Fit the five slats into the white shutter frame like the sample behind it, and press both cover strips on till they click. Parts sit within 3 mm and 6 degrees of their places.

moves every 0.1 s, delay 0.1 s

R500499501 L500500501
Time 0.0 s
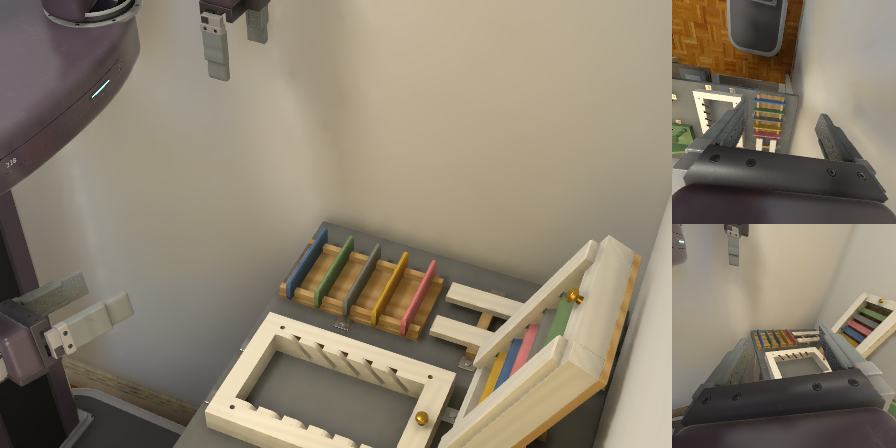C542 R438690428573507568565462435094e396616385 L467676526499600500544500590094e434558531

B499495501
B497483503
B494467505
B492455506
B491450507
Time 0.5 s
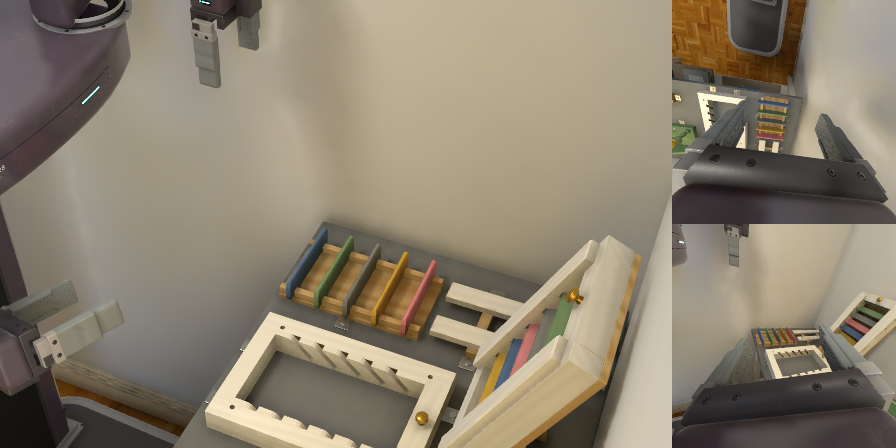C542 R432690420572508569566462436094e390616375 L461677519499600500543501590094e427558522

B492453507
B494463506
L503501506 B496478503
hold
R503499506
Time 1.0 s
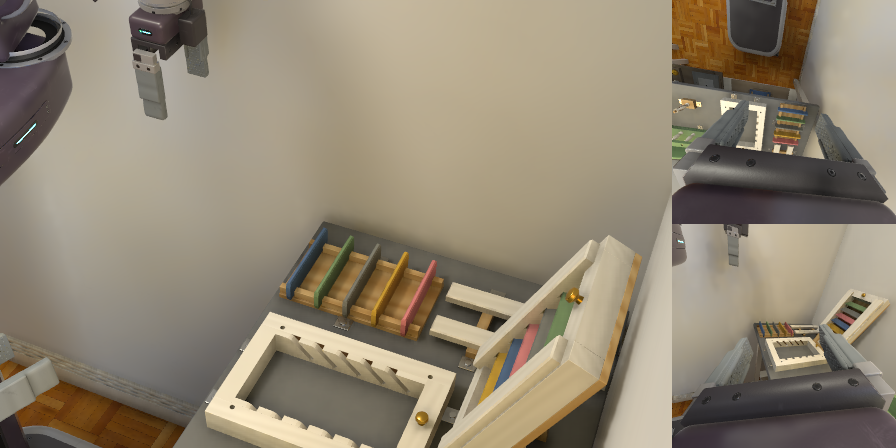C542 R423690406571507570567462436094e383616362 L449676504500600500542500591094e417558509

hold
hold
hold
hold
hold
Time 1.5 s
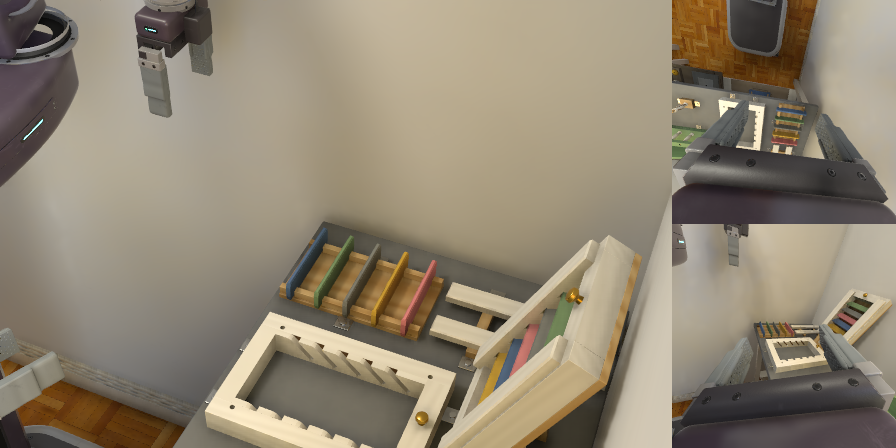C542 R423690406571507570567462436094e383616362 L450676505499600500542500591094e417558510

hold
hold
R500501501 L500501501
R499505500e500506500 L499505500e500506500
R499511500e500512500 L499511500e499512500
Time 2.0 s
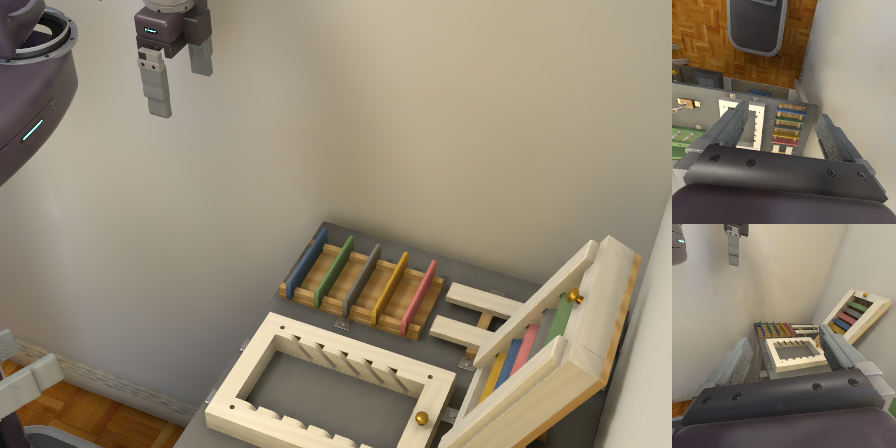C542 R423691407571507570567462436094e382618362 L450677506499600500542500591094e417559509

R500517501e500517500 L499517501e499518500
R500522501e500523500 L500522501e503521500
R500525501e500526499 L500526501e506523499
R500525501e500525499 L500525501e504523500
R500522501e500522500 L500522501e500522500
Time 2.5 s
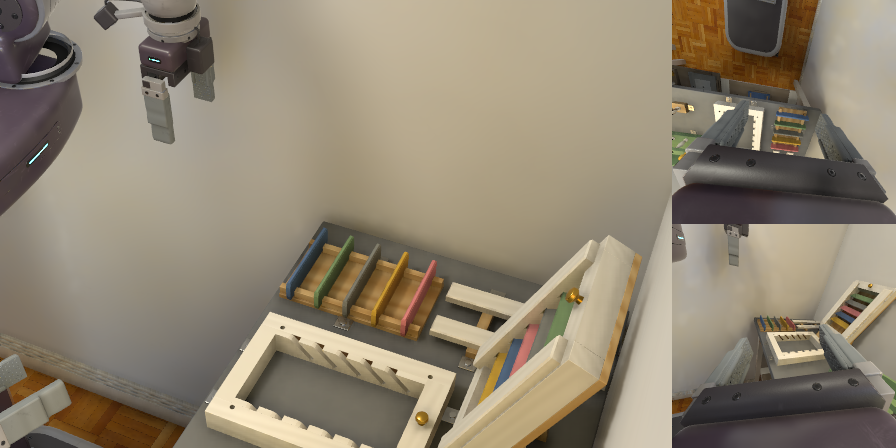C542 R423703407571507570567462436094e383630362 L450689506499600500542500591094e419570509

R499520501e500521500 L499521501e498522500
R499522501e500522500 L499522501e500523500
R499522501e500523500 L499522501e500523500
R500521501e500522500 L500522501e500522500
R500520500e500521500 L500521501e499522500
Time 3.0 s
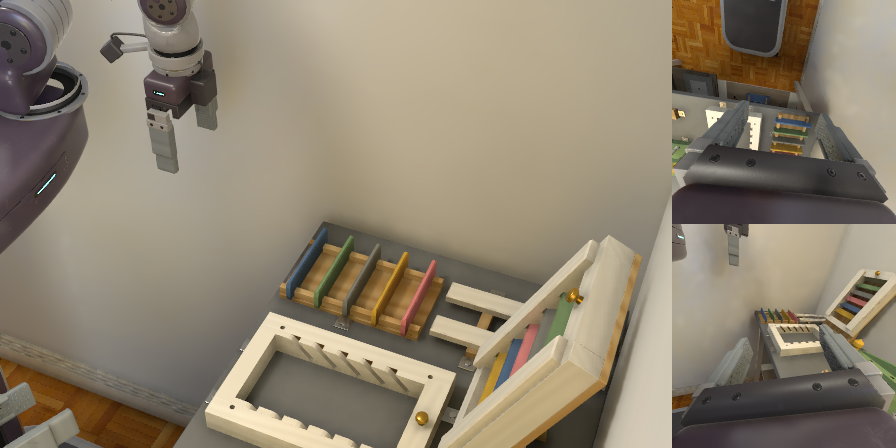C542 R423715407571507570567462436094e383641362 L450701506499600500542500591094e419582509

R500521500e500522500 L500521500e500522500
R500521501e500521500 L500520500e499522500
R499521501e500522500 L500521501e500522500
R499521501e500521500 L499521501e499522500
R500521501e500521500 L499521501e499522500
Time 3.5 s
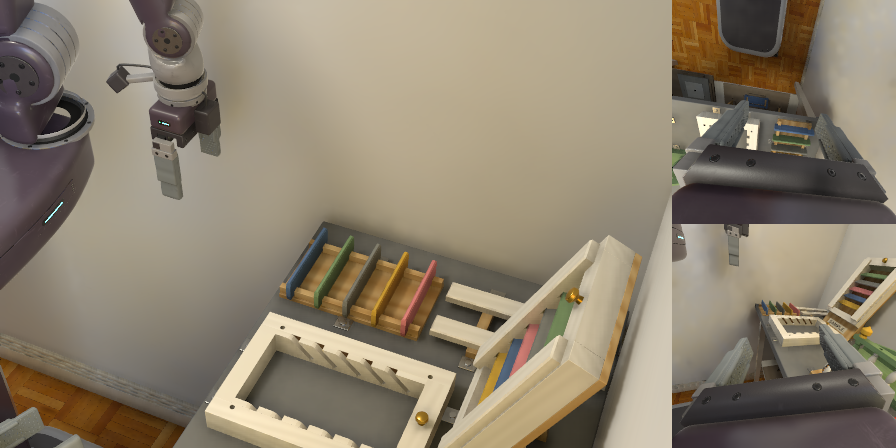C542 R423726407571507570567462436094e383653362 L450713506499600500542500591094e419594509

R500518501e500518501 L500518501e496520500
R500513500e499513502 L500514501e493518501
R499506500
hold
hold
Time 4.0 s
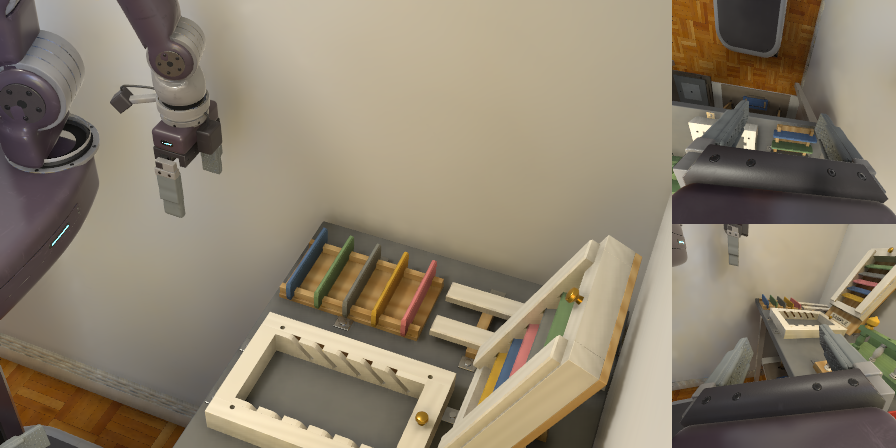C542 R423732407571507570567462436094e382658362 L450718506500600500542500591094e417600510

hold
L500501500
R500500501 L500501501500500500460
L502501500500497500460
L506501499500493500460
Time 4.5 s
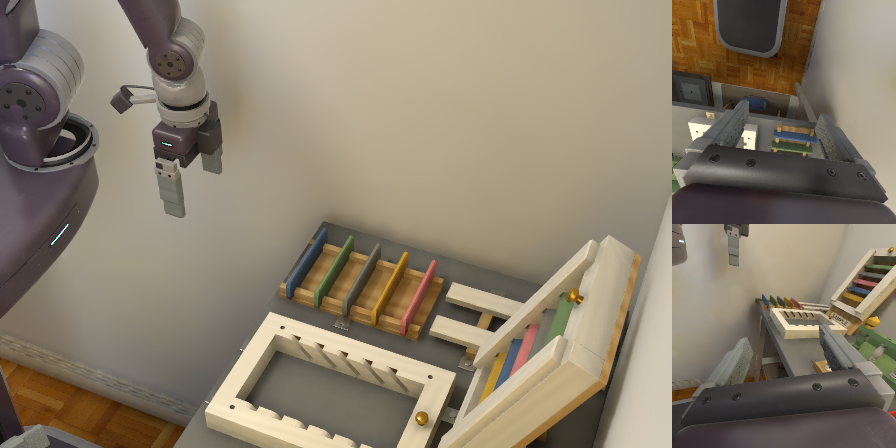C542 R423732407571507570567462436094e382659362 L450719505499600500540500592065e418600509

L512502498499489499460
L517504498499484499466
L519504498499481499500
L520504497499481499500
L520504497499481499500
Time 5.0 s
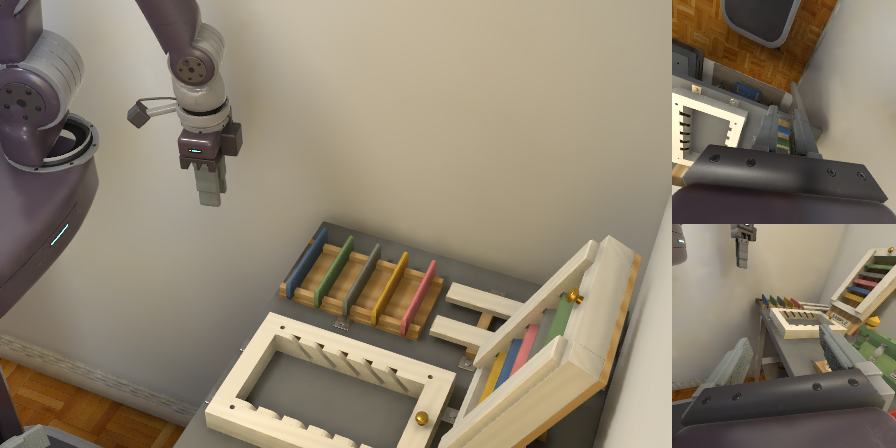C542 R423732407571507570567462436094e382659362 L459721504500600499513501599020e425603509

L520504497499480499500
L520504497499480498500
L520504497498480498500
L520504497498481499500
L520504497499481499500
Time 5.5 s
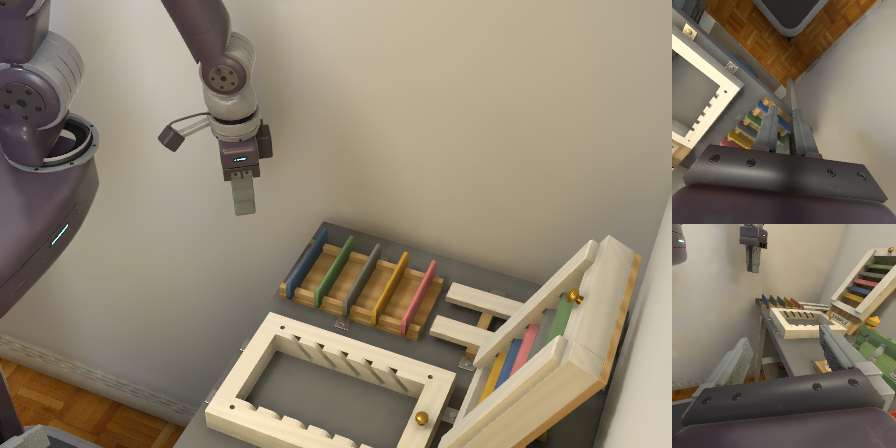C542 R423732407571507570567462436094e382659362 L470723502503600498477503597020e434606508

L520504497499481499500
L520504497499480498500
L520504497499480498500
L520504497499481499500
L520503497499481499500
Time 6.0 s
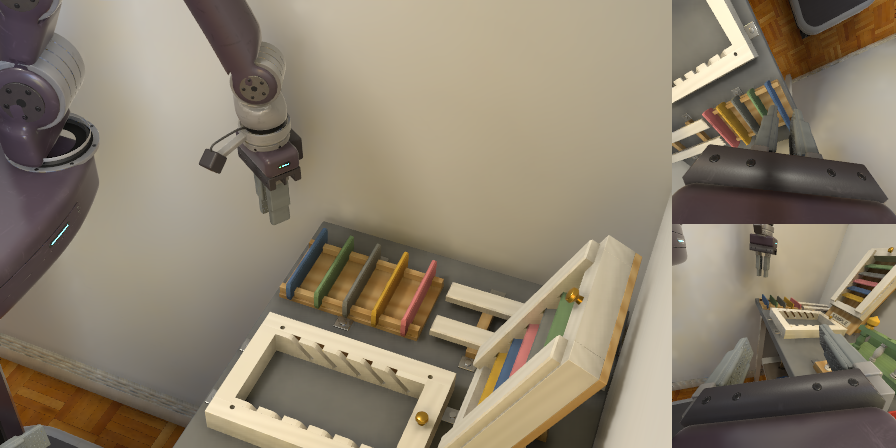C542 R423732407571507570567462436094e382659362 L481726500505600498444504583020e441610506

L520503497499481498500
L520504497499480498500
L519504497499480499500
L519504497499481499500
L519503498499482498500
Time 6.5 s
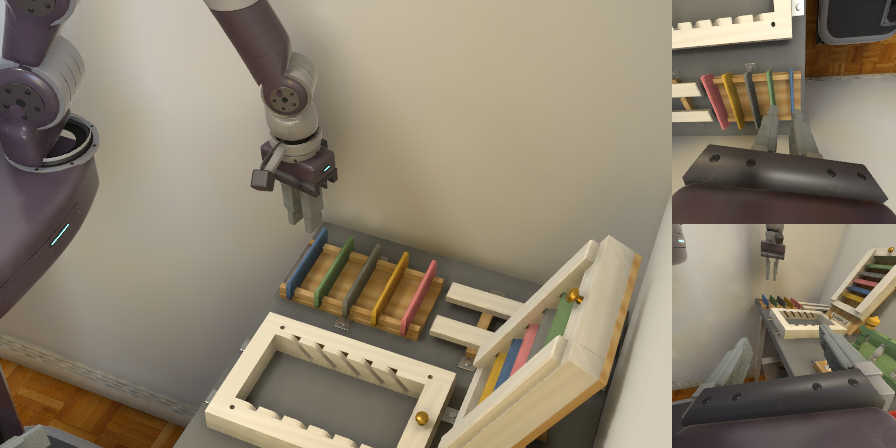C542 R423732407571507570567462436094e382659362 L492728498507600499418506557020e448614505

L516502498499484498500
L511502499499488499500
L506501499499493499500
L502500500
hold
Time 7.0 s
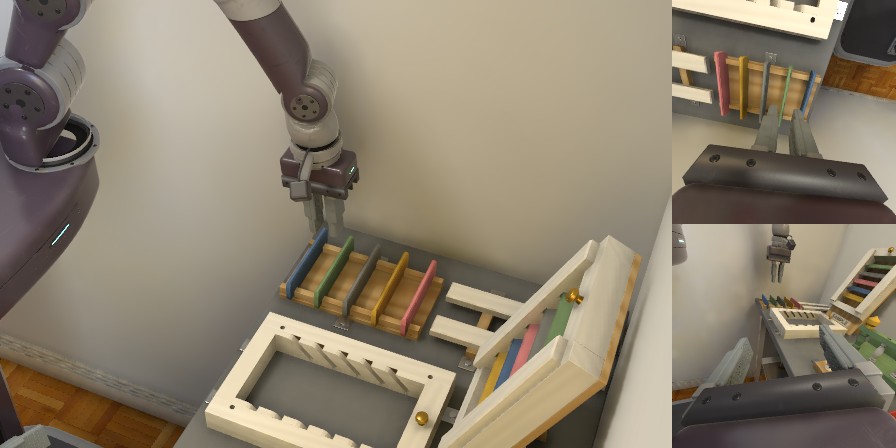C542 R423732407571507570567462436094e382659362 L497729497509600499409508541020e451616504

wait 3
L499499501
hold
hold
L500500502
L501509503500500502500
L503520505500500504500
L504532507501500505500
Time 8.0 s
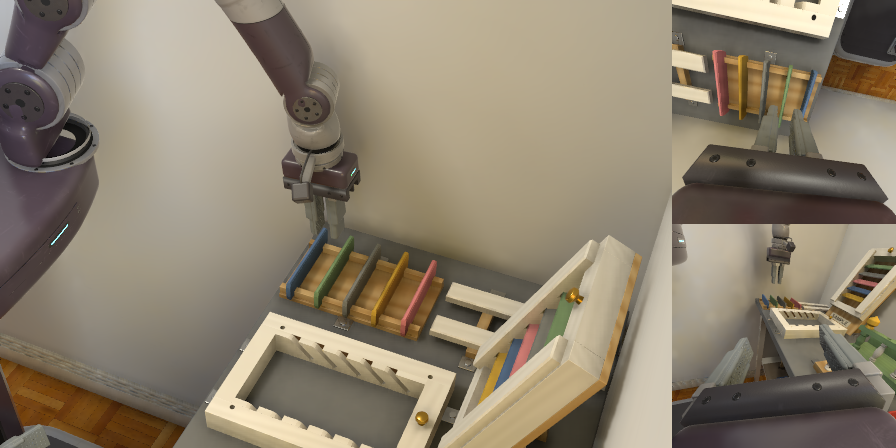C542 R423732407571507570567462436094e382659362 L498733498506600499409506541020e455619504

L505538508501499506500
L503536506
L501530504500500501500
L499523502
L499519501500500500500
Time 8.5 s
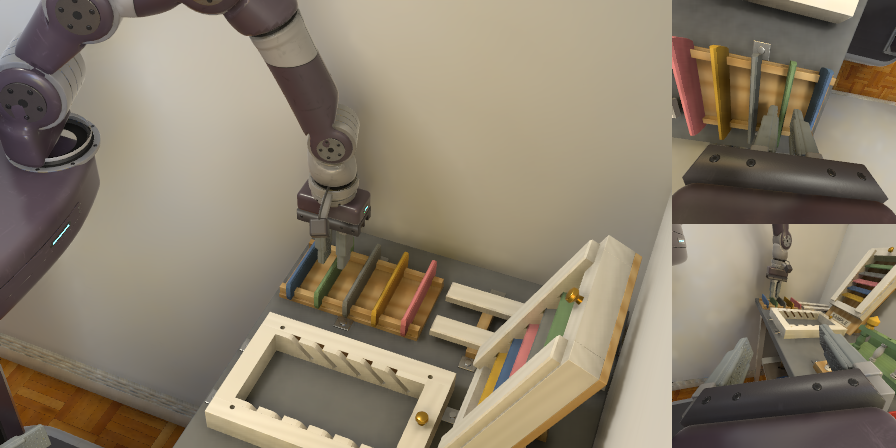C542 R423732407571507570567462436094e382659362 L500750500500600500409500541020e465633505

L499511500
hold
hold
hold
hold
L499499501500500500480
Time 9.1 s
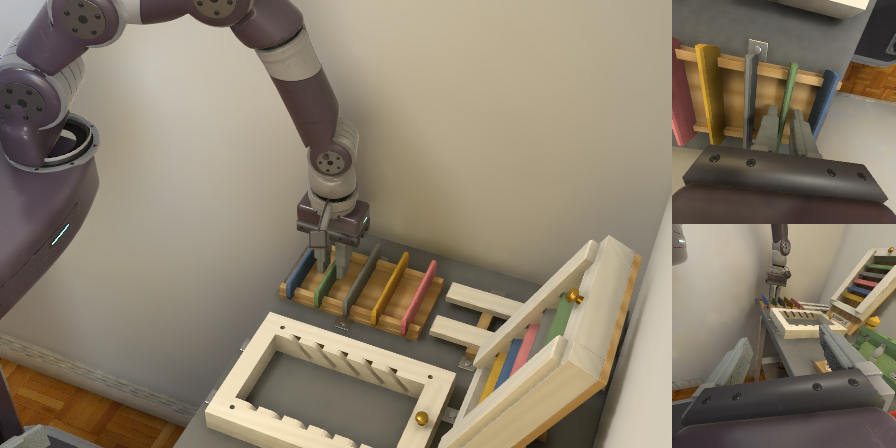C542 R423732407571507570567462436094e382659362 L500753500500600500409500540020e466635505

hold
hold
L499500501
L499498501
L499488501
L499476499500500499500
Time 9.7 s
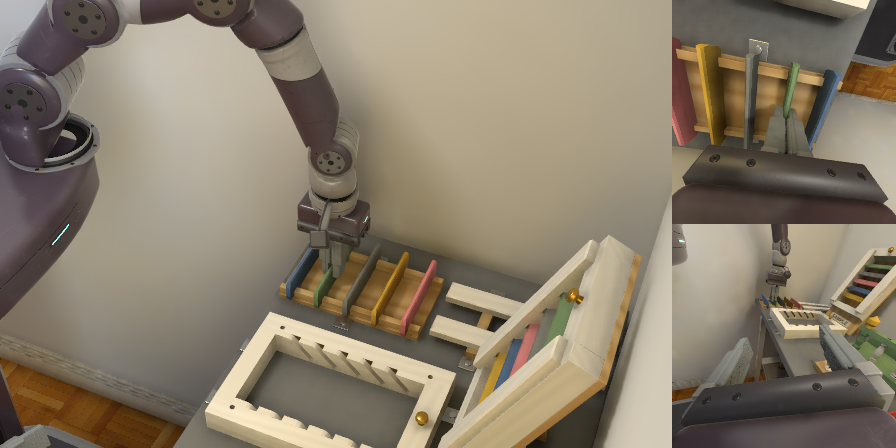C542 R423732407571507570567462436094e382659362 L500753500500600500409500541006e466634505

L499468492499500497500
L500467482499500494500
L503478467497500489500
L504491455495500484500
L504498450493500483500
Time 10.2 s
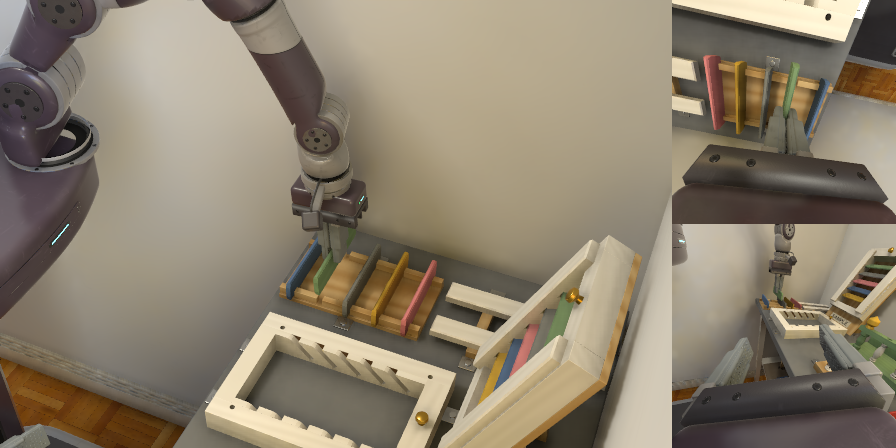C542 R423732407571507570567462436094e382659362 L500740490512599498409512540006e457624498

L503500450491501483500
L503501450489501483500
L502502448488501484500
L502503446489501484500e496512471
L502504448491501483500e497515469
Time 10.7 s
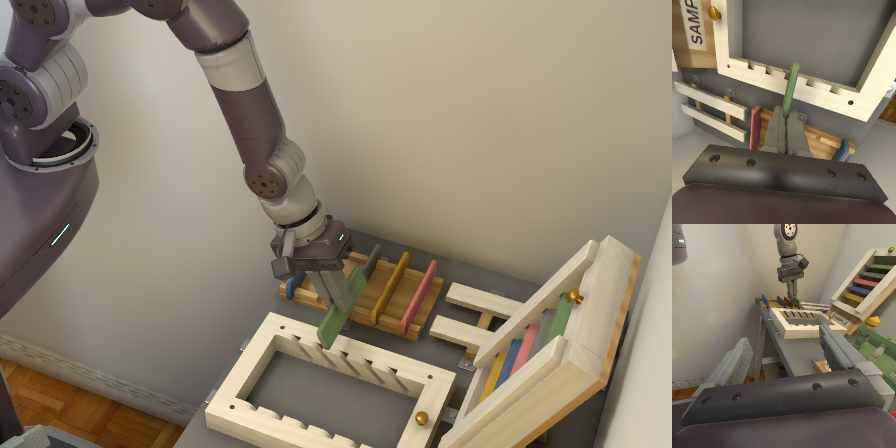C542 R423732407571507570567462436094e382659362 L502740464541590482418544536006e453627486

L503505452493500482500e495519467
L502505456494499483500e494522467
L501504465494500487500e496519473
L501503475495501491500
L501501487497501495500
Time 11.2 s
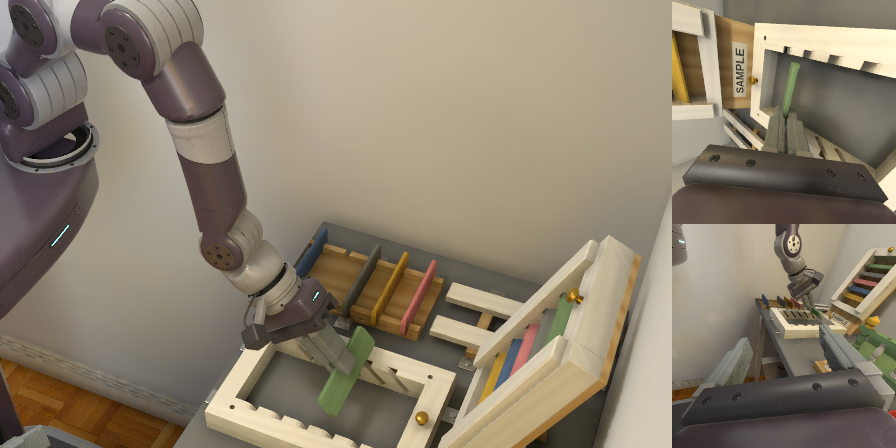C542 R423732406571507570567462436094e382659362 L504743441562573473433568530006e450636471

hold
hold
hold
hold
L505505499
L511510498
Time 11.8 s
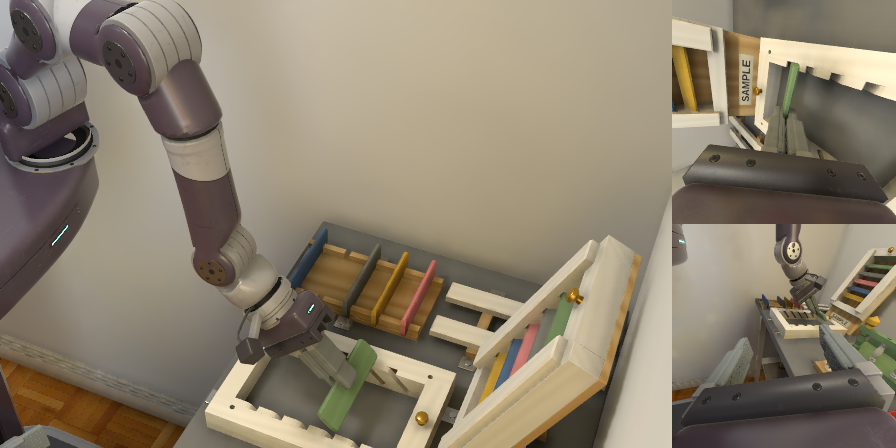C542 R423732407571507570567462436094e382659362 L504743439564571471435571529006e451638470

L513511497
L512511497
L510510497
L509509497
L509509497
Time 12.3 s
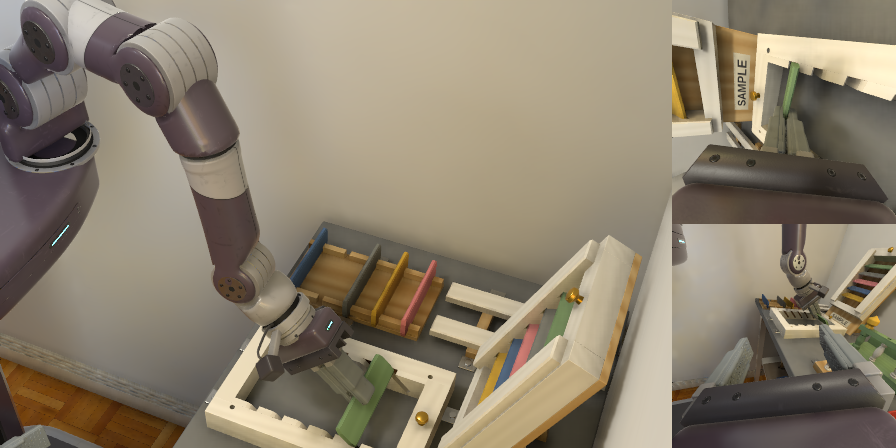C542 R423732407571507570567462436094e382659362 L511750437564571471435570529006e455644469

L509510497
L509510497
L508509497
L504505499
hold
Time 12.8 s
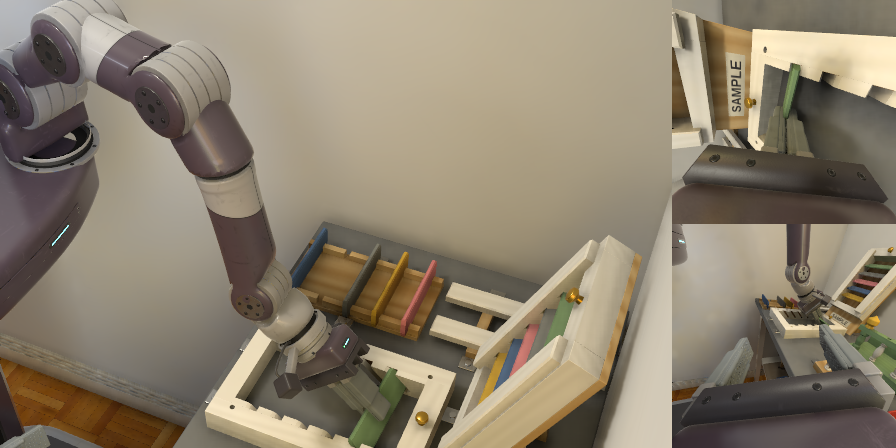C542 R423732407571507570567462436094e382659362 L515755435564571471435570529006e458650468

hold
L499499501500500500514
hold
hold
L500499501
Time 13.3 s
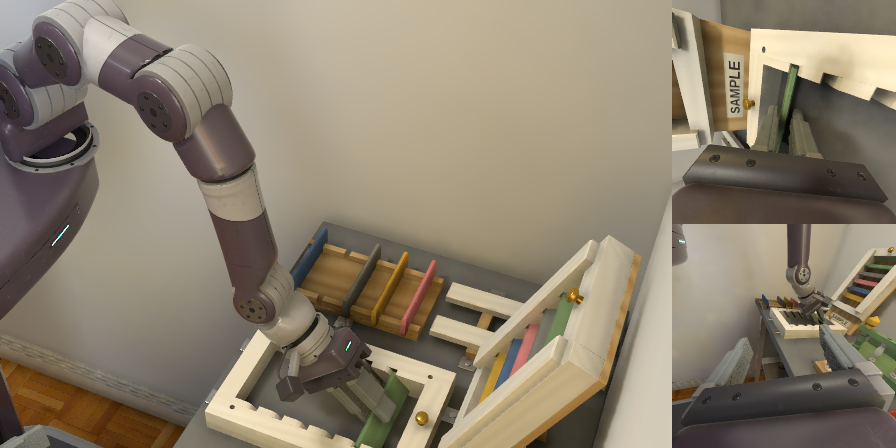C542 R423732407571507570567462436094e382659362 L515755435564571471435570529020e458650468

L499498502
L492491504
L485482508500500501500
L480476515500501503500
L480475524501501506500
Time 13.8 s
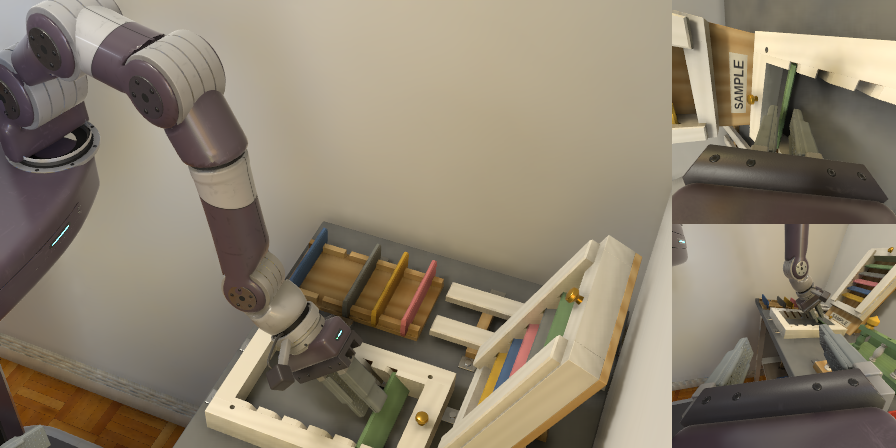C542 R423732407571507570567462436094e382659362 L510749438563572471434569530020e455643470

L489481535503501511500
L498489543505501516500
L503493549508500517500
L503494549510499516500
L502496540509498513500
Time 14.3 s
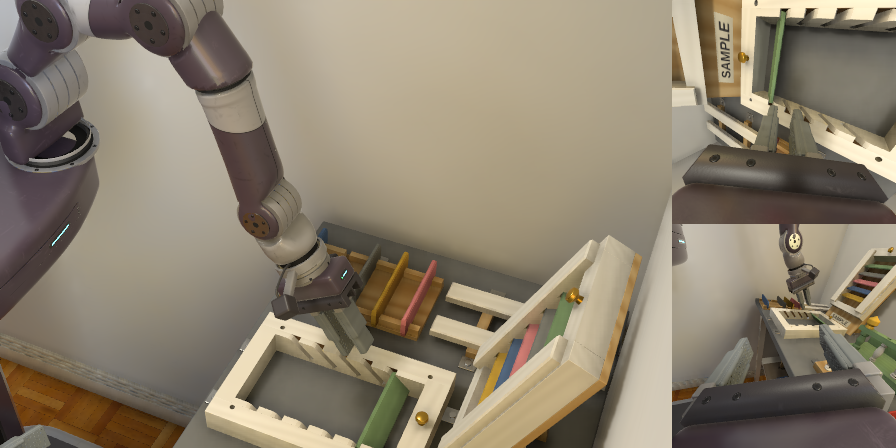C542 R423732407571507570567462436094e382659362 L508743459543588479420548536020e456630485

L502498530507498510500
L503498525506499508500
L502499526506499507500
L502500534506499510500
L503501543507500514500
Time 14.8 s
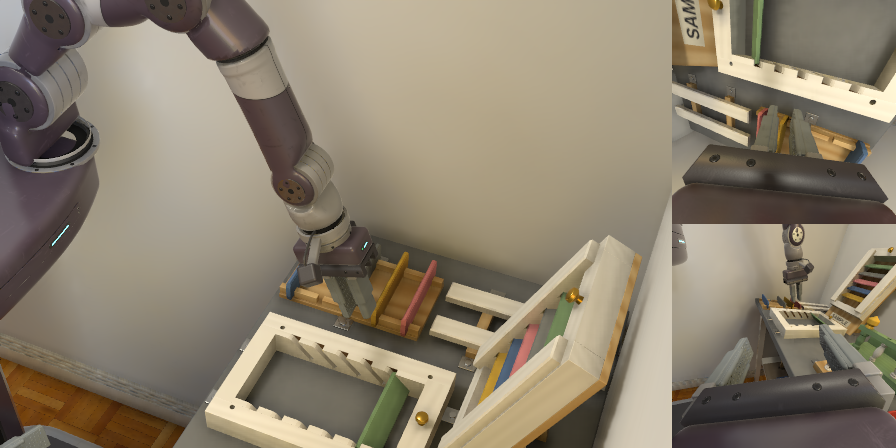C542 R423732407571507570567462436094e382659362 L509743473528596490413529539020e459628492

L503502546507500516500
L502504547507500517500
L501504540505500515500
L501503530503500511500
L500501518502500506500
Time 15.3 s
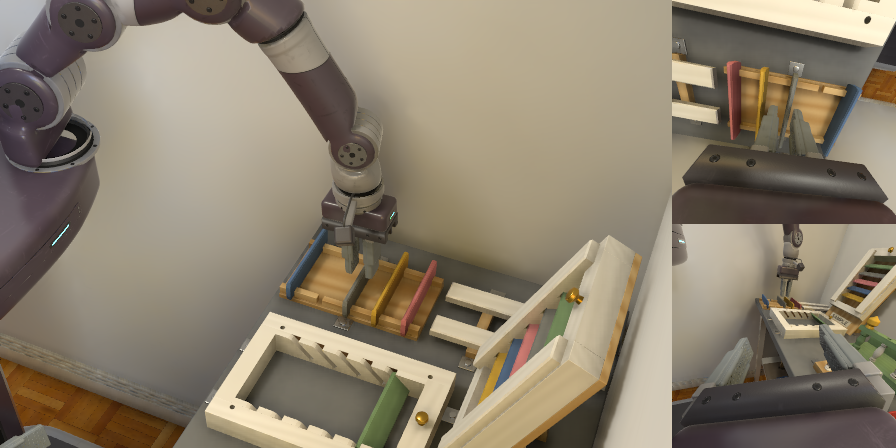C542 R423732407571507570567462436094e382659362 L510744494501600499409502541020e466633502

hold
hold
hold
hold
hold
L500509501
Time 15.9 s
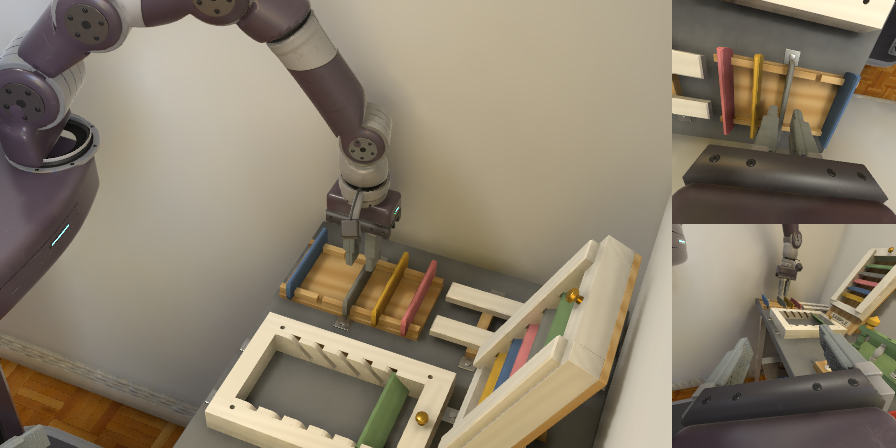C542 R423732407571507570567462436094e382659362 L510744496500600500409500541020e467633502

L500518501
L499521500
L499517500
L499510500
L499503501500500500500
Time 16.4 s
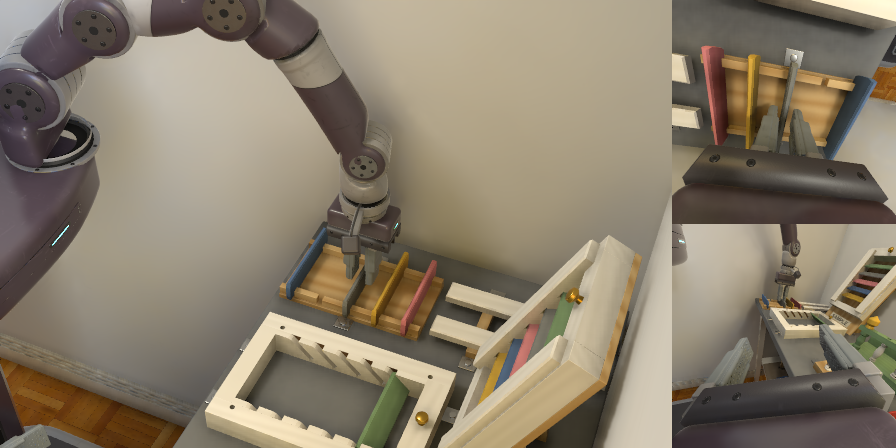C542 R423732407571507570567462436094e382659362 L510753496499600500409499541020e470639502

L499500501
hold
L500499500500500500480
hold
hold
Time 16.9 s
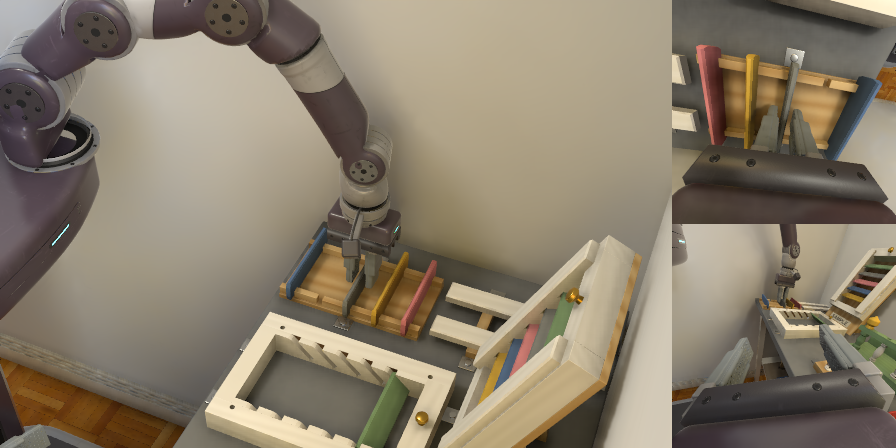C542 R423732407571507570567462436094e382659362 L510753495499600500409499541006e470640502

L499499501
L499497501
L499488501
L499477499500500499500
L497468493499500497500
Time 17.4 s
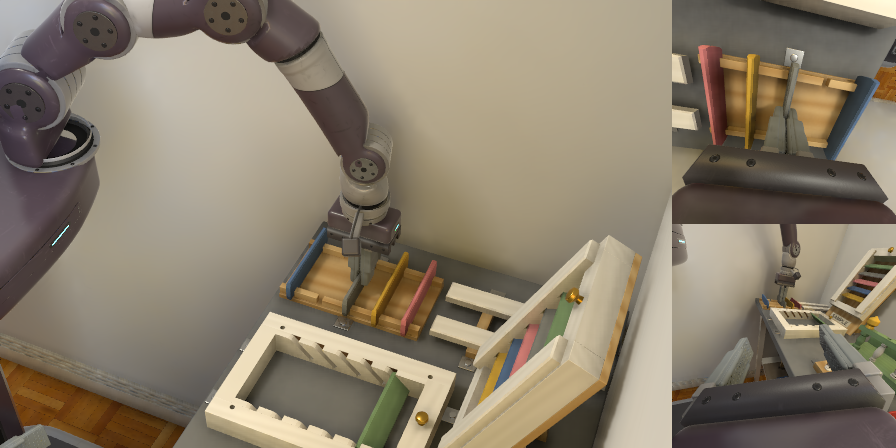C542 R423732407571507570567462436094e382659362 L510750496499600500409500541006e468636502

L495467484498500494500
L493478472497500489500
L491492461495500484500
L490500457493500483500
L490501457491500483500
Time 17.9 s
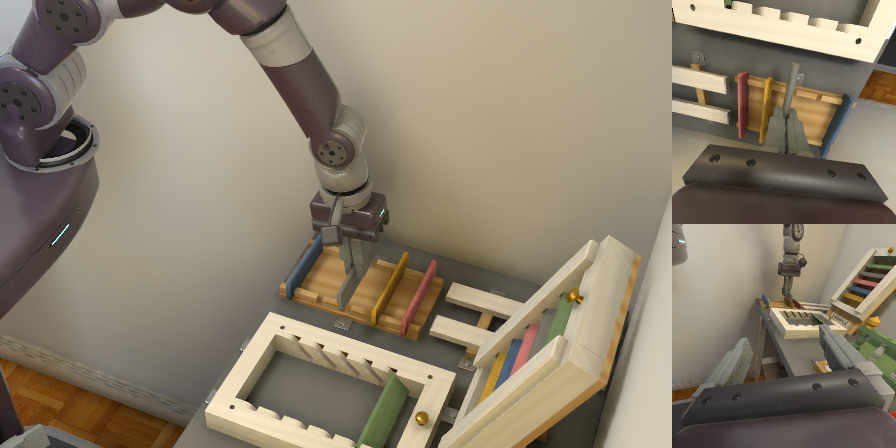C542 R423732407571507570567462436094e382659362 L507740482519598495411519541006e458626495

L490501458491500484500
L490502459490501485500
L489504456490501485500
L489505455491501484500
L489506458493500483500
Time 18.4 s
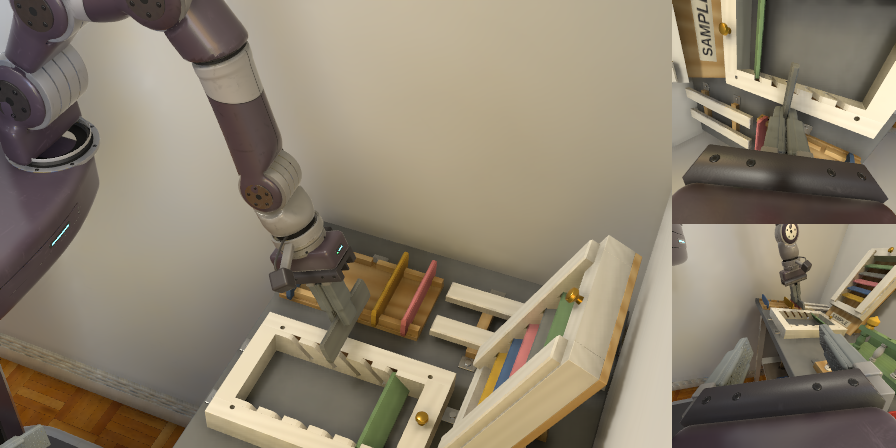C542 R423732407571507570567462436094e382659362 L502742460545587480421549536006e452629483

L490506462494499483500
L491505469494500486500
L493504477495501490500
L496502487496501495500
hold
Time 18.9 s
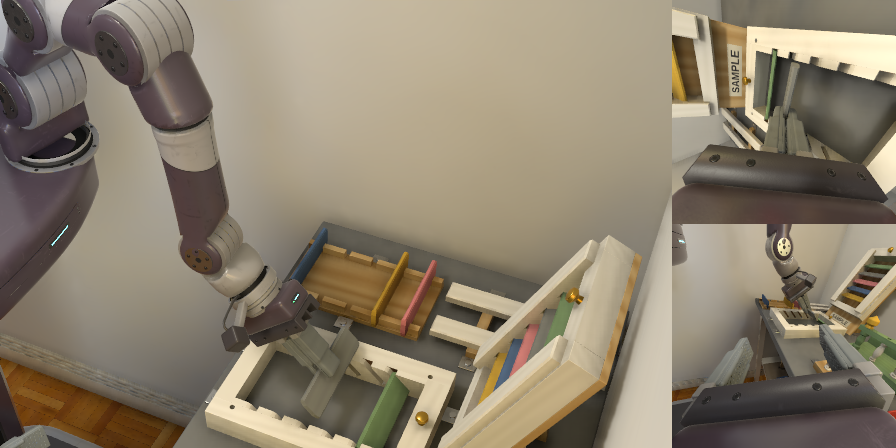C542 R423732407571507570567462436094e382659362 L498745443564572472435570530006e448637471

hold
Le486507511
hold
hold
L504505499
L508509497
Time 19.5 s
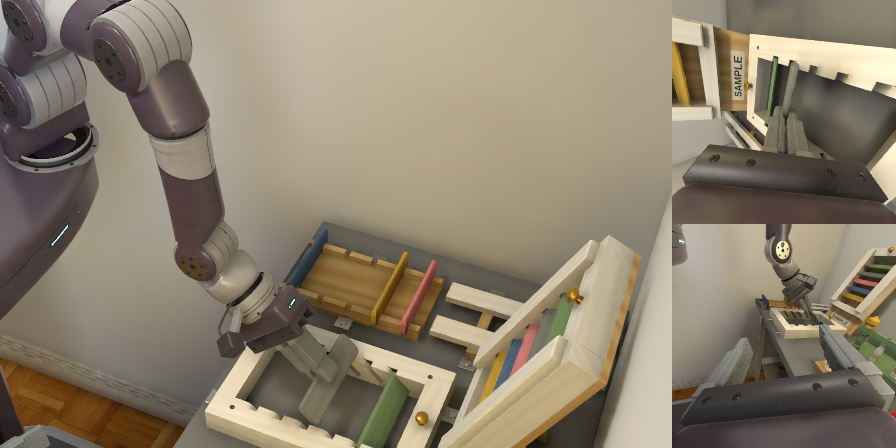C542 R423732407571507570567462436094e382659362 L498745442564571471435570529006e448638471

R500499501 L510510497
L509509497
L508509497
L508508497
L508509498
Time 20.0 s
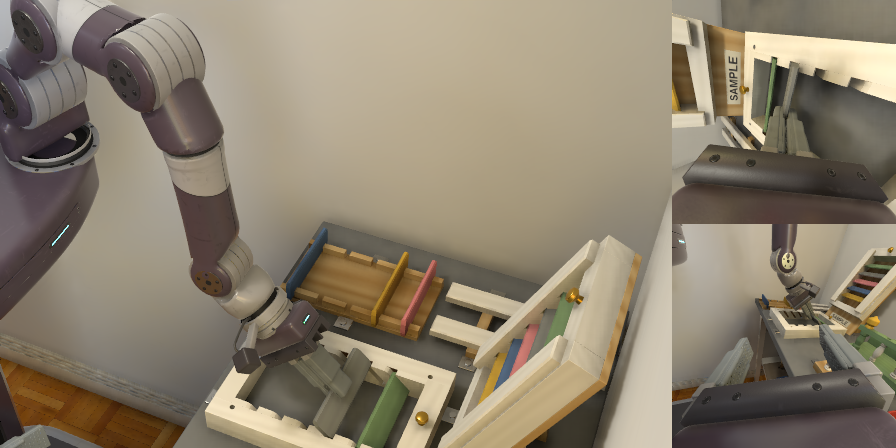C542 R423732407571507570567462436094e382659362 L503751440564571471435570529006e452643470

L508509497
L507508497
L507507498
L504504499
hold
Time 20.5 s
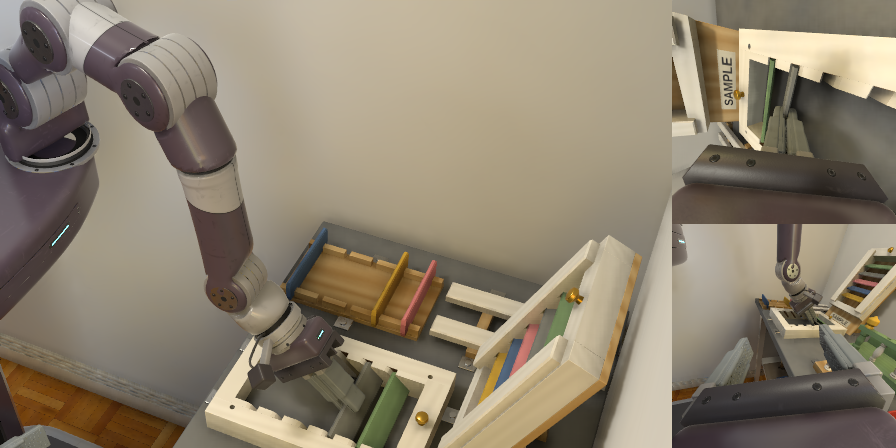C542 R423732407571507570567462436094e382659362 L507755438564571471435570529006e454648469

hold
L500500501500500500514
hold
L500499501
hold
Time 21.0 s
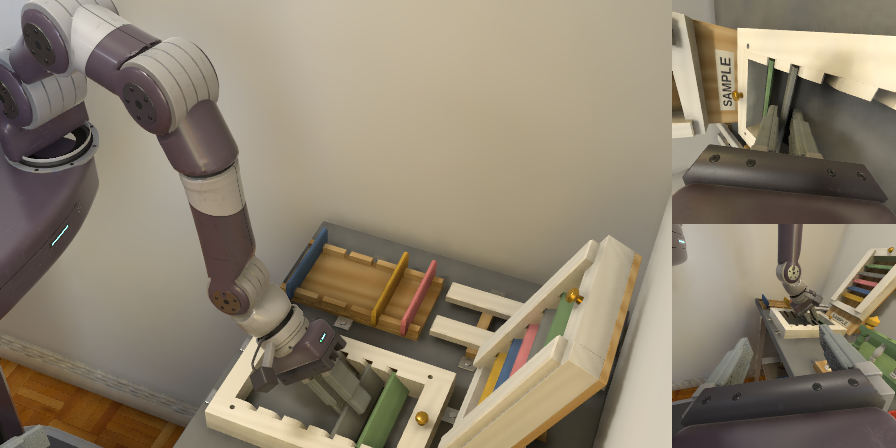C542 R423732407571507570567462436094e382659362 L507755438564571471435570529020e454648469

L498497502
L492491505
L486483508
L484477515501500502500
L487475521502500505500
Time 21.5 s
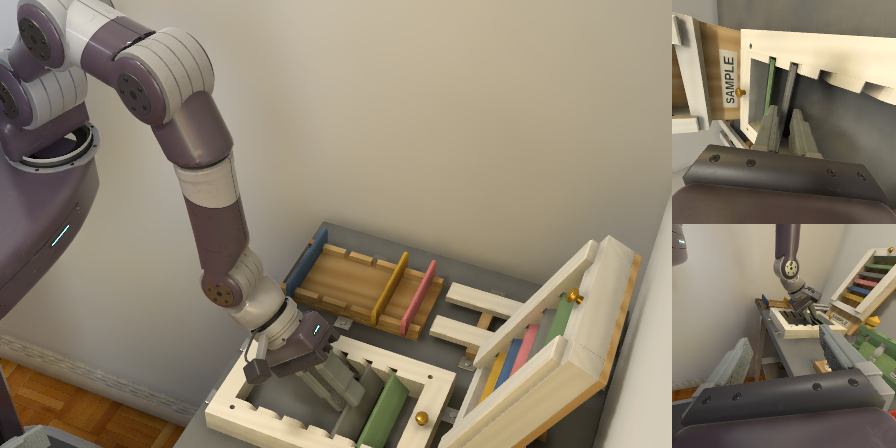C542 R423732407571507570567462436094e382659362 L504751440564571471435570529020e451641471

L503481529505500511500
L519488535507500515500
L527493538508500517500
L527495539508500518500
L526495539508499518500
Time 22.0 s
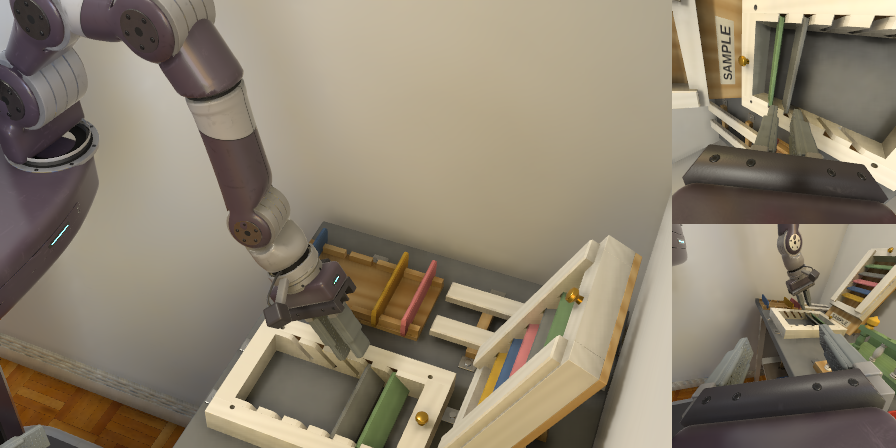C542 R423732407571507570567462436094e382659362 L509743456545587479421550536020e456632485

L526496539508499517500
L526500540507500517500
L526502539508500517500
L525503537508500517500
L523504534507500515500
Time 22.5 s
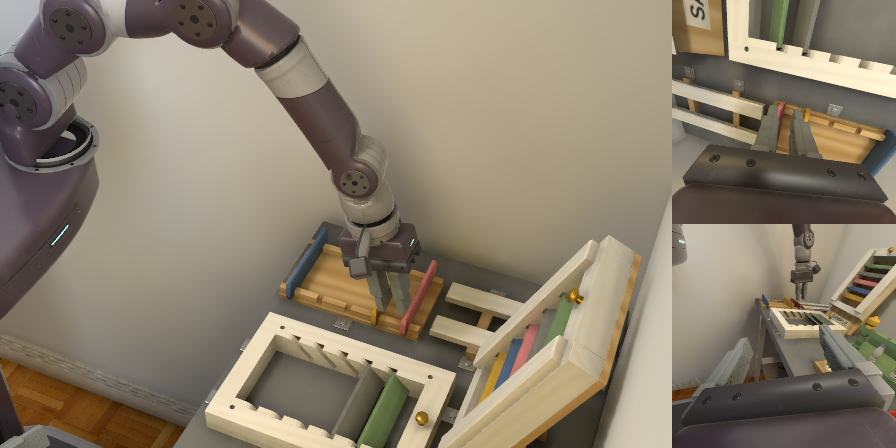C542 R423732407571507570567462436094e382659362 L524743476516598492410518541020e468639495

L518504528506500512500
L511502520505500508500
L505500511503500504500
hold
hold
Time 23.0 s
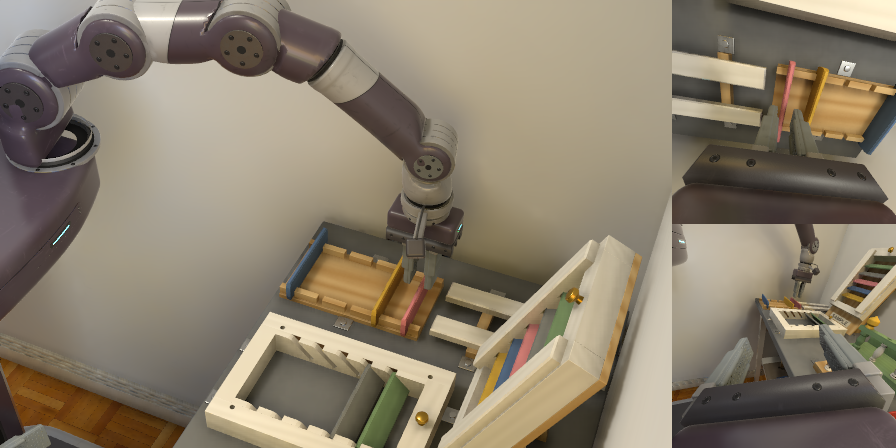C542 R423732407571507570567462436094e382659362 L531744487499600500409499541020e475648498

hold
hold
L500509500
L500518500
L499521500
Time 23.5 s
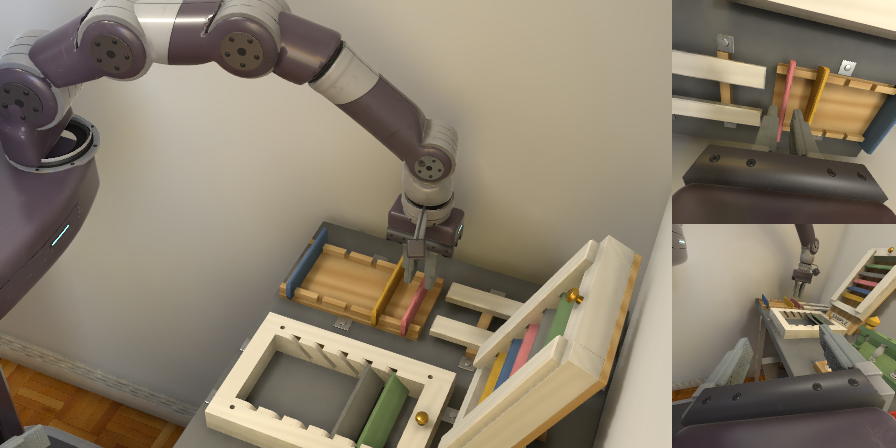C542 R423732407571507570567462436094e382659362 L531747486499600500409499541020e476651498

L499518501
L499510501
hold
L499499500
L499499500500499500500
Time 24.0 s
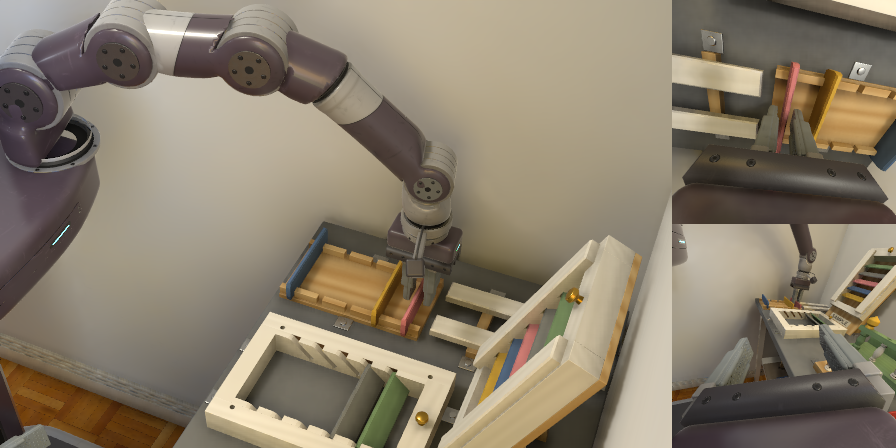C542 R423732407571507570567462436094e382659362 L531753486499600500409499541020e477654497

hold
hold
L499500501499500500480
hold
L499499501
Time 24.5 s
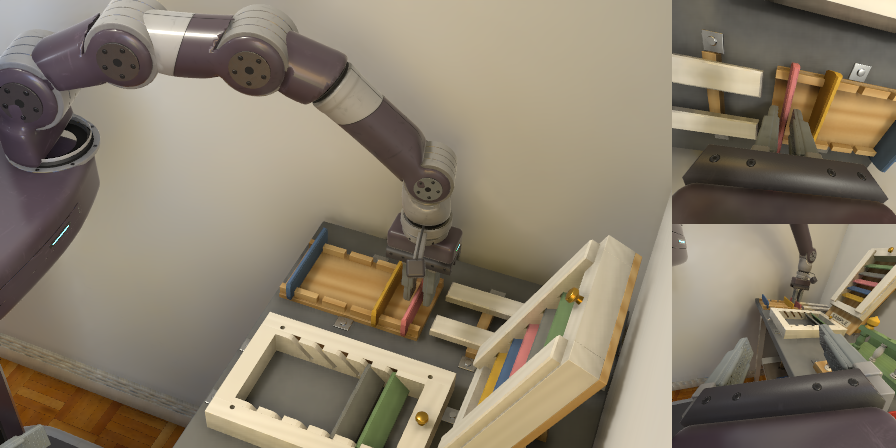C542 R423732407571507570567462436094e382659362 L531753486499600500409499541006e477655498

hold
L499497500
L499488500
L498477500
L494468496499500497500
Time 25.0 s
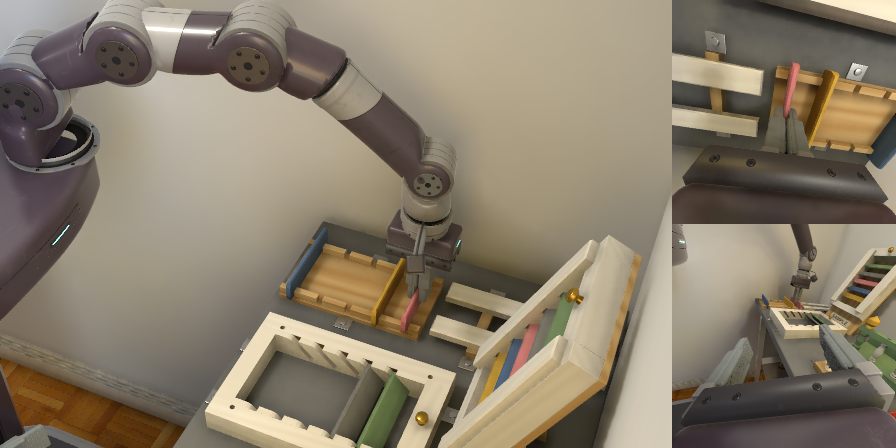C542 R423732407571507570567462436094e382659362 L531749486500600499409500541006e476651498

L488467489498500494500
L478477479496500490500
L470491470493500486500
L466499467492501484500
L466501467492500483500
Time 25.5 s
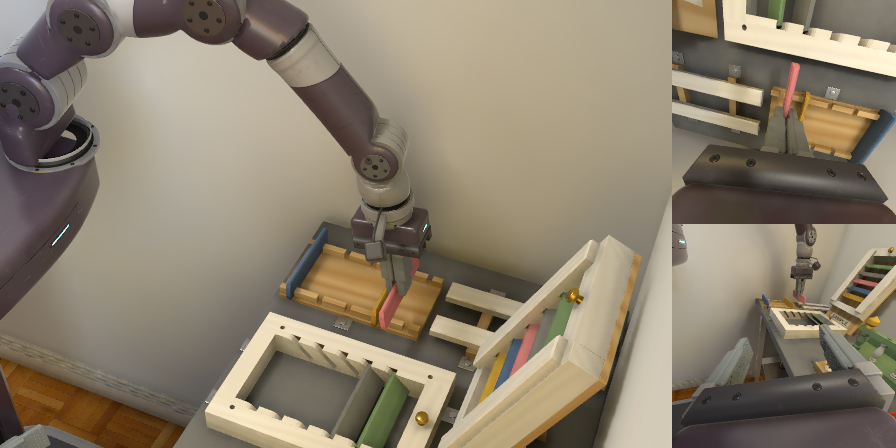C542 R423732407571507570567462436094e382659362 L519740474520597491411522540006e463632493

L466502468492500484500
L467502469492500484500
L467503469493500484500
L466505467492500483500
L466506467492501483500
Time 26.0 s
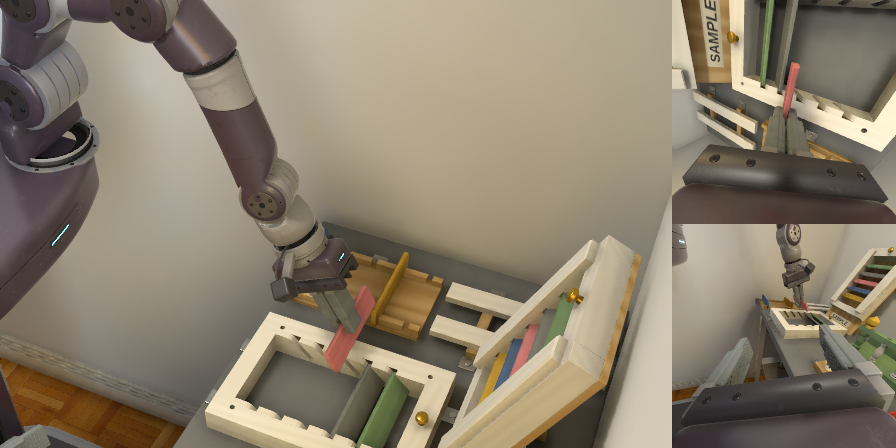C542 R423732407571507570567462437094e382659362 L501742458549585479422553535006e446631486

L468506469492501484500
L475505476494501488500
L482503483495500491500
Re500500499 L490501491e491508494
L496500497
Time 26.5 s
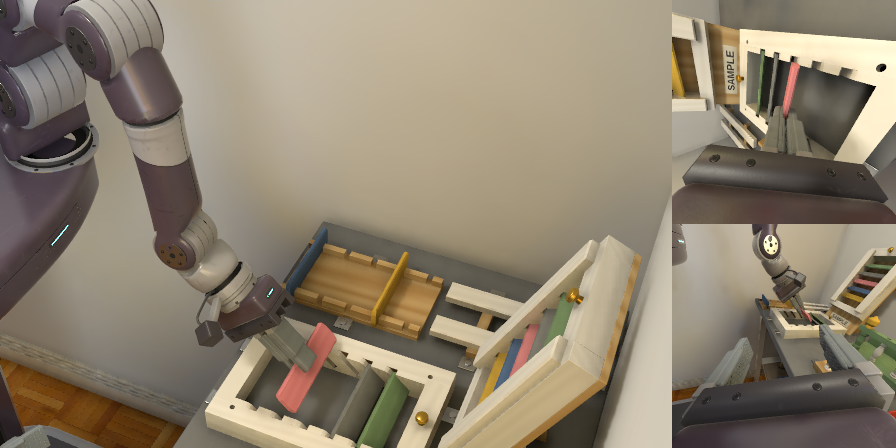C542 R423732406571507570567462436094e383659362 L490745446564571472435570529006e438637477

L499500501500501500500
hold
L500499501
hold
hold
L503504499
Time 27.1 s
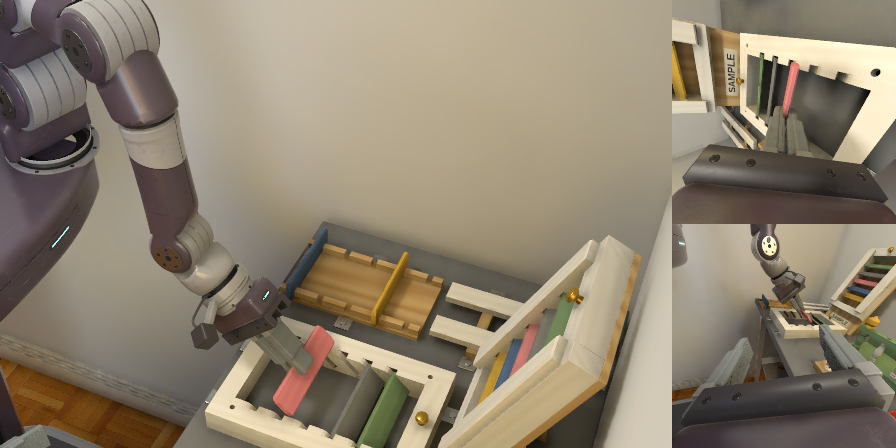C542 R423732406571507570567462436094e383659362 L490745446564571471435570530006e438637477

L507508497
L509510496
L509509497
L508509498
L508509498
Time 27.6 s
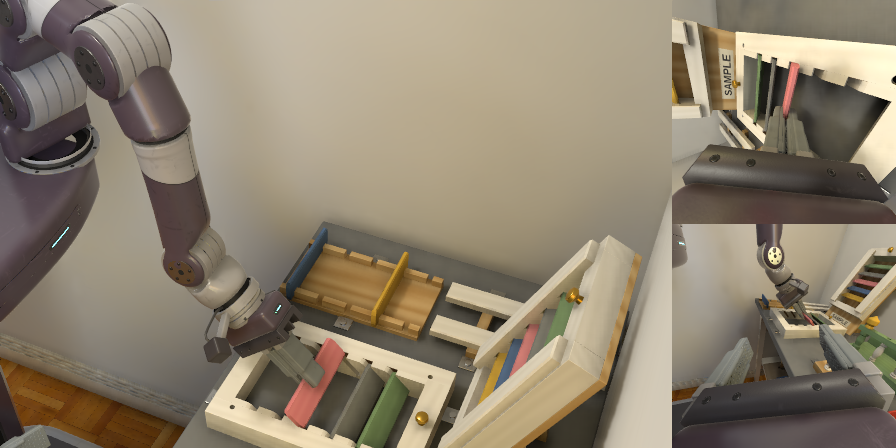C542 R423732406571507570567462436094e382659362 L494750444564571471435570530006e442643475

L508509497
L508508497
L508508497
L507507498
L504504499
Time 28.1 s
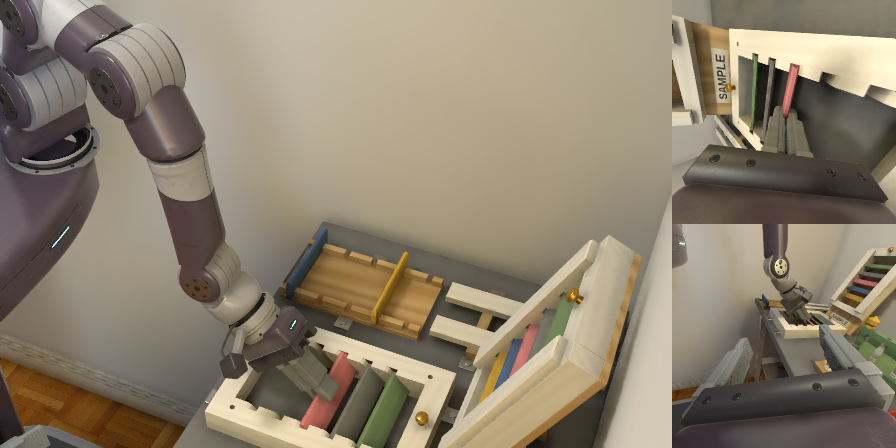C542 R423732407571507570567462436094e382659362 L499755442564571471435570530006e445648474

hold
hold
L500499501500499500514
hold
hold
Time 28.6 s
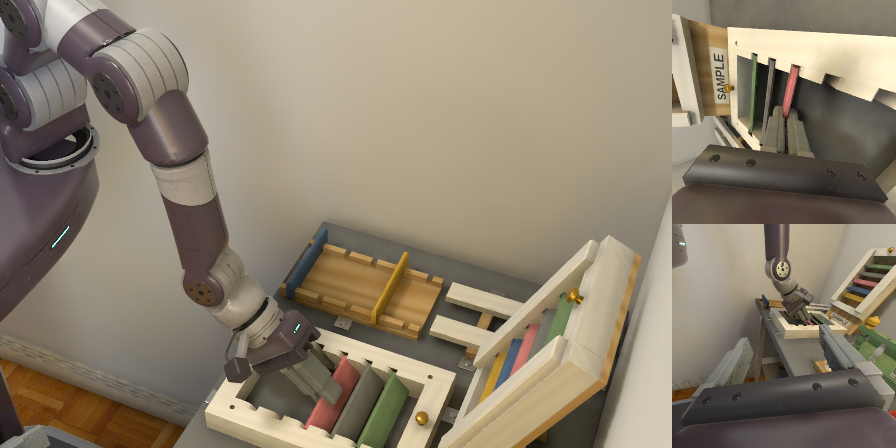C542 R423732407571507570567462436094e382659362 L499755442564571472435570529020e445648473

L499500501
L498498502
L491491505
L484483509
L480476515500501502500
L480475523501501506500
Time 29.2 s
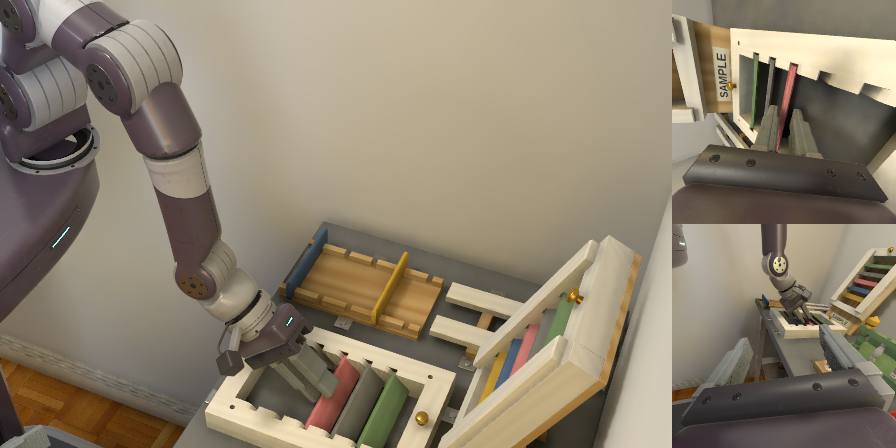C542 R423732406571507570567462436094e382659362 L495751444564572472435570529020e441642476

L487481535503502511500
L495488545505502515500
L499493551507500517500
L500495553510498517500
L500496552511498516500
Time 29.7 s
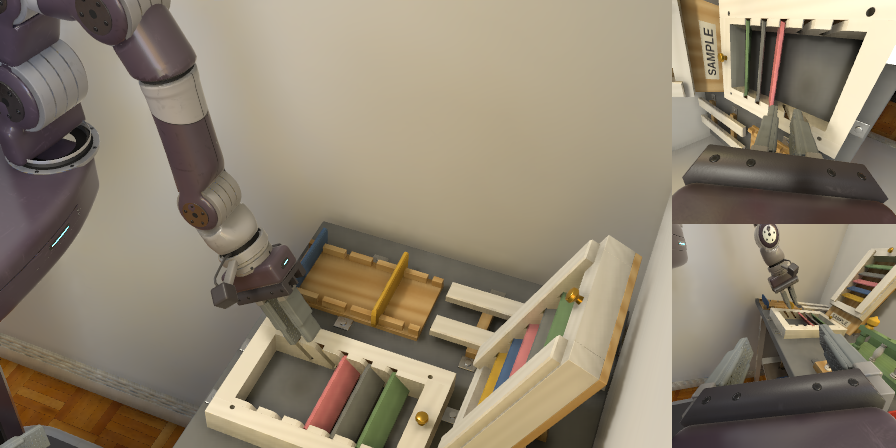C542 R423732407571507570567462436094e383659362 L490743464545586477421551535020e441628492

L500497552512498516500
L500500553512498517500
L501501553510499518500
L501503551507500517500
L499504549506500517500
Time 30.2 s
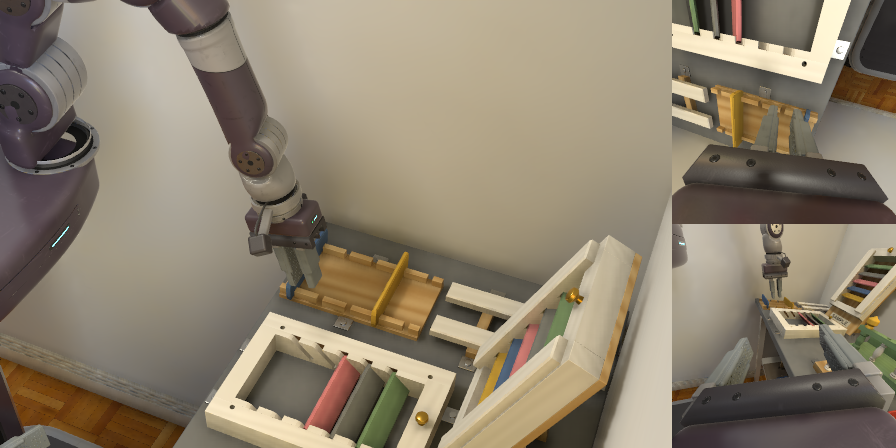C542 R423732407571507570567462436094e383659362 L490743490518598495410518541020e449625502

L498503540504500514500
L499502529503500510500
L499501515
L499500506501500502500
hold
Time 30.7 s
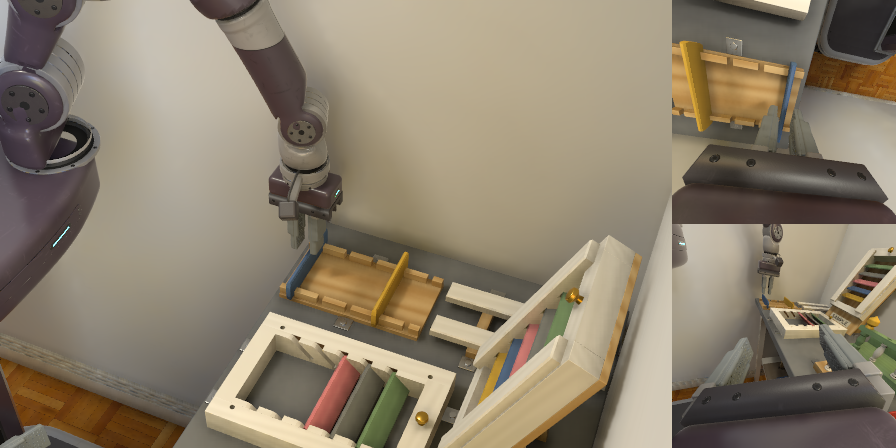C542 R423732407571507570567462436094e382659362 L490744505500600499409500541020e454628508

hold
L500509500
L499518500
L499521501
L499517501
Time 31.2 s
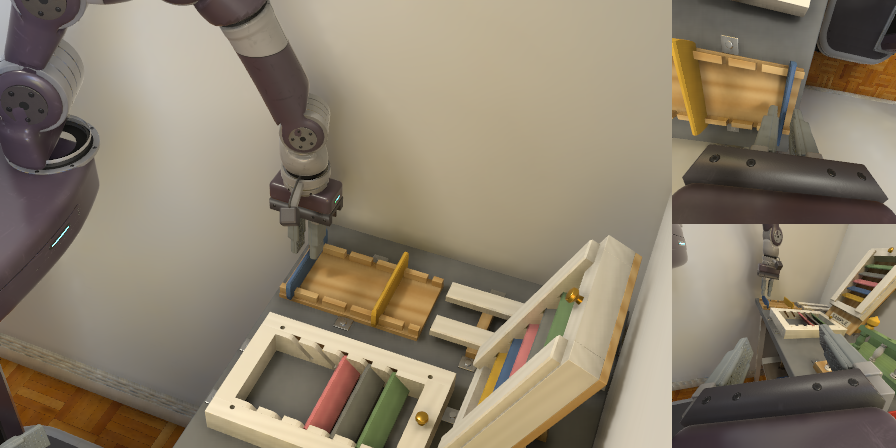C542 R423732407571507570567462436094e383659362 L490749505499600500409499541020e457632508

L500510501
hold
hold
hold
L499499500500500500480
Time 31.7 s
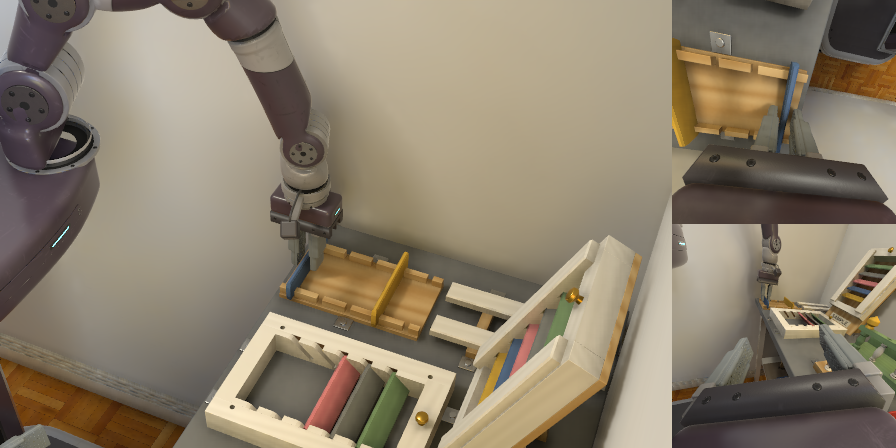C542 R423732407571507570567462436094e382659362 L490753505499600500409499541020e458634508

hold
hold
hold
L500493501
L500482501
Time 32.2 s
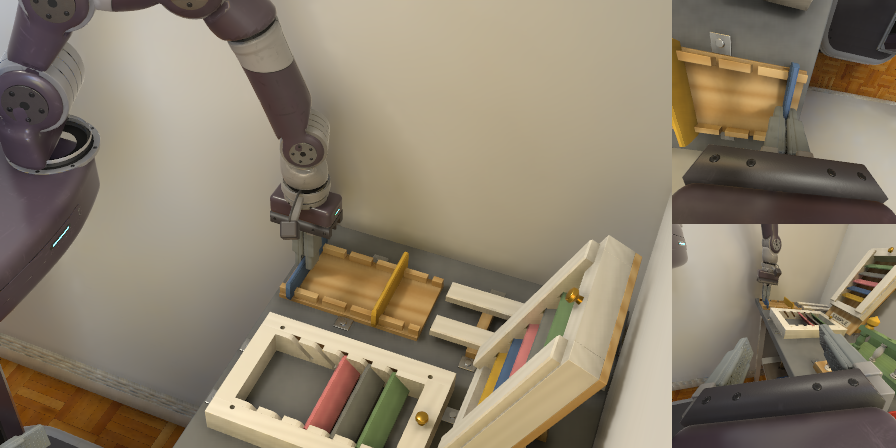C542 R423732407571507570567462436094e382659362 L490752505499600500409499541006e458633508

L499472496500500498500
L497466488499500495500
L495472477498499491500
L494486465497499486500
L494497457494500484500
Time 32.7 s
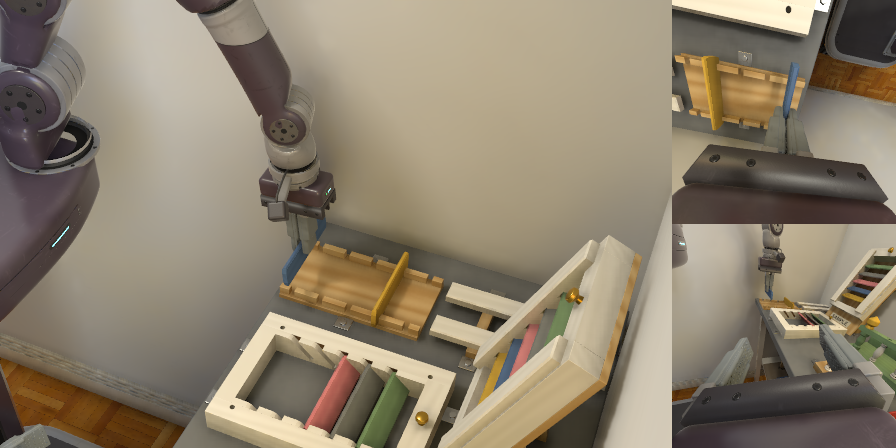C542 R423732407571507570567462436094e382659362 L488740496513599498409512540006e447623503

L493501454492501483500
L493502455491501483500
L493503454489501483500
L492503451489500484500
L491504452492500483500
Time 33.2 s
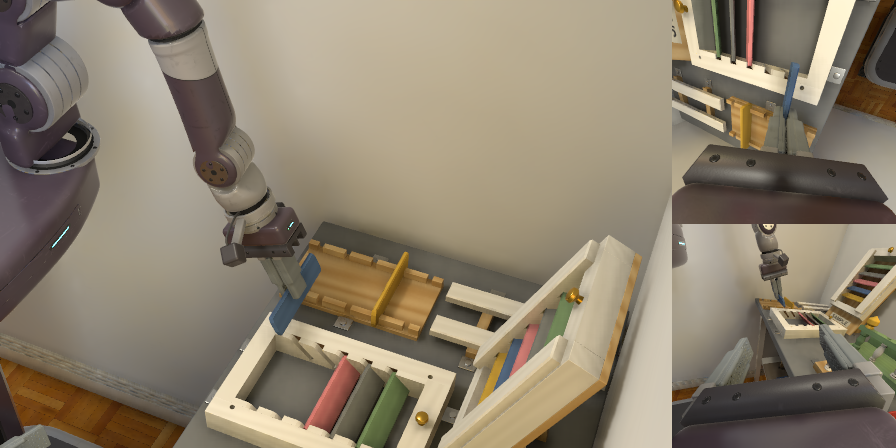C542 R423732407571507570567462436094e383659362 L485741472541589483418545536006e439625493

L492506457494499482500
L493507459493500483500
L493506464492501486500
L494504472493502490500
L496503483495502494500
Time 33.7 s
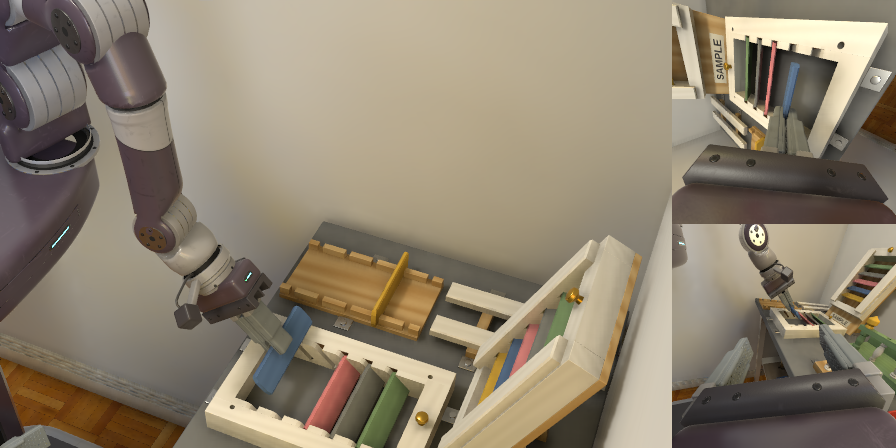C542 R423732406571507570567462436094e383659362 L482744452563573474433568530006e435635478

hold
L499500499
L499499501
hold
L502502500
L506506499
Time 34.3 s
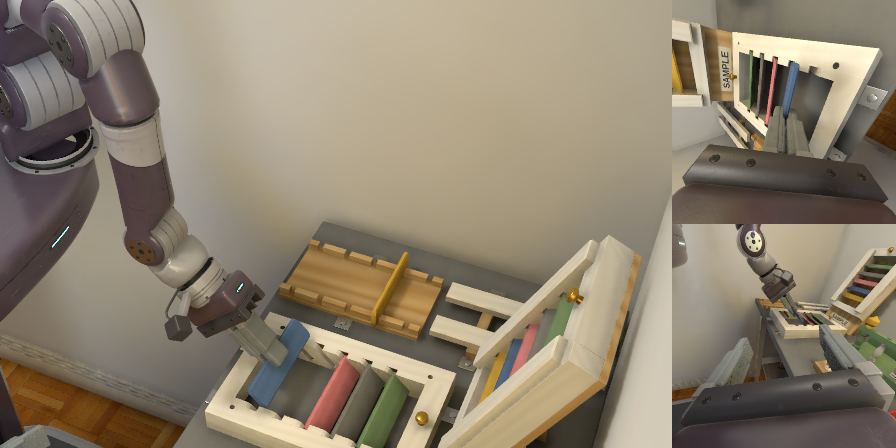C542 R423732407571507570567462436094e383659362 L481745450564571472435570529006e435636477

L509509497
L509510497
L509509497
L508509497
L508509498
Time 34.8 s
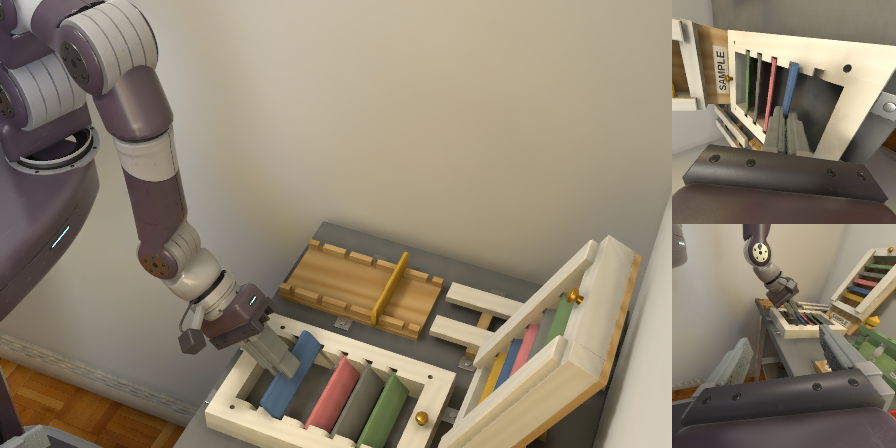C542 R423732406571507570567462436094e383659362 L486750448564571472435570529006e439642475

L508508498
L508508497
L508508497
L505506498
L502502500
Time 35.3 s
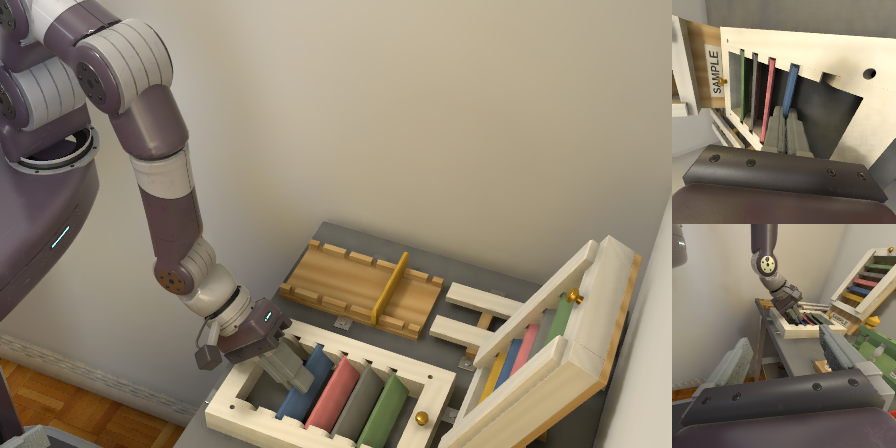C542 R423732406571507570567462436094e382659362 L491755446564571472435570529006e442647474

hold
hold
hold
L500500501499501500514
hold
L500500501500500500500
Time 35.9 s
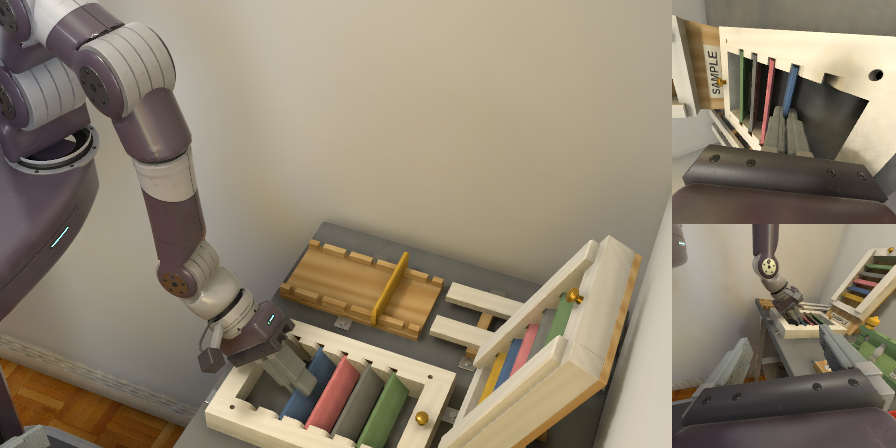C542 R423732407571507570567462436094e383659362 L491755446564571471435570529020e442647474

hold
L496495502
L489487506
L484479512500500501500e485480512
L485474518501500503500e483472520
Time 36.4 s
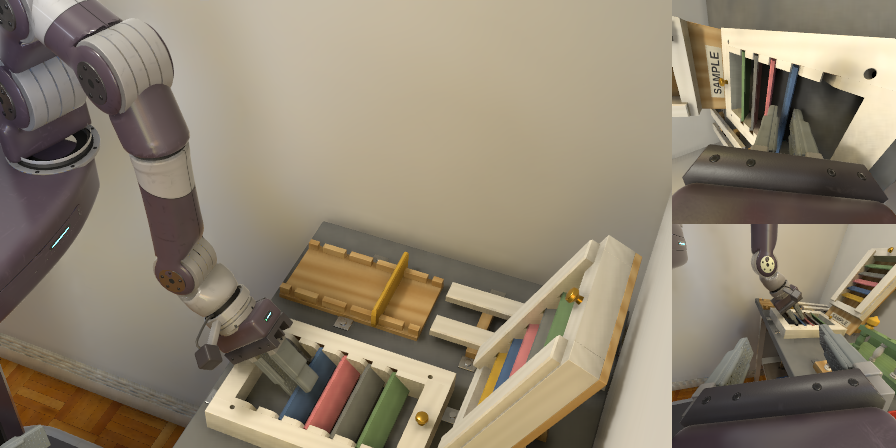C542 R423732406571507570567462436094e382659362 L488752447564571471435570529020e439642476

L497477525503500508500
L515485530506500513500
L528492534508500516500
L533494536508500518500
L531495536508499517500
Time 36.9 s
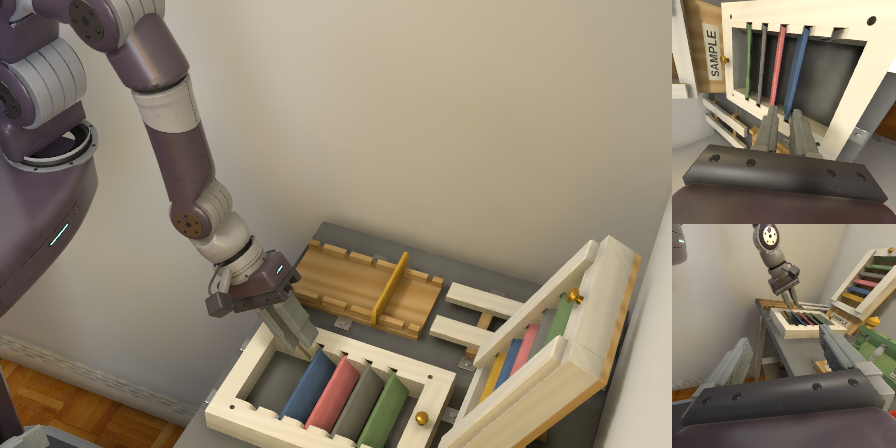C542 R423732407571507570567462436094e383659362 L493744461548585478423553535020e442631490

L527496533507499514500
L524498530506500513500
L526500533506500515500
L530502535507500516500
L531503535508500516500
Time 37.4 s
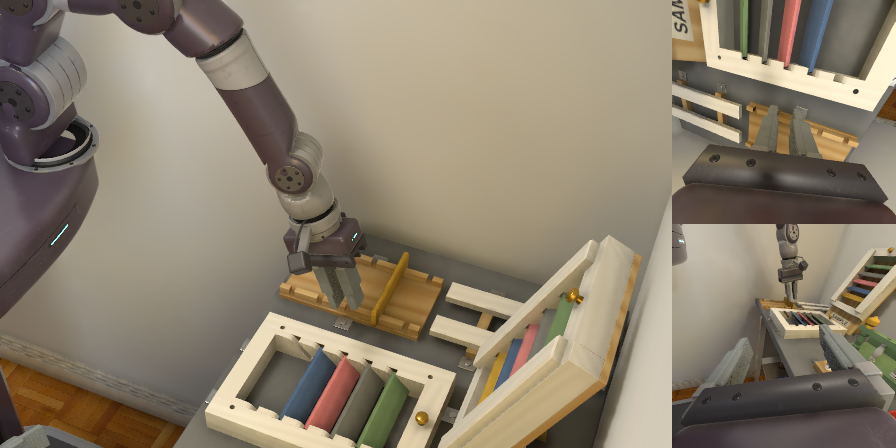C542 R423732407571507570567462436094e383659362 L508743477523597489412525540020e454634497

L529504534508500515500
L523503528507500512500
L516502520505500509500
L509501511503499505500
hold
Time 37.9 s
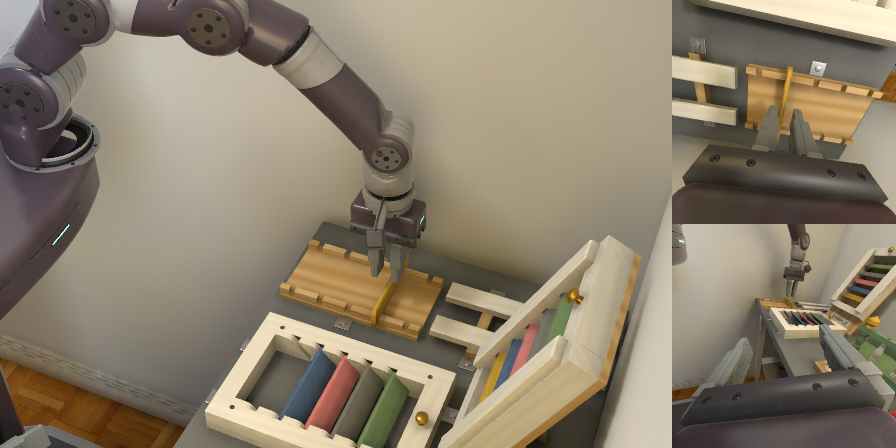C542 R423732407571507570567462436094e382659362 L520744491500600499409500541020e467644501

hold
L499499500
hold
L500507501
L499516501
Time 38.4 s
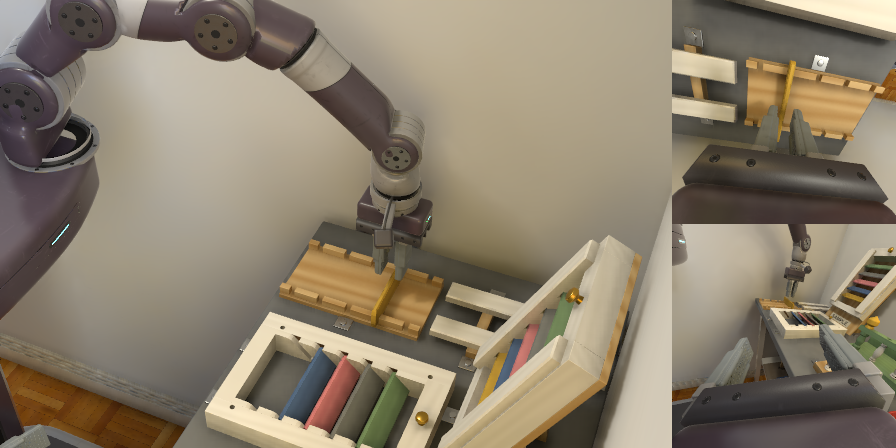C542 R423732407571507570567462436094e382659362 L521745491499600500409500541020e468645501

L499520500
L499518500
L499511500
L499504501
hold
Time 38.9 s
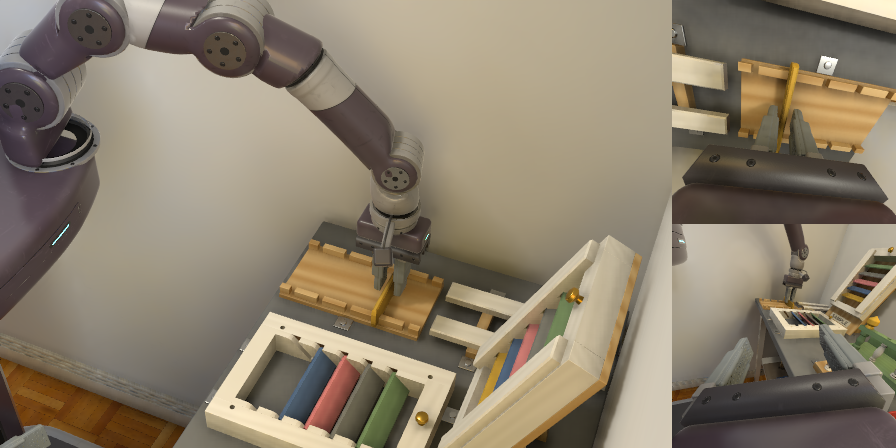C542 R423732407571507570567462436094e382659362 L520753491499600500409499541020e469650500

hold
L500499500500500500480
hold
hold
L499499501
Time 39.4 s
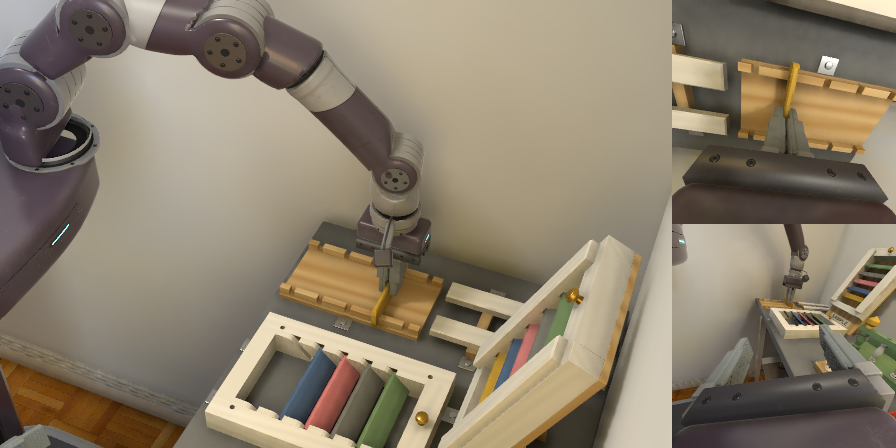C542 R423732407571507570567462436094e382659362 L521753491499600500409499541006e469650500

hold
L499490501
L499479500
L496470497499500497500
L490467493499500494500
L484475488498500489500
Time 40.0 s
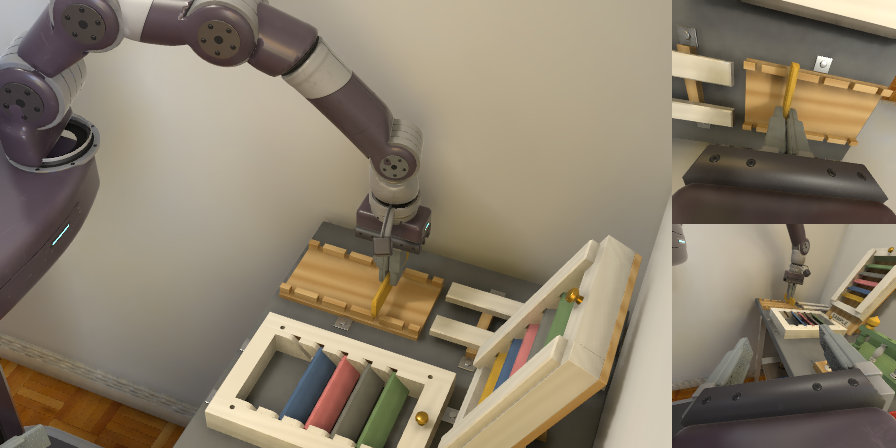C542 R423732407571507570567462436094e382659362 L520744490503600499409503541006e464640500

L479487483496500485500
L475496480495500483500
L474499479494500483500
L473500478492500484500
L471500477491501484500
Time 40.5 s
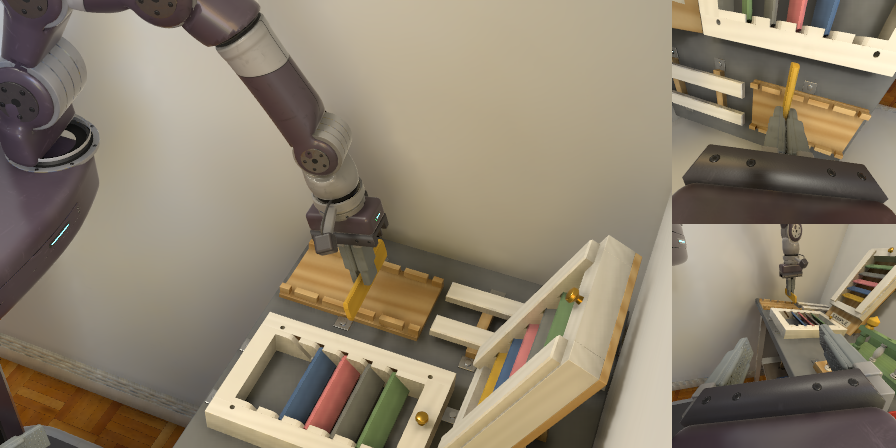C542 R423732407571507570567462436094e383659362 L508740480531595492414531539006e448630497

L468501474491501485500
L463502470490501486500
L460504467492501488500
L459506468495499489500
Re500500499 L460508470497499490500e477511476
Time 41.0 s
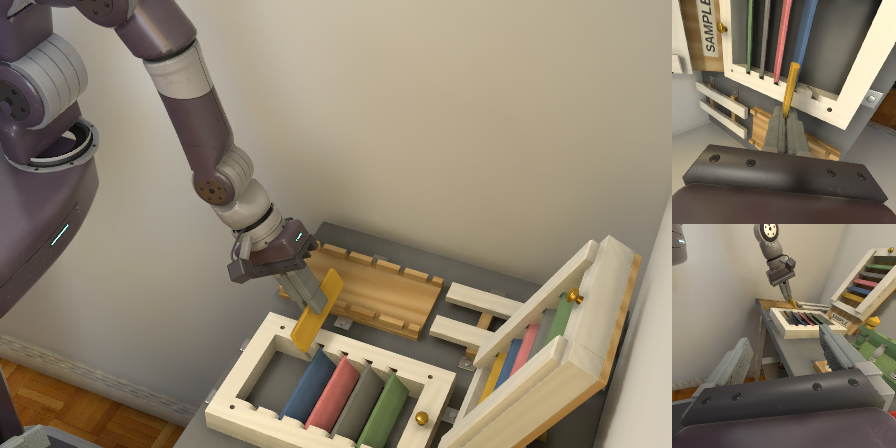C542 R423732407571507570567462437094e383659362 L490741466553582479425557533006e435630490

L462508473496500490500e480513473
L468506478495502492500e485512478
L477504483494503494500
L487503490
hold
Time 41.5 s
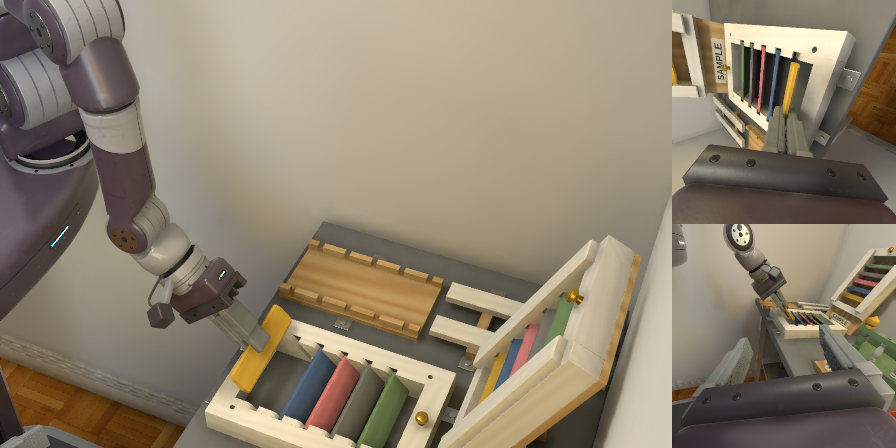C542 R423732407571507570567462436094e383659362 L473745454564571473435570529006e427636481

L499500500499501500500
hold
hold
L505504499
L509508497
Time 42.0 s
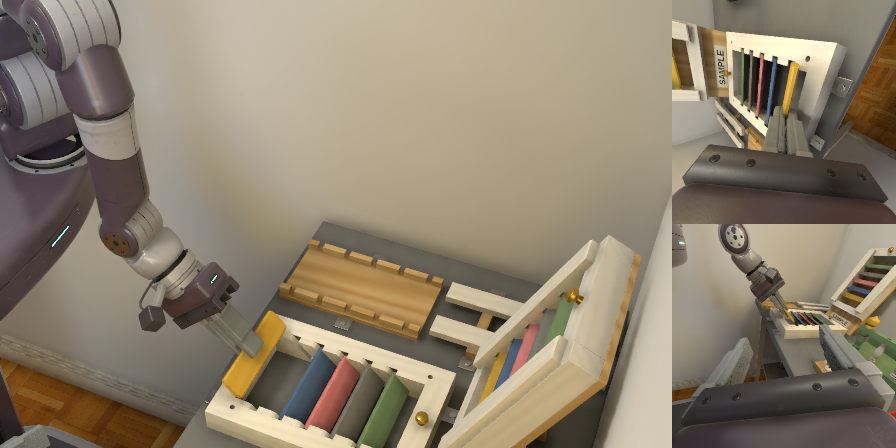C542 R423732407571507570567462436094e383659362 L473745453564571471435571529006e428637481

L510510497
L509509497
L508509497
L507509497
L508509497
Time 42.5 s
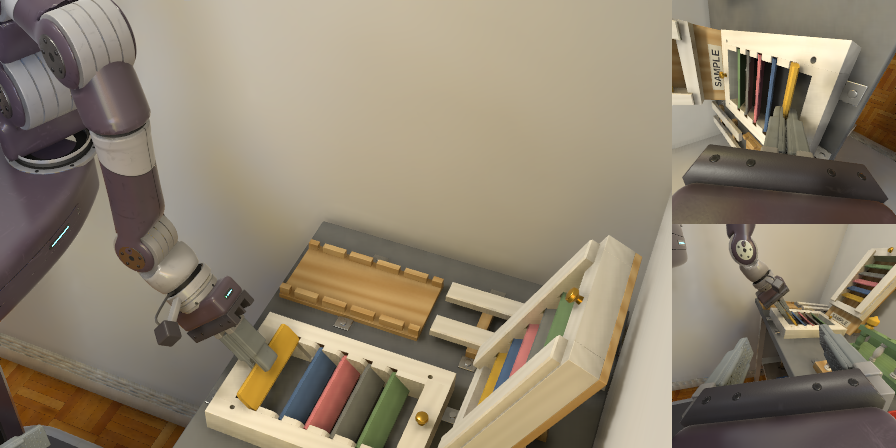C542 R423732407571507570567462436094e383659362 L478751451564571471435570529006e432642478

L508508498
L508508498
L507507498
L504504499
L501501500
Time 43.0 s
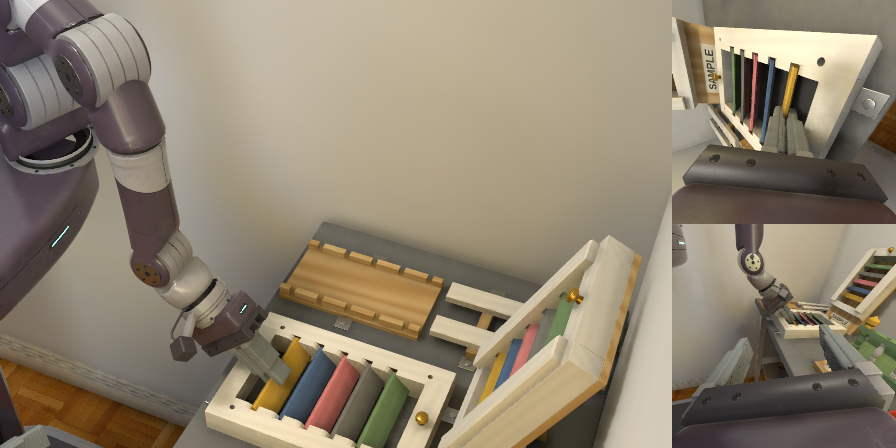C542 R423732407571507570567462436094e383659362 L483755449564571471435570529006e435647477

hold
hold
L501499500500500500510
L502498500500500500508
hold
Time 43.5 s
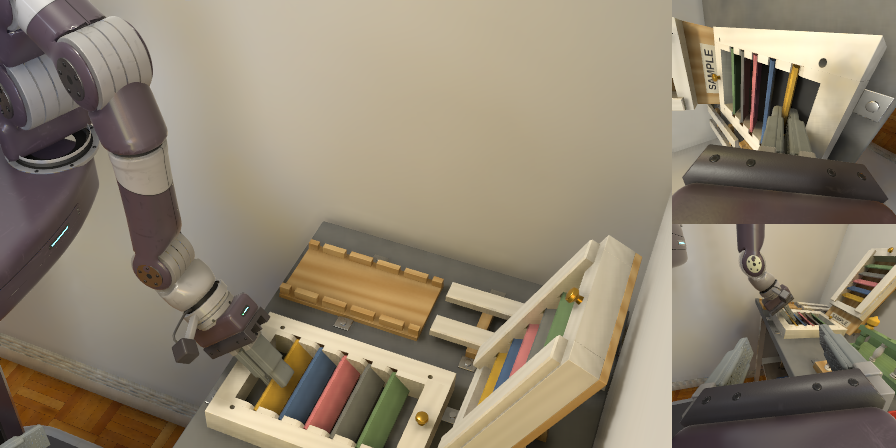C542 R423732407571507570567462436094e383659362 L483755449564571471435571529015e435646477

L499499501
L494493503
L488487506
L483481509
L481479510
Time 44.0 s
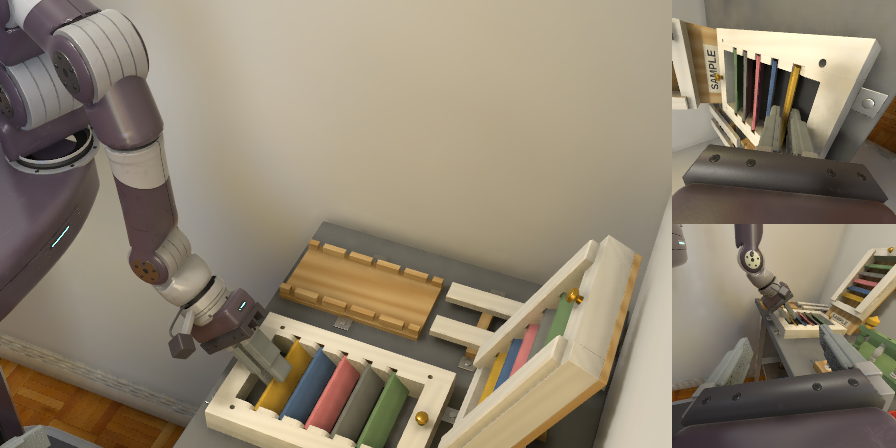C542 R423732407571507570567462436094e383659362 L480751450564571471435570529014e432642479

L483481509
L487486506
L493492504
L498497502
hold
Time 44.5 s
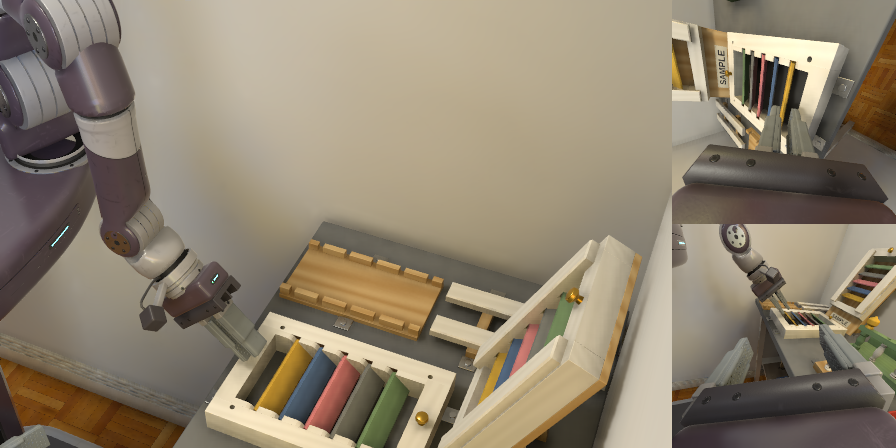C542 R423732407571507570567462436094e383659362 L473744454564571471435571529014e427636481

hold
L506497502503503500536
L514494504506506499500
L522491505509508498500
L528489506511510497500
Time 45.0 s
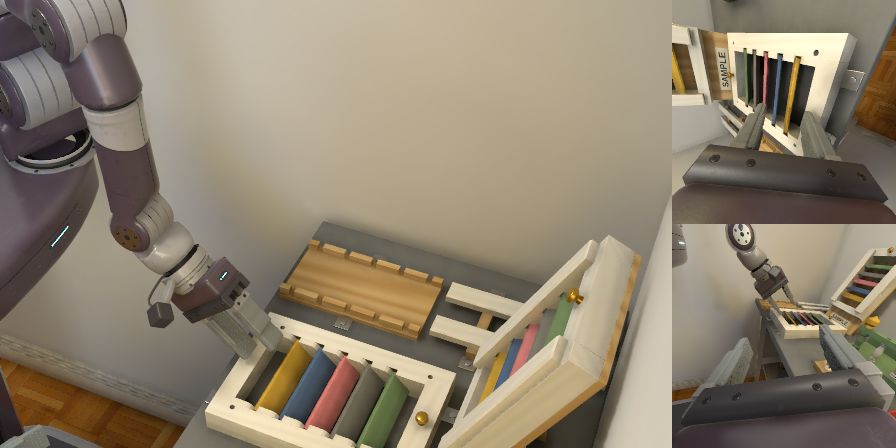C542 R423732407571507570567462436094e383659362 L479742454563572472439569539050e430634483

L531489507512512497500
L531491507512513498500
L531493506512514498500
L531495506511515499500
L531497506511515499500
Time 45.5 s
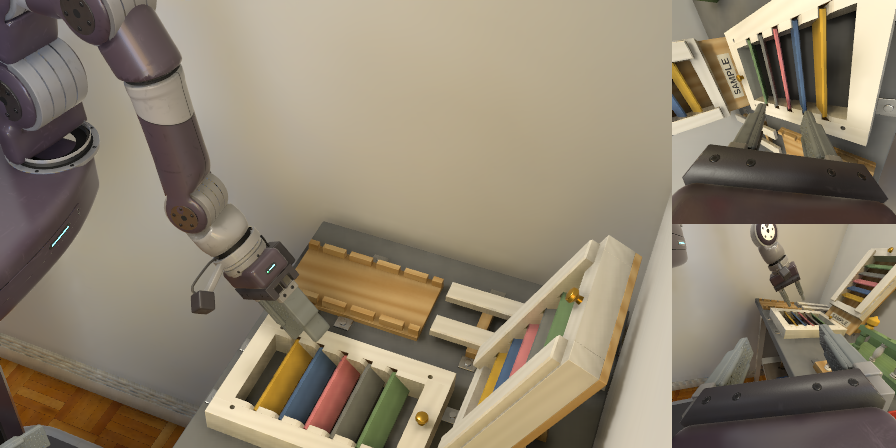C542 R423732407571507570567462436094e383659362 L495739457559576473455559567050e438631488

L531499507511515499500
L530501507511514498500
L530502507512513498500
L531503507513513498500
L531503507513513498500
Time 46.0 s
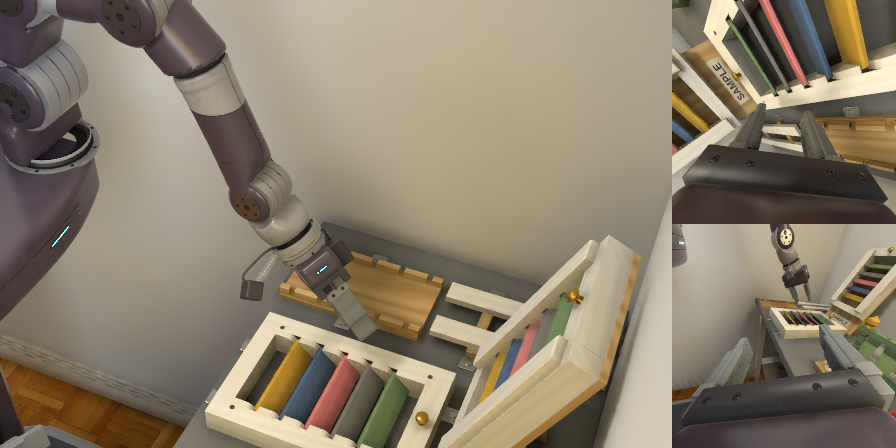C542 R423732407571507570567462436094e383659362 L512740460554581475476543587050e448634490

L530503507512513498500
L530503507512513499500
L530503508512513499500
L531503508512513499500
L531503508512514499500
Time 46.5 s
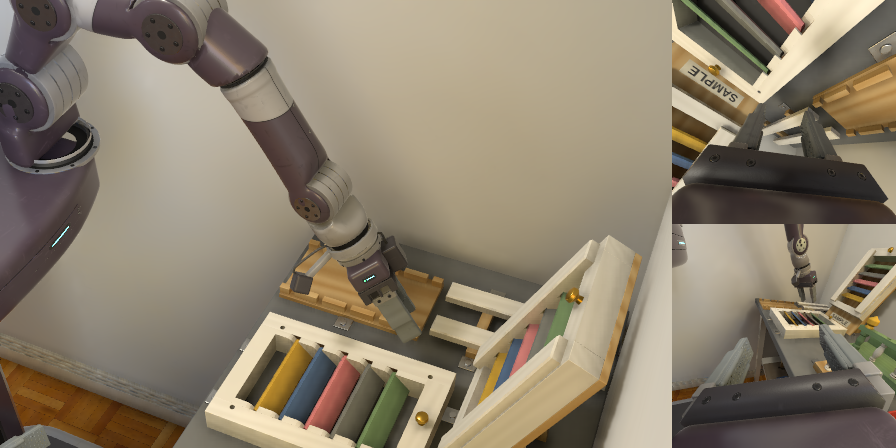C542 R423732407571507570567462436094e383659362 L528742463550585481500522598050e458640490

L532502508511515499500
L532502508510515500500
L531503507509515500500
L529503506507516500500
L527502505505516500500
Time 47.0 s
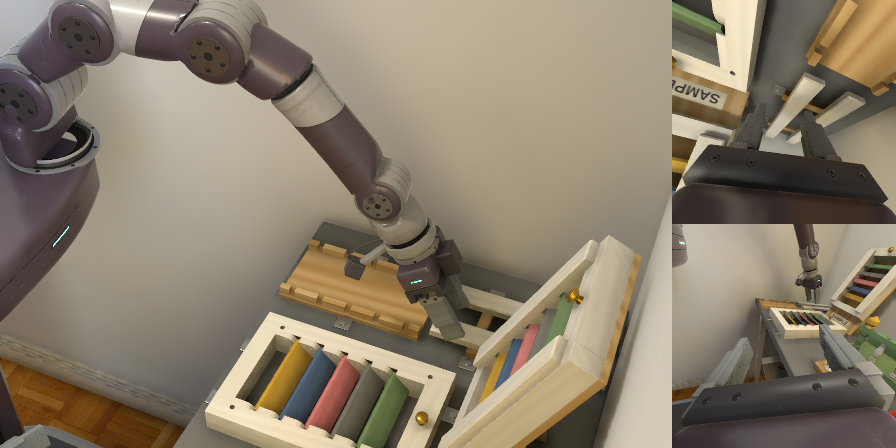C542 R423732407571507570567462436094e383659362 L545744466544588483527504596050e469648492

L521501504504513499500
L515501504503509499500
L507500502
L502499501
L500498500500500499500
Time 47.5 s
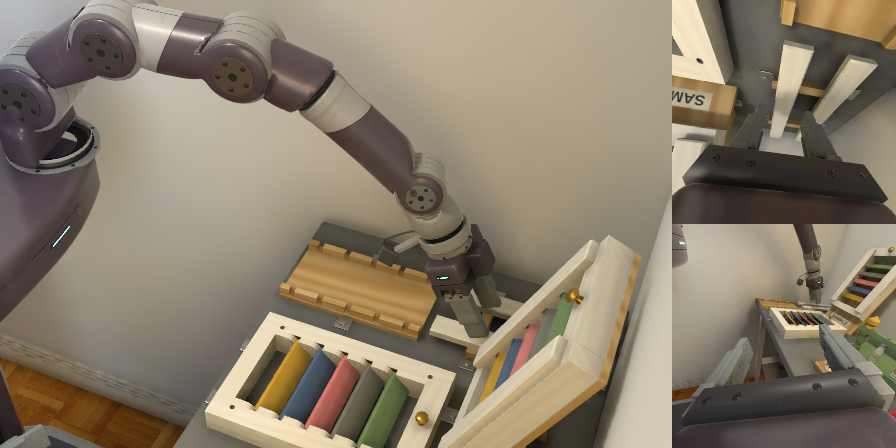C542 R423732407571507570567462436094e383659362 L552745467542589481541500591050e473654493

hold
L501500500
L508504497498500497500
L515508493497500493500
L520514491497500492500
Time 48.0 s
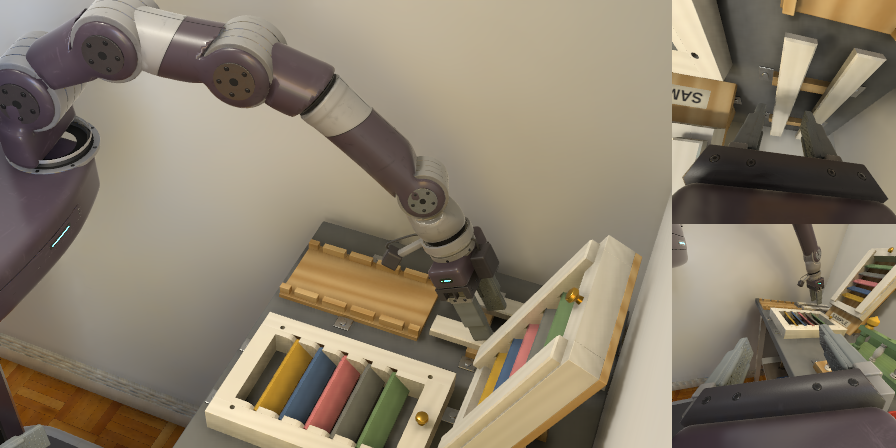C542 R423732407571507570567462436094e383659362 L556747465546586479541500591050e474658493

L521516491497500493500
L517516493
L511513495499500498500
L505508497
hold
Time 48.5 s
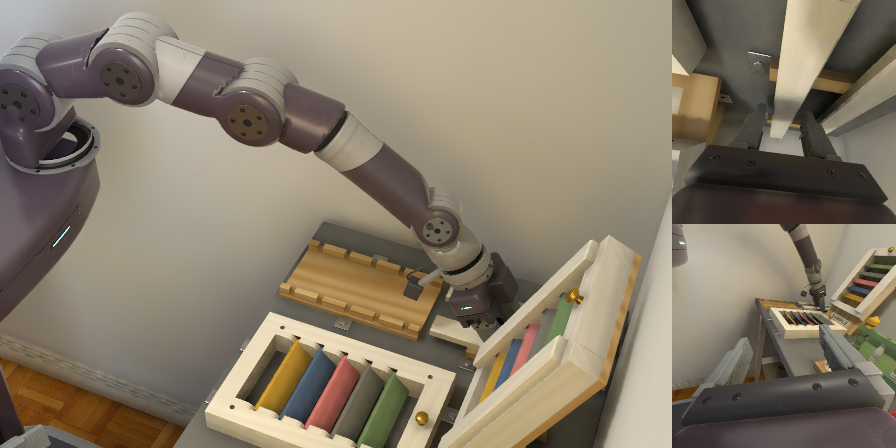C542 R423732407571507570567462436094e383659362 L564754462551583477541500591050e476671492

hold
hold
L499499501500500499460
L499499501500500499460
L499499501499500500460
L499499501499500500490
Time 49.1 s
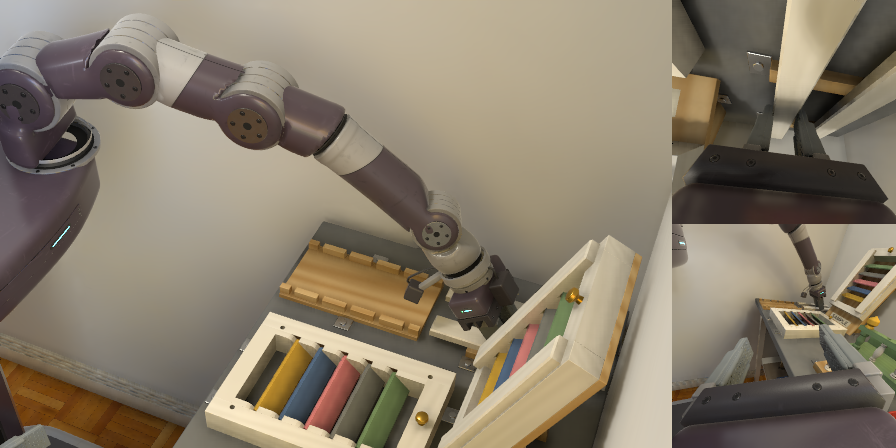C542 R423732407571507570567462436094e383659362 L564754462552582477541500591031e476671492

L499493501500500500490
L498481501500500500490
L491471503501499500500
L478467508504497499500
L465473511505497499500
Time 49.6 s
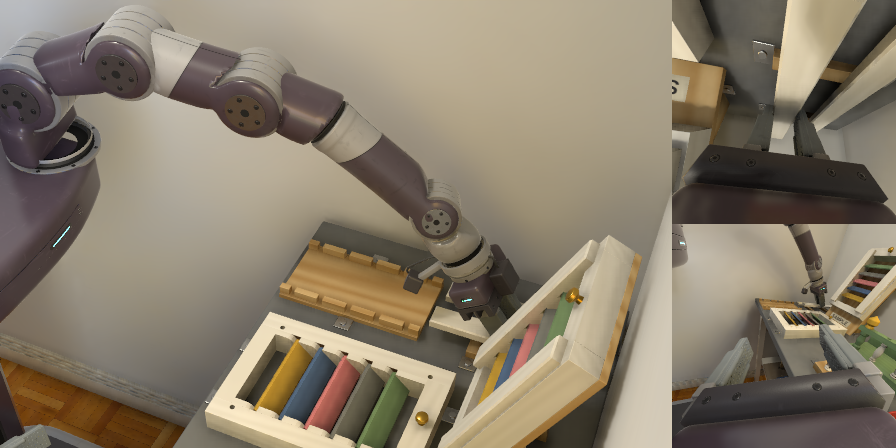C542 R424732407571507570567462436094e382659362 L561746463553582478540499592031e473658492

L453484513503498499500
L446493514502499500500
L444496513
L444496507499500501500
L444497497498501502500
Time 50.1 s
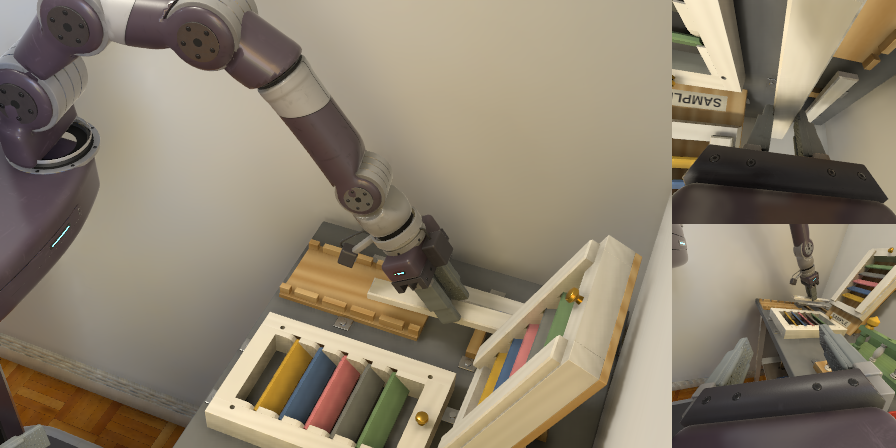C542 R423732407571507570567462436094e383659362 L539740469555582483538494592031e463641493

L447498483497502502500
L453499469496504502500
L459500459496503502500
L465501454
L469501453
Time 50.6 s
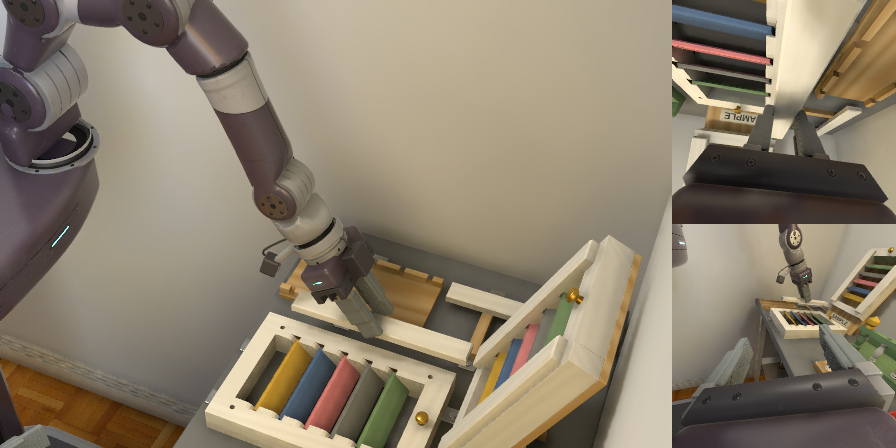C542 R423732407571507570567462436094e383659362 L511739456552582477541500591031e450632484

L470501453501500500500
L474500459
L480499470
L487499482498501500500
L494499493
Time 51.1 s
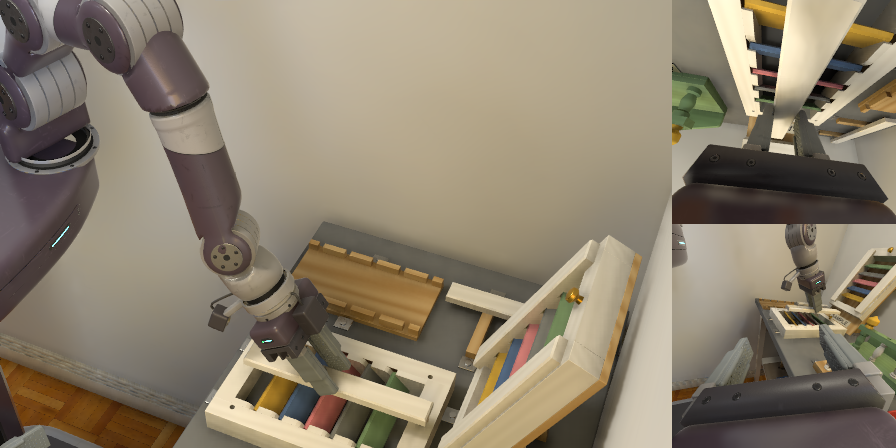C542 R423732406571507570567462436094e383659362 L498740435552582478541499591031e445631471

hold
hold
hold
L494502493
L489504486
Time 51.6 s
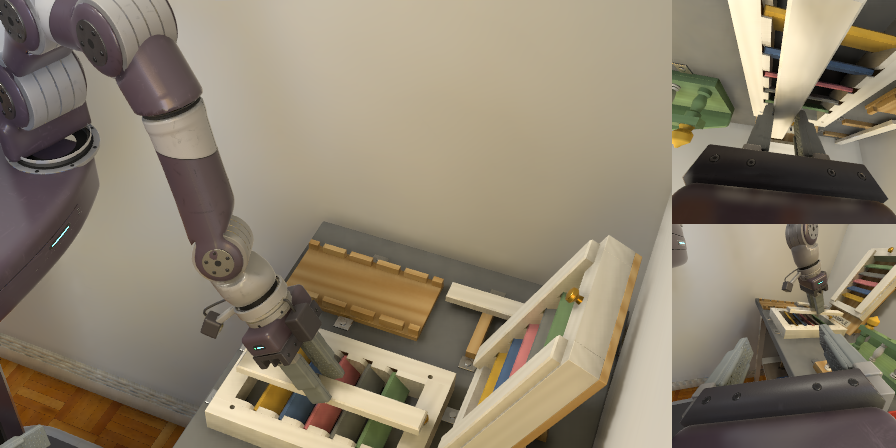C542 R423732407571507570567462436094e383659362 L498740434552582476541500591031e444631470

L486506483
L486506483
L489507487500501500500
L493508493
L497509498
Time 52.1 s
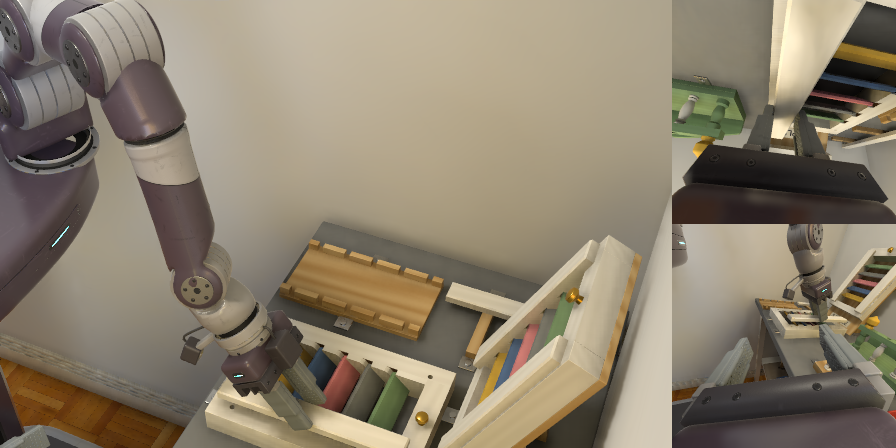C542 R423732406571507570567462436094e383659362 L492744425552582477541500591031e442635463

L499510500
L499509501
L499508501
L499505501
hold
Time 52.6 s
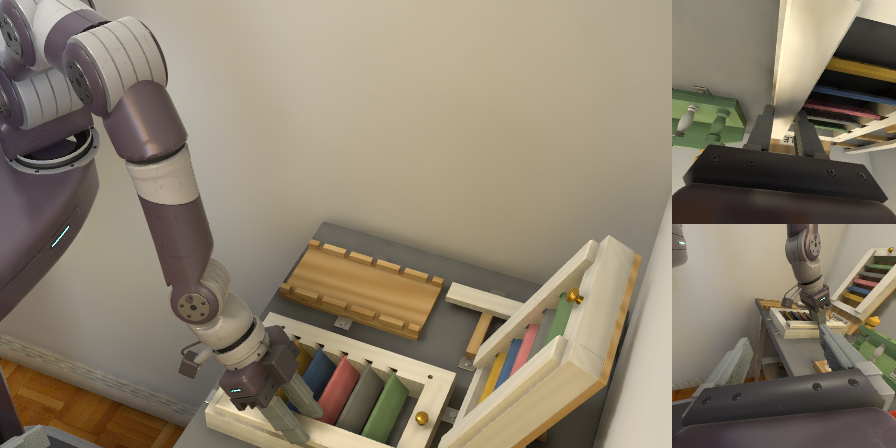C542 R423732407571507570567462436094e383659362 L491749425552582477541500591031e443639462

hold
L500502501
L500505501
L500508501
L500511501
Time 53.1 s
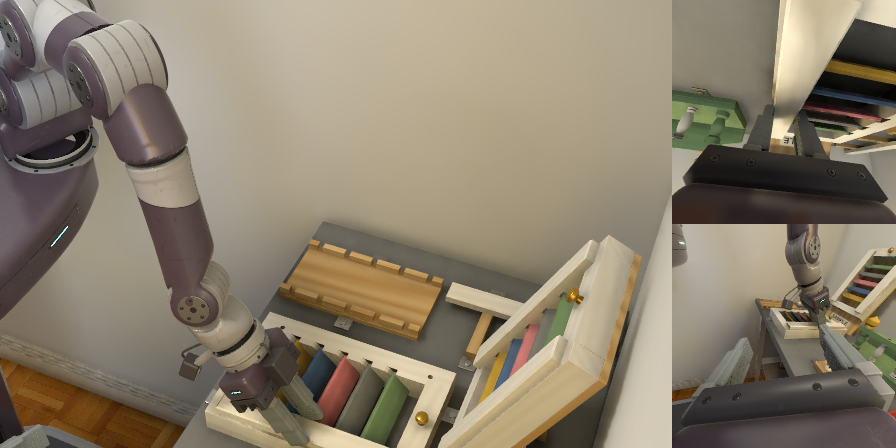C542 R423732407571507570567462436094e383659362 L491749425553582476541500591031e443639462

L499512501
L499513501
L499513501
L499512501
L499509501
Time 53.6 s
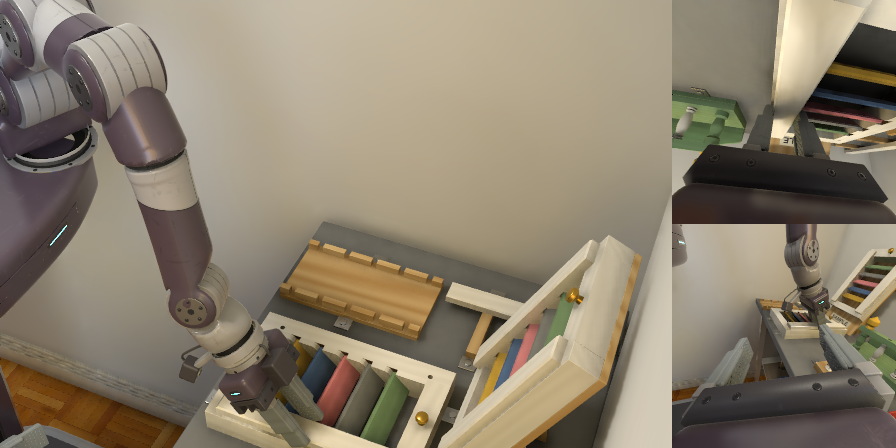C542 R423732407571507570567462437094e383659362 L491749425554581476541500591031e443640462

L499505501
L499502501
L499498501
hold
hold
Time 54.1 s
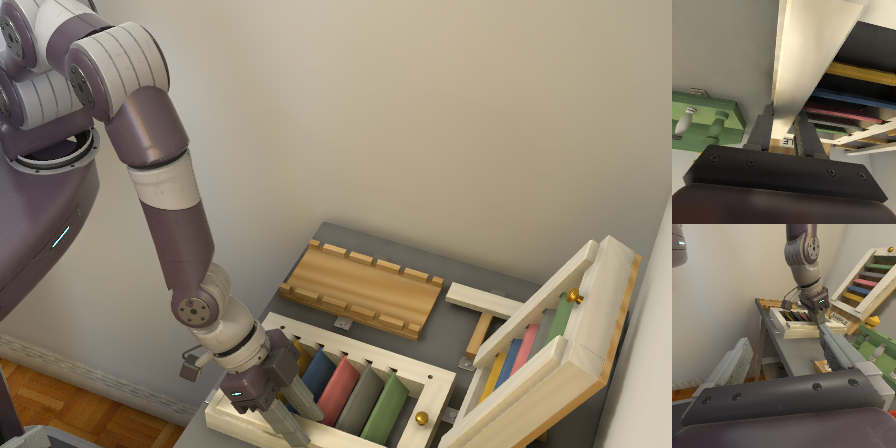C542 R424732406571507570567462436094e383659362 L491749425552582476541500591031e443639462

hold
hold
L499498501500500500519
hold
L499498501
hold
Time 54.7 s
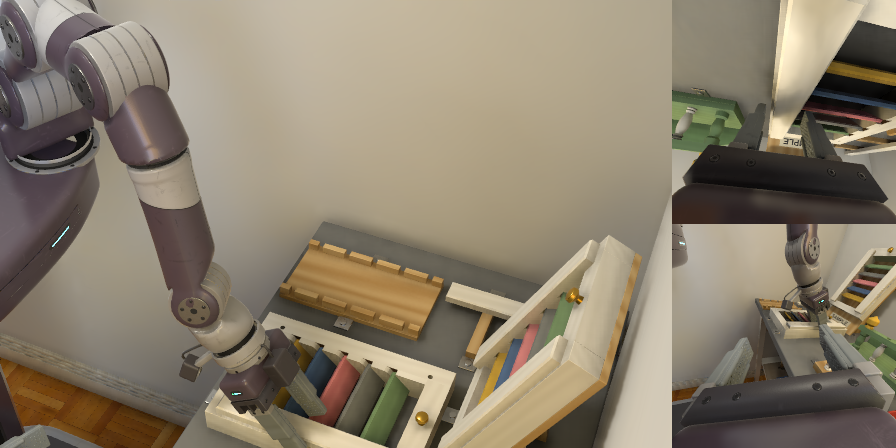C542 R423732406571507570567462436094e383659362 L491749425552582476541500591050e443639462

L500498501
L499488502
L500478504
L509474512500500501500
L520477522
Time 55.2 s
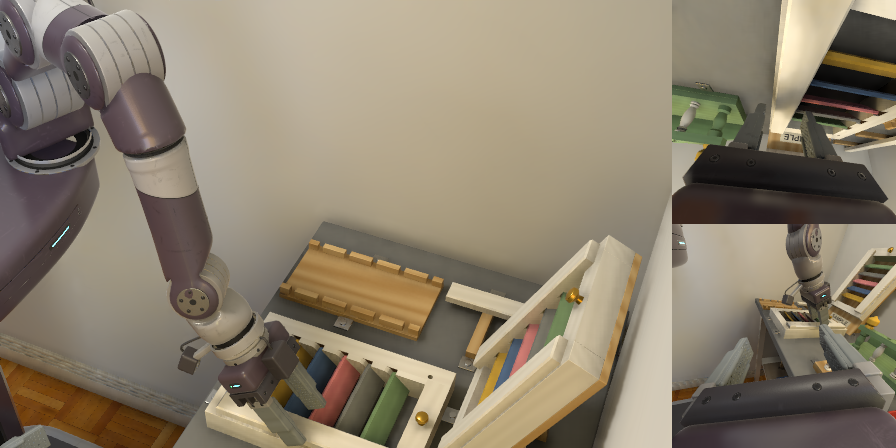C542 R423732406571507570567462436094e383659362 L491743426552582476541500591050e442633465

L532486530501500501500
L538495534501500502500
L541499535501500502500
L540499536501499502500
L540500537
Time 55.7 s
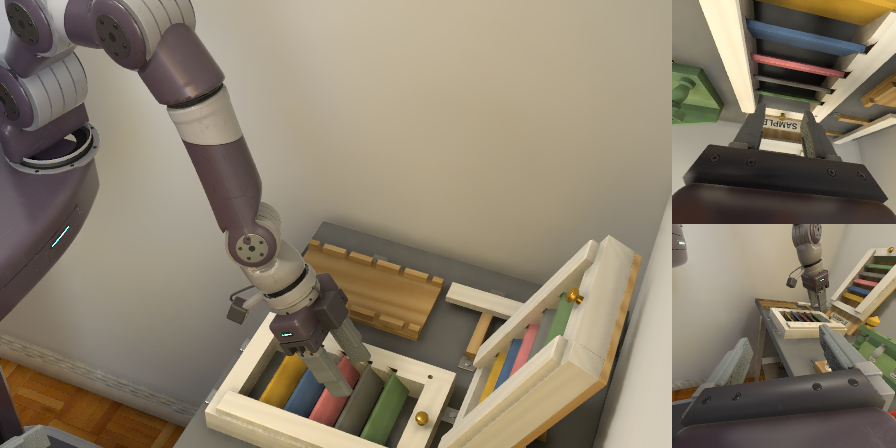C542 R423732407571507570567462436094e383659362 L510738441549584477542500591050e452632478

L540501536501500501500
L540502536501500502500
L540503536501499502500
L540504536501499501500
L539506536501500501500
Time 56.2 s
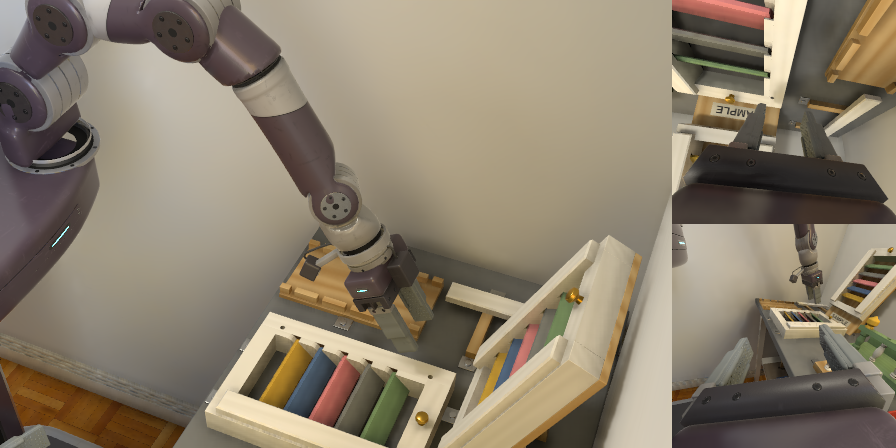C542 R423732407571507570567462436094e383659362 L531740460546586479541500591050e463638490

L539506536501500501500
L539507535501500501500
L538507533501499501500
L536506531501499501500
L528504525
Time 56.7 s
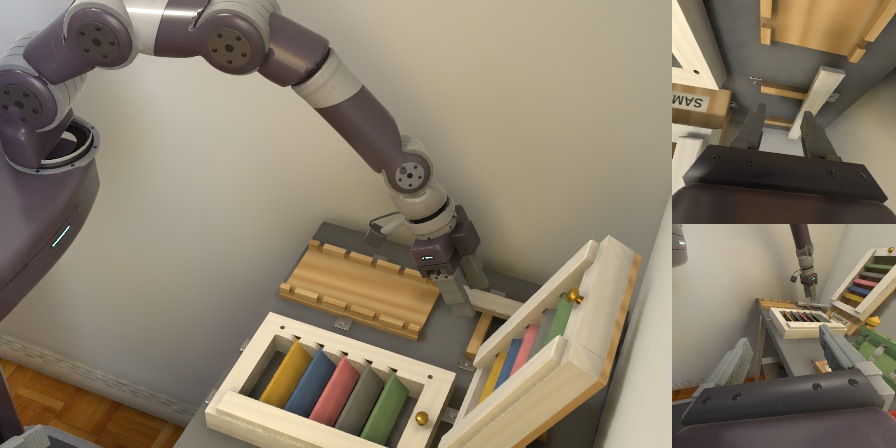C542 R423732407571507570567462436094e383659362 L552743478543588480541500591050e475651500

L519503517500500500500
L510501508500500500500
hold
hold
hold
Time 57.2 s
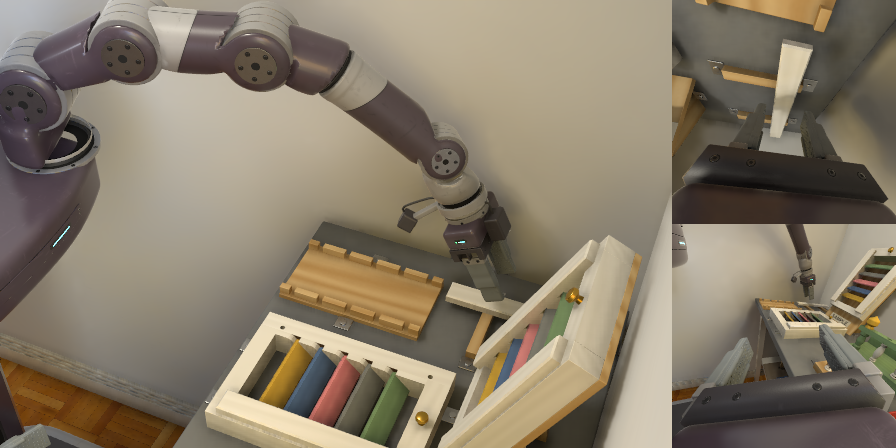C542 R423732407571507570567462436094e383659362 L560745484542589481541500591050e477657503

hold
hold
L499499500
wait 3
L507503496499500497500
L516509492497500493500
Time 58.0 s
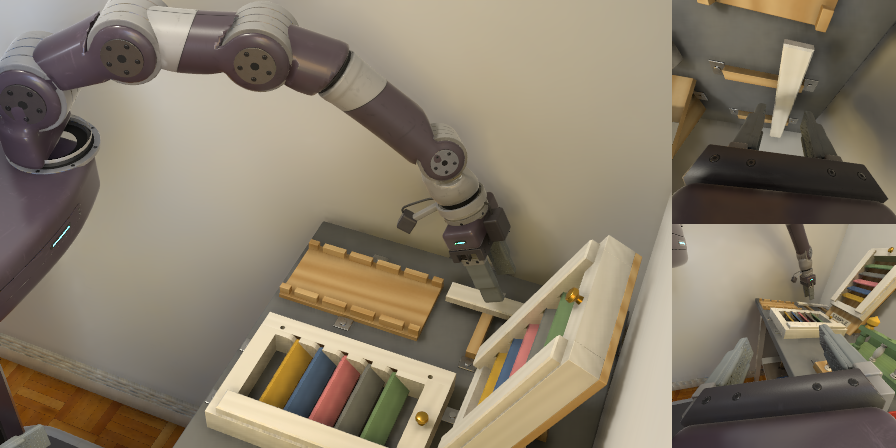C542 R423732407571507570567462436094e383659362 L561745483544588480541500591050e477658502

L521514490496500492500
L521516491497500493500
L517516493498500495500
L511514495
L506507497
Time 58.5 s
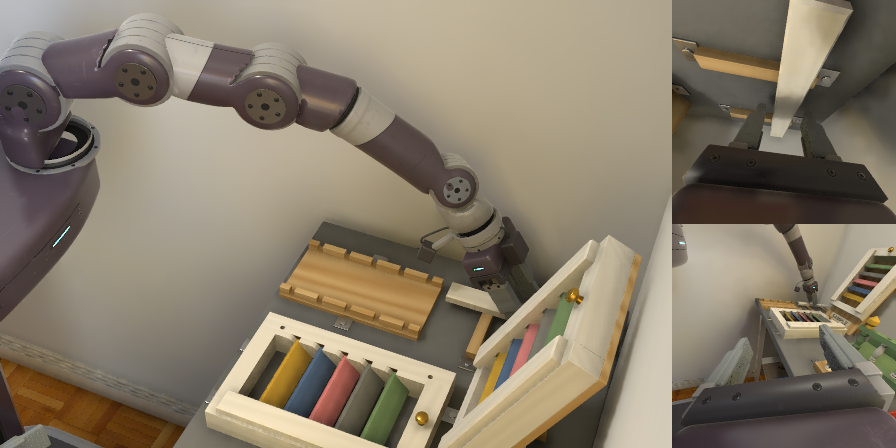C542 R423732407571508570567462436094e383659362 L570754479551583477541500591050e480673501

hold
hold
hold
L499499500500500500460
L499499500500500500460
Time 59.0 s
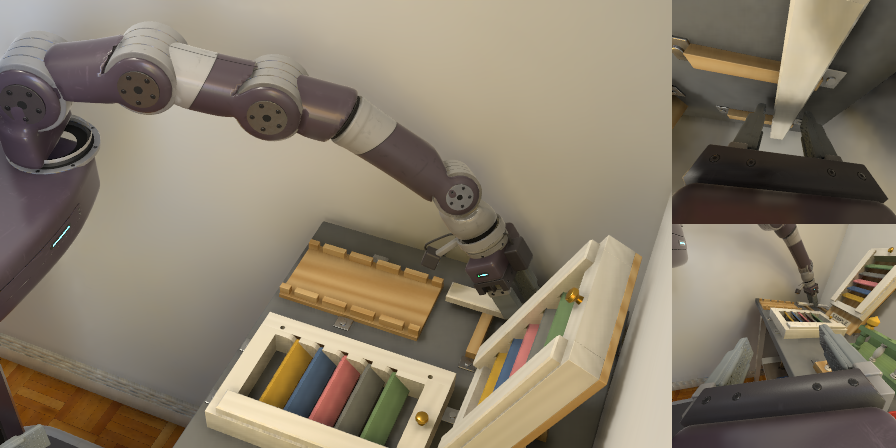C542 R423732407571507570567462436094e383659362 L571754478552582477541500591049e480674501

L499499501500500500460
L499499501500500500490
L499497501500500500490
L498486501500500500490
L495475501501499499500
L484469503505497499500
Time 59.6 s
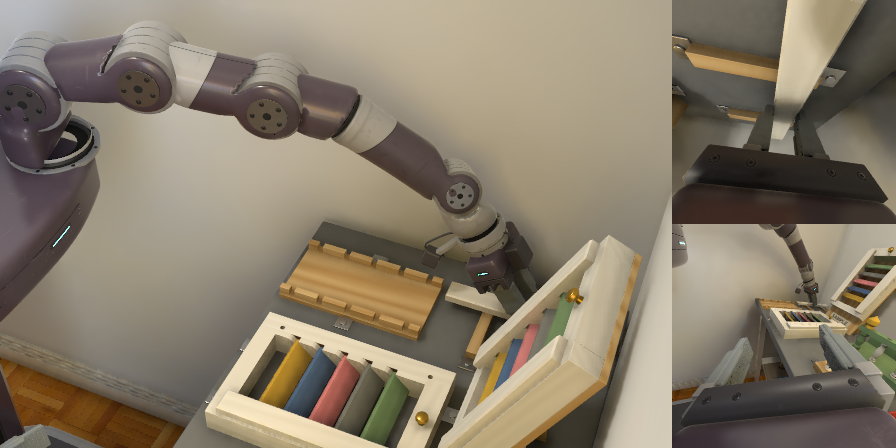C542 R424732407571507570567462436094e383659362 L571751478552582477541500591031e480669501

L471469504508494499500
L456478504507495499500
L446489502504498499500
L441495502
L441496501500500501500
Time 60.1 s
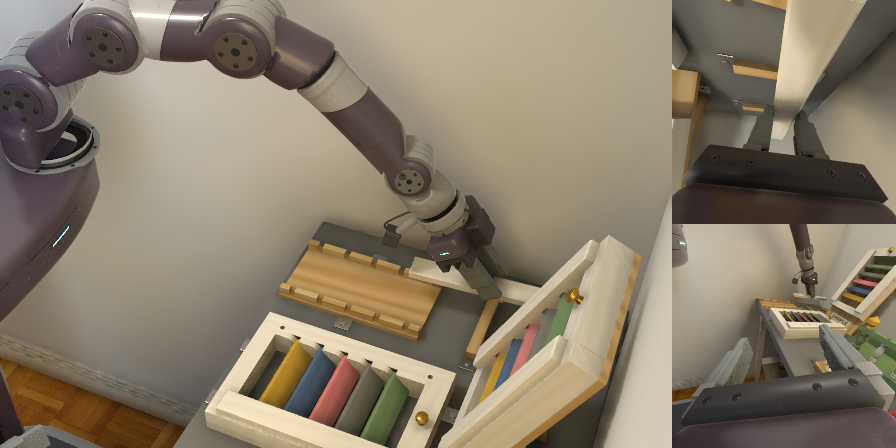C542 R423732407571507570567462436094e383659362 L551740480556582488535490593031e469642497

L442498498499501502500
L443499493498501501500
L446501483495503501500
L451503476494504502500
L463504475494504503500
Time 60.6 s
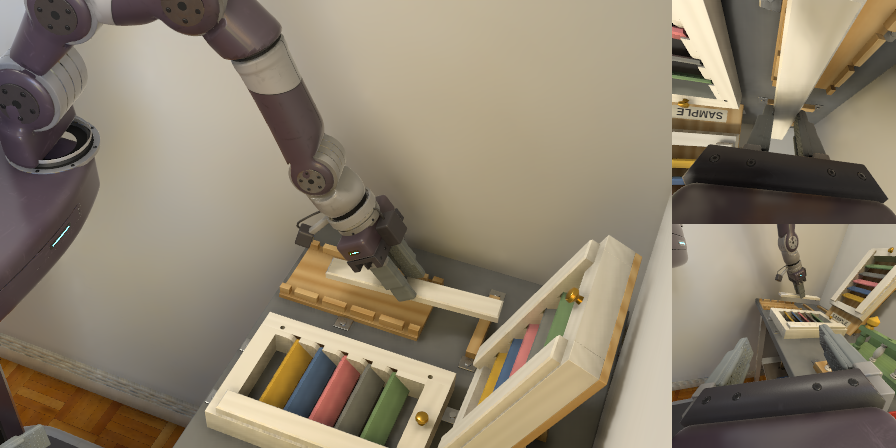C542 R423732407571507570567462437094e383659362 L525739477555582484537493593031e459632496

L475503480496503502500
L487502489
L495500496499501500500
hold
L500499501
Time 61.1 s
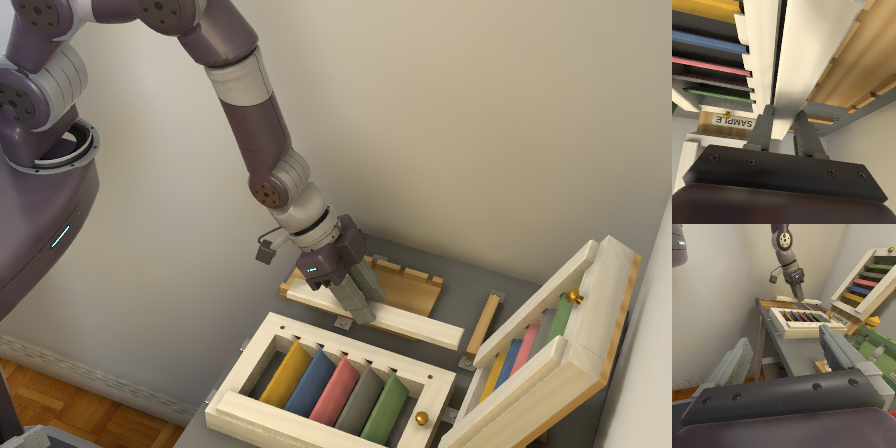C542 R423732407571507570567462436094e383659362 L513741468552582477541499591031e455630492

L499500500
L494501494
L488502487
L485503482
L485504482500501501500
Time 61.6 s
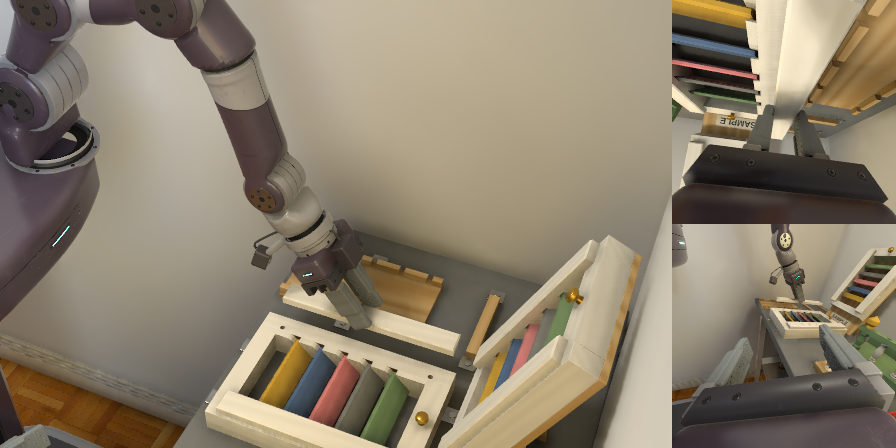C542 R423732407571507570567462436094e383659362 L510742464552582477541499591031e454631488

L489506487
L493508493
L497509497
L499509500
L499509501
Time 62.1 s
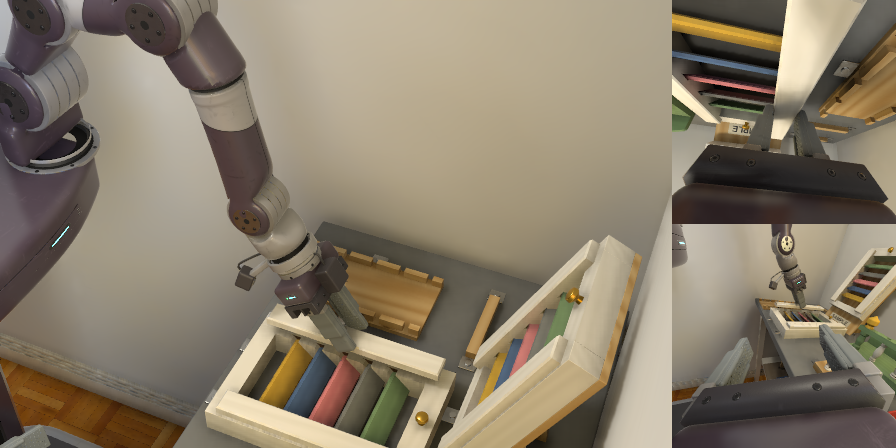C542 R423732407571507570567462436094e383659362 L506746459551583477541500591031e454634485

L499508501
L499506501
hold
hold
hold
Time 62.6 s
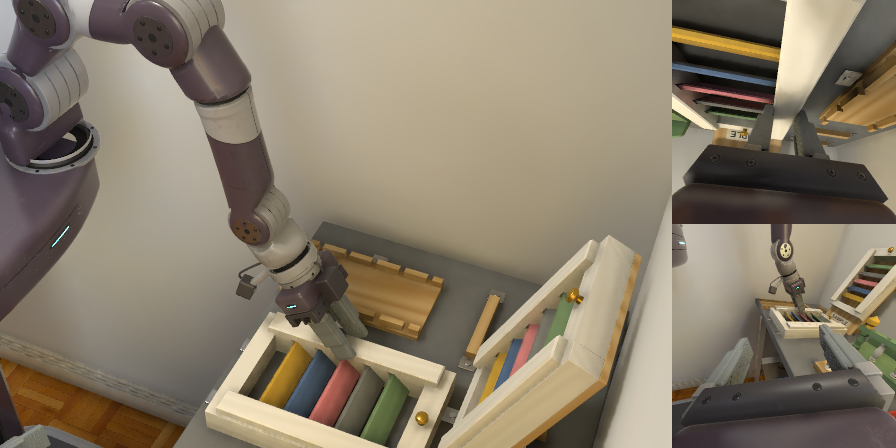C542 R423732407571507570567462436094e383659362 L506749459552582477541500591031e455636484

L499502500
L499505500
L499507500
L499510500
L499511500
L499513500
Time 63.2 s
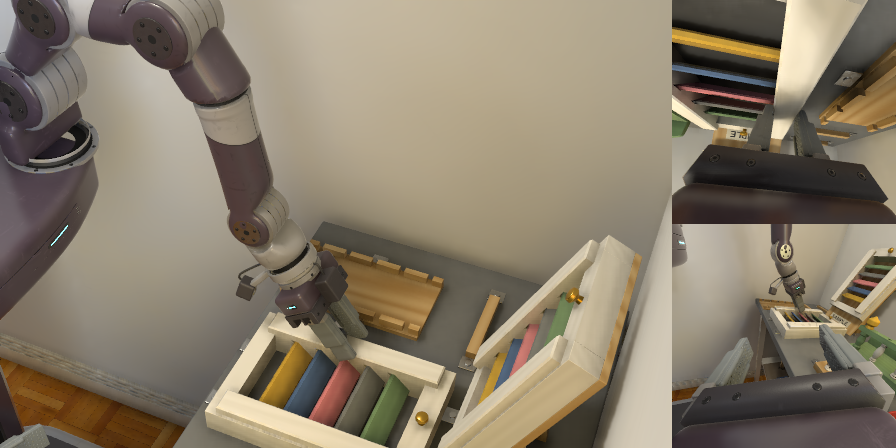C542 R423732407571507570567462437094e383659362 L506749459553582477541499591031e456637484

L499513500
L499512500
L499509500
L499505500
L499501500
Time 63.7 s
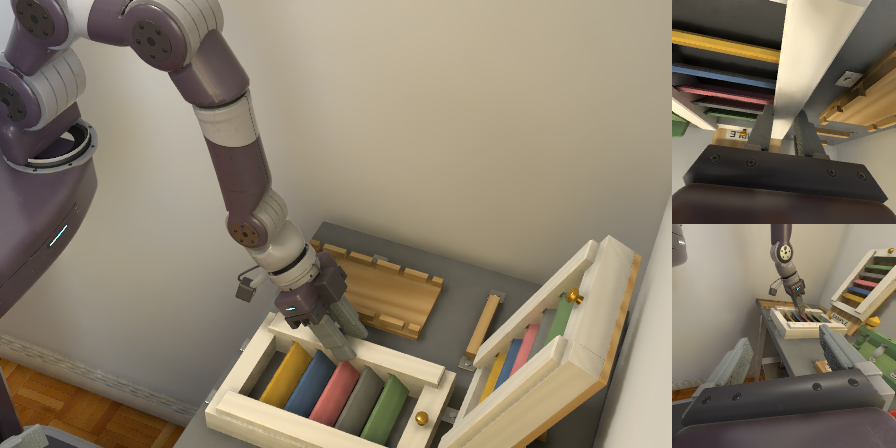C542 R423732407571507570567462436094e383659362 L506750459553582477541499591031e456637484

L499498500
hold
hold
L499498500499500500519
hold
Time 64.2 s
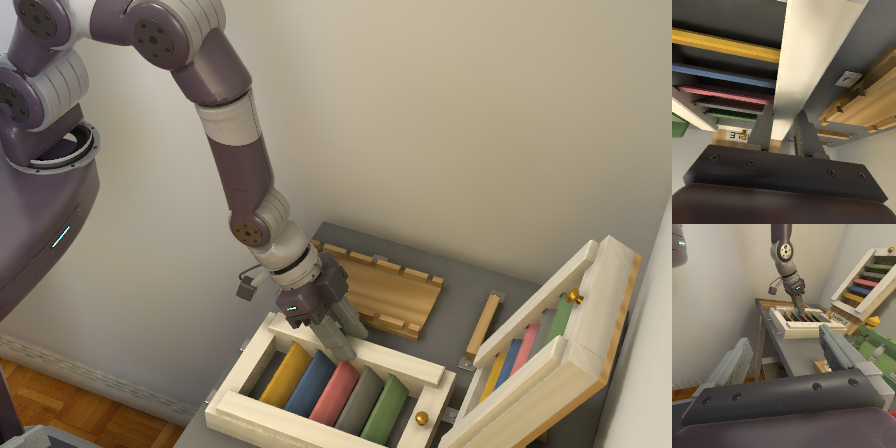C542 R423732407571507570567462436094e383659362 L507750459552582477541499591032e455637484

hold
hold
L499497501
L498487502
L495475503
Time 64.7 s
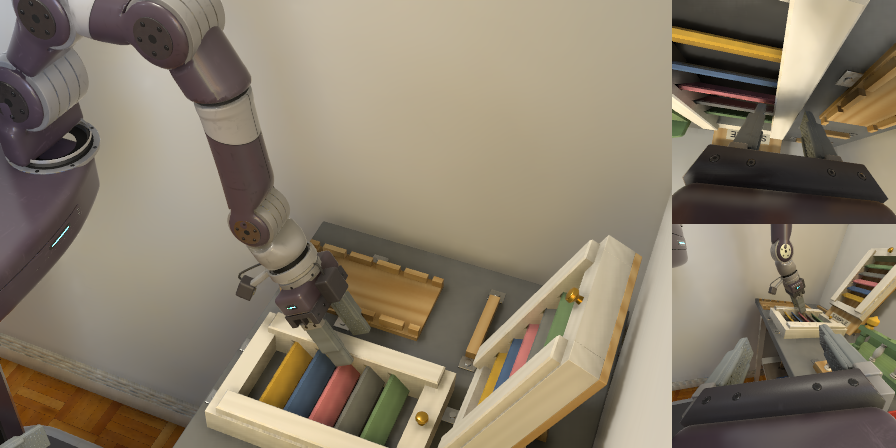C542 R423732407571507570567462436094e383659362 L506748459552582477541500591050e454635485

L487464506
L481456509
L476454511
L475457512
L479465510
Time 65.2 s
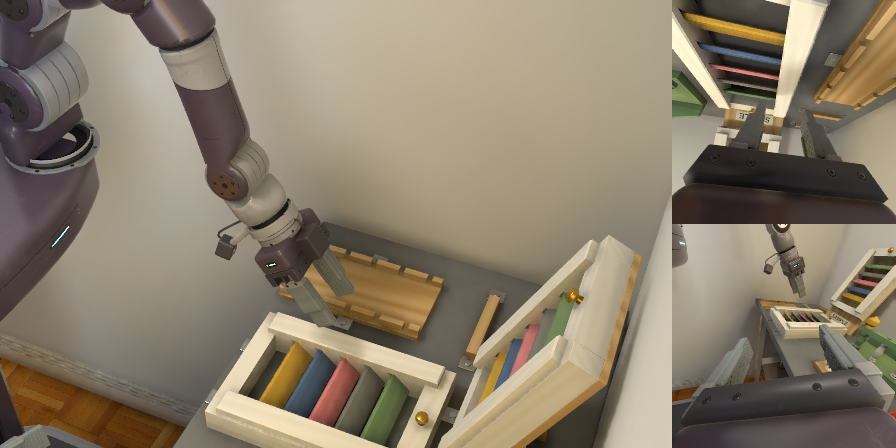C542 R423732407571507570567462436094e383659362 L498728463552582477541500591050e439616492

L485476507
L492487504
hold
hold
hold
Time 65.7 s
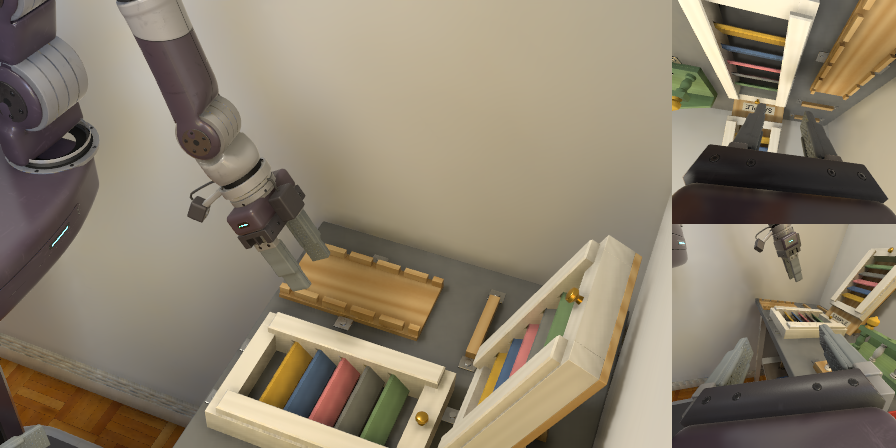C542 R423732407571507570567462436094e383659362 L493719465552582477541500591050e433611495

hold
hold
L499500502
hold
L500499502
hold
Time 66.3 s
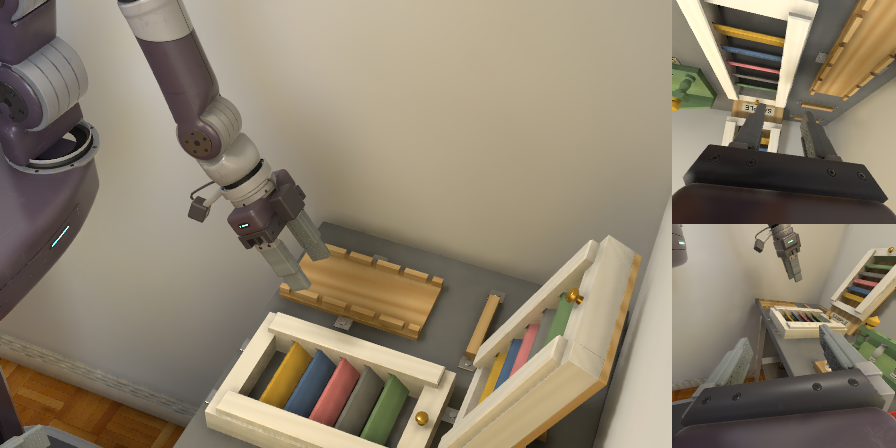C542 R423732407571507570567462436094e383659362 L493719465552582477541500591050e433611495

hold
hold
hold
hold
hold
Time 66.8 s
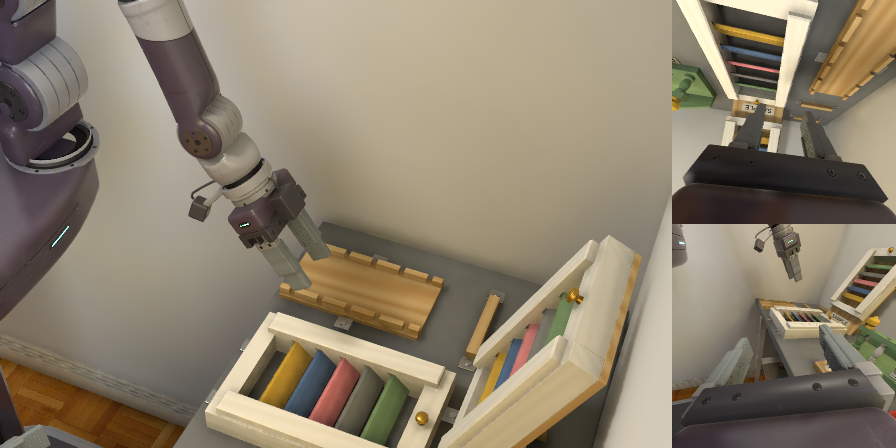C542 R423732407571507570567462436094e383659362 L493719465552582477541500591050e433611495

hold
hold
hold
hold
hold
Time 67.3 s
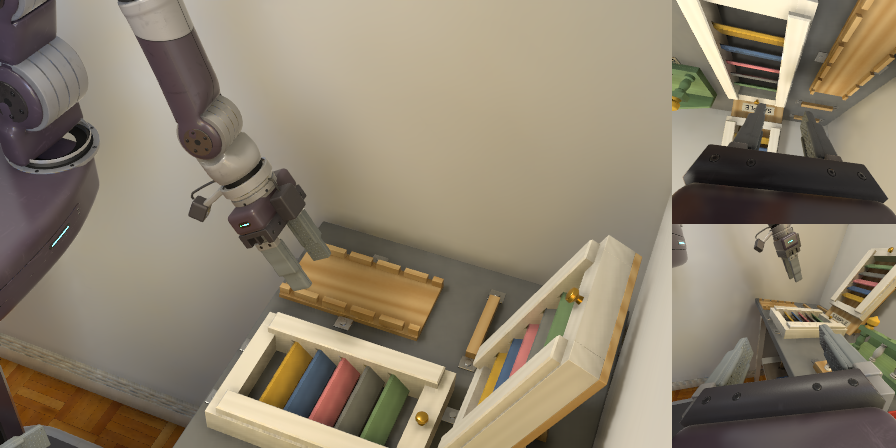C542 R423732407571507570567462436094e383659362 L493719465552582477541500591050e433611495

done
